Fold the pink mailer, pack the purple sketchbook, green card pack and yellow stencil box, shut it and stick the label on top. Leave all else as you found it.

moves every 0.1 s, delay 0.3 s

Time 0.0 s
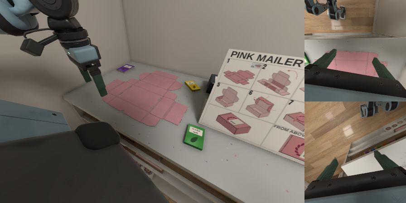C542 R592552207501600501429500571110e578484132 L453549323500600500430500571110e380500297 E544542

hold
B500500503
B500500512
B501500525
B501499538
B501499549
B501499558
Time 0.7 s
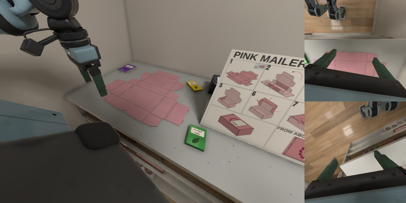C542 R592552207501600501429500571110e577484131 L453549323500600500430500571110e381500298 E544542

B501499566
B501499572
B502499576
B502499577
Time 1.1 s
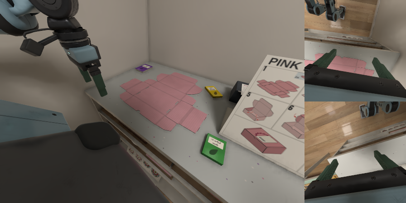C542 R592552207500600501429500571110e576484129 L453549323500600500430500571110e382500299 E544542

B502499577
B501499574
B501499570
B501500563
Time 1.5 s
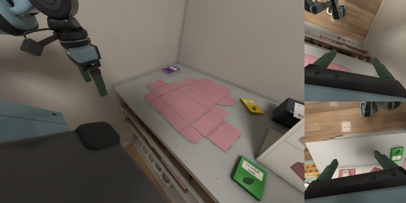C542 R592552207500600501429500571110e576484129 L453549323500600500430500571110e383500300 E544542

B502500554
B501499544
B501499533
B500500521
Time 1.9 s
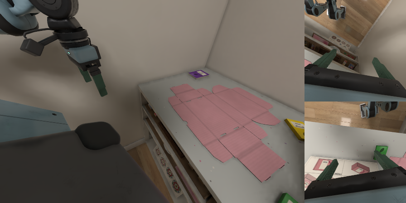C542 R592552207500600501429500571110e576484130 L453549323501600500430500571110e382501299 E544542

B500500509
hold
hold
hold
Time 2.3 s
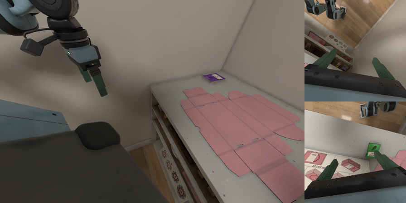C542 R592552207500600501429500571110e578484132 L453549323500600500430500571110e380500298 E544542

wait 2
E493499
E473498
E443495
E409492
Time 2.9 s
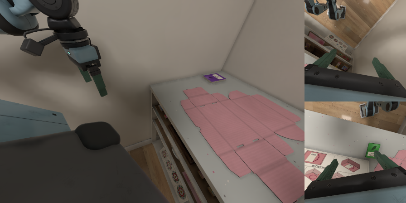C542 R592552207501600501429500571110e578484132 L453549323500600500430500571110e380500297 E544542

E380489
E360487
E351487
E354487
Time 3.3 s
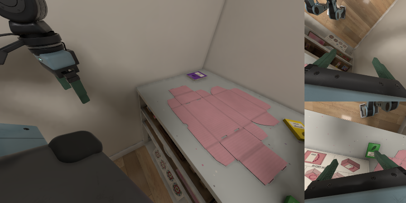C541 R594553225500600501417500556110e595484148 L436550312500600500417500556110e369501273 E533541

E368488
E393490
E426493
hold
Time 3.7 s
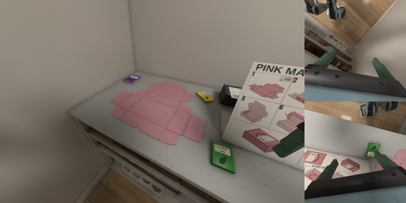C538 R579554279500600501400500498110e623486217 L399551259500600500400500498110e367502189 E497538

hold
hold
hold
hold
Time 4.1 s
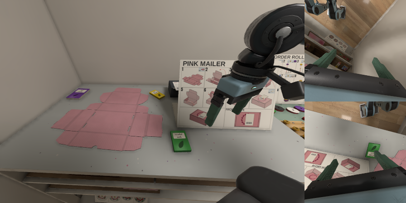C536 R554555305499600501408500460110e618486264 L394552219500600500408500461110e392503141 E475536

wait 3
L499500501
L498500502501500499500
L497500504503500498500
L495500505504499497500e492512499
L493501507504499496500e489516500
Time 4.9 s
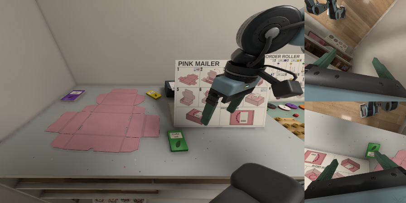C536 R552555306499600501409500459110e617486267 L394552217500600500409500459110e393503140 E474536

L492501509505499495500e489517501
L491502510506499494500e488519501
L490502512507499494500e486522502
L489503514507499493500e485524505
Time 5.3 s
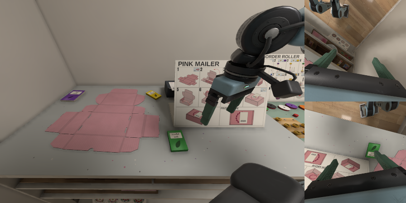C536 R552555306499600501409500459110e617487267 L392552219504600505409506458110e390507140 E474536

L488504517507499492500e484526508
L487505519508500492500e483529510
L488506521508500492500e482531513
L489507523508500491500e482531518
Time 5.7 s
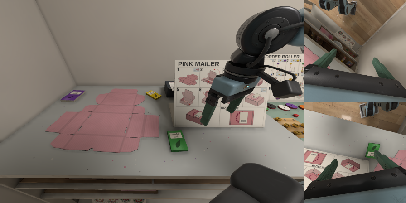C536 R552555306499600501409500459110e617487267 L388553224514598515411519458110e384516141 E474536

L489508527507501490500e482532521
L490509530507501490500e482532525
L492511533506502490500
L495511536506503490500
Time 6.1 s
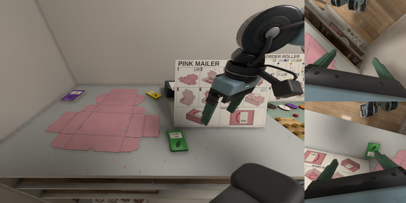C536 R552555306499600501409500459110e617487266 L383555233527593526415535461110e377530147 E474536

L499512539505503491500e487527537
L502512542504504492500e489524541
L506511545503505492500e491521547
L499500500500500500500
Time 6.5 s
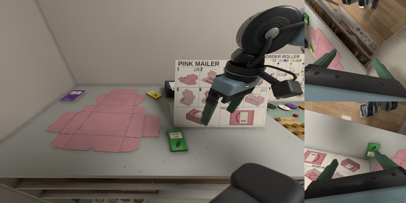C536 R552555306499600501409500459110e617487267 L380559248542585533421552468110e370543160 E474536

hold
hold
hold
hold
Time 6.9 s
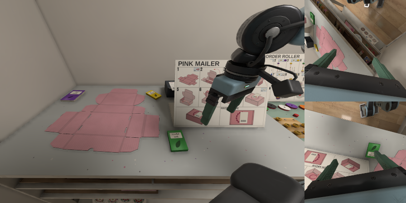C536 R552555306499600501409500459110e617487267 L381561255547582534423556471110e368548167 E474536

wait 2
R501500502500501501500
R503499503500503502500
R504498505500504503500
R506498506501505504500
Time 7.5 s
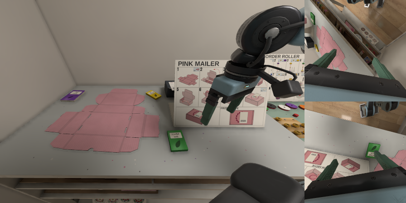C536 R552555306499600501409500459110e617487267 L381561256547581534423557471110e368548168 E474536

R508499508501507505500e516516498
R509499509500508506500e518520499
R510500510499508507500e519522498
R511502510499509508500e520525498
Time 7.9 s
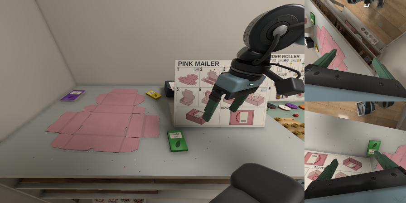C536 R555554308494600502406495465110e621490265 L381561256547581534423557471110e368548168 E474536

R510504511499510508500e520529500
R509505512498510509500e519533502
R508507512497509510500e518537504
R505510512497509510500e515540507
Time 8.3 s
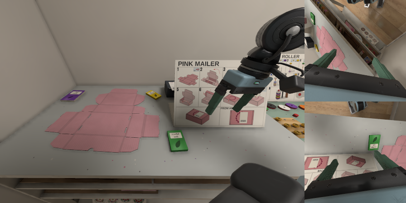C536 R560555312483598502404484478110e629500265 L381562256547581534423557471110e368548168 E474536

R501512513496508510500e512542510
R496514512495507510500e507544515
R491515512494506509500e503544519
R484516512494504508500e497543524
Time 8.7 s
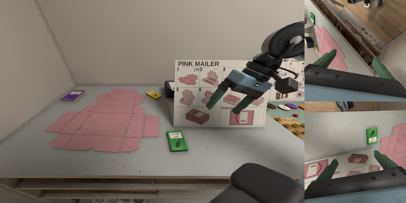C536 R563558318468595502406468492110e637515266 L381561256547581534423557471110e368548168 E474536

R479517512494502507500e491541528
R473516511494501506500e486540531
R467514509493500505500e480536533
R462512508494499503500e476528534
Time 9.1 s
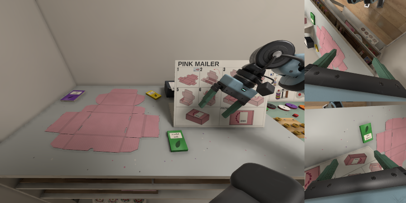C536 R558565323455589497411455502110e638534274 L381562256547581534423557471110e368548168 E474536

R461510506494498501500e472521534
R460507505494498499500e467514535
R460505504495498497500e467505532
R461504502496498495500e466500530
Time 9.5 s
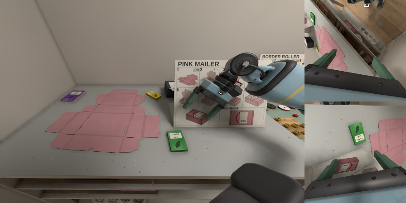C536 R544570327450586488414450506110e630549288 L381561255547581534423557471110e368548167 E474536

R462502500497499494500e465494528
R463501500499499492500e464490526
R466500500501499491500e464487523
R469499499502499490500e464483520
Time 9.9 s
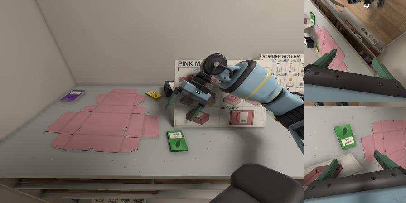C536 R527572329455587479411455507110e616553302 L381561255547581534423557471110e368548168 E474536

R472498499503499490500e467480516
R475496500505500490500e469477513
R479496501506501490500e471477510
R482496502506501490500e472478508
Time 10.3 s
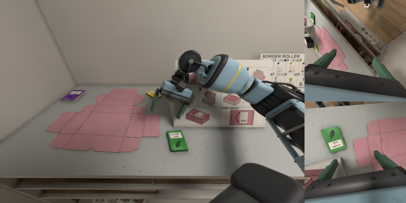C536 R513572328468592479405468506110e601547313 L381561255547581534423557471110e368548168 E474536

R484495502506501491500e476477505
R487495502506502491500e478478504
R489494503507502492500e481479501
R492496503506502493500e485483500
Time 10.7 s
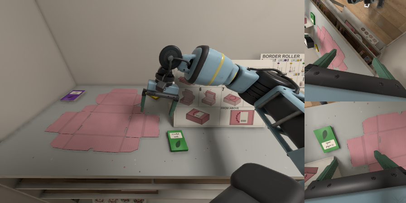C536 R504570329482598487402483505110e588537318 L381561255547581534423557471110e368548168 E474536

R494496503505502495500e488484499
R495497503504501496500
R496496502503501497500
R498498501502501498500
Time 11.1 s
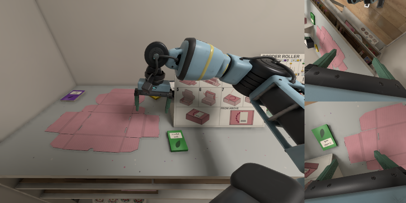C536 R500568330493600496400493507110e579528319 L381561255547581534423557471110e368548168 E474536

R498499500
hold
hold
hold
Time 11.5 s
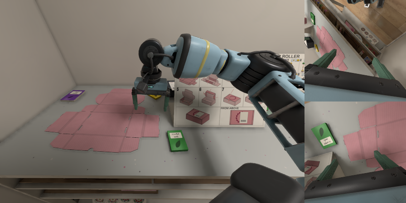C536 R499567331497600500400497508110e576525319 L381561255547581534423557471110e368548168 E474536

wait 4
R499522500501500499496 L513506521497502504470
R499541500e502516503 L526511543495503509500
R500533501e501512502 L533514555494504511500
R500511501e502503500 L533512553494504511500
L533512551494505510500
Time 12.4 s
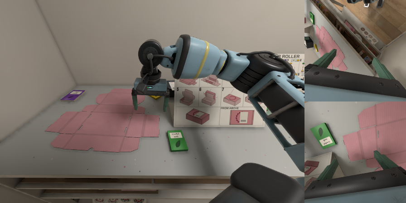C536 R499570331497600501400497508106e576527320 L383562259546583532421555471106e367550173 E474536

L532512551494505510500e512493564
L532512552494504510500e515483559
L532511552495504511500e520480557
L532511552495504511500e528484560
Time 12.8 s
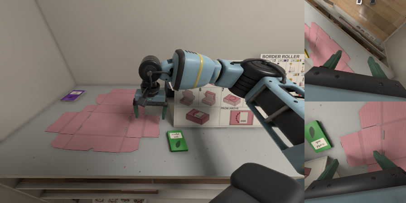C536 R499579331498600501400498508106e576530320 L397568281534592522412539473080e369557203 E474536

L531511552495504510500e534485558
L532512552495504510500e540481556
L531511551495504510500e546480552
L528510547495504509500e551483548
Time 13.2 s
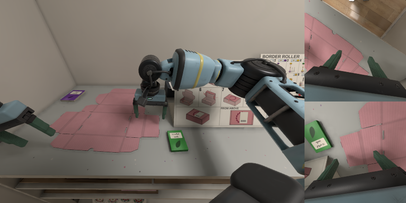C536 R499579331498600501400498508106e576530320 L412573303520597512405522476080e378549229 E474536

L525510543496504508500
L520508533497503506500
L510504517
L501501504501500501500
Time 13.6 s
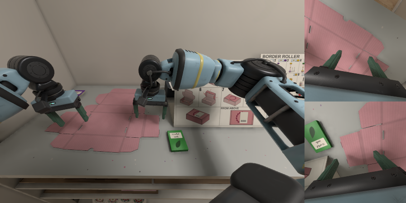C536 R499579331498600501400498508106e576530320 L425577324506600502402506481080e398542252 E474536

L498500500501500500500
hold
hold
R501500500
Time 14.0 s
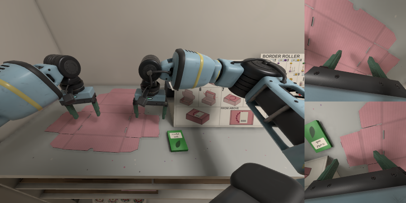C536 R499579331498600501400498508106e576530320 L431579333500600500401500483080e411539260 E474536

R499507500 L499508501
R497522502 L497522504500501500500
R497531503 L496531505
R498528502 L497527503
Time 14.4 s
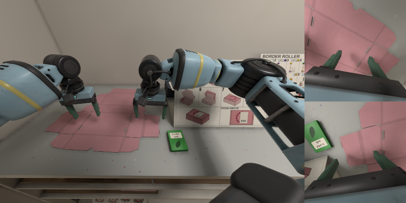C536 R499579331498600501400498508106e576530319 L431579333500600500401500483080e411539260 E474536

R500521500 L499520501
R500517499 L500516500
R500512500 L500513500
R501511500
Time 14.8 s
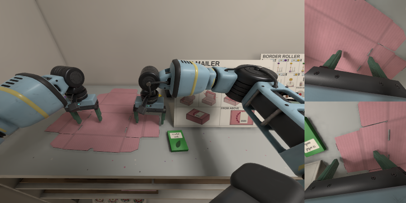C536 R498589332498600500400498508106e575535320 L430589334500600500401500484080e412545260 E474536

L500508500
hold
hold
R501509500
R501506500499499499477
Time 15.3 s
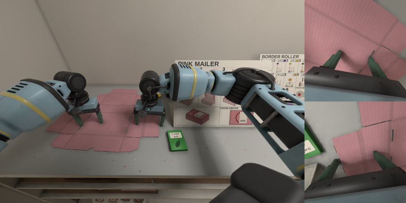C536 R497592332497600501400497508105e575537321 L429593335500600501401500484080e411547260 E474536

L500509500
R501506500
hold
hold
R499504500499500494500
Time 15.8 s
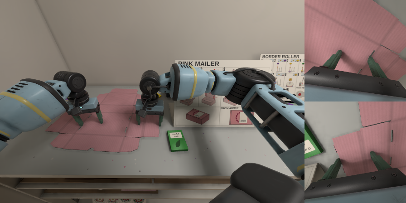C536 R498592332496600501400496508086e576537321 L429593335500600501401500484080e411547260 E474536

R499502500499500489500e479491501
R499501500499500486500
R498501500499500485500
R498502500499500485500
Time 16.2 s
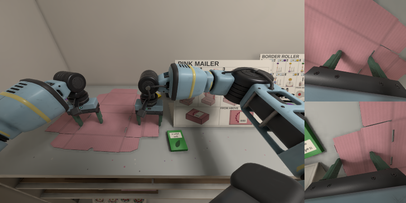C536 R497591332501600500400501508085e574536321 L429593335500600501401500484080e411547260 E474536

R497502500499500485500
R496502501499500485500
R496501501499500487500e471492496 Le500504501
R494495501500500500500e495486497
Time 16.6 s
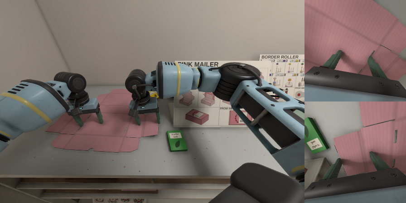C536 R497590332520598499402520507084e564533322 L429593335500600501401500484080e411547260 E474536

R492489501501500515500e522489500
R489483501501500524500e535494501
R487482501501500525500
R484482501501500525500
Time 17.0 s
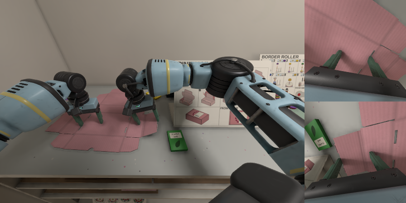C536 R496587332526596499404526507084e556529320 L429593335500600501401500484080e411547260 E474536

R483483501501500524500
R482488501501500519500
R481493501500500513480
R476503501500499508500
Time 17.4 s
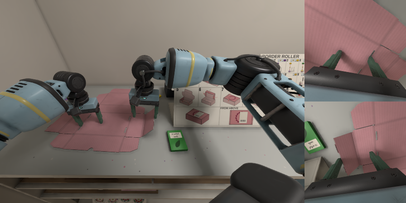C536 R492578333492600501401492508084e570527320 L429593335500600501401500484080e411547260 E474536

R472513502500499504470
R472525502
R476532502
R485536501
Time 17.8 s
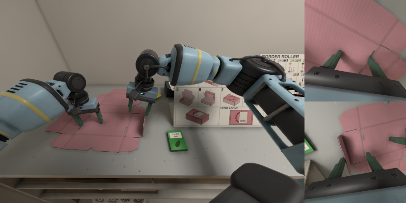C536 R484574333477597503403477507057e574528320 L429593335500600501401500484080e411547260 E474536

R486525502
R490520501
R496514501
R506493500
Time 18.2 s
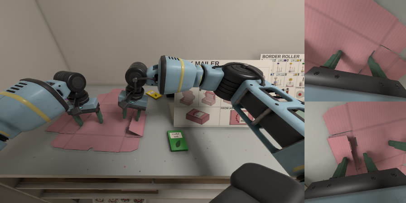C536 R475584334477597502403477507048e565533321 L429593335500600501401500484080e411547260 E474536

R517475500
R531473499
R539485498499500498482 L500504500
R533502499498500486500 L500483500
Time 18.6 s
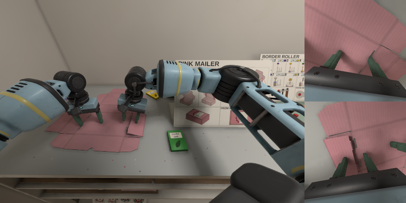C536 R476585333476597502403476507048e564535322 L430593335500600501401500484080e411547260 E474536

R521513500498500476460 L501461500
R509511499499500481469 L500465500
L500487499
hold
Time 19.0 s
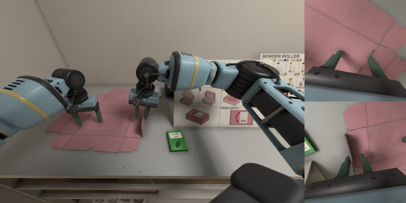C536 R490581332489599501401489507024e574531320 L429587334500600500401500484080e411545260 E474536

hold
hold
hold
hold
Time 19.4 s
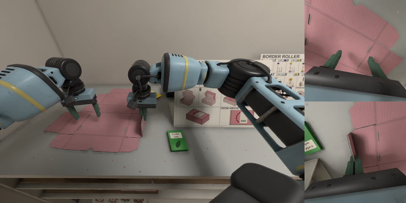C536 R491583332500600500400500508002e568530320 L430581334500600500401500484080e412541260 E474536

R504501501500493500500 L501501484500498500526e480501489
R508501503500486500500 L501501466500496500500e462507477
R510501505500483500500 L501501455500494499500e458511472
R508501508500481500500 L502501450500493499500e459504468
R504501512500479500500 L503502445500492499500e460500464
R499501516500478499500 L503502443500492499500e464502463
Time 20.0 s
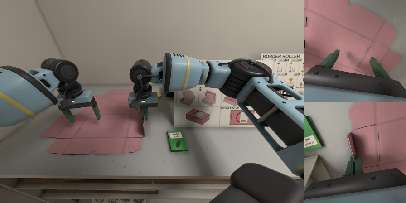C536 R493583333500600500400500498002e569530320 L430581327500600500402500482100e404542256 E474536

R496501515500481499500 L503502443499492499500
R497501509500490500500 L503502443499492499500
R500501503500497500534 L503502451499493499500
L502501473
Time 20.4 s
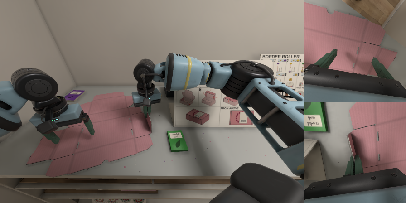C536 R495583338500600500405500468002e570531321 L431582305501600502404501471106e387544242 E474536

L501500492499499499500
R500500501
hold
hold
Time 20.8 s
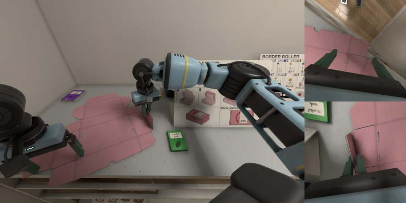C536 R494583340500600501409501459019e569532321 L431583286502600502407502462106e379546231 E474536

R503499492
R512497472
R517496456500500500540e523493497 Le500499500
R512496452499500501540e516493497
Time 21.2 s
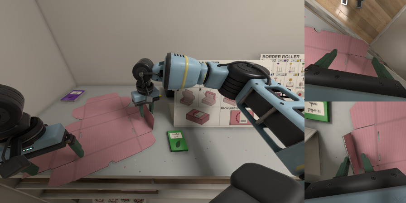C536 R494583340500600501409501459036e569532321 L431583286502600501408503462106e379546230 E474536

R500497455499500501540e503496499
R482499461499500502540e486497501
R474500470498500502537e477498502
R484500484e484498501 Le500500501
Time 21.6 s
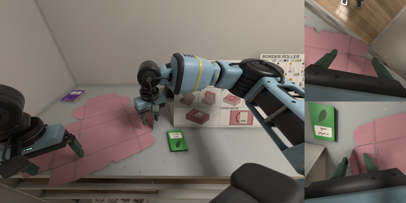C536 R499582325500600501409500460054e576530320 L431583286502600501408503462106e379546230 E474536

R495500495
hold
L500499500
hold
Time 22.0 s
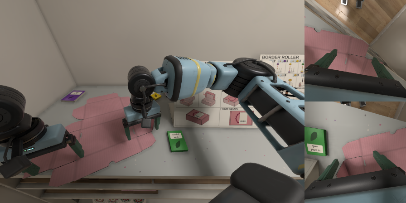C536 R492582312498600499409498460106e570529320 L431583286503600501407503462106e379545230 E474536

hold
R500511499 L502512498500499500500
R500522498 L503523496500498500500
R500525499 L502524496
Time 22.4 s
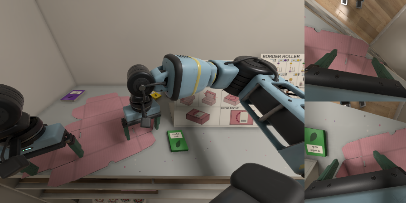C536 R491581312498600499409497460106e570528320 L431582286502600501408503462106e379545230 E474536

R500519500501500499500 L501519498
R500514500502500496500 L500514500
R500510500503500494500 L499510500500500500476
R500508500502500495500 L499506500
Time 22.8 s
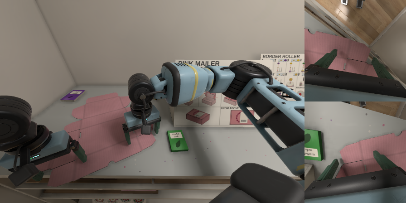C536 R491588312498600499409497460106e569532321 L432590284503600501408503461106e378549229 E474536

hold
hold
R501509501501500497500
L500504501497500505500
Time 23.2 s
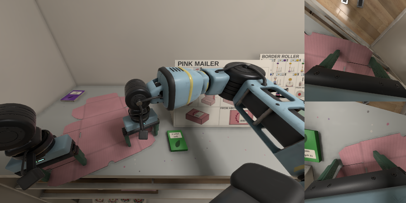C536 R491591312502600502409502460105e566533321 L432593285503600502408503460085e378551229 E474536

L500503501495500509500
L501502501494500511500e511485519
L501502502494500512500e512478519
L502502502494500512500e514478520
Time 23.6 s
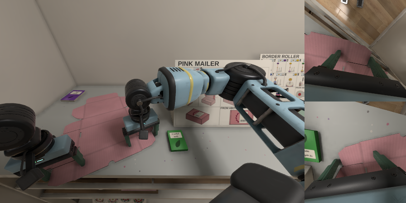C536 R491591312501600502409502460105e567533321 L432593285501600501408501460085e378551230 E474536

L503502502494500512500e516476520
L503502502494500513500e518478521
L504501503495500511500e519477519
L505496503500500500500e505477502
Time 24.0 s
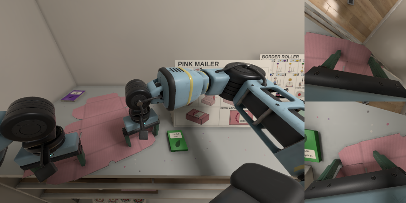C536 R491591312501600502409502460105e567533321 L432591285485599494409484461084e383543237 E474536

L507490504505500488500e490484486
L509485505509500481500e482495477
L511483506510500478500
L512484506510501477500
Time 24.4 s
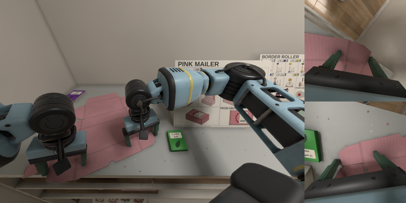C536 R491591312501600502409502459105e567533321 L433589285475596489412472462083e388532241 E474536

L513486507510501477500e483518477
L514487507510500477500e485518478
L516491508510500477480
L519500509510501478500
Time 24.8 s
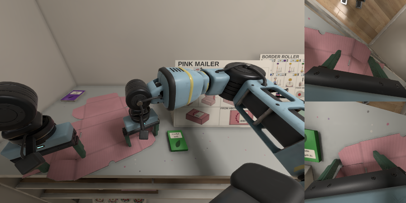C536 R491591312501600502409502459105e567533321 L436581287503600502408503460084e380532231 E474536

L522512510509501479470
L521525511506500483500
R500509500500500497500 L518534509504500488500
R501508500499500500500 L515529508
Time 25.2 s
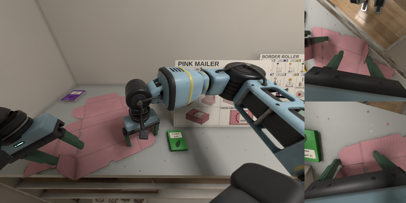C536 R491591312501600502409502459105e567533322 L441574289532593515414536463063e374538223 E474536

R501508500498500503500 L511520506
L507517504
R500506500500500499476 L504515502
R500506500 L502510501500500499500
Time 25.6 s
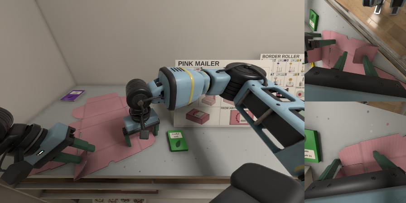C536 R491591312499600500409500459105e568533321 L449584292548585521422552466048e374547222 E474536

hold
R500501501500500500500 L500501502500500500500
R499501501 L500501502
hold
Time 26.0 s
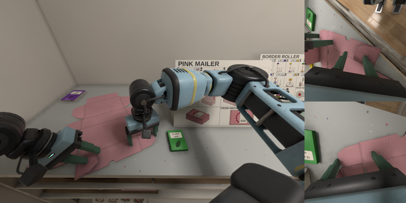C536 R491592312497600499409497460089e570534321 L451587293548585522422552467047e375550223 E474536

hold
hold
L501503501
R497504498 L503506501500500498500
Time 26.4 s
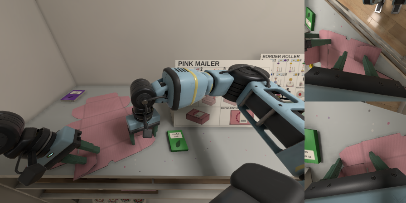C536 R492592312497600499408497460082e570534321 L451587293547586521421552467048e375549223 E474536

R497506497500499499500 L504510501
R496505497501499496500 L504511501499500498500
R496504497502499492500
R496503497504500489500
R496503497505500488500
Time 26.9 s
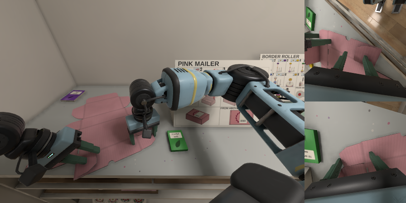C536 R492592313498600500408498460082e570534321 L450588293547585522421552467047e374550223 E474536

R495503497504499488500
R495503497504499489500
R494503497504499488500
R493502496504499490500 L505509501500501497500
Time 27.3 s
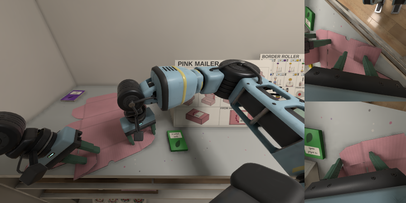C536 R491590312513599507409515460081e561531321 L450588293547586521421552466047e374550223 E474536

R492497496499499500500
R490491495493499513500
R489486495490500520500
R487484494489500522500e532503503
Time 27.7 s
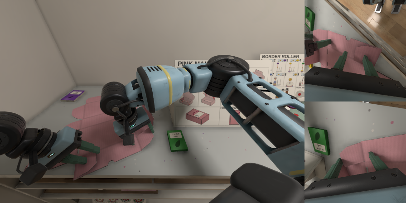C536 R491588312527595513413530462080e551528320 L450588293547586521421552466047e375550223 E474536

R486486493489500523500
R486487493489499523500
R487488494489500523500
R487487495489500523482
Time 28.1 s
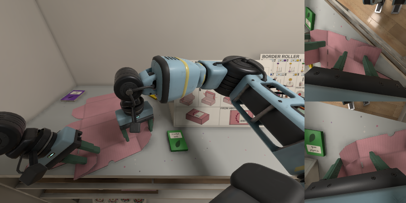C536 R487581311501600501408501460083e561528321 L450588293547586521421552467047e375550223 E474536

R485495494490500520500
R482505493491500518472
R482514492493500514500
R484519493495500510500
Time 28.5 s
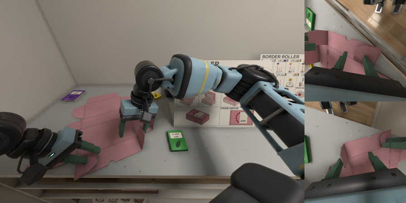C536 R482576308469594486414466462069e574534321 L451588293548585521421552467047e375550223 E474536

R486520494e496512501
R489520495499500502500e493508501
R493518497e495507501
R497513500 L503507500
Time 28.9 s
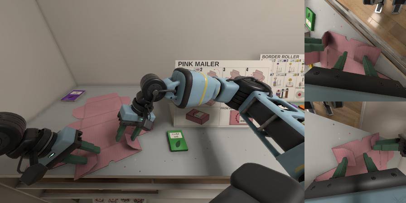C536 R475582304452585479422448465048e578543321 L451588293548585521421552467047e375550223 E474536

R505496503 L497494497
R514482507500500498500 L489481494499500499500
R524480512505500490500 L477480489495500509500
R529488513511500482488 L471488486493500519488e501472502
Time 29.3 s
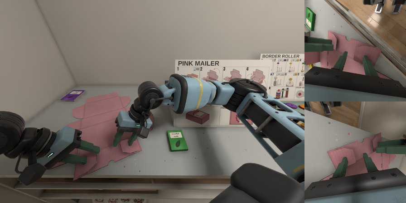C536 R472585303451585479423447466047e576545321 L451587293548585521422552467047e375550223 E474536

R522500511521503485500 L478500490503497525500e501476501
R512507507531505493500 L487507495516494528500e500483498
R507509503536506498500 L493509497522494528500
R506506502536505500500 L494506498523494527500
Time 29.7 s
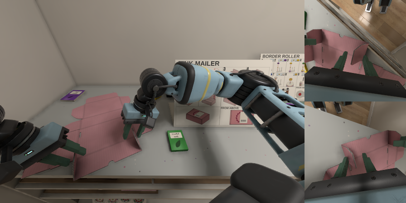C536 R482580308466593489415465461036e578538320 L441581288532593517414536464039e374543221 E474536

R506506502536505500500 L495507497523494527500
R505504502533505501464 L495504498522494526464
R502502501521503501500 L498501499515497516500
R501500500
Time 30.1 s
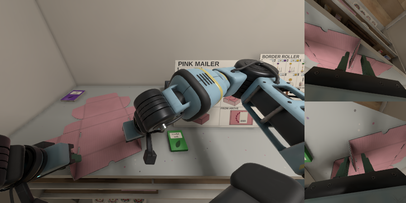C536 R486584309471587539410490457036e573530320 L438585287492587548408511463036e374538222 E474536

L500500500
R500500500500500500500
hold
hold
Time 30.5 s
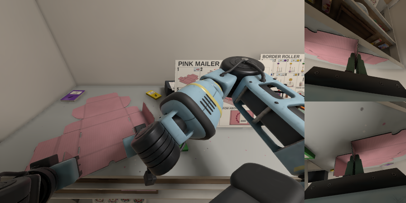C536 R486584309472574561409499459003e563529320 L438586286475574562408502461003e378539229 E474536

hold
R500499505488500493500 L496499503486499495500
R499496508475501487500 L494496506473500490500e500485498
R498495511470501484500 L494495508468500487500e503486503
R498497511469500484500 L494496508468500486500e507493510
R497498511469500484500 L494498508467500486500e510498516
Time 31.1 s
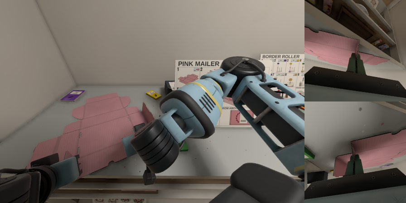C536 R486584310474579556409499459002e564528320 L437585287477579557408502461002e378539229 E474536

R497500511469500485500 L494499509467501486500
R497501511469500485500 L494500509468501486500
R497503512470500485500 L495502509468500485500
R497504511471499485500 L495503508469501486500e525501529
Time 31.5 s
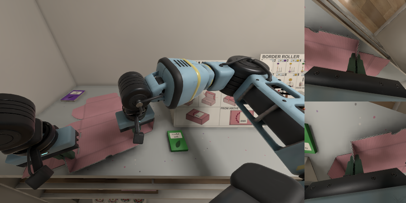C536 R484582314493599515409499459002e564528320 L435584291494599516408501460002e380535232 E474536

R497505510472500486500e461514495 L495504508471501487500e530494529
R498505508479500490500e467507493 L496504506477501489500e526497525
R499505506486500493500e475503494 L497503504485501493500e521500518
R499504504489499494500e477504494 L497503503488501494500e519502514
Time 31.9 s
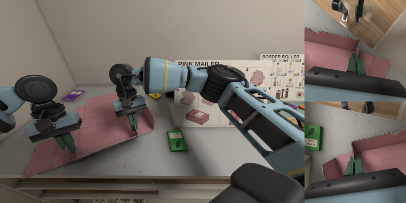C536 R483582318513594469409500459002e551535320 L434584295514594470408501460002e390537244 E474536

R500504504490499495500e477504494 L497503503489501495500
R500505503489499494500e475498490 L498504502488501494500e523500517
R500504504491500496540e477491489 L498503502490500495540e523490514
R500502503496500498540e486493493 L498501502496500498540
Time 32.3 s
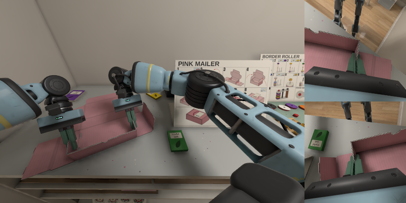C536 R481583320524581446409500460002e539537318 L433585297524581446408501460002e400536252 E474536

R500501502500500500540 L499500501500501499540
R500500500501500500532 L500499500500501500538
L500500500500500500500
hold
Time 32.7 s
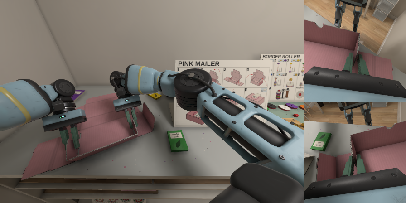C536 R481585321528571436408500460018e530536314 L432586298528572436408500460022e408535257 E474536

hold
hold
R497497506505499503500 L498498505505500502540
R492490519518499509500 L491493516517500508540
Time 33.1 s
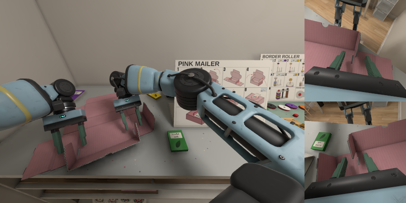C536 R481585321528572436408500460050e530536314 L432586298528572436408500461060e408535257 E474536

R487485533530500514500 L484489527527499512532
R483486545534500516500 L478488535531499513500
R482492553532500516540e513475498 L473493541532499513500e488476484
R484501560528500516540e510487500 L467497548532499513500e490482486
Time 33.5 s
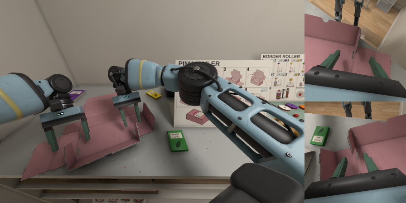C536 R479582327522584451409500459050e532531314 L429584303522583449408500461096e406531256 E474536

R489504554522500513540 L469498543527500511500e492491490
R495504531512501507535 L482499525515500506500e496496495
hold
R500501501 L499500500501500500500
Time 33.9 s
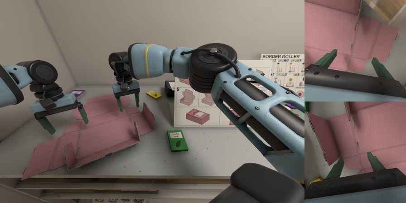C536 R473579350501600492409498459078e538521314 L418581321506600492408503460106e401521250 E474536

L500500500
hold
hold
hold
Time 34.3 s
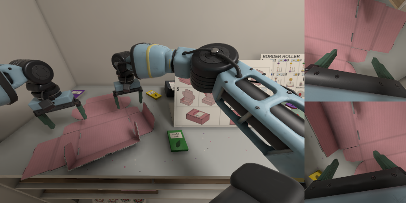C536 R472580354498600499409497460106e539521315 L415581325503600501408504461106e400520249 E474536

hold
R500514501500499500500 L496516506
R500528502 L492530511500499500500
R500530503 L493531509
R499521501 L498521503
R500513499502500497500 L500513500
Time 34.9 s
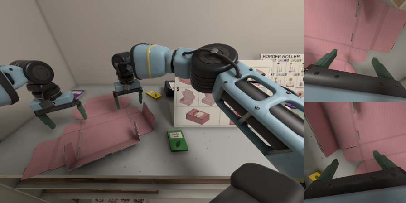C536 R472582355497600499409497459106e539522315 L414583326503600501408504461106e400522250 E474536

R500509499503500494500 L500510499500500500476
R500507500502500494500 L500507500500500500500
hold
hold
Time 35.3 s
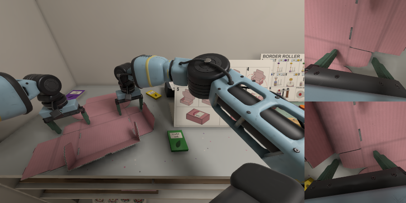C536 R472591355499600500409499459106e538527316 L413593328503600501408504460106e401528252 E474536

L502507501
hold
L502507501499500500500
L503505502498500503500
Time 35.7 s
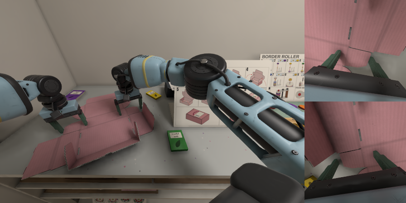C536 R472591356502600501409502459105e536527316 L412593329503600502408503460084e400528252 E474536

L503504502496500507500
L503503502494500510500
L504502502494500511500e522494513
L504503502494500512500e522496512
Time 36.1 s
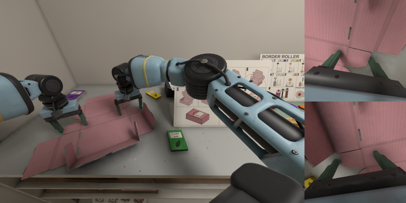C536 R472591356502600501409502459105e536527316 L412593329500600500408500460084e401528253 E474536

L505503502494500512500e522501514
L506503503494500511500e524502514
L506502503495500509500
L508497503500500499500
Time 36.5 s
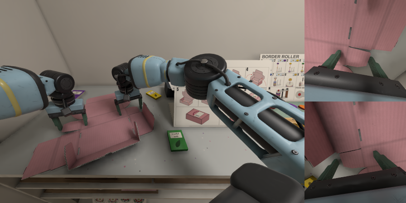C536 R472591356502600501409502459105e536527316 L412591329483598493410482461083e409526257 E474536

L509491504505500488500
L510486505508500481500
L513483506510501478500
L514484507510501477500
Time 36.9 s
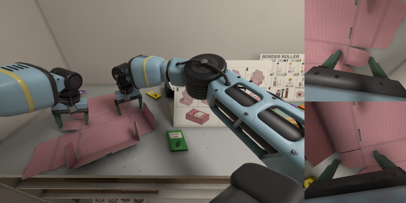C536 R472591356502600501409502459105e536527315 L413589329478597490411476461084e414525259 E474536

L515486507510500477500
L515488508510500477500e479505484
L517491508510501477481
L520500510510501478500
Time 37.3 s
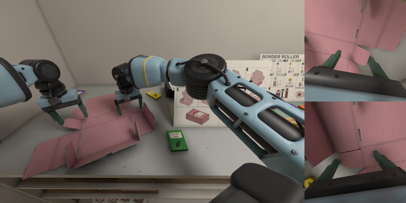C536 R472591356502600501409502459105e536527316 L417581331507600503409508460084e404523253 E474536

L523512511509501479469
L523526511506501483500
R501509500500500498500 L518535509504500488500
R501509500499500501500 L514529508503500493500
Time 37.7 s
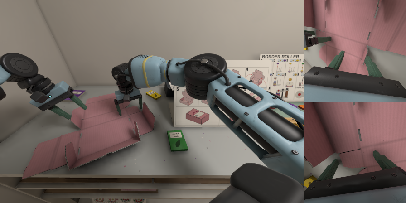C536 R472591356502600502409502459106e536527316 L423574334536592517416540464056e396525248 E474536

R501509500498500503500 L511519506
R501507500498500502500 L508518504e503507504
R501506500499500499476 L505515503e502504501
L502511501
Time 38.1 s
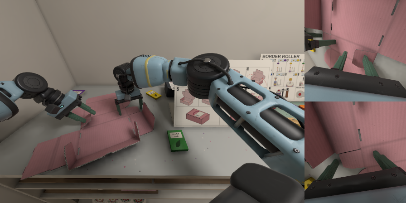C536 R472591355498600500409498459106e538527316 L430585336549585521422553466048e394535248 E474536

hold
hold
hold
hold
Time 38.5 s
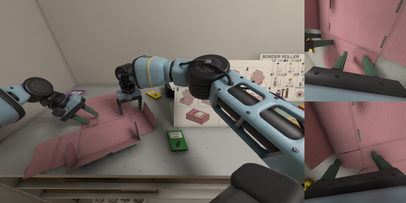C536 R472592356497600499409497459087e539527317 L432588337549585522422553466047e395536249 E474536

hold
R497505499502499495500
R497504499503499492500
R497504499502499494500
R497506499501499497500
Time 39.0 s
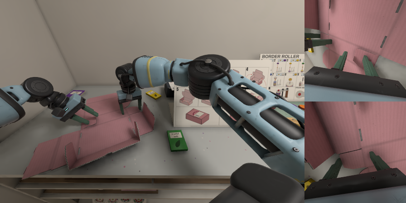C536 R472592356497600499409497459084e539527317 L431588337548585522422553466048e394536249 E474536

hold
hold
R496505499502499494500
R496503498504499490500
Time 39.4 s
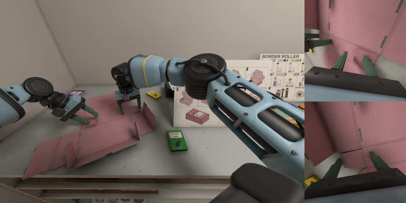C536 R472591356504600502409505459084e535527315 L431588337548585522422553466047e395536249 E474536

R495502498505499488500
R495503498505499488500
R494503498505499488500
R494502498504499490500
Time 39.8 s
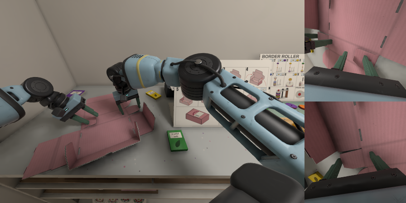C536 R472590356513599506410514460084e531526314 L431588337548585522422553466047e395536249 E474536

R493497497499499500500
R491491496494499512500
R489486495491500520500
R486484494489500522500e530490511
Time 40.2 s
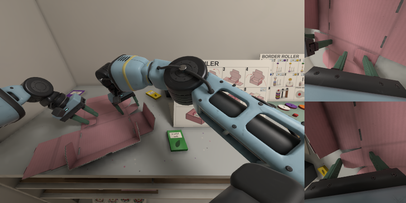C536 R472588356527595512413530461082e522527309 L431588337548585522422553466047e395536249 E474536

R485486494489499522500e528494510
R484486493489499523500
R484489493488499523500
R483492492488499523481
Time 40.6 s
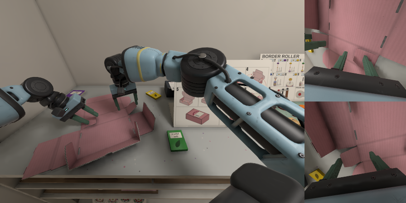C536 R468581354501600501409501460083e532523313 L431588337548585521422553466048e394536249 E474536

R480502491489499522500
R477513489490499520469
R477527490492500515500
R481535492493500510500
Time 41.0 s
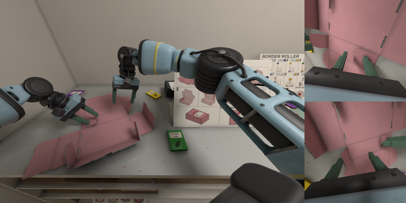C536 R464573352470595487414468461071e543523317 L431588337548585522422553466048e394536249 E474536

R485527494496500507500
R488519495
R492518497
R496513499 L501507501
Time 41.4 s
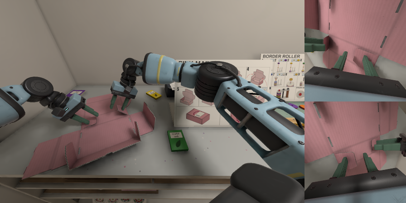C536 R456581348453586478422448465047e547532319 L432587337548585521422553466047e395536249 E474536

R505496503 L494494498
R513482507500500498500e508486500 L486481494499501500500
R524480513505500490500e504476498 L475479489495500509500
R532484514510500481540e496471494 L472486482491500519540
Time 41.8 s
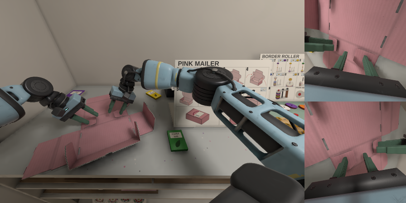C536 R453586347452585479423447465047e546535320 L431587337548585521422553466048e395536249 E474536

R540482514511500475540 L478493466490500523540
R543474512511500475540 L485493452491500521540e485466473
R541474500510500479540 L480495445492500517538e481470467
R538482485507500485529 L473500446493500513500
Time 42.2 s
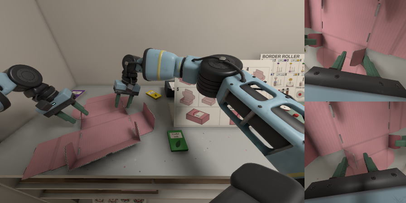C536 R464579351469594486414466461056e547527318 L421581330532594513414535463061e394529247 E474536

R531496473504500491500 L467505448495500510500
R523509466 L467506453496500508500
R516524466 L478504470497500505500
R510532471e515502502 L492501489
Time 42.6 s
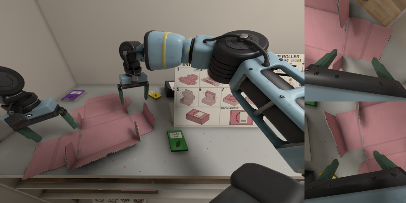C536 R481570349495600498409495459106e551514315 L412580308509599504409510460106e386518234 E474536

R505524484e506504502
R502508494e502502501
hold
hold
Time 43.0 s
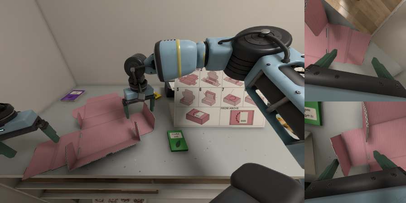C536 R487580336497600499409497459106e561512315 L404581298503600502408504460106e380517223 E474536

hold
hold
R500514503 L502516502e501503504
R501526505500499500500 L504530503e501509508
R501527504 L503531502e500510507
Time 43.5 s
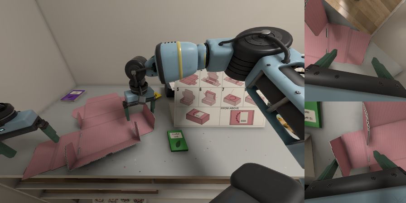C536 R487581335497600499409497459106e562513316 L404581298503600501408504460106e380517223 E474536

R501520501500500499500 L501521501
R500513500502500496500 L501514499
R500510500503500494500 L501510499500500500476
R500508500502500495500 L500508500
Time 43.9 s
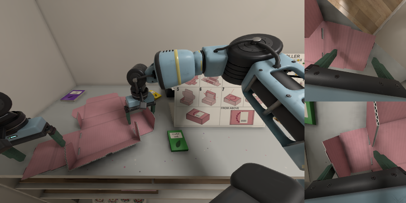C536 R488589336497600499409497458106e562517317 L405590298503600501408503460106e380520225 E474536

hold
hold
hold
hold
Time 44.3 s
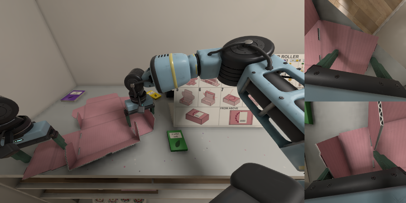C536 R487591337502600501409502458106e558517318 L405593299502600502408503460093e380521227 E474536

L502507501499500500500
L503506501497500504500
L503504501495500508500
L503503501494500511500
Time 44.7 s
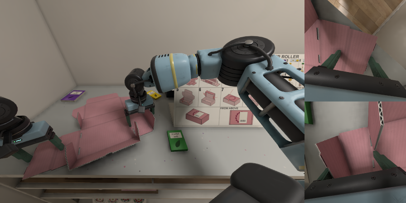C536 R487591337501600501409502458105e559517318 L404593299502600502408503460085e379521227 E474536

L504503501494500512500
L504503502493500512500
L505503502493500512500e515501521
L505503502493500513500e515502520
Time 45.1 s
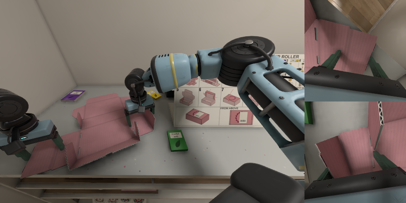C536 R487591337501600501409502458105e559517318 L404592299490599497409490460084e383519230 E474536

L506502502494500511500
L508497503500500498500
L509490504506500484500
R500509500 L512484505510500478500
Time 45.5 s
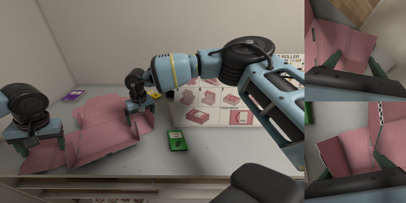C536 R487591337501600501409502458105e559517318 L405589299472595489412470462083e389517237 E474536

L514482506511500477500
R500509500501500497500 L515483507510501477500
L516486507509501477500e486509481
L517489508508500481500
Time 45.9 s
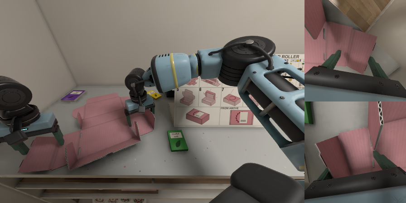C536 R488591337501600501409502458105e559517318 L408584300492600497409491460084e385518232 E474536

L518494509505500487481
L522504510503500492500
L526514512501501495474
L525525511
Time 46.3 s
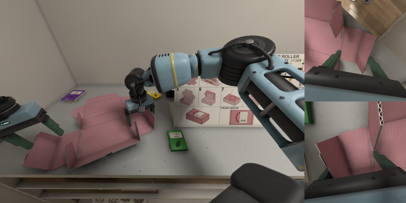C536 R487591337501600501409502458105e559517318 L413576302518598508410520461082e379520225 E474536

L521532510
L513535506499499499500e503511510
L512525506e504506509
L508520504
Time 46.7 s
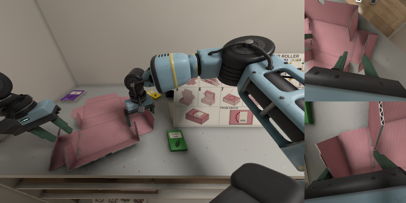C536 R487591337501600501409501458106e558517317 L422579306522597509411524462048e381521229 E474536

L504515502
L494494498
L483474493
L470473488
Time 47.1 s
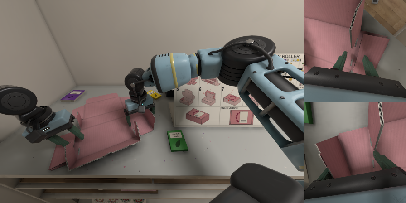C536 R487591337501600501409502458105e559517317 L427589308522597510411524461049e383525233 E474536

R500506500 L466485486499500501540e489494478
R500490500499500500500 L483503494495500510540e505489503
R500474500498500504500 L505514503491500519540
R501476501498501504500 L512512505493500516536
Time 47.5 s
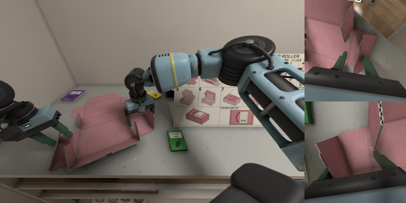C536 R487591337501600501409502458106e559517317 L418581304522597510411524461049e380523228 E474536

R502490500
hold
hold
hold
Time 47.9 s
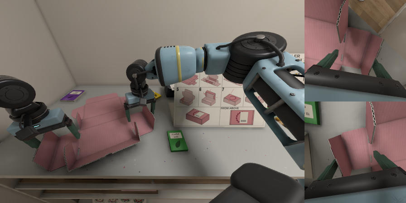C536 R487584337497600498409497458106e562515316 L418585304503600502408503460105e384519233 E474536

hold
hold
R495510498 L504510502
R491519496500499500500 L508519504499499500500
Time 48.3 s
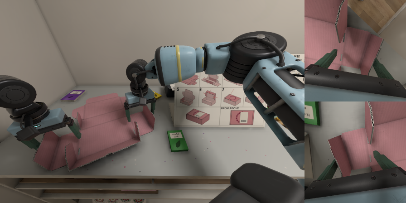C536 R488583336497600499409497459106e562515316 L418585304503600502408504460106e385519233 E474536

R493521497e491505501 L507521503
R498516499e497504501 L502516502
R500511499e500504501 L501512500499500504500
R500509500500500500475 L500508500497500507500
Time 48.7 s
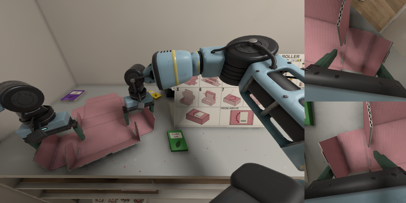C536 R485588335498600498409497458106e560517317 L420590305503600501409503459106e386521235 E474536

L500508500
hold
hold
R499506500500500498500
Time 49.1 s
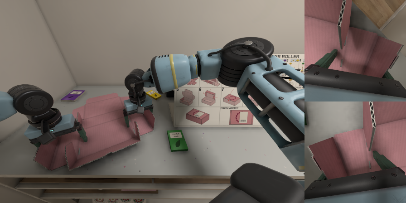C536 R485592336497600499409497458096e559518318 L421592306498600500409498459105e388522238 E474536

R499504500503500494500
R499503500505500489500
R498501500506500485500 L500509500498500503500
R498501500507500484500
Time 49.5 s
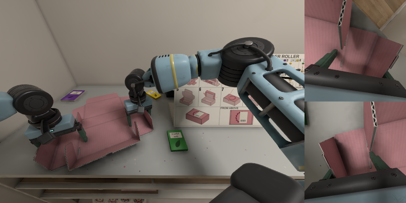C536 R485591336497600499409497458084e559518318 L421593306499600500409499459105e388522238 E474536

R497501499507500484500
R496501499508500484500
R495501499508500484500e467505492
R495502499507500484500e466509492
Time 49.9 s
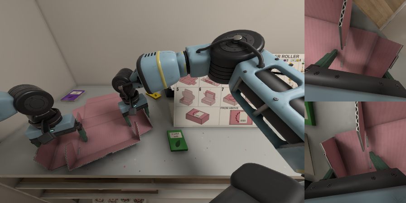C536 R485589336517598508411519459083e549515316 L421593306498600500409499459105e388522238 E474536

R494503498507500484500
R493503498507500485500
R492504498507500486500
R493506498505500490500 L500509500498500501500
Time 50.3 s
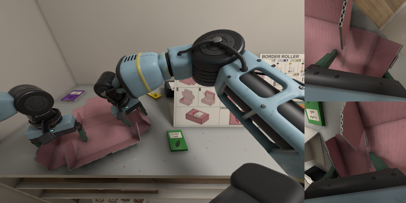C536 R484587335538591518418542462081e536515312 L420593306498600500409498459105e388522238 E474536

R498511500498500504500 L500509500500500498500
R502517502491500519527 L500509500501500496500
R504520503488500526500 L500508500500500497500
R503521502488500525500
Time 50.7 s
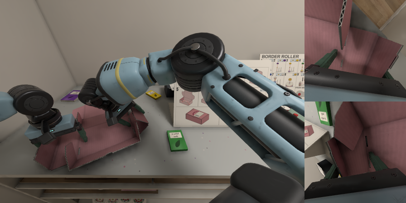C536 R482585335553581524426558466079e525516307 L421593306499600500409500459105e388522238 E474536

R501523501488500523500
R499522499489500520500e539515513 L500507500500500499476
R498517499493500512500
hold
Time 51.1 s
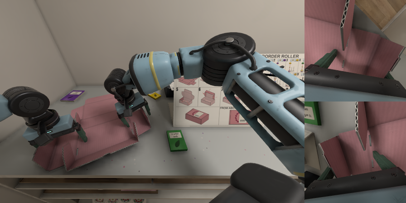C536 R485588336519598510411522459103e544516315 L420593306502600502409503459106e386523237 E474536

R499501502500500500500 L498501501500500500500
hold
hold
hold
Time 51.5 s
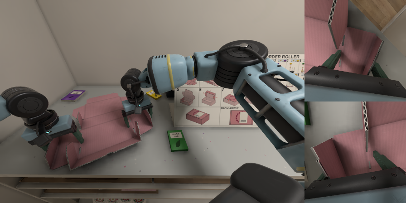C536 R485591336503600502410504458105e557519318 L420593305503600502409503459083e386523236 E474536

hold
R501505500500501498500 L503503500499500500500
R502509499 L505505500498501501500
R502510499 L505503500496501506500
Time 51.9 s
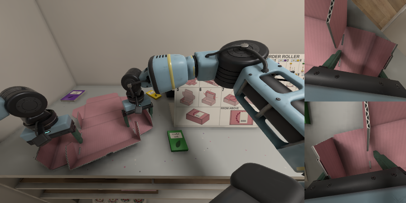C536 R485591336503600502409503458106e557519318 L419593305502600502409503459082e386523236 E474536

R502510499500500498500 L505502500494501511500
L506501501493501514500
L506500501492501515500
L507500501491501515500
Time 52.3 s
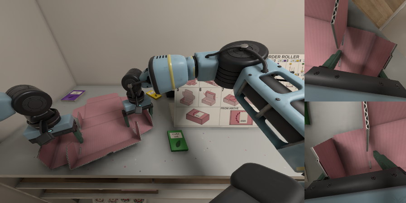C536 R485591336502600502409503458106e558520318 L420593306496600499409496459082e387523238 E474536

L508500501491501516500e531492524
L509500502491501516500
L510501502491501516500
L510502502491501515500
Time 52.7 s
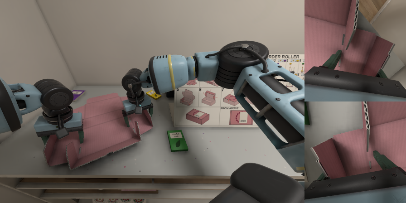C536 R485591336502600502409503459106e558520318 L420590306474596489413472460081e397518245 E474536

L511503503491501514500
L512504503492501513500
R502505500 L511505503494501509500
R502485502499500499500 L506511500501501493500e494500497
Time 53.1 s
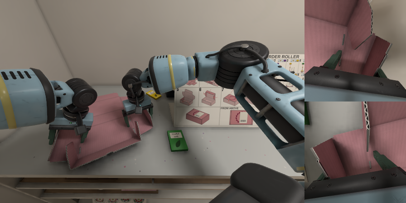C536 R485591336502600502409502459106e558520318 L421587307451585479423447465079e410516254 E474536

R500461506498500501500 L498516498509501477527
R493447513499500503500 L495508496514501468500
R487452518499500502460 L496496497514501467500
R479467528500500502460e472492494 L497482498513500471500
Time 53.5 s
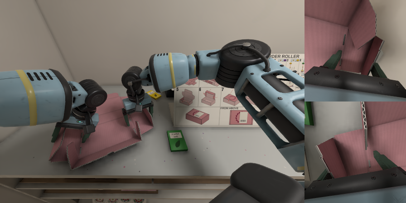C536 R486586336502600501409502459106e558519318 L422587307449583478424444466080e416516257 E474536

R471481534503500501460 L498470498511500476500
R464498536506499501460 L502462498507500484500e483491475
R462510535507499501472 L508460499503500492494e498485488
R476511524506500501500 L522466503e510484502
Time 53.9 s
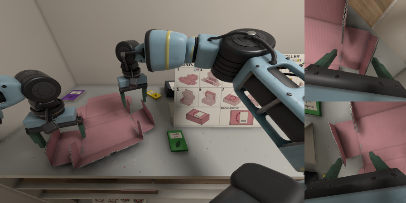C536 R479568346498600500409498459075e554513315 L421582305491599496409490460106e393516241 E474536

R491505510 L535478506e518486512
L545494508500500502500
L548509508499500502500
L542527507
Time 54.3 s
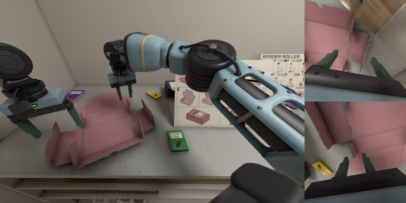C536 R467570357497600508409501458040e535519312 L428567305502600500408502460100e391511235 E474536

L533538505e516511520
L519529502e509507511
Le502504504
hold
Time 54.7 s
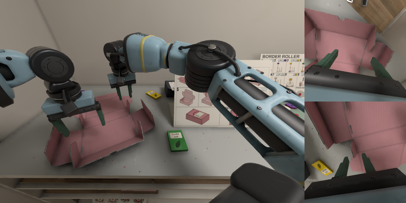C536 R467571358497600508409501458040e534519312 L446573308500600499408499460100e401511245 E474536

hold
L500501500
hold
R500503500 L501503500
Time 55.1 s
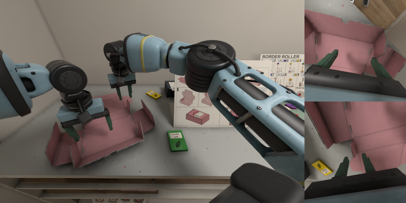C536 R467571358497600508409501458040e534519312 L449578308500600499409500460100e403513248 E474536

R502522502 L503519503500499501500
R504542504500499500460 L506539507499499503500
R504536504 L506544508
R502514502500499500500 L505536507499500502500e510515512
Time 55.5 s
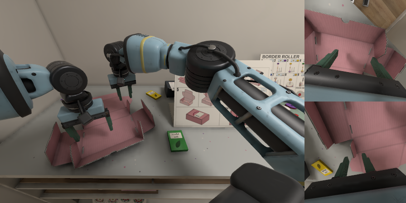C536 R467572358497600509409501458040e535519313 L450580309500600500409500459100e403513248 E474536

L502520503
hold
hold
hold
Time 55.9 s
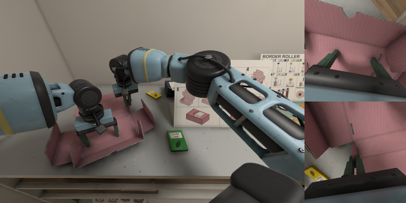C536 R468583359496600509410500457003e537525315 L452592312498600499409498459099e406520254 E474536

hold
hold
R503498499
R505496495
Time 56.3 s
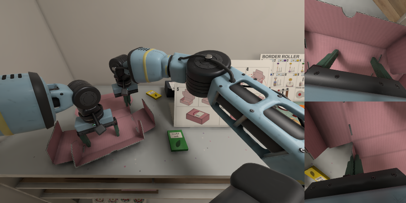C536 R468583359496600509409500458002e537525315 L452593312500600500409500459099e406520253 E474536

R507493489
R508492483
R509492479
R509495476e514488500
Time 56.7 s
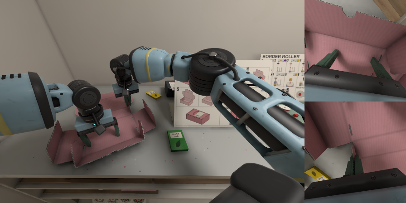C536 R469582358496599511409500459002e539523315 L453593312500600500408500460099e406520253 E474536

R509499474e512489500
R509503473
R509509473
R509514474497497498500
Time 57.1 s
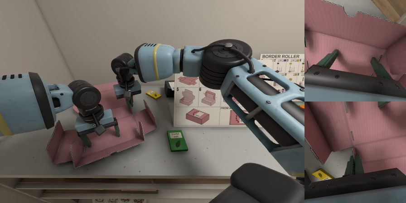C536 R473580352496599513409501460002e546519316 L453593311500600499408500461099e406520253 E474536

R508518478504497501500
R507522481510497504500
R505524485511497504500
R503525488508497503500
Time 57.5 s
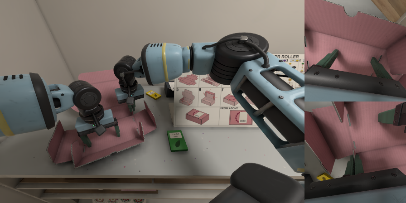C536 R476581344493598516408500460003e552516316 L453593312500600500408500461100e405521253 E474536

R501521493503497500500
Re499508503
hold
R498514499
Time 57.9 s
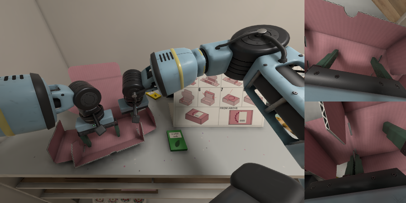C536 R478585340484592535409500459003e560512316 L453593312500600500408500460100e405521254 E474536

L496509500498498504500
L496486498498498503500
L496460495499499502500
L496445493500506501500e498471486
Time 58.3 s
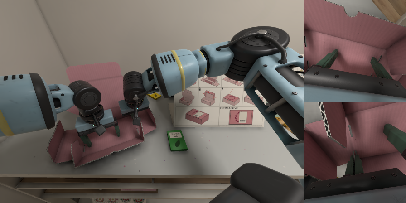C536 R478585340484592535409500459002e560513316 L453593312500600500408500460100e405521254 E474536

L495449490501515501500e496473484
L492462488502527502500
L489474485502537503500
L487481484502542504500
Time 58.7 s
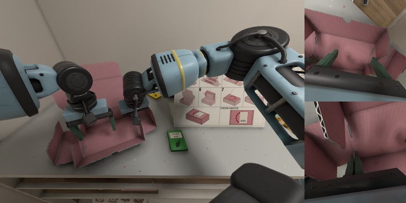C536 R478585339484592535409500459002e560513316 L451577309499600500406499466100e404514250 E474536

L487486485502544505500e483497482
L486493487503544506500e484498483
L485499488503544508500e483502483
L485504490503543509500e484505485
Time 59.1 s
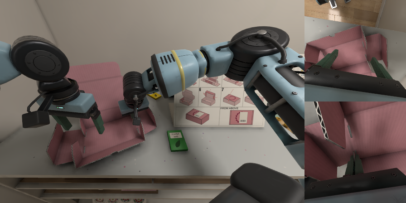C536 R478585339484592535409500459002e561513316 L447565302495600506402494520100e398509242 E474536

L486510492503541509500e484507485
L488522496503532507500
L489531500501522505500
L490522510500511503500
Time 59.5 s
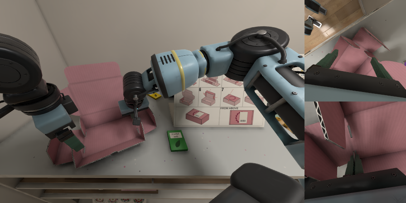C536 R478585339484592535409500459002e561513316 L441565297491598516436481574100e391510235 E474536

L490506518
L490500521497500498500
L490503520493500496500
L491507519490500495500
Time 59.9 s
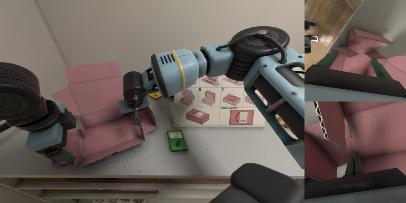C536 R478585339484592535409500459002e561513316 L437573298490597521460476589100e386515233 E474536

L491509518489499495500e511506516
L492511516490499495500
R500512499497498497540 L494511514492500496500
R500512499497498497540 L496509508
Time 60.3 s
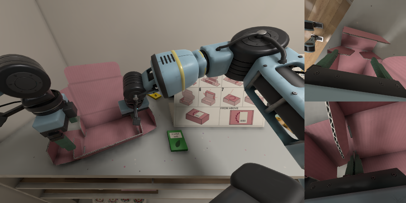C536 R478585339484592535409500459002e560513316 L433574306495599510460489591100e389518238 E474536

R499512499497498498540 L498506504499499500500
R498502500499499499532 L499506500499499500500
hold
hold
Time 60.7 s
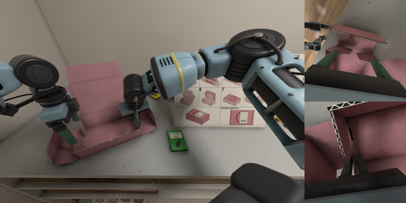C536 R478588339485593533410501457025e560514316 L432575310500600501459499591100e393520243 E474536

R500497500
R501477499499500500500
R502457499498500501540 L500506500499500500488
R506450501495500503540e521494498 L500508499
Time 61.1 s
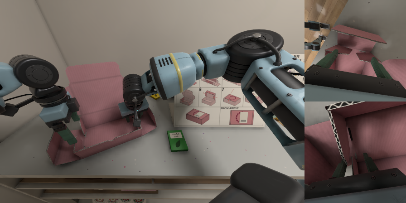C536 R478588339485593533410501457050e560514316 L432575310500600501459499591100e393520243 E474536

R511456504492500507540 L500509499498499500476
R518473508486500512500 L500510500
R521488510483499515500 L501510500499500500489
R515498508488499510500 L501514500
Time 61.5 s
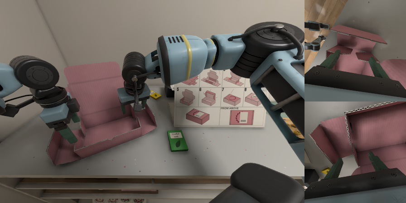C536 R480571338482594528410496457085e565510315 L432576310500600501459499591082e393521243 E474536

L500514500
L499515499
R498502501500500500500
hold
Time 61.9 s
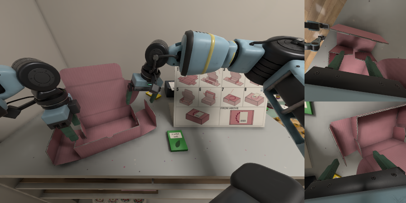C536 R487565341466593511413473458104e580517316 L431577311499600501459498591064e392521243 E474536

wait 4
R498502501 L499514499
hold
R499502502
hold
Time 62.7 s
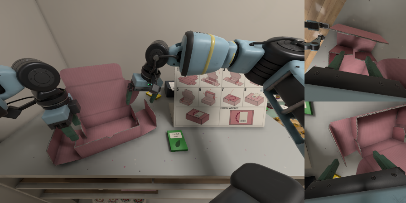C536 R487565341466593511413473458104e580517316 L432577311500600502459498591064e393522243 E474536

hold
R502525496491499501500
R504548491484498502500
R501552492485498502500e500530508
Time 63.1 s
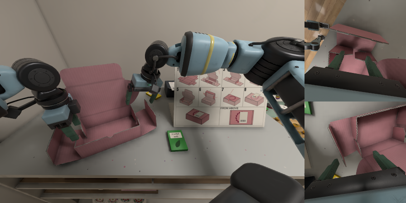C536 R487566341466593511413473458104e580517316 L432577311500600502459498591064e393522243 E474536

R495539493491498501500e496519505
R491523494
R491508496
R492495498
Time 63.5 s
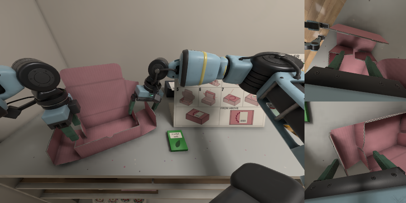C536 R488581339464593495415465462104e581526318 L432577311500600502459498591064e392522243 E474536

R492489498500500500495
R489485498503501502500
R487484499506503504492
R487484500509504507500 L499514499498499500500
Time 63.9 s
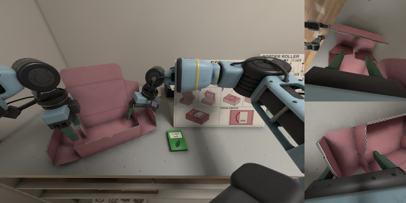C536 R485585337464593492415464462105e578528319 L432577311500600502459498591064e392522243 E474536

R486483500510506510500
R484483500509507516500
R484484499506507522496e521502496
R489487501500508529500e534514495
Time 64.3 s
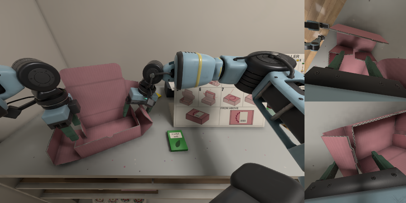C536 R481578336459591501415463462096e578525319 L432577311500600501459499591064e393522243 E474536

R496490504496508533473e539526494
R500495504497505523500e527521495
R499499502499502509500
hold
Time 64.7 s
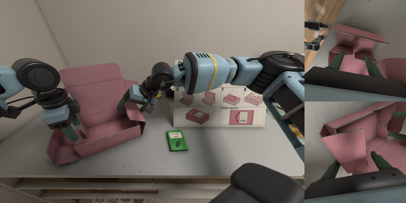C536 R475572335434574515426441468092e587526317 L432577311500600502459499591064e393522243 E474536

R498503501501500497489 L499514499
R498517501508499482500
R496530500515499466489e452471508
R498533500517499459500e438466506
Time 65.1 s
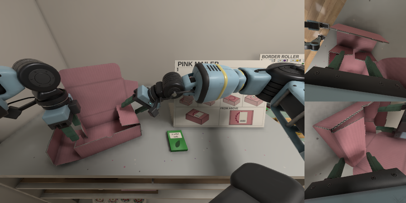C536 R475570336421560517438426472066e594531315 L432577311500600501459499591064e393522243 E474536

R499535500514499459492e433473503
R504528503510499462500e435479498
R507524503507499464493
R509514504506500473500
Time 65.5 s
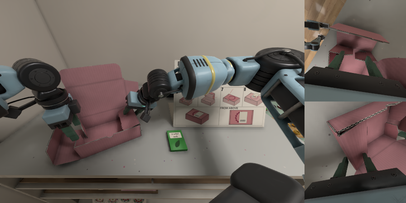C536 R475579336451582529415462462044e578521318 L432577311500600501459499591064e393522244 E474536

R510508505504500484479
R511505505502500492500
R507504504501500497490
R503504503499500506491
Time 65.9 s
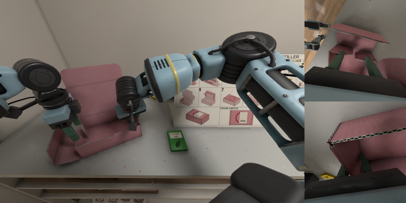C536 R478587337493592539409511459031e555515316 L432577311500600502459499591064e393522244 E474536

R500504502498500514492
R501504502499500510493
R502503503501500502495
R503503503501500499495
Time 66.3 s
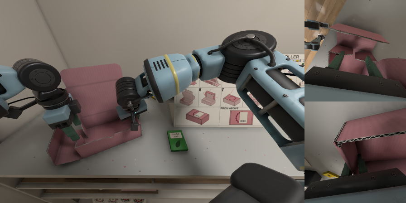C536 R480588338492592539409510459014e558515317 L432577311500600502459499591064e393522244 E474536

R503503503501500499500
hold
hold
hold
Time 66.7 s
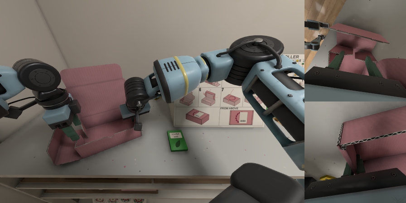C536 R479588337483591538409500459008e563517318 L432577311500600502459499591064e393522244 E474536

hold
R502507506507500502508
R501510507512500504500
R502515506510500503500e500503501
R502521505e498506502
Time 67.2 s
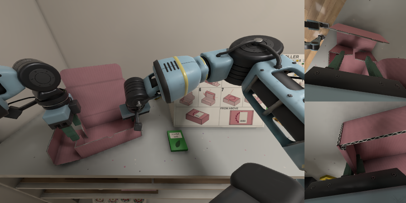C536 R479588337482591539409500459009e563517318 L432577311500600502459499591064e393522244 E474536

R503525504e497509503
R503528504e497512504
R503527504e495510503
R503525505502500500508e497510503
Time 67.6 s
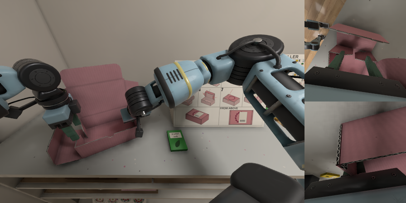C536 R478589339478585548409499459009e563517318 L432577311500600502459498591064e393522244 E474536

Re499513504
hold
R502524506
hold
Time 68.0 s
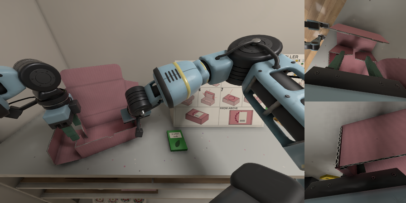C536 R479590338479586546409499459010e562517318 L432577311500600501459499591064e393522244 E474536

hold
R502517506
R502512506 L499510499
R502510506 L500491499502497502500
L501471500506493502540e499480490
L501464501509483499500
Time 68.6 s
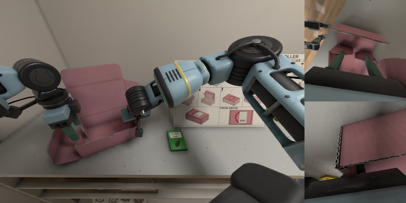C536 R479590338479586546409499459009e563517318 L432577311500600501459499591064e393522244 E474536

L498474500509472496500
L494486500508463493500
L492492500508459491500e488493481
L491496500508458489500
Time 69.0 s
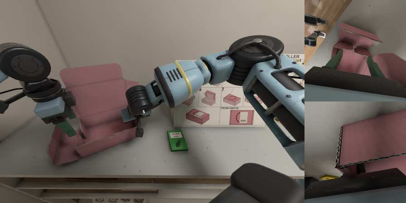C536 R479590338479586546409499459010e563517318 L432567310499600509448492585080e392516240 E474536

L491498500507458488500
L490503500504458486500
L489508501502459483500e488506485
L488512502501459481500e488506484
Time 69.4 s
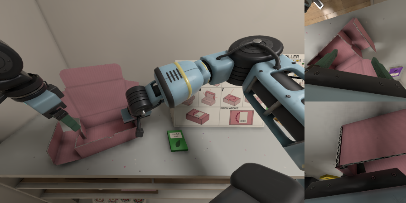C536 R479590338479586546409499459009e563517318 L429563310503597522409493541104e387514232 E474536

L489512503501463481500
L493508503500477487500
hold
L500501502500499500500
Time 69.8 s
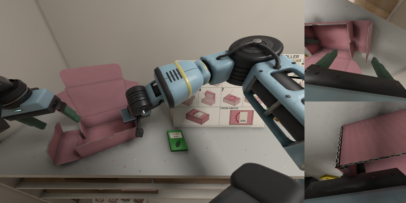C536 R479590338479586546409499459009e563517318 L425565309510595530403516480104e382516226 E474536

hold
hold
hold
hold
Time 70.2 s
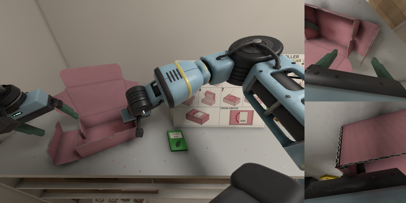C536 R479590338479586546409499459009e563517318 L423567310514593532412527461104e379518224 E474536

hold
L499502503
hold
L499502502
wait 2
L499526500495503492500
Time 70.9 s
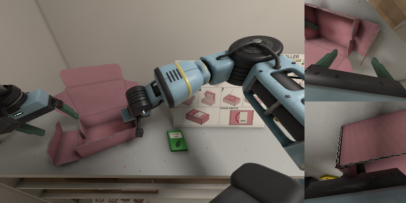C536 R479590338479586546409499459009e563517318 L423567310514593533412527462104e380518224 E474536

L498549498491505486500
L500554499492505488500e495530506
L506540502496503493500
R502511505503500500500 L509522504498501497500
L508507505
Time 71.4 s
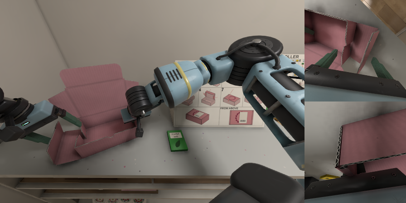C536 R479590338479586546409500459009e563517318 L422580309527593524414534463104e378525225 E474536

L507494505
L507487505500500500496
L507483506503499501500
L508483508507497503494
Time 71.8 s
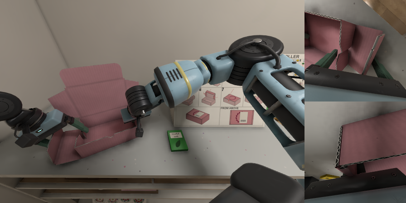C536 R479590338479586546409500459009e563517318 L426587310531593521414537464104e378530228 E474536

L509483510511495503500
L509483511514494501500e497488489
L511484513518493496500
L512484513520492490496
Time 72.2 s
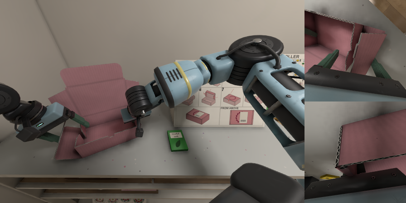C536 R479590338479586547409500459009e563517318 L429580312528592528414537464096e379527228 E474536

L507489510522492482500
L501495507523492477474
L498500503515495483500
L499500502
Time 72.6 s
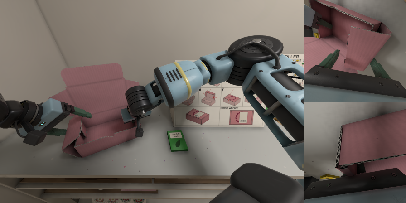C536 R479590338479586547409500460010e563517318 L434572317532578554423555467092e377525223 E474536

L501500503501500498500
L500505502499500502488
L500518502491500518500e510481519
L502529502484501534489e523467540
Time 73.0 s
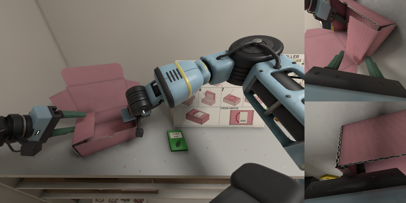C536 R479590338479586547408500460010e563517318 L434571317541560569438574474067e371533214 E474536

L500532502480501540500e532468550
L499533500478501537493e538472551
L495526497478501533500
L493521495478500529493
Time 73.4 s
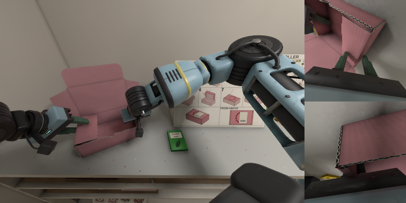C536 R479590338480586547408500460010e563517318 L434579317519579559418545466044e376526221 E474536

L491513495484499522500
L490507496490499514478
L489504496495500507500
L491503498499500502490
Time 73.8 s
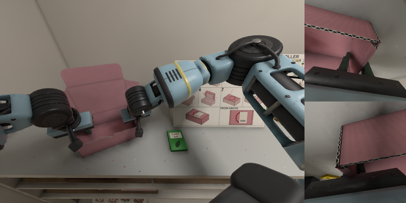C536 R479590338479586547408500460009e562517318 L432588316479592533408493461031e392517241 E474536

R501511504 L494504500505500496492e489500489
L495504502510499490492
L496503503508499493493
L494503502503499499495
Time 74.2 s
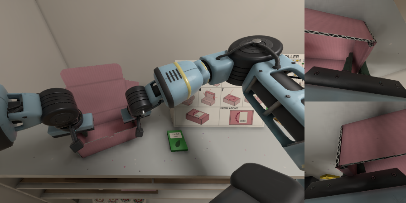C536 R479590338479586547409500459009e563517318 L430589315475592531408488462016e395516243 E474536

hold
hold
L493506504507499504508
L492509506512499506500
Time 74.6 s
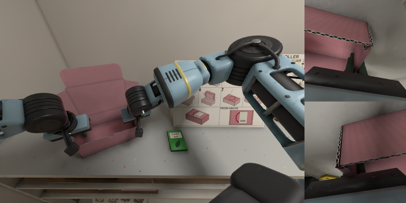C536 R479590338479586546409500459010e562517318 L430589315484591538408500461009e390518239 E474536

L493515505510500505500
L493520503
L494524501500499501500
L494528501
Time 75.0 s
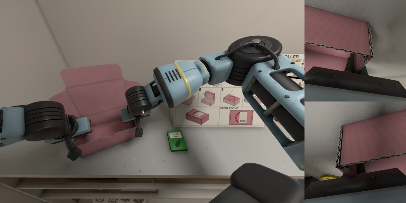C536 R479590338479586547409500460010e562517318 L430590316480585548408500462009e389518238 E474536

L494526501500499501508
hold
hold
hold
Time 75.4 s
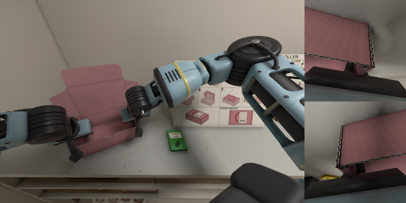C536 R478590339479586547409500460010e562517318 L430592316481586548408500462010e389520239 E474536

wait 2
R500506504503500500534 L493512503503499502534e500503501
R499499503502500500500 L494500501502499502500e500494497
R503482496498500498500 L497488496499499501500
R508463487493500496500 L502475489495500498500
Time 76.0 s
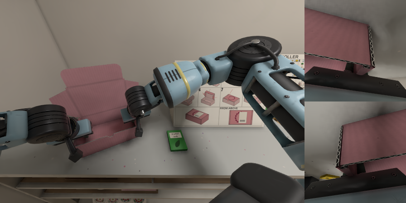C536 R478590339479586547409500460010e562517318 L430592316481586547408500462010e389520239 E474536

R514453478490500495500e516485494 L506458482494500496500
R520455475489500495500e519492496 L505448480494500497500e494485483
R531464473487500494500e526500499 L500449477496500498500e489494480
R542473471486500493500e533504498 L493452472e483503477
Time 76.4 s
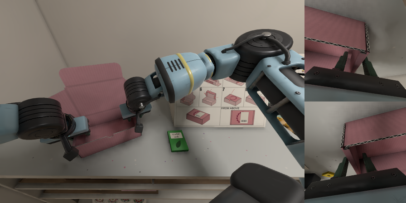C536 R481582335482589542408501460044e565512315 L430586313481589542408499461044e390515236 E474536

R550478469485500493500e538510499 L488453467501499501500e480508473
R554478468485500493500 L484454464503499502500e481506470
R556479469484500492500 L483455463504499502500e483501466
R552480471485499492500 L483455462504499502500e486500467
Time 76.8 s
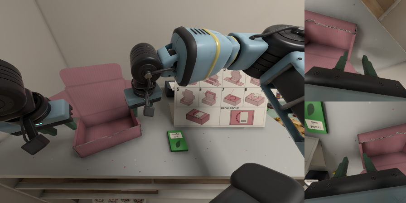C536 R493566323490596525409501460044e576512314 L430565303484591537408500461044e384512227 E474536

R532487481490499495500 L482454462504499502500
R512495493 L483458464503499502500
L489474478502499501500
hold
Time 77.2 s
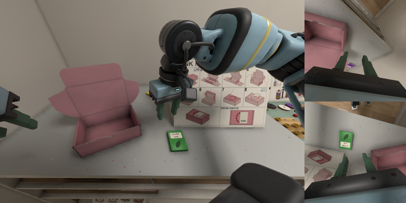C536 R515557310499600504409501459044e592513311 L422545288481588542409500459044e377513214 E474536

L500500500
hold
hold
hold
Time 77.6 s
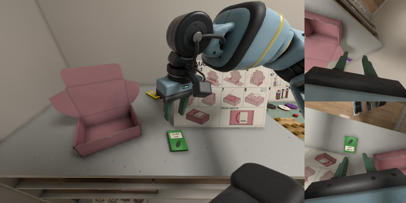C536 R518556309501600500409501458044e594514310 L418533278479587545409500458044e375512205 E474536

R501500499 L500500499
L501499498
hold
L500500500
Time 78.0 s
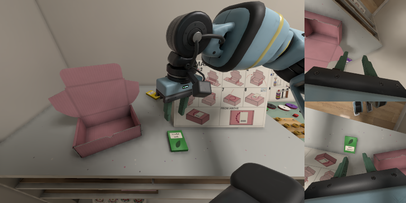C536 R518556308501600500409501458044e594514310 L418534278479587545409499458044e375512205 E474536

R500500500
hold
R500498499e499506503 L500498500e499502503
R500492499e495516510 L500492499e498506510
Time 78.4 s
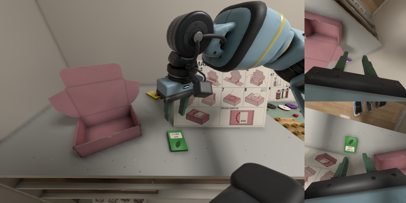C536 R519556308501600500409501458044e594514310 L418533278479587545409499458044e375511204 E474536

R500484500e491518513 L500484499e498506516
R500477501501500500500e489513511 L500477500e500501517
R500473500e486509509 L500473500e502497517
R500475499e487505507 L500474500e503495515
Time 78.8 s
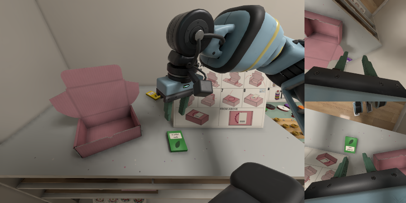C536 R518555308501600500409501458044e593519312 L418533278479587545409499458044e374515207 E474536

R499479500e489500504 L500479500500500501500e503493511
R500484501e494496502 L500484500e502494508
R500485500e497490500 L500485500e502496509
R500488500e501486498 L500488501e502495507
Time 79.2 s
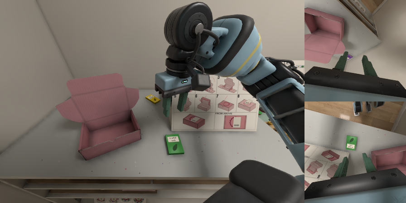C536 R518553310500600501409501458044e587531318 L417530280479587545409500458044e374523216 E474536

R499495500499500500500e502490498 Le500496502
Re501496500 L499500501
hold
L500501500499500499500
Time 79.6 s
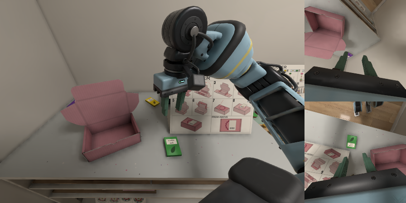C536 R517555313501600501409501458044e585535320 L416532282478586546409499458044e374528221 E474536

hold
L500500500500500500500
B501501494
B504503482
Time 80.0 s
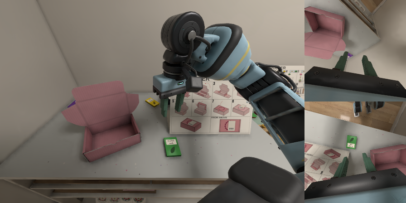C536 R516556313501600500409501458044e585535320 L416533282479587545409500458044e374529222 E474536

R500500501 B507505467
B510507455
B512508445
B514509436
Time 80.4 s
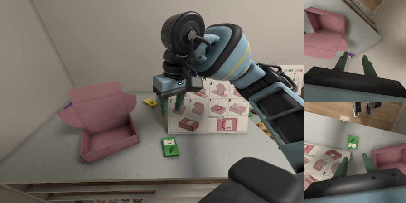C536 R516556313500600500409501458044e584535321 L416533282479587545409499458044e374529220 E474536

B515510430
B516511426
B516511424
B516511425
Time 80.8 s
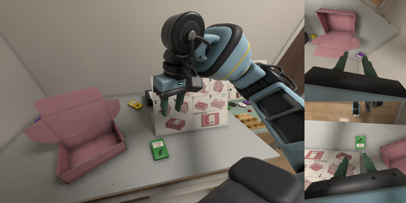C536 R517556313500600500409501459044e583535322 L416533282479587545409499458044e374529218 E474536

B516510429
B514510435
B512509443
L500499499 B510507453
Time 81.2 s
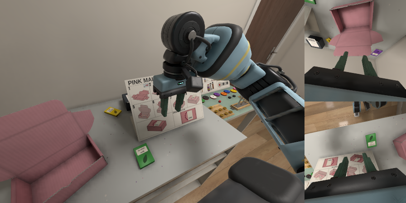C536 R517556313500600500409500459044e583535321 L416533282479587545409499458044e374529218 E474536

B508505465
B505503478
B502501491
hold
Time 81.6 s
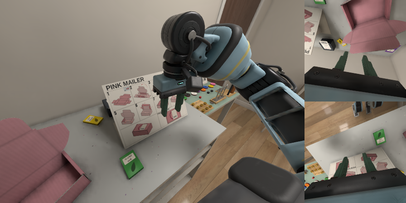C536 R517556313500600500409500458044e584535321 L416533282479587545409499458044e374528220 E474536

hold
L474503505500500500540e492496477 B500500499
L447505511500500499540e486493456
L434506513500500499540e488496458
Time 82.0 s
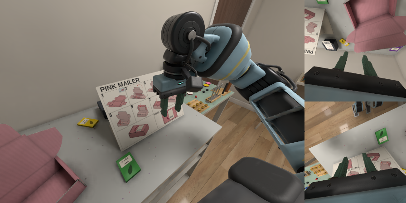C536 R516556313500600500409500458044e585535320 L416533282479587545409499458044e374528222 E474536

L435506512500500499540e492505473
L437508512500500500535e493512480
L438512510
L441522503501500500500
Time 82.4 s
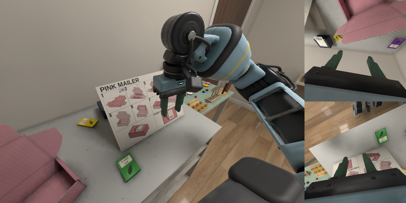C536 R517556313501600500409501458044e585535320 L395535287479587544409500458082e370527209 E474536

L445531496
L449539491
L452542489
L453544488
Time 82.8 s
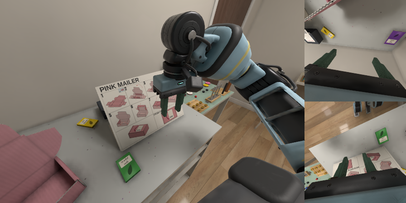C536 R516556313500600500409500458044e585535320 L369542290480587544409501459110e367532202 E474536

L453544488499499500500
L453544488
L453544489499498500500
L453543488498497499500
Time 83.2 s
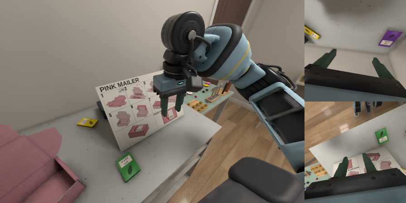C536 R516556313500600500409500458044e585535320 L348560286480587544409500458110e365541191 E474536

L453543488496497498500
L453543489496497498500
L453542490496496498500e501507519
L457538491496496498500
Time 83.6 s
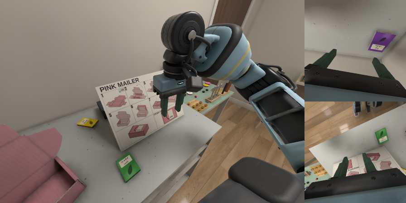C536 R516556313500600500409501458044e585535320 L328579281480589541410500456110e365546188 E474536

L461533492497496499500
L471527494498497499500
L486514497
hold
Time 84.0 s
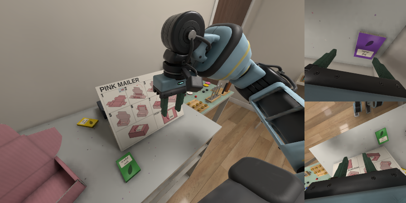C536 R517556313501600500409501459044e585535320 L308597277481592534413500451110e365550196 E474536

hold
L500499501
hold
hold
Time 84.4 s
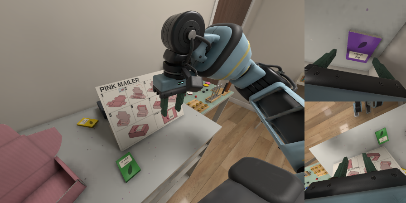C536 R517556313501600500409501458044e585535320 L302602276481593533414500450110e366552202 E474536

hold
hold
L501499501
hold
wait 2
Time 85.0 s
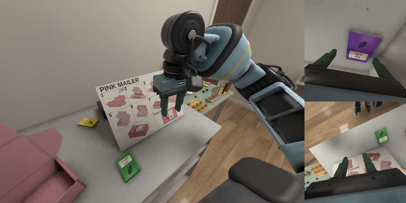C536 R517556313501600500409501458044e585535320 L302602276481593533414500449110e366552202 E474536

L495518499500499500497
L490533498
L493526499500499500460
L498509500500499500460
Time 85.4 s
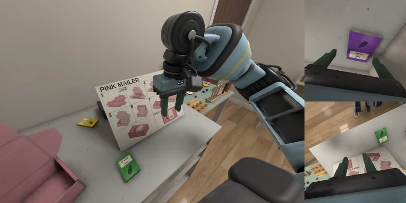C536 R517556313501600500409501458044e585535320 L302602276481592533414500449110e366552202 E474536

L500500500500500500460
L500500500500500500490
L499500500500500500490
L500500500500500500490
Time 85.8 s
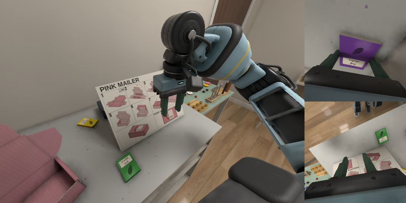C536 R517556313501600500409501459044e585535320 L300611276481593532414500448089e368556206 E474536

hold
L500500500
hold
hold
L511480504
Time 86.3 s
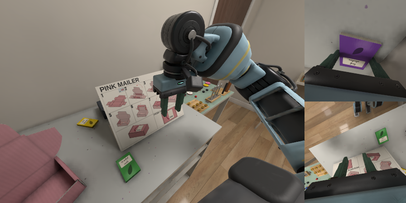C536 R517556313501600500409501459044e585535320 L300611276481593532414500448089e368556206 E474536

L523462509
L538462517500501501500e495485480
L549473525501501501500e497490485
L552476525501501500500e499492488
L550471519501501500500
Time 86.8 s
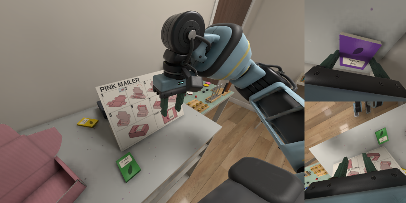C536 R517556313501600500409501459044e585535320 L305603278480593532414500448089e367553202 E474536

L547461511
L544452503
L542448499
L541446499
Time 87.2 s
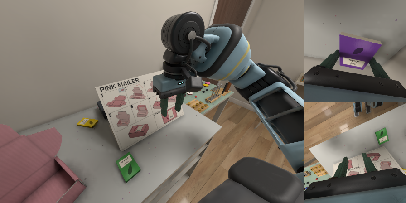C536 R517556313501600500409501458044e585535320 L326591287480592534414500449089e366549196 E474536

L541446498e500480504
L542446498
L541446498500501500500
L541446498
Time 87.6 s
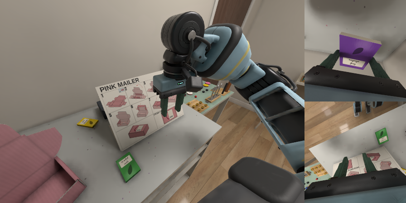C536 R516556313501600500409501459044e585535320 L344570287479592535414500449089e365544195 E474536

L543450498
L547455498500501500500e506477516
L553468498501502500500e506476510
L559482497502503501500e506476504
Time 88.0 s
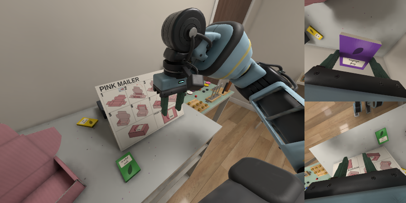C536 R517555313501600500409501459044e585534320 L362546285479591535413500450089e366534199 E474536

L564493496502504501500e506480505
L566497497503505501500e507484512
L567499497503505501500e509486520
L563499497503504501500e510486522
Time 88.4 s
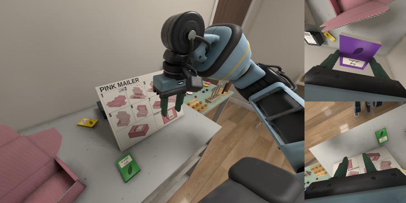C536 R516556313501600500409501458044e585535320 L384533284479591537412500452089e369525204 E474536

L540499498
hold
L501500500
hold
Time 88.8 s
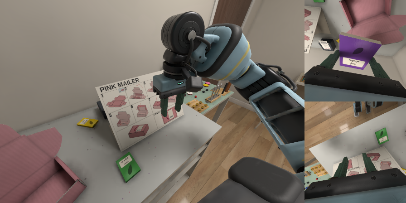C536 R516556313501600500409501459044e585535320 L412533281480588542409500457089e373519210 E474536

hold
hold
B500498503
B500493509
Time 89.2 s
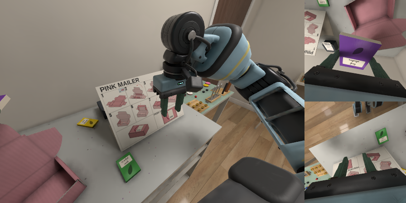C536 R517556313501600500409501458044e585535320 L416533281481588543409500458089e374518212 E474536

B499486519
B499479528
B499474536
B499470541
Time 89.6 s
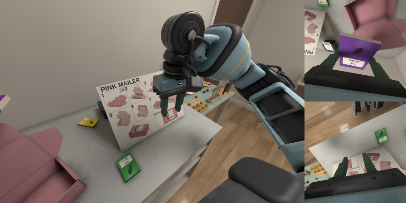C536 R517556313501600500409501459044e586535320 L416533281481588543409500458089e374518212 E474536

B498467545
B498466545
B499468543
B499472539
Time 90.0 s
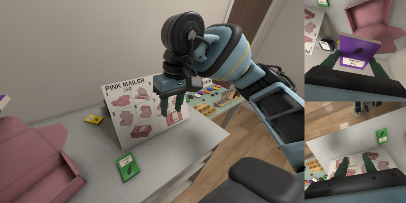C536 R517556313501600500409501459044e585535320 L416533281481588543409500458089e374518212 E474536

B499477532
B499483524
B500489515
hold
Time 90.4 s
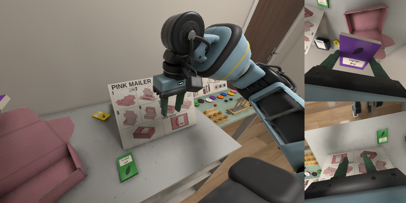C536 R516556313500600500409500458044e585535320 L416533281480588543409500458089e373518212 E474536

hold
hold
hold
hold
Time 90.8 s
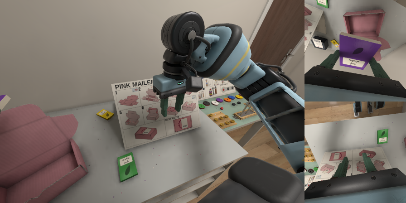C536 R516556313500600500409500458044e585535320 L416533281480588543409500458089e373518212 E474536

hold
hold
L496527501498493499500
L492555502496485498500
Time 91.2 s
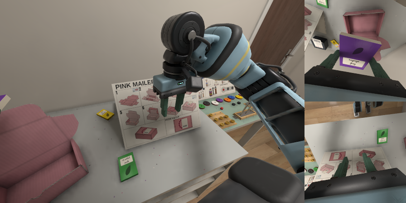C536 R516556313501600500409501458044e585535320 L416533281480588543409500458089e373518212 E474536

L490567502495484497500
L490566502496486497500e494525500
L491565501497490498500e493527497
L491565501498494499500e494527496
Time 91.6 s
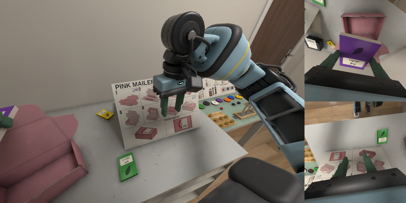C536 R516556313500600500409501458044e585535320 L414544282477590538414500449089e372522213 E474536

L491565502499495499500
L492561502499496499500
L495537500
L498512500
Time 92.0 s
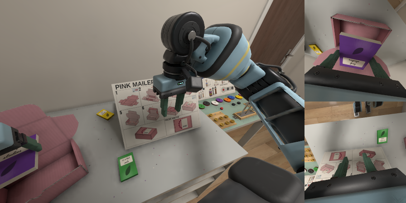C536 R516556313500600500409500459044e585535320 L410573282475592530423500436089e369534212 E474536

hold
L501499500
hold
hold
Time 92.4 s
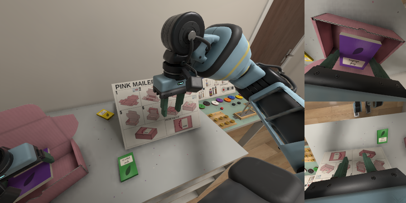C536 R517556313501600500409501459044e585535320 L408589283475593528426500433089e368542211 E474536

L497524502
L495547505
L496553503e500521500
L498544501500501500517e502516502
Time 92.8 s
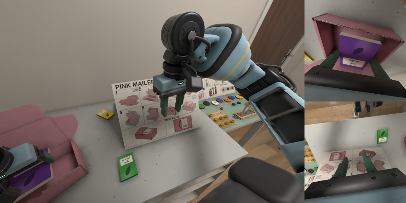C536 R516556313501600500409501459044e585535320 L408590283475593528425500433089e368542212 E474536

L500526500
hold
hold
hold
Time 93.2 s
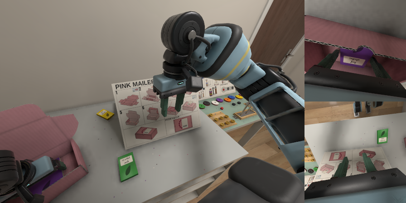C536 R517556313501600500409501459044e585535320 L407610284475593527425500434103e369550212 E474536

hold
L502474499
L505449498500500500488
L516444497498502499500e502472508
L529455497495505497500
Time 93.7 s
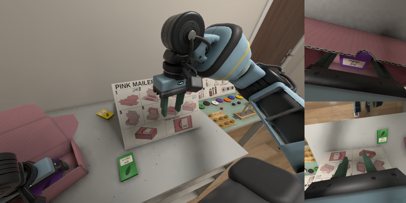C536 R516556313501600500409501458044e585535320 L407610284476593527425500434106e369551212 E474536

L544467498493508495500
L556477498491510493500
L561487500490511492500
L562496504490511493500e525495546
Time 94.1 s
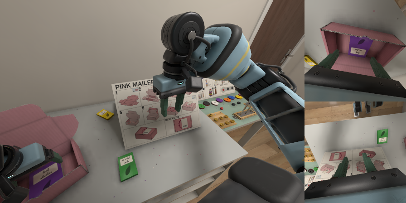C536 R516556313501600500409501459044e585535320 L415589283479595525422500438094e370542215 E474536

L559509509491509495500e529501547
L556520513493507496500e534507546
L555528515494507496500e535514542
L555530517494507496500e539517540
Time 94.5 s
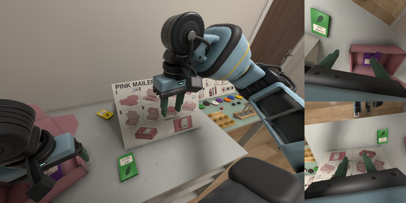C536 R516556313501600500409501458044e585535320 L441584283492599513413499451094e378538233 E474536

L554531517494507497500
L551529516495506497500
L532518510
L510507504500501499500
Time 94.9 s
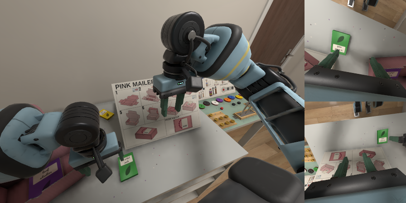C536 R517556313501600500409501458044e585535320 L465596289498600504408499460094e395543251 E474536

hold
L499500500
hold
hold
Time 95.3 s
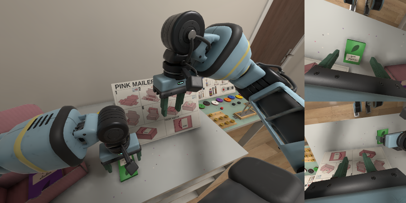C536 R516556313501600500409501458044e585535320 L476602292499600500407500464094e406548260 E474536

L500519504
L501535507500501500460
L501528505499501500460
L500509502500500500460
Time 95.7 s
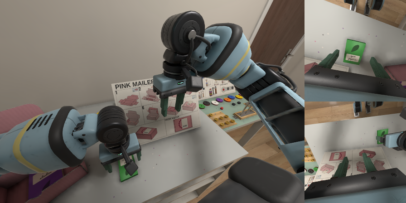C536 R516556313501600500409501458044e585535320 L477603292500600501407500464094e406548260 E474536

L500500500500500500460
L500500499500500500460
L500500500500500500490
L499500500500500500490
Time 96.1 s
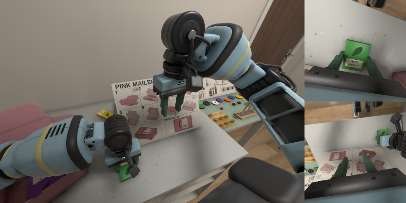C536 R517556313501600500409501459044e585535320 L477612294500600500406500465063e408554260 E474536

L499500500500500500490
hold
hold
hold
hold
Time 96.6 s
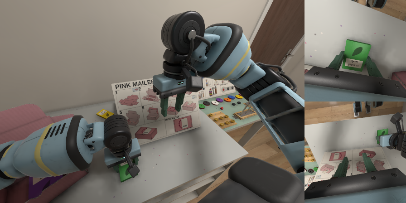C536 R517556313501600500409501458044e585535320 L477612294500600500406500465063e407554260 E474536

L493476499500499500500e493483497
L483453497500497500500e484471492
L469447493500495500500e473471483
L456457490500494500500e466478475
L448464490500493500500e463482469
L444472489499492500500e464487465
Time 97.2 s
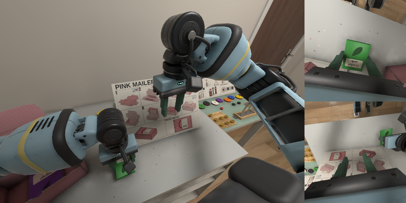C536 R516556313500600500409500459044e585535320 L473603294500600500407500463063e404548258 E474536

L441483488499491500500e464493460
L437496488500491500500
L435505488500490500500
L435508489500490500500
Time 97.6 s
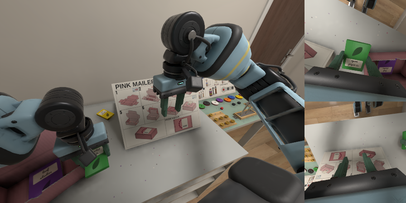C536 R516556313500600500409500459044e585535320 L452587290500600500412500453063e389540246 E474536

L435509489500489500500
L439508489499490501500e483502461
L462505493499494501500
L487501498
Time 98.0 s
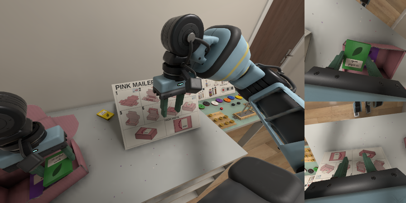C536 R516556313500600500409501458044e585535320 L425588286501600500419501441063e375543227 E474536

hold
hold
hold
hold
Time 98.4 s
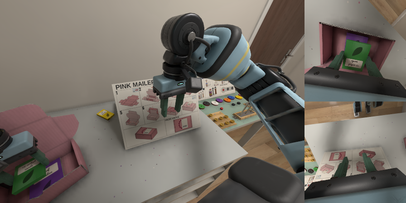C536 R516556313501600500409501458044e585535320 L408590283500600500425500434063e370543216 E474536

L497521505
L495542509
L495547507500501500500
L497538503501501500517
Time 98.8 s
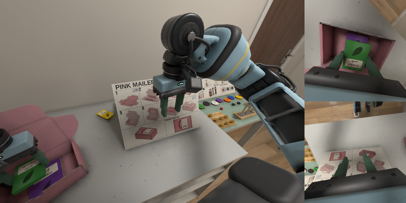C536 R516556313501600500409501459044e585535320 L408590283500600500425500434063e370543216 E474536

L500522500
hold
L500500500
hold
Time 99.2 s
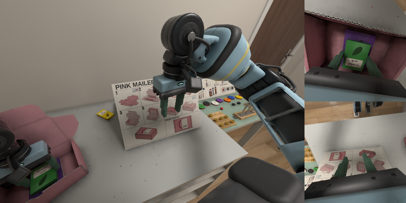C536 R516556313501600500409501459044e585535320 L406607286500600500424500435073e370551217 E474536

hold
L500500500
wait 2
L501474498e499486500
L502447494500501500500e498475498
L501437485500504500500e496473490
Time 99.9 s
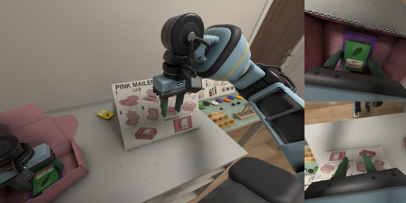C536 R516556313501600500409501458044e585535320 L406609286500600500424500435080e370552217 E474536

L500443476500508500500
L497448467500511500500
L495450460499513500500
L495451457499514499500
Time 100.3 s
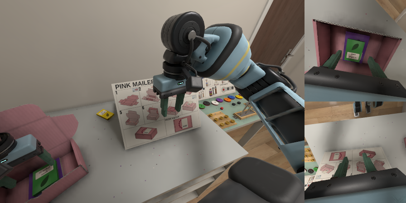C536 R516556313501600500409500458044e585535320 L406591282500600500423500436080e369543215 E474536

L496455460499513499500
L497472474499508500500
hold
L500500500499501500500
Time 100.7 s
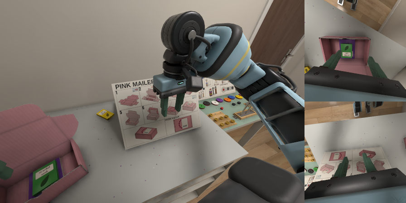C536 R517556313500600500409500458044e585535320 L404569267500600501413500451080e367536203 E474536

L500501501
hold
hold
hold
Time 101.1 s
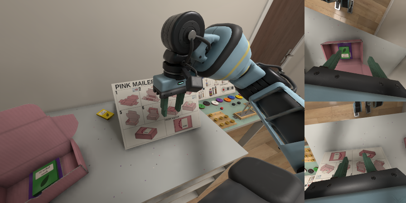C536 R517556313501600500409501459044e585535320 L404562260500600500409500458080e366534198 E474536

L500500500 B500499499
B501496495
B502491489
B502485483
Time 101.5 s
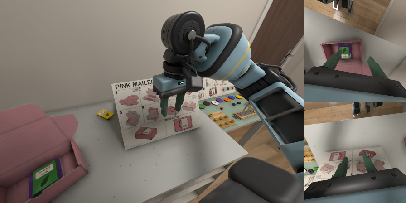C536 R517556313501600500409501459044e585535320 L404562260500600500409500458080e366534198 E474536

B503480477
B503476472
B504473468
B504470465
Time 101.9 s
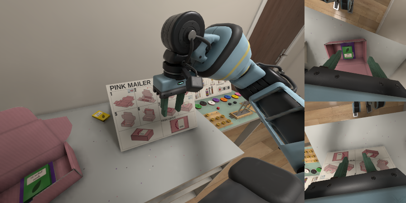C536 R517556313501600500409501459044e586535320 L404562260500600500409500458080e367534198 E474536

B505467461
B505464459
B505463457
B504462456
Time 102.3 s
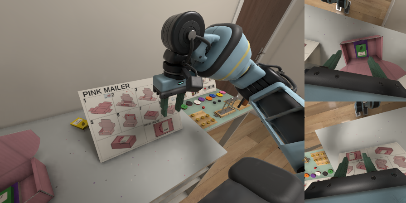C536 R517556313501600500409501459044e585535320 L404562260500600500409500458080e367534198 E474536

B504462456
B505463458
B505465459
B505467461
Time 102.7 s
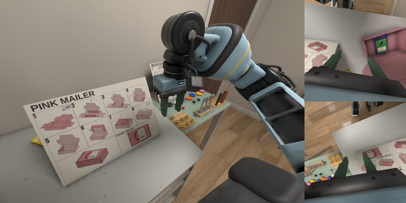C536 R517556313501600500409501459044e585535320 L404562260500600500409500458080e366534198 E474536

B504470464
B504473468
B503476473
B503481478
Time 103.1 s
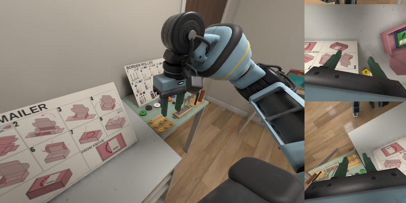C536 R517556313500600500409500458044e585535320 L404562260500600500409500458080e366534198 E474536

B502486483
B501490488
hold
hold
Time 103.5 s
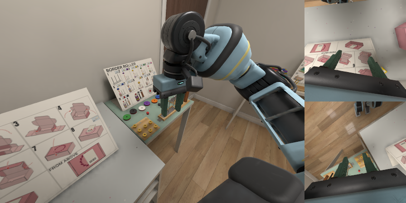C536 R516556313500600500409500458044e585535320 L403562260500600500409500458080e366534198 E474536

hold
hold
hold
hold
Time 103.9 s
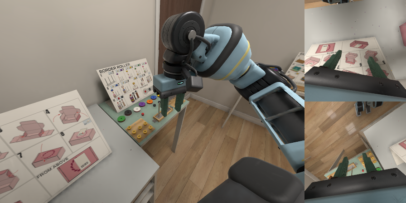C536 R516556313500600500409500458044e585535320 L403562260500600500409500458080e366534198 E474536

hold
hold
L484496483500484499505e499496475
L469491466499467499500e498498454
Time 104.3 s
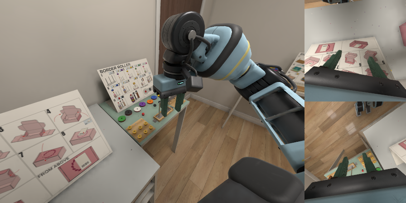C536 R516556313501600500409501458044e585535320 L404562260500600500409500458080e366534198 E474536

L462489458499460499500e500503448
L462491460499462498500
L463493469499469498500
L463495477499476498500
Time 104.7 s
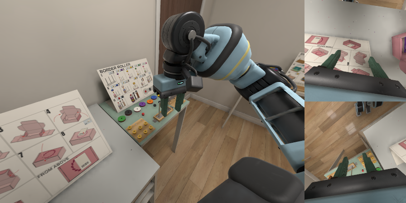C536 R516556313500600500409500459044e585535320 L395559251501600499426500432085e366534189 E474536

L461498481498479498500
L455500484498481498500
L450500487499483498500
L447503496499484497500
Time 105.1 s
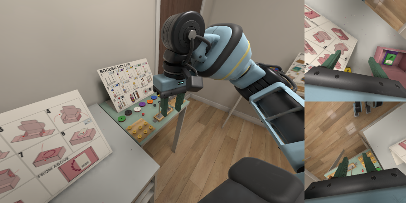C536 R517556313500600500409500458044e585535320 L378557239505600499463501407085e367537172 E474536

L448505508499485497500
L453509527499488497500
L459512544500491498500
L464515552500493498500e497482554
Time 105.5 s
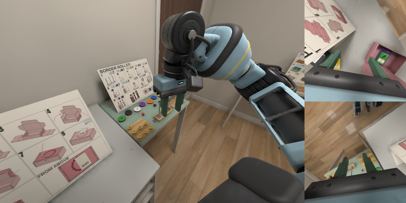C536 R517555313500600500409501458044e585535320 L357557236510599499488501401085e368536167 E474536

L467515552500494498500e501483559
L470522544501496500500e503492552
L473535535501498503500
L476549523500500506500
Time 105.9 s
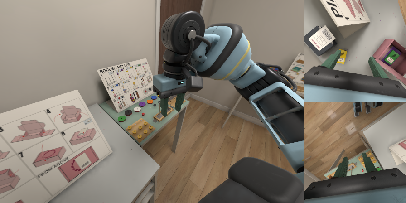C536 R517556313501600500409501459044e585535320 L339562253515599500502500400085e366530184 E474536

L480560513500503508500
L482566507500505509500
L483567504500505509500
L488551503500504507500
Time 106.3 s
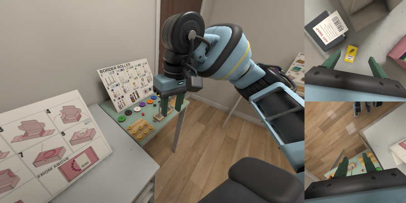C536 R517556313501600500409501458044e585535320 L328579266511599500505500400085e368530203 E474536

L495524503
hold
L501501501
hold
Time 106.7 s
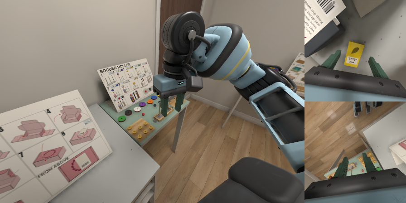C536 R517556313501600500409501458044e585535320 L322602267501600499499499400085e367540204 E474536

hold
hold
hold
L489510500500501500500
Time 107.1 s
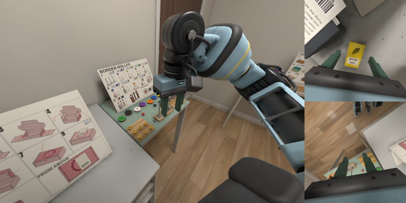C536 R517556313501600500409501458044e585535320 L322602267500600500499500400085e367541205 E474536

L479519500500502500500
L480524501500502500500
L487521501
L495513500
hold
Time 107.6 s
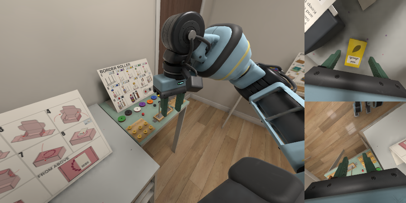C536 R516556313501600500409501458044e585535320 L318606267500600500497500400085e368543209 E474536

L499500500
L499499500500500500460
L500500500500501500460
L500500500500500500460
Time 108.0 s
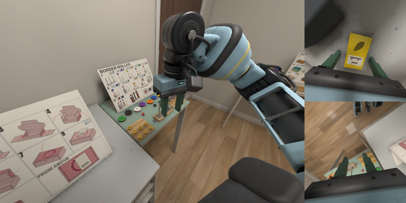C536 R517556313501600500409501459044e585535320 L315612268500600500497500400085e369547214 E474536

L500500500500500500460
L500500500500500500460
L500500500500500500490
L500500500500500500490
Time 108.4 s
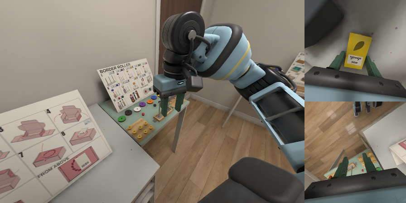C536 R517556313501600500409501458044e585535320 L314612268500600500496500400055e369547214 E474536

L500500500500500500490
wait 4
L503474497500501499500
L508448492500502498500e495472478
L514437485500503497500e494467469
L520441479500504496500
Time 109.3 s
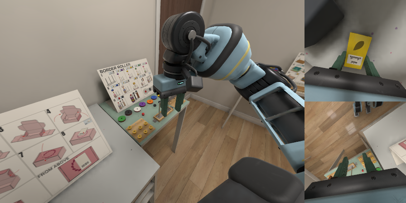C536 R517556313501600500409501458044e585535320 L314612268500600500496500400053e369547214 E474536

L523444476499505495500
L525447474499506495500
L531452473500506496500
L537459471500505499500
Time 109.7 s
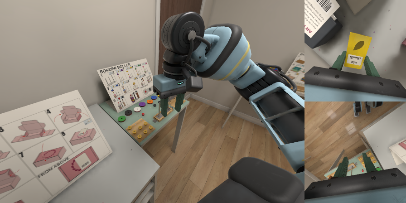C536 R516556313500600500409500458044e585535320 L320588262503600500492501400053e367536202 E474536

L543468471500504502500
L548475472500503504500
L553483476500505504500
L557490481500508502500
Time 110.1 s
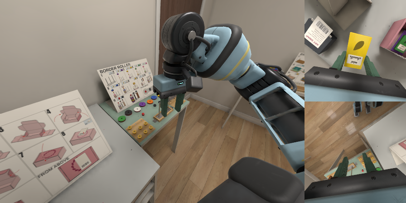C536 R516556313501600500409500458044e585535320 L332568250507600500484501401053e366532185 E474536

L561499487499511500500
L563505493499513499500
L563508502499516499500
L560508512500519498500
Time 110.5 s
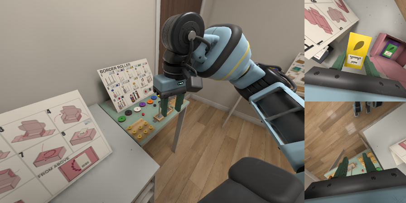C536 R516556313501600500409500459044e585535320 L354560239500600501476501403053e367536170 E474536

L555505525500522499500e496484526
L551502537500525499500
L549500545500528500500
L548501548501529500500
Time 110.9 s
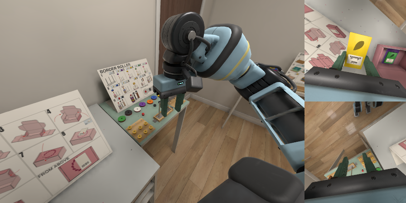C536 R516556313501600500409501458044e585535320 L381562239500600500454500411053e367537169 E474536

L547500549501529499500e507477561
L545500547501527499500e512478559
L531500531501518500500e510487540
L513501513
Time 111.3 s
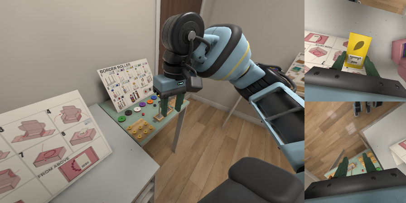C536 R516556313501600500409501459044e585535320 L402563256500600499424499435053e367527190 E474536

hold
hold
hold
hold
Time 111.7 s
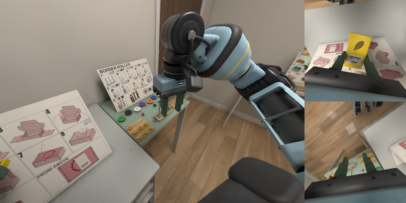C536 R516556313501600500409501458044e585535320 L415563268499600500410499457053e370521206 E474536

hold
hold
B500502503
B499505508
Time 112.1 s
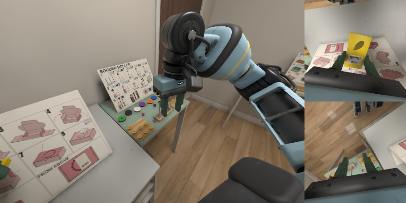C536 R516556313501600500409501458044e585535320 L415563268500600500410500457053e371521206 E474536

B499510514
B498514520
B497518526
B497521532
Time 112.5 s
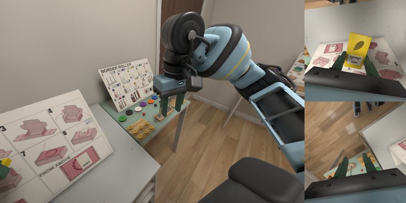C536 R516556313500600500409500458044e585535320 L415563268500600500410500457053e370521206 E474536

B497525537
B496528541
B495531545
B494533549
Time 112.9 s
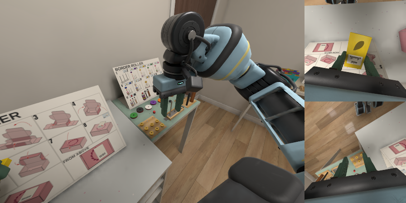C536 R516556313500600500409500458044e585535320 L415563268500600500410500457053e370521206 E474536

L500499499 B494535552
B494536554
B494537556
B493538557
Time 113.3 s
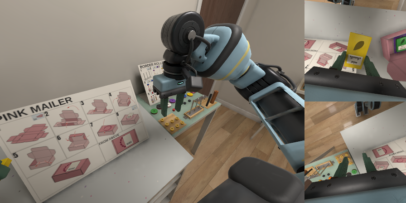C536 R516556313501600500409501458044e585535320 L415563268500600500410500457053e371521206 E474536

B493538557
B493538557
B494537556
B494536554
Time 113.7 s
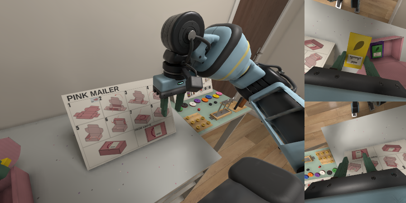C536 R516556313501600500409501458044e585535320 L415563268500600500410500457053e371521206 E474536

B494535551
B495533548
B496530545
B496527541
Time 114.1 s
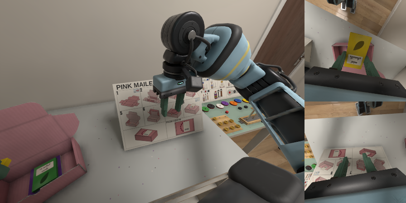C536 R517556313501600500409501459044e585535320 L415563268500600500410500457053e371521206 E474536

B496524536
B497520530
B497516525
B498513519
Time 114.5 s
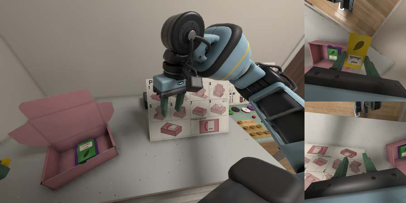C536 R517556313501600500409501459044e585535320 L415563268500600500410500457053e371521206 E474536

B499509513
B500505507
hold
hold
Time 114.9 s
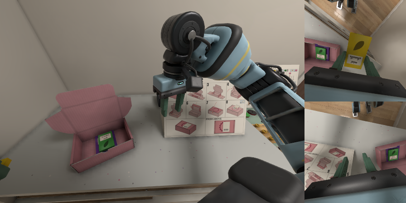C536 R517556313501600500409501459044e585535320 L415563268500600500410500457053e371521206 E474536

hold
hold
hold
hold
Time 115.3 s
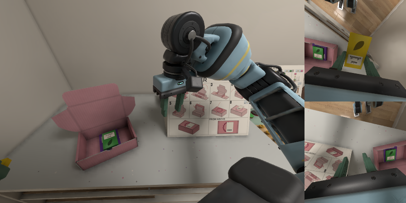C536 R516556313501600500409501459044e585535320 L415563268500600500410500457053e371521206 E474536

hold
L514510521
L527520541
L533525551
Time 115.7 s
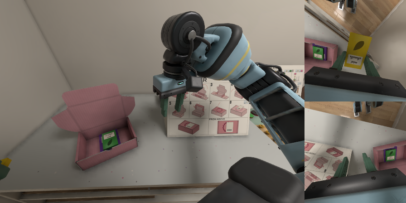C536 R517556313501600500409501458044e585535320 L415563268500600500410500457053e371521206 E474536

L533525551500501500500e524502553
L533525549e528503551
L533524549e530507548
L533524550e534510547
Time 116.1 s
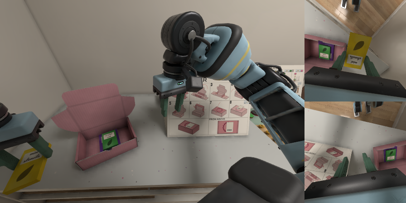C536 R516556313501600500409501459044e585535320 L426571285500600499409500458053e376521222 E474536

L533525550e537512544
L533525550501501500500e541515542
L531523547e542515537
L519514529
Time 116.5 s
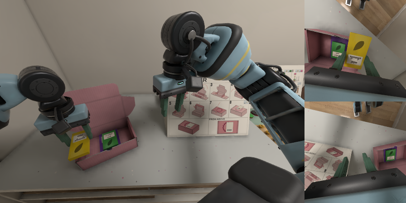C536 R516556313501600500409501459044e585535320 L440581305500600499409500458053e390524243 E474536

L507505511
hold
hold
hold
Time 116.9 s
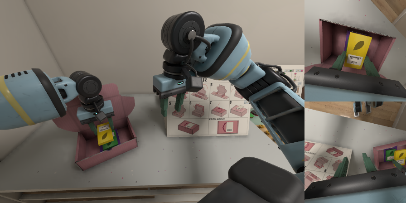C536 R516556313501600500409500459044e585535320 L451589320500600499409500459053e406529257 E474536

hold
L498517505
L497534509
L497540508
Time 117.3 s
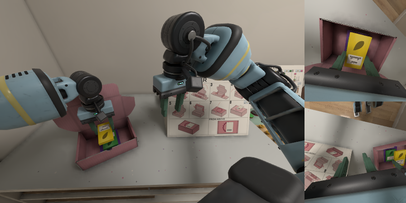C536 R516556313501600500409501458044e585535320 L451589321500600500409500459053e406529258 E474536

L499532505500500500518
L499518501
L500506500
L500500500501500500500
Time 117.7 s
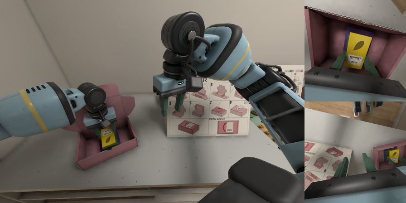C536 R517556313501600500409501459044e585535320 L450602323500600499409500459054e407536260 E474536

hold
hold
L499477493e495485496
L496455486500501500469e487471488
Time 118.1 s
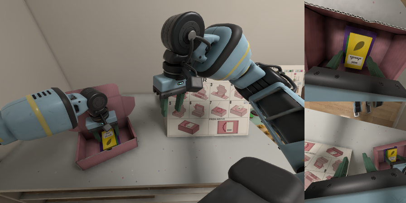C536 R516556313501600500409501458044e585535320 L450605324500600500409500459071e408539260 E474536

L487449480502506499500e478470480
R498501503499503501496 L477457477503511497500
R485506521494517504500 L465466478505518495500
R471509540490533508500 L456471481507525493500
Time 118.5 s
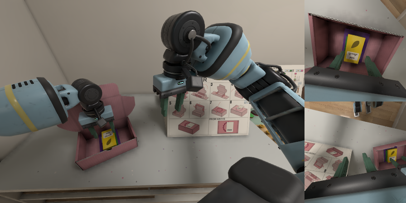C536 R516556313500600500409500458044e585535320 L449593320500600501408501461054e405533258 E474536

R465512550487541510500 L452474483508528492500
R464512552487542511500 L451475483509529492500e466504457
R465511549486542510500e495479499 L451475483509530493500e473503459
R465509545484541509500e493477499 L453475484509530493500
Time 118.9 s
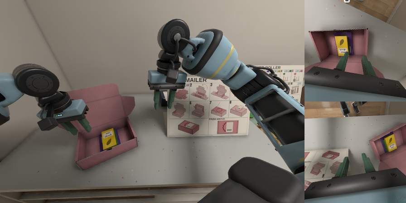C536 R509558324491599491401490490040e583537321 L433578311510599509401511490040e389528243 E474536

R467504541481542509500 L460478491511531493500
R468505532478540508500 L469484502515532492500
R469505526476538508500 L481493515518532492500
R471503522476535508500 L492498525521533492500
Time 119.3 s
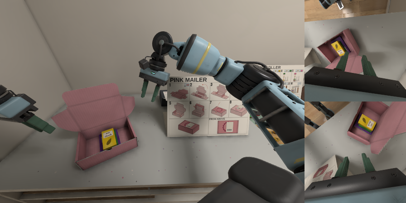C536 R494562345468593481416482551040e578534322 L412567305526595515408519535040e376530227 E474536

R483501514485522505500 L499502531523533493500
R494500505 L500503531523531493500
R499499500500501501500 L501502520515520495500
hold
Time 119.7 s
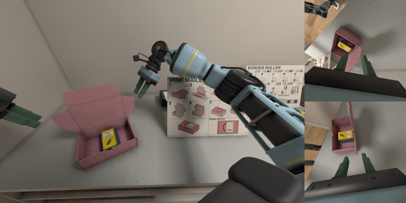C536 R482564355446580473455500589040e571539323 L405564313546586522439513578040e374536225 E474536

L500499500
hold
hold
hold
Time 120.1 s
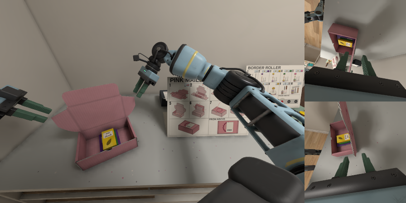C536 R482564355445579473457501590040e570540323 L406565319557578524460502592040e378542232 E474536

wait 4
R494510494 L507511501e499502498
R489520488500501500500 L514521502500499500500
R488521489 L515521503
R491515494 L510515504
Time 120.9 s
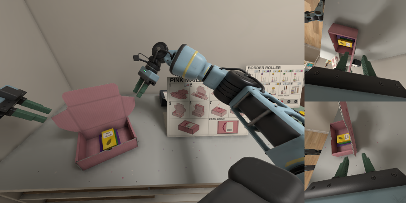C536 R482564355445579473457501590040e570540323 L406565319557579524459501591040e377541231 E474536

R495508497 L506507503
R498503499
hold
R500499500500500500460 L499500500500500500460
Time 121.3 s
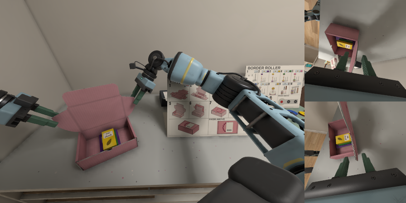C536 R477572352445579474458501591040e570544323 L411573321557579525459501591040e377545231 E474536

hold
L500500500
hold
hold
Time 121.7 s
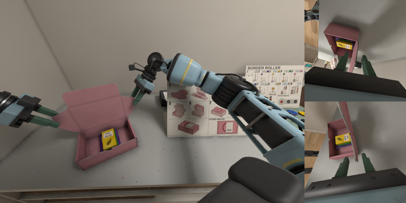C536 R477572351445579474458501591033e570544323 L411573321557579525459501591039e377545231 E474536

hold
hold
L500500500500500500500
hold
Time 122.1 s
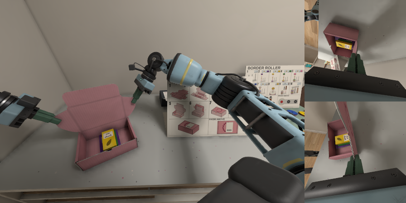C536 R477572351445579474458501591002e570544323 L411574321557579525459501591002e377545231 E474536

hold
R502500495501514500500 L503500495500486501500
R503500490501527501500 L506500491501473501500
R503501486502532501500 L509500489501468501500e483492463
R502501487501532501500e528487494 L509501491501468501500e489485472
R500501488501531501500 L509501493500469500500e493485479
R499501489501530500500 L509501494500470500500
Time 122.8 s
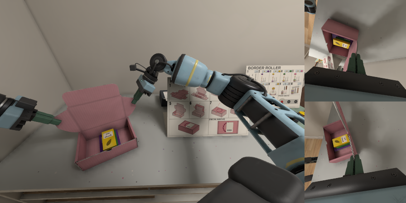C536 R478572350440579486477500597002e578544322 L413573319550579536441500581002e373545224 E474536

R498501489501530500500e500484499 L509501495500470500500
R497501490501531500500e491482500 L510502496500469500500e503500507
R496501490500531501500e482485502 L511502497500469500500e505511517
R494501491501533501500 L511502498500467500500e509514527
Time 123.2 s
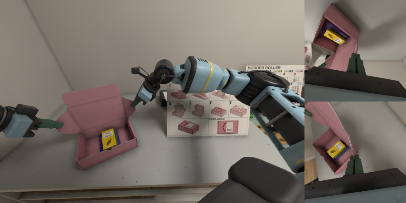C536 R478572344439578516523498597002e587538320 L417573315528577557411498546002e369540214 E474536

R492502491501537501500 L512502499501464499500
R491501492501538501500 L513502501501462499500
R491501494501537501500 L512502503501464499500
R495503494504530504500e456492498 L510504501505471500500
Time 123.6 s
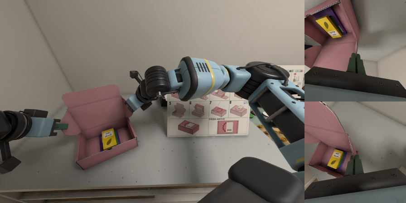C536 R476572339451576542564498577002e580532321 L422573314499576565400498502002e371542220 E474536

R502509490514516508500e477500499 L507509493515484505500
R508514486522505510500e489510501 L506515485522494511500
R511517484526501511500e488516502 L504518482525499513500
R510517487524499510500e483508500 L503518484523501513500
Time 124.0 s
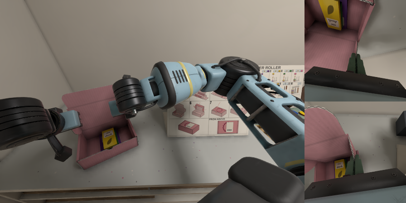C536 R471573335474573563593501537002e560528322 L427574314469573561411501454002e381542237 E474536

R509515492519497506500e483497497 L500516488517503512500
R507512495515497503500e480487495 L498513492512504510500
R506511495513496501500e469470488 L497513493510504509500
R506508498510497501500e462461481 L497510493507503508500
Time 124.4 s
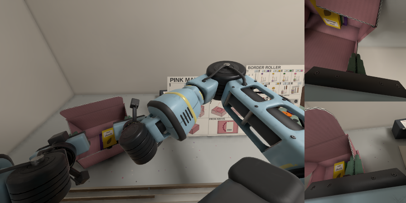C536 R474579329465541584593504537002e555532322 L430580308459541581412504453002e381549237 E474536

R505504500505499500500e477475487 L498506496503501505500
R504501502e494493496
L498503500
hold
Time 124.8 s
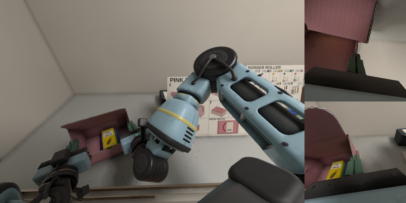C536 R476583326457522588590499544002e543521318 L431584305462522590408500461002e380554234 E474536

L496503499500498500520
hold
hold
hold
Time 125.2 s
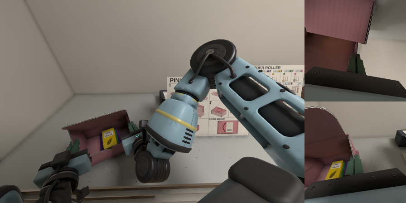C536 R476584326456521588589499545002e541519317 L431584305462521590408499461002e380554234 E474536

L503501496495500498500
L507503488486499493500
L511503480479499489500e498491499
L513504477476499488500e499487501
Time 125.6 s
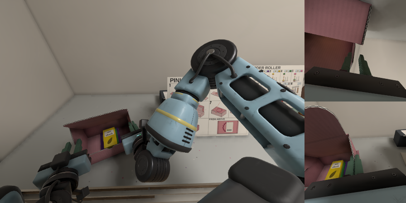C536 R477584327458521588590499543002e542520317 L430585304460521590408499460022e380555234 E474536

L501499477478499489500e490485488
L475489478483500492500e476479460
L458478482484502495500
L461468491482506497500
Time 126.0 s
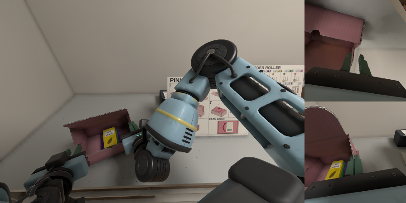C536 R477584327458521588590499543002e542520317 L434586297464548580409500459022e379551234 E474536

L473460503479511499500
L484453512476515501500
L495452517475521502538
L507458519475526503500e517468528
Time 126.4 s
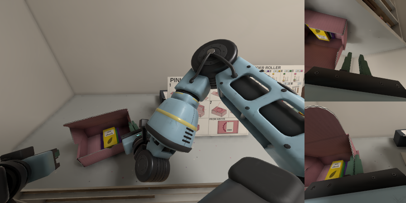C536 R477583327458521588590499543002e542519317 L421578290471570565407496463022e370541216 E474536

L517467520477531505500
R500500500 L526475520479536506500
L532482520480539505500
L535486521481540505500
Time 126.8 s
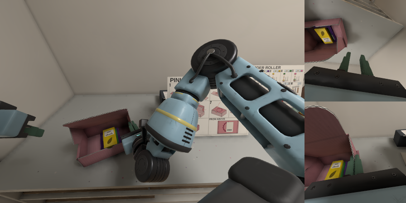C536 R477584327458522588590499543002e542520317 L417558297483588544401484495036e374527220 E474536

L539491523484539504500e539489543
L544499525487538503500e542485537
L542511524490534502500e540491533
L533525522493526501500e530506527
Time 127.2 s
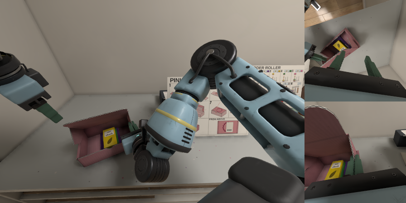C536 R477584327458522588590499543002e542520317 L430549306493597521417483553060e387520238 E474536

L521532514496517500500e516514518
L512525500
L507518491
L505517489
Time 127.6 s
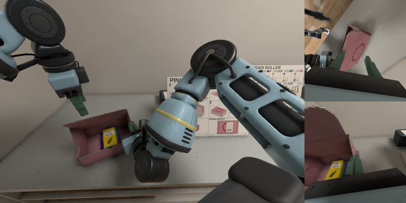C536 R477584327458521588590499543002e541520317 L447554315497600507453492588060e403518252 E474536

L504518491
L504518492
L504518492
L502517495500500500500
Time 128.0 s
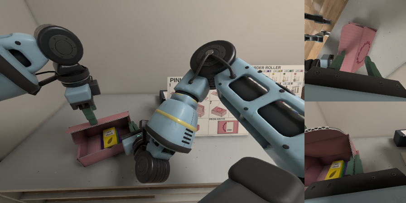C536 R477584327458521588590499543002e541520317 L451562314497600506459493591060e403522253 E474536

L500516498
L499515501
L498514503
L497513504
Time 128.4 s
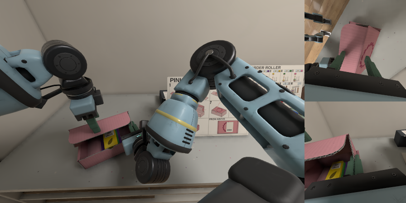C536 R477584326457520588590499544002e541520317 L453569311498600506459493591060e401525253 E474536

hold
L500498498
L501491494
L502488493
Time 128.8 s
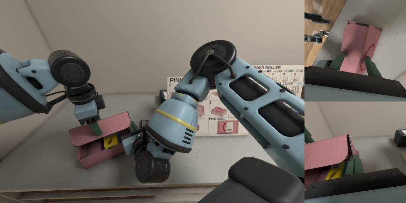C536 R477584327457521588590499544002e541520317 L452574312498600506459494591060e400528254 E474536

L501490495
hold
L500499499
hold
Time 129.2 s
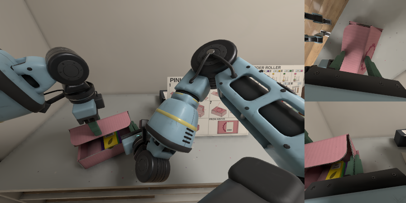C536 R477584327457521588590499544002e542520317 L453571311498600506459493591060e400527253 E474536

hold
R500500501501501500520
hold
hold
hold
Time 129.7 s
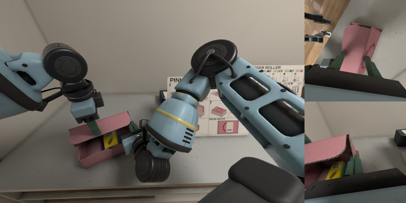C536 R477584327457521588590499544002e542520317 L453569310497600506459493591060e400526253 E474536

R502501495495500497500
R506503486485501493500
R509504479478501490500e520484499
R511504476476501489500e522481498
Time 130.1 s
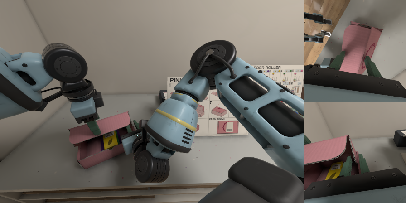C536 R477584327458520588590499543022e541520317 L453569310497600506459493591060e400526253 E474536

R519502486480498486500
R537500510489491481500
R544498527497484479540
R537499531501478478540e571496493
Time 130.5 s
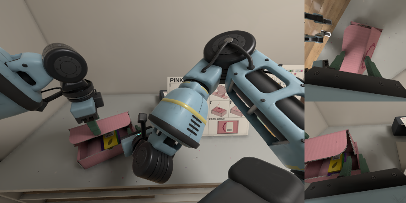C536 R480585319463549579591499542022e549514316 L453569310497600506459493591060e400526253 E474536

R520500529503472478540e554497490 Le500496499
R501501527505466479540e531490489
R489501524505462480534e511482488
R486503522505462480500e495479489
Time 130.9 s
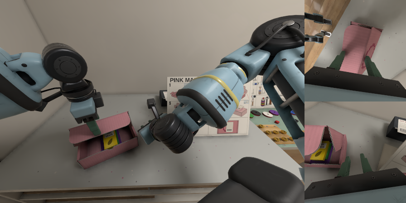C536 R495585327466566567576478561038e576509314 L453569310497600506459493591060e400526253 E474536

R486503520505464482500e483475488
R488501516504470485500e481479491
R491500513503476488500e487490496
R493501511503479490500e491498501
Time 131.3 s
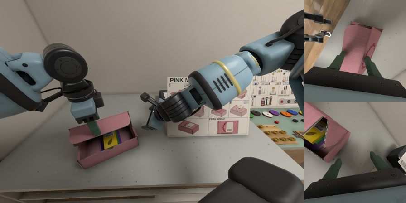C536 R494586337456574551526456586086e582503309 L453570310497600506459493591060e400525253 E474536

R493502511503480490500e494504504
R493501512503480490500e498513509
R493502511503479490500e503522513
R493502511503479490500e504526515
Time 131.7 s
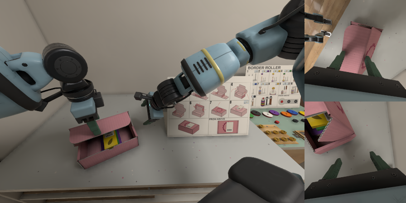C536 R490586344454581537483451585086e576497307 L453569310497600506459493591060e400525253 E474536

R493503511502478489500e501530516
R492502514503474487500e496534517
R491502518504469485500e487538518
R487503519505465484500e476537516
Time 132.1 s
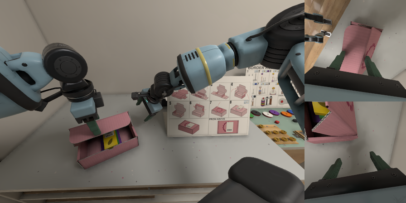C536 R487587349457586527452452574086e576505312 L453569310497600506459493591060e400525253 E474536

R480507514504461484500e462528511
R469511504501459486500
R456514492498459491500
R451518484496462494500
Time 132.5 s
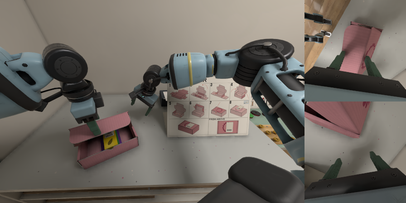C536 R483587356467593515417464542086e571520320 L453569310497600506459493591060e400525253 E474536

R455516483496468496500
R460513484496472498500
R470512485495478498500 L499504500
R487509484494488498500 L499513502
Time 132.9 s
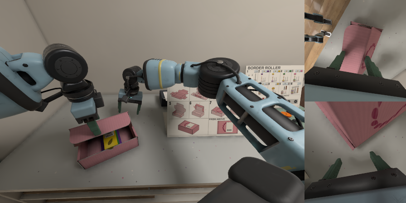C536 R466594354479598496403478487086e546531321 L453570310497600506459493591060e400525253 E474536

R501505487495496498500 L498521503502500501503
R505502494 L498522505506500503500
L497520505511500506489
R500500499 L498517503516500508500
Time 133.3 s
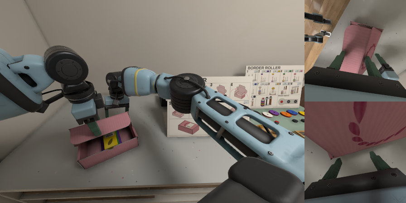C536 R454599347485597482411479459086e527540315 L453572311498600506459493591060e400526253 E474536

L499516500519500510486
L500518497521499510500
L501518497518499509496
L502516496510500505497
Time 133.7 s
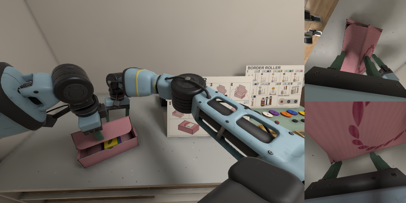C536 R455599345486597480411479459086e528540316 L452579312490597521460477589053e397529252 E474536

L502514496501500500496e501502501
L501512496491500496500e501503501
L502511495487500494525
L505514490490500495500
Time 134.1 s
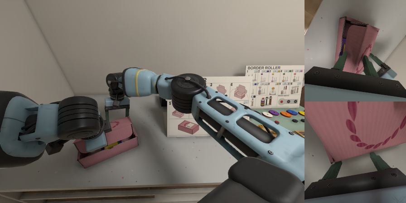C536 R454599345486597480411479459086e528540316 L453586310480588544464452580048e396530251 E474536

L506515487494500497522
L506515487493500497500
L505515490491500496500
L503516494493500496500
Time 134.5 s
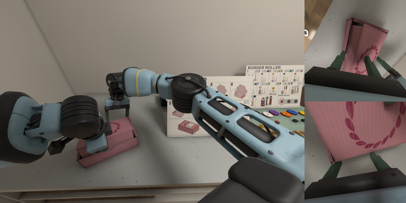C536 R455599345486597480411479460086e528540316 L455590307485593533461464585066e396532251 E474536

L502514497496500498500
L501508498
hold
hold
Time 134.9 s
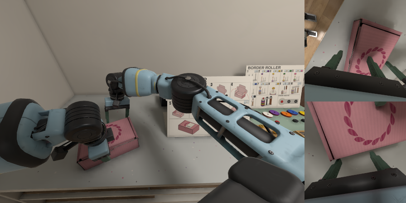C536 R455599345486597480411479459086e528540316 L456596303490597524460474588074e395536251 E474536

R502486503508501503500 L499486498497499498500
R504470506516503506500 L497470498495498497500e498484496
R510461506519504506474e538457506 L495460497495495497500e498479496
R524462502515503502500 L491463490496487497500e494481490
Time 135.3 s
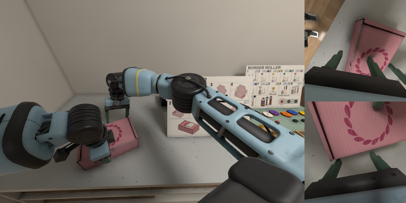C536 R455599345486597480411479459086e528540316 L456598303490597523460475588074e395537252 E474536

R538463500511501496500 L484468483497478496500e488485485
R548465497507500492500 L479473478498470496500e485486481
R554468492503500490500 L477478474498466496500e482488477
R555473483500500491500 L477480472498465496500e482489475
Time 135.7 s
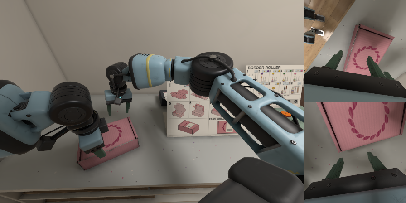C536 R460585347480598505410484459066e543524319 L454584301492598516450482585074e394530249 E474536

R552477474498500493500 L477480471498464496500e481490472
R550481466496500494500 L477480471498464496500e482491471
R548483460495500496500e545498495 L477480472498464496500e482491469
R548484458494500497500e547511498 L477480473498464496500
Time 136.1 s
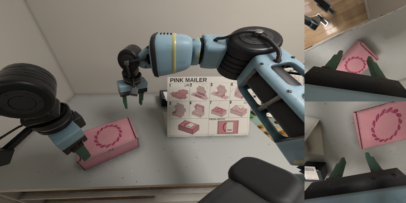C536 R482571343491599512409497458060e561511317 L444573290492599509416489552074e386524239 E474536

R548484458494500497500e544513496 L477480473498464496500
R548484459494500497500 L477480472498465496500
R543485462495500497500 L479481474498468496500
R526491477 L488489485499481498500
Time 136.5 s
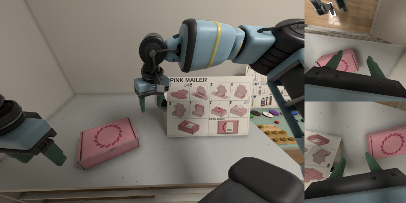C536 R502563326497600506409500458060e581510314 L434565279496600503400495501074e379521226 E474536

R509497492 L496497496
L499501501499499500500
hold
R500500500
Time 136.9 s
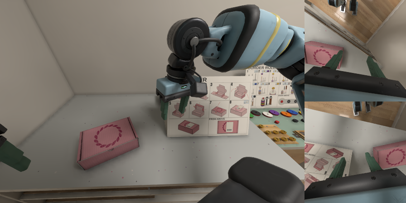C536 R519558312499600501409500459060e596512310 L426557269500600500409500459074e373519214 E474536

hold
hold
B501495496
B501487490
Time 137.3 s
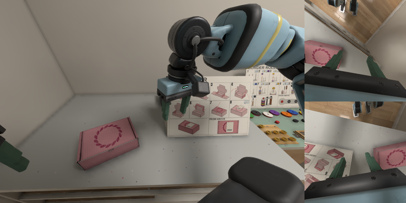C536 R519557311500600500409500458060e596512310 L425558269500600500409500458074e374519214 E474536

B502480485
B502474480
B503470477
B503468476
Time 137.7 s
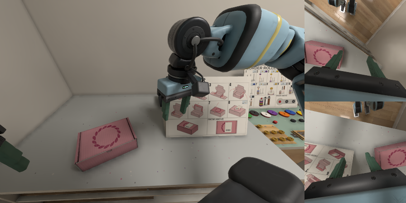C536 R519557311500600500409501458060e597512310 L426558269500600500409500458074e374519214 E474536

B503469477
B502473479
B502479483
B502486489
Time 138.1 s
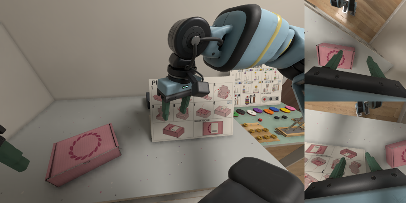C536 R519557311500600500409500458060e596512310 L425558269500600500409500458074e374519214 E474536

hold
hold
hold
hold
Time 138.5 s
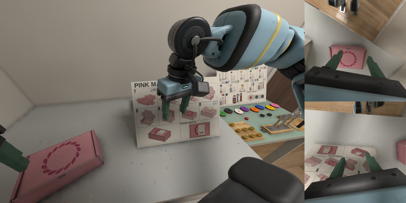C536 R519558311500600500409500458060e595512309 L425557269500600499409500458074e373519214 E474536

hold
hold
hold
L500500500
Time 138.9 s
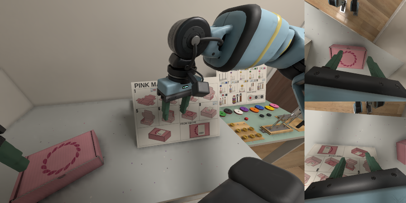C536 R519557311500600500409500458060e596512310 L425558269500600500409500458074e374519214 E474536

hold
hold
L512508525509513502476
L523515550518527505500
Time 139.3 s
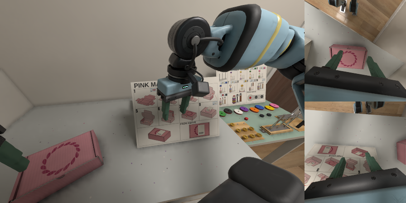C536 R519557311500600500409500458060e596512310 L425558269500600500409500458074e374519214 E474536

L529518560522533506500
L530517561523533505500e511511529
L530517560523533505500e510513526
L531516559523533505500e510517525
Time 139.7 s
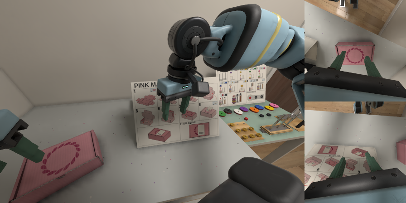C536 R519557311500600500409500458060e596512310 L431561279498599512403501477051e376521221 E474536

L532516559523533505500e511521525
L532516559524533506500e510524523
Re499499500 L533515558524533506500e511526522
L533516557523533505500e513528522
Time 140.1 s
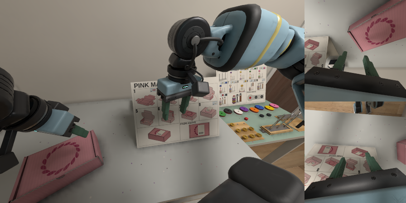C536 R519557311500600500409500458060e596512310 L444568304506590543403494525050e381526233 E474536

L533516557523533505500e516530523
L533515554523532505500e520527524
L528512544519527504500e520517521
L521509533515521503500e518510517
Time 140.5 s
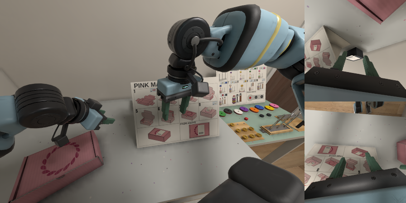C536 R519558311500600500409500458060e596512310 L459574328526573563426473562050e386537243 E474536

L517507528513518503500
L517508527513517503500
L518509527512517502500
L518508526511517502500e530539516
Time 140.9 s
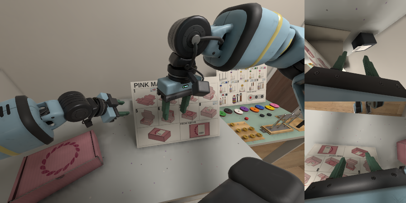C536 R519557311500600500409500458060e596512309 L471579347549557566456451575050e395544251 E474536

L516507524511516503500e534539514
L514508520510514502500
L509505512506508501500
L503502504503503501500
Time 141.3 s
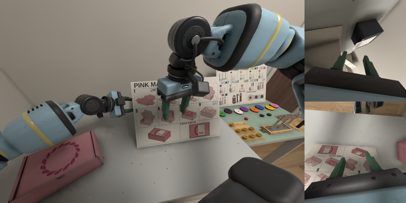C536 R519557311500600500409500458060e596512309 L479582358563548561477437574050e405557258 E474536

hold
hold
hold
hold
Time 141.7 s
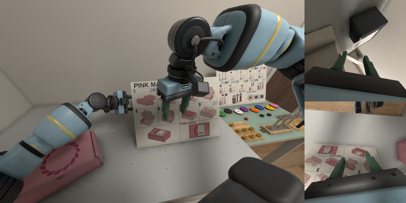C536 R519558311500600500409500458060e596512309 L483585364570544556488430570050e415564262 E474536

L506510507513500502484
L513520515524499505500
L518522518521499504500
L518514518513500502465
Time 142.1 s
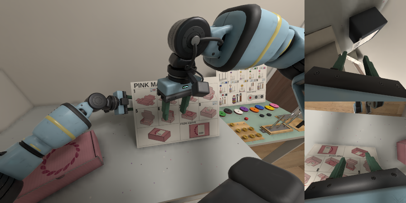C536 R519557311500600500409500458060e596512310 L483585365570543557488428568050e415565262 E474536

L512508512506500501500
hold
hold
L500511499
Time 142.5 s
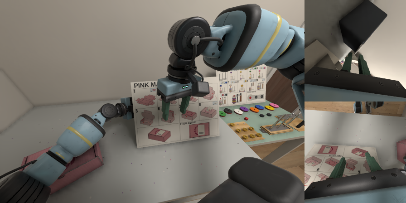C536 R519557311500600500409500458060e596512309 L490592371568529567492412547012e424575262 E474536

hold
hold
L493486503494500501500
L486463504493499501500e486466507
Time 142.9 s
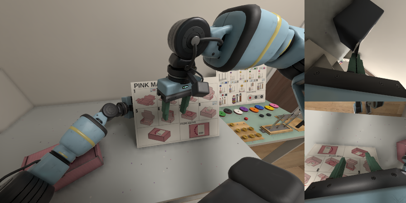C536 R519558311500600500409500458060e596512310 L490590372568526569491410543000e426576262 E474536

L477451495497497500500e467465499
L473464481499496501500
L473479468500495501500
L475488460501494501500
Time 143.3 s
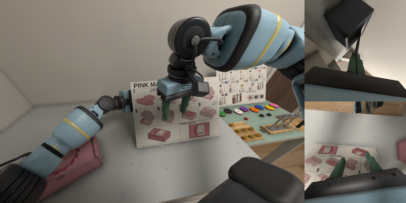C536 R519558311500600500409500458060e595512309 L487580373567530568492412547000e424569263 E474536

L476494454501494501500
L476494452501494500500
L474494450501494500500e463516460
L472494447502493501500e466522455
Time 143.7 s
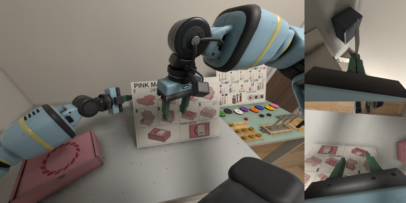C536 R519558311500600500409500458060e596512309 L475572359561531573489412546000e402560256 E474536

L471494445502493501500e469518452
L471493444502493501500
L475494453502494501500
L486497475
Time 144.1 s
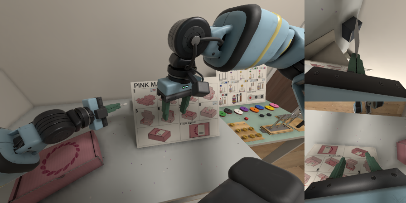C536 R519557311500600500409500458060e596512309 L464569337553529579485411542000e385563239 E474536

L496499494500499500500
hold
L501500501
hold
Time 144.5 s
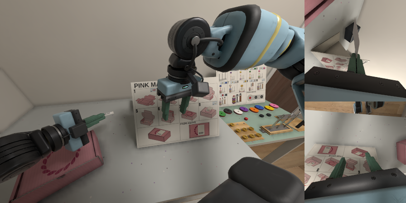C536 R519558311500600500409500458060e596512310 L455567321548528583483410540000e375567222 E474536

hold
B499501501
B497506504
B494514509
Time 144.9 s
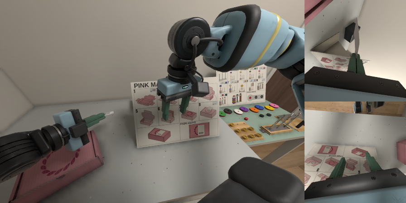C536 R519558311500600500409500458060e596512310 L455567321547528584483410540000e376567222 E474536

B491522514
B488527517
B487531519
B486532520
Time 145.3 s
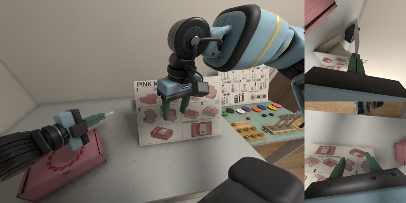C536 R519558311500600500409500458060e597512310 L455567321547528583483410540000e376567223 E474536

B487530520
B489526517
B491520513
B494512508
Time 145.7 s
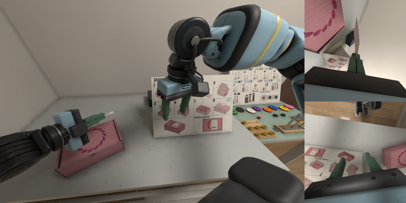C536 R519558311500600500409500458060e598512310 L455567321547528584483410540000e377567224 E474536

hold
hold
hold
hold
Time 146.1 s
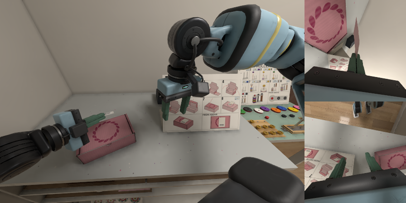C536 R519558311500600500409500458060e596512310 L455567322548528584483410540000e376567223 E474536

hold
hold
hold
R497501502500502500460 L500501500
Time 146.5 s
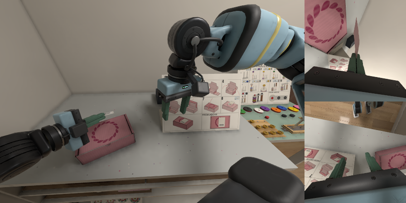C536 R519558311500600500409500458060e596512310 L455567321547528584483410540000e376567222 E474536

R483507510500514500460 L499506499501500500500
R467513520500527500460 L498510498502500500500
R458516525500534500460e460494510 L497510499502500501500
R457516526501535500500e459494508 L498507499502500501500
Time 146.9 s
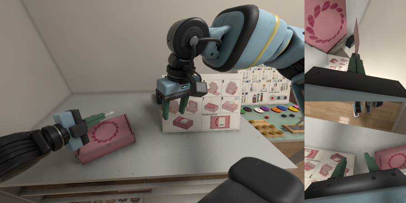C536 R518558312500600500408500462047e595512310 L455567321547528584483410540000e375567222 E474536

R459515526501534501500e458497507 L499508498502500500500
R459515525501534501500 L499508498502500500500
R458516525501535501500 L499510498502500500500
R458516526501535501500 L498509498502500501500
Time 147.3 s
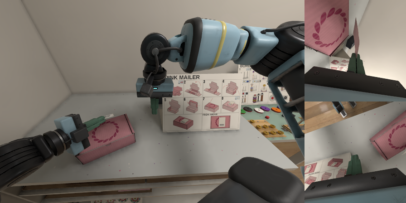C536 R501564323500600500400500510000e580510314 L455571321547525584484408537000e376570220 E474536

R458516526501534501500 L499506499
R458515526501534500500
R458515526501535500500e449510494
R461515524502532501500
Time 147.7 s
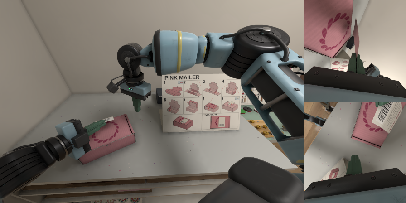C536 R483571334499600500418499558000e561512317 L454575320547523585484407534000e376574217 E474536

R475509515502520501500
hold
hold
hold
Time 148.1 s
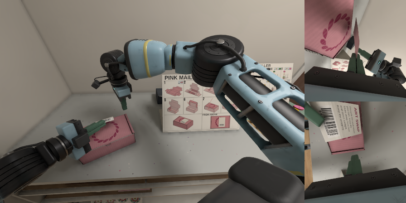C536 R466578344500600501453499588000e540517315 L454575320547523585484407534000e376574217 E474536

hold
R499500500
R498500499 L500501499
R489501493 L503510497500499500500
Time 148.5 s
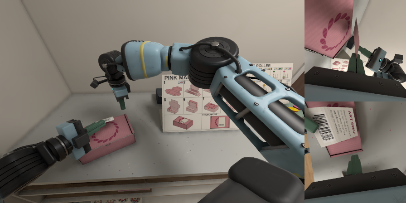C536 R465578345499600502456498590000e537518315 L454575320547523585484407534000e376574217 E474536

R479503487500501500500 L506520495
R471507481 L506524493
R468511480 L504522493
R471517481 L503519493
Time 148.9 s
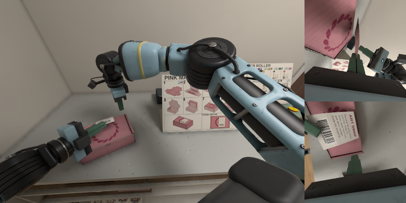C536 R462578343499600502456498590000e535518314 L455578319546524585484407534000e376576217 E474536

R478521484 L503516494
R487522489 L502512496
R494521494 L502508498
R499518498
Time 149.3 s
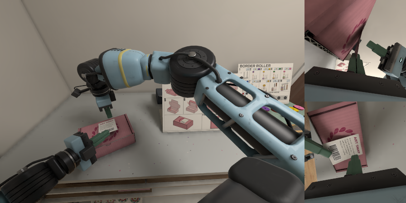C536 R450584335499600501456498590000e524522310 L457587316546523586484407534000e379583213 E474536

R500515499
R500512500 L500500500
R501510500
hold
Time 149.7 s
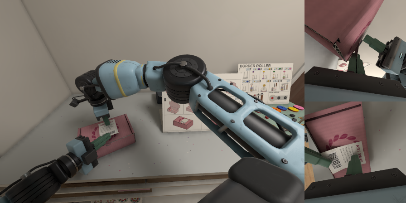C536 R447592333499600502457498590000e521526310 L457590315546523586484407534000e379586212 E474536

R501508500
hold
hold
L500501500500500500513
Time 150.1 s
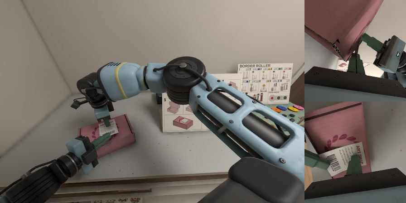C536 R447594333499600502457498590000e521527311 L457590316546523586484407534000e379586212 E474536

hold
hold
hold
L503498494
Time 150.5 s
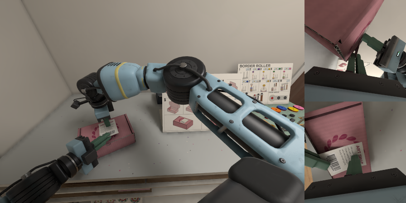C536 R447594333499600502457498590000e521527311 L457590315546522586483407533011e379586212 E474536

L509494481
L501489472494499498500
L481485470485497495500
L466482473479493496540
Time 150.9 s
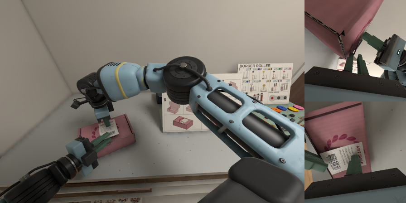C536 R447594333499600502457498590000e521527311 L458589313546523586484407534013e379586211 E474536

L462484476477488502540
R504503493e503493500 L463487478476483507540
R510494481e511483502 L463488478476480511540
R512489478499500499540 L463487477477479513500
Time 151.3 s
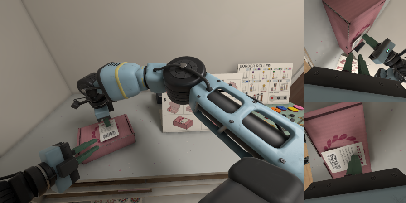C536 R447594333499600502457497590000e521527311 L449583301541540582477418552023e372576204 E474536

R507491488500500500540 L464486476477479514500e499466523
R502496497500500500536 L464485476476479514500
L464486476476479514500
R500506500 L472489480481483511500
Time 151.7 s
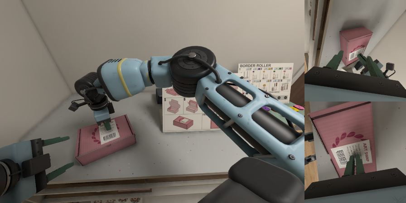C536 R451591326499600502457498590013e525522311 L433577291509570571472434570070e369561207 E474536

R500514500 L486493490490491506500
R500516500
hold
R500502500
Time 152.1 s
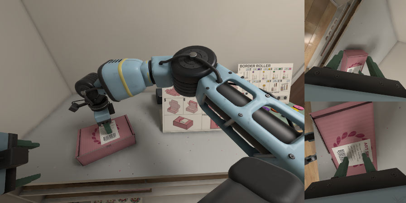C536 R451592326499600502456498590042e526522311 L420573283480586546463449578070e370550216 E474536

R500493500
R500489500499500500540
R500491500499500500540
R500497499500500500540
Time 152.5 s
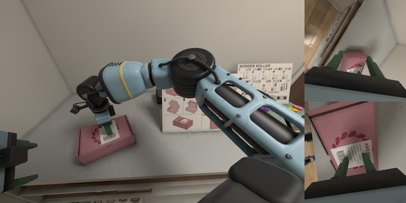C536 R451594326499600502456498590042e525523312 L420573283479587545463450578070e370549217 E474536

R500500499500500500528
R500500500
hold
hold
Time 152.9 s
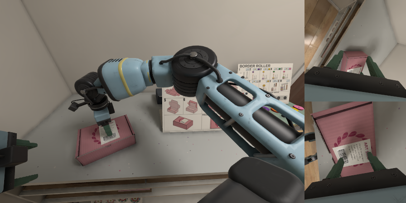C536 R451591326499600502456498590079e526522311 L420573283479587545463450578070e370549217 E474536

hold
R500505500
R500514500
R500516500
R500509500
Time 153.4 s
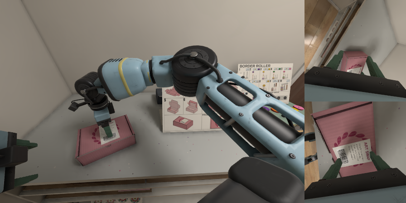C536 R451591326499600501456498590086e526522311 L420573283479587545463450578070e370549217 E474536

R500501500
R500489500
R501470499500500500500
R504451497504500502500
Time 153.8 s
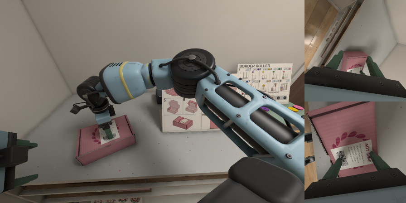C536 R450594326498600503457497590086e525523312 L420573283479587545463450578070e370549218 E474536

R506443495506500503500
R506441495507500503500e516462489
R504454496506500503500
R502477498
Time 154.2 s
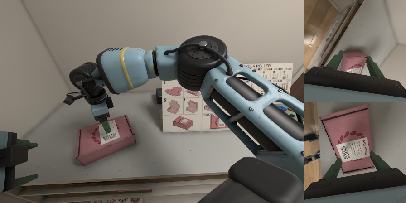C536 R452579325497600506456493590086e528517311 L420573283479587545463450578070e370549217 E474536

R501496500
hold
hold
hold
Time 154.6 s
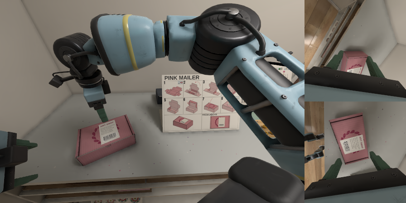C536 R453564324493599513457486589086e533505307 L420573283479587545463450578070e370549218 E474536

hold
hold
hold
hold
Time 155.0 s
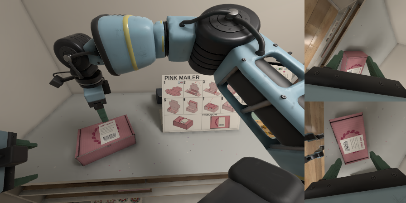C536 R453564324494599513457486589086e533505307 L420573283479587545463450578070e370549217 E474536

hold
hold
hold
hold
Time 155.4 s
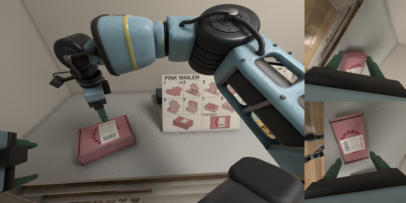C536 R453564324494599513457486589086e533505307 L420573283479587545463450578070e370549217 E474536

done
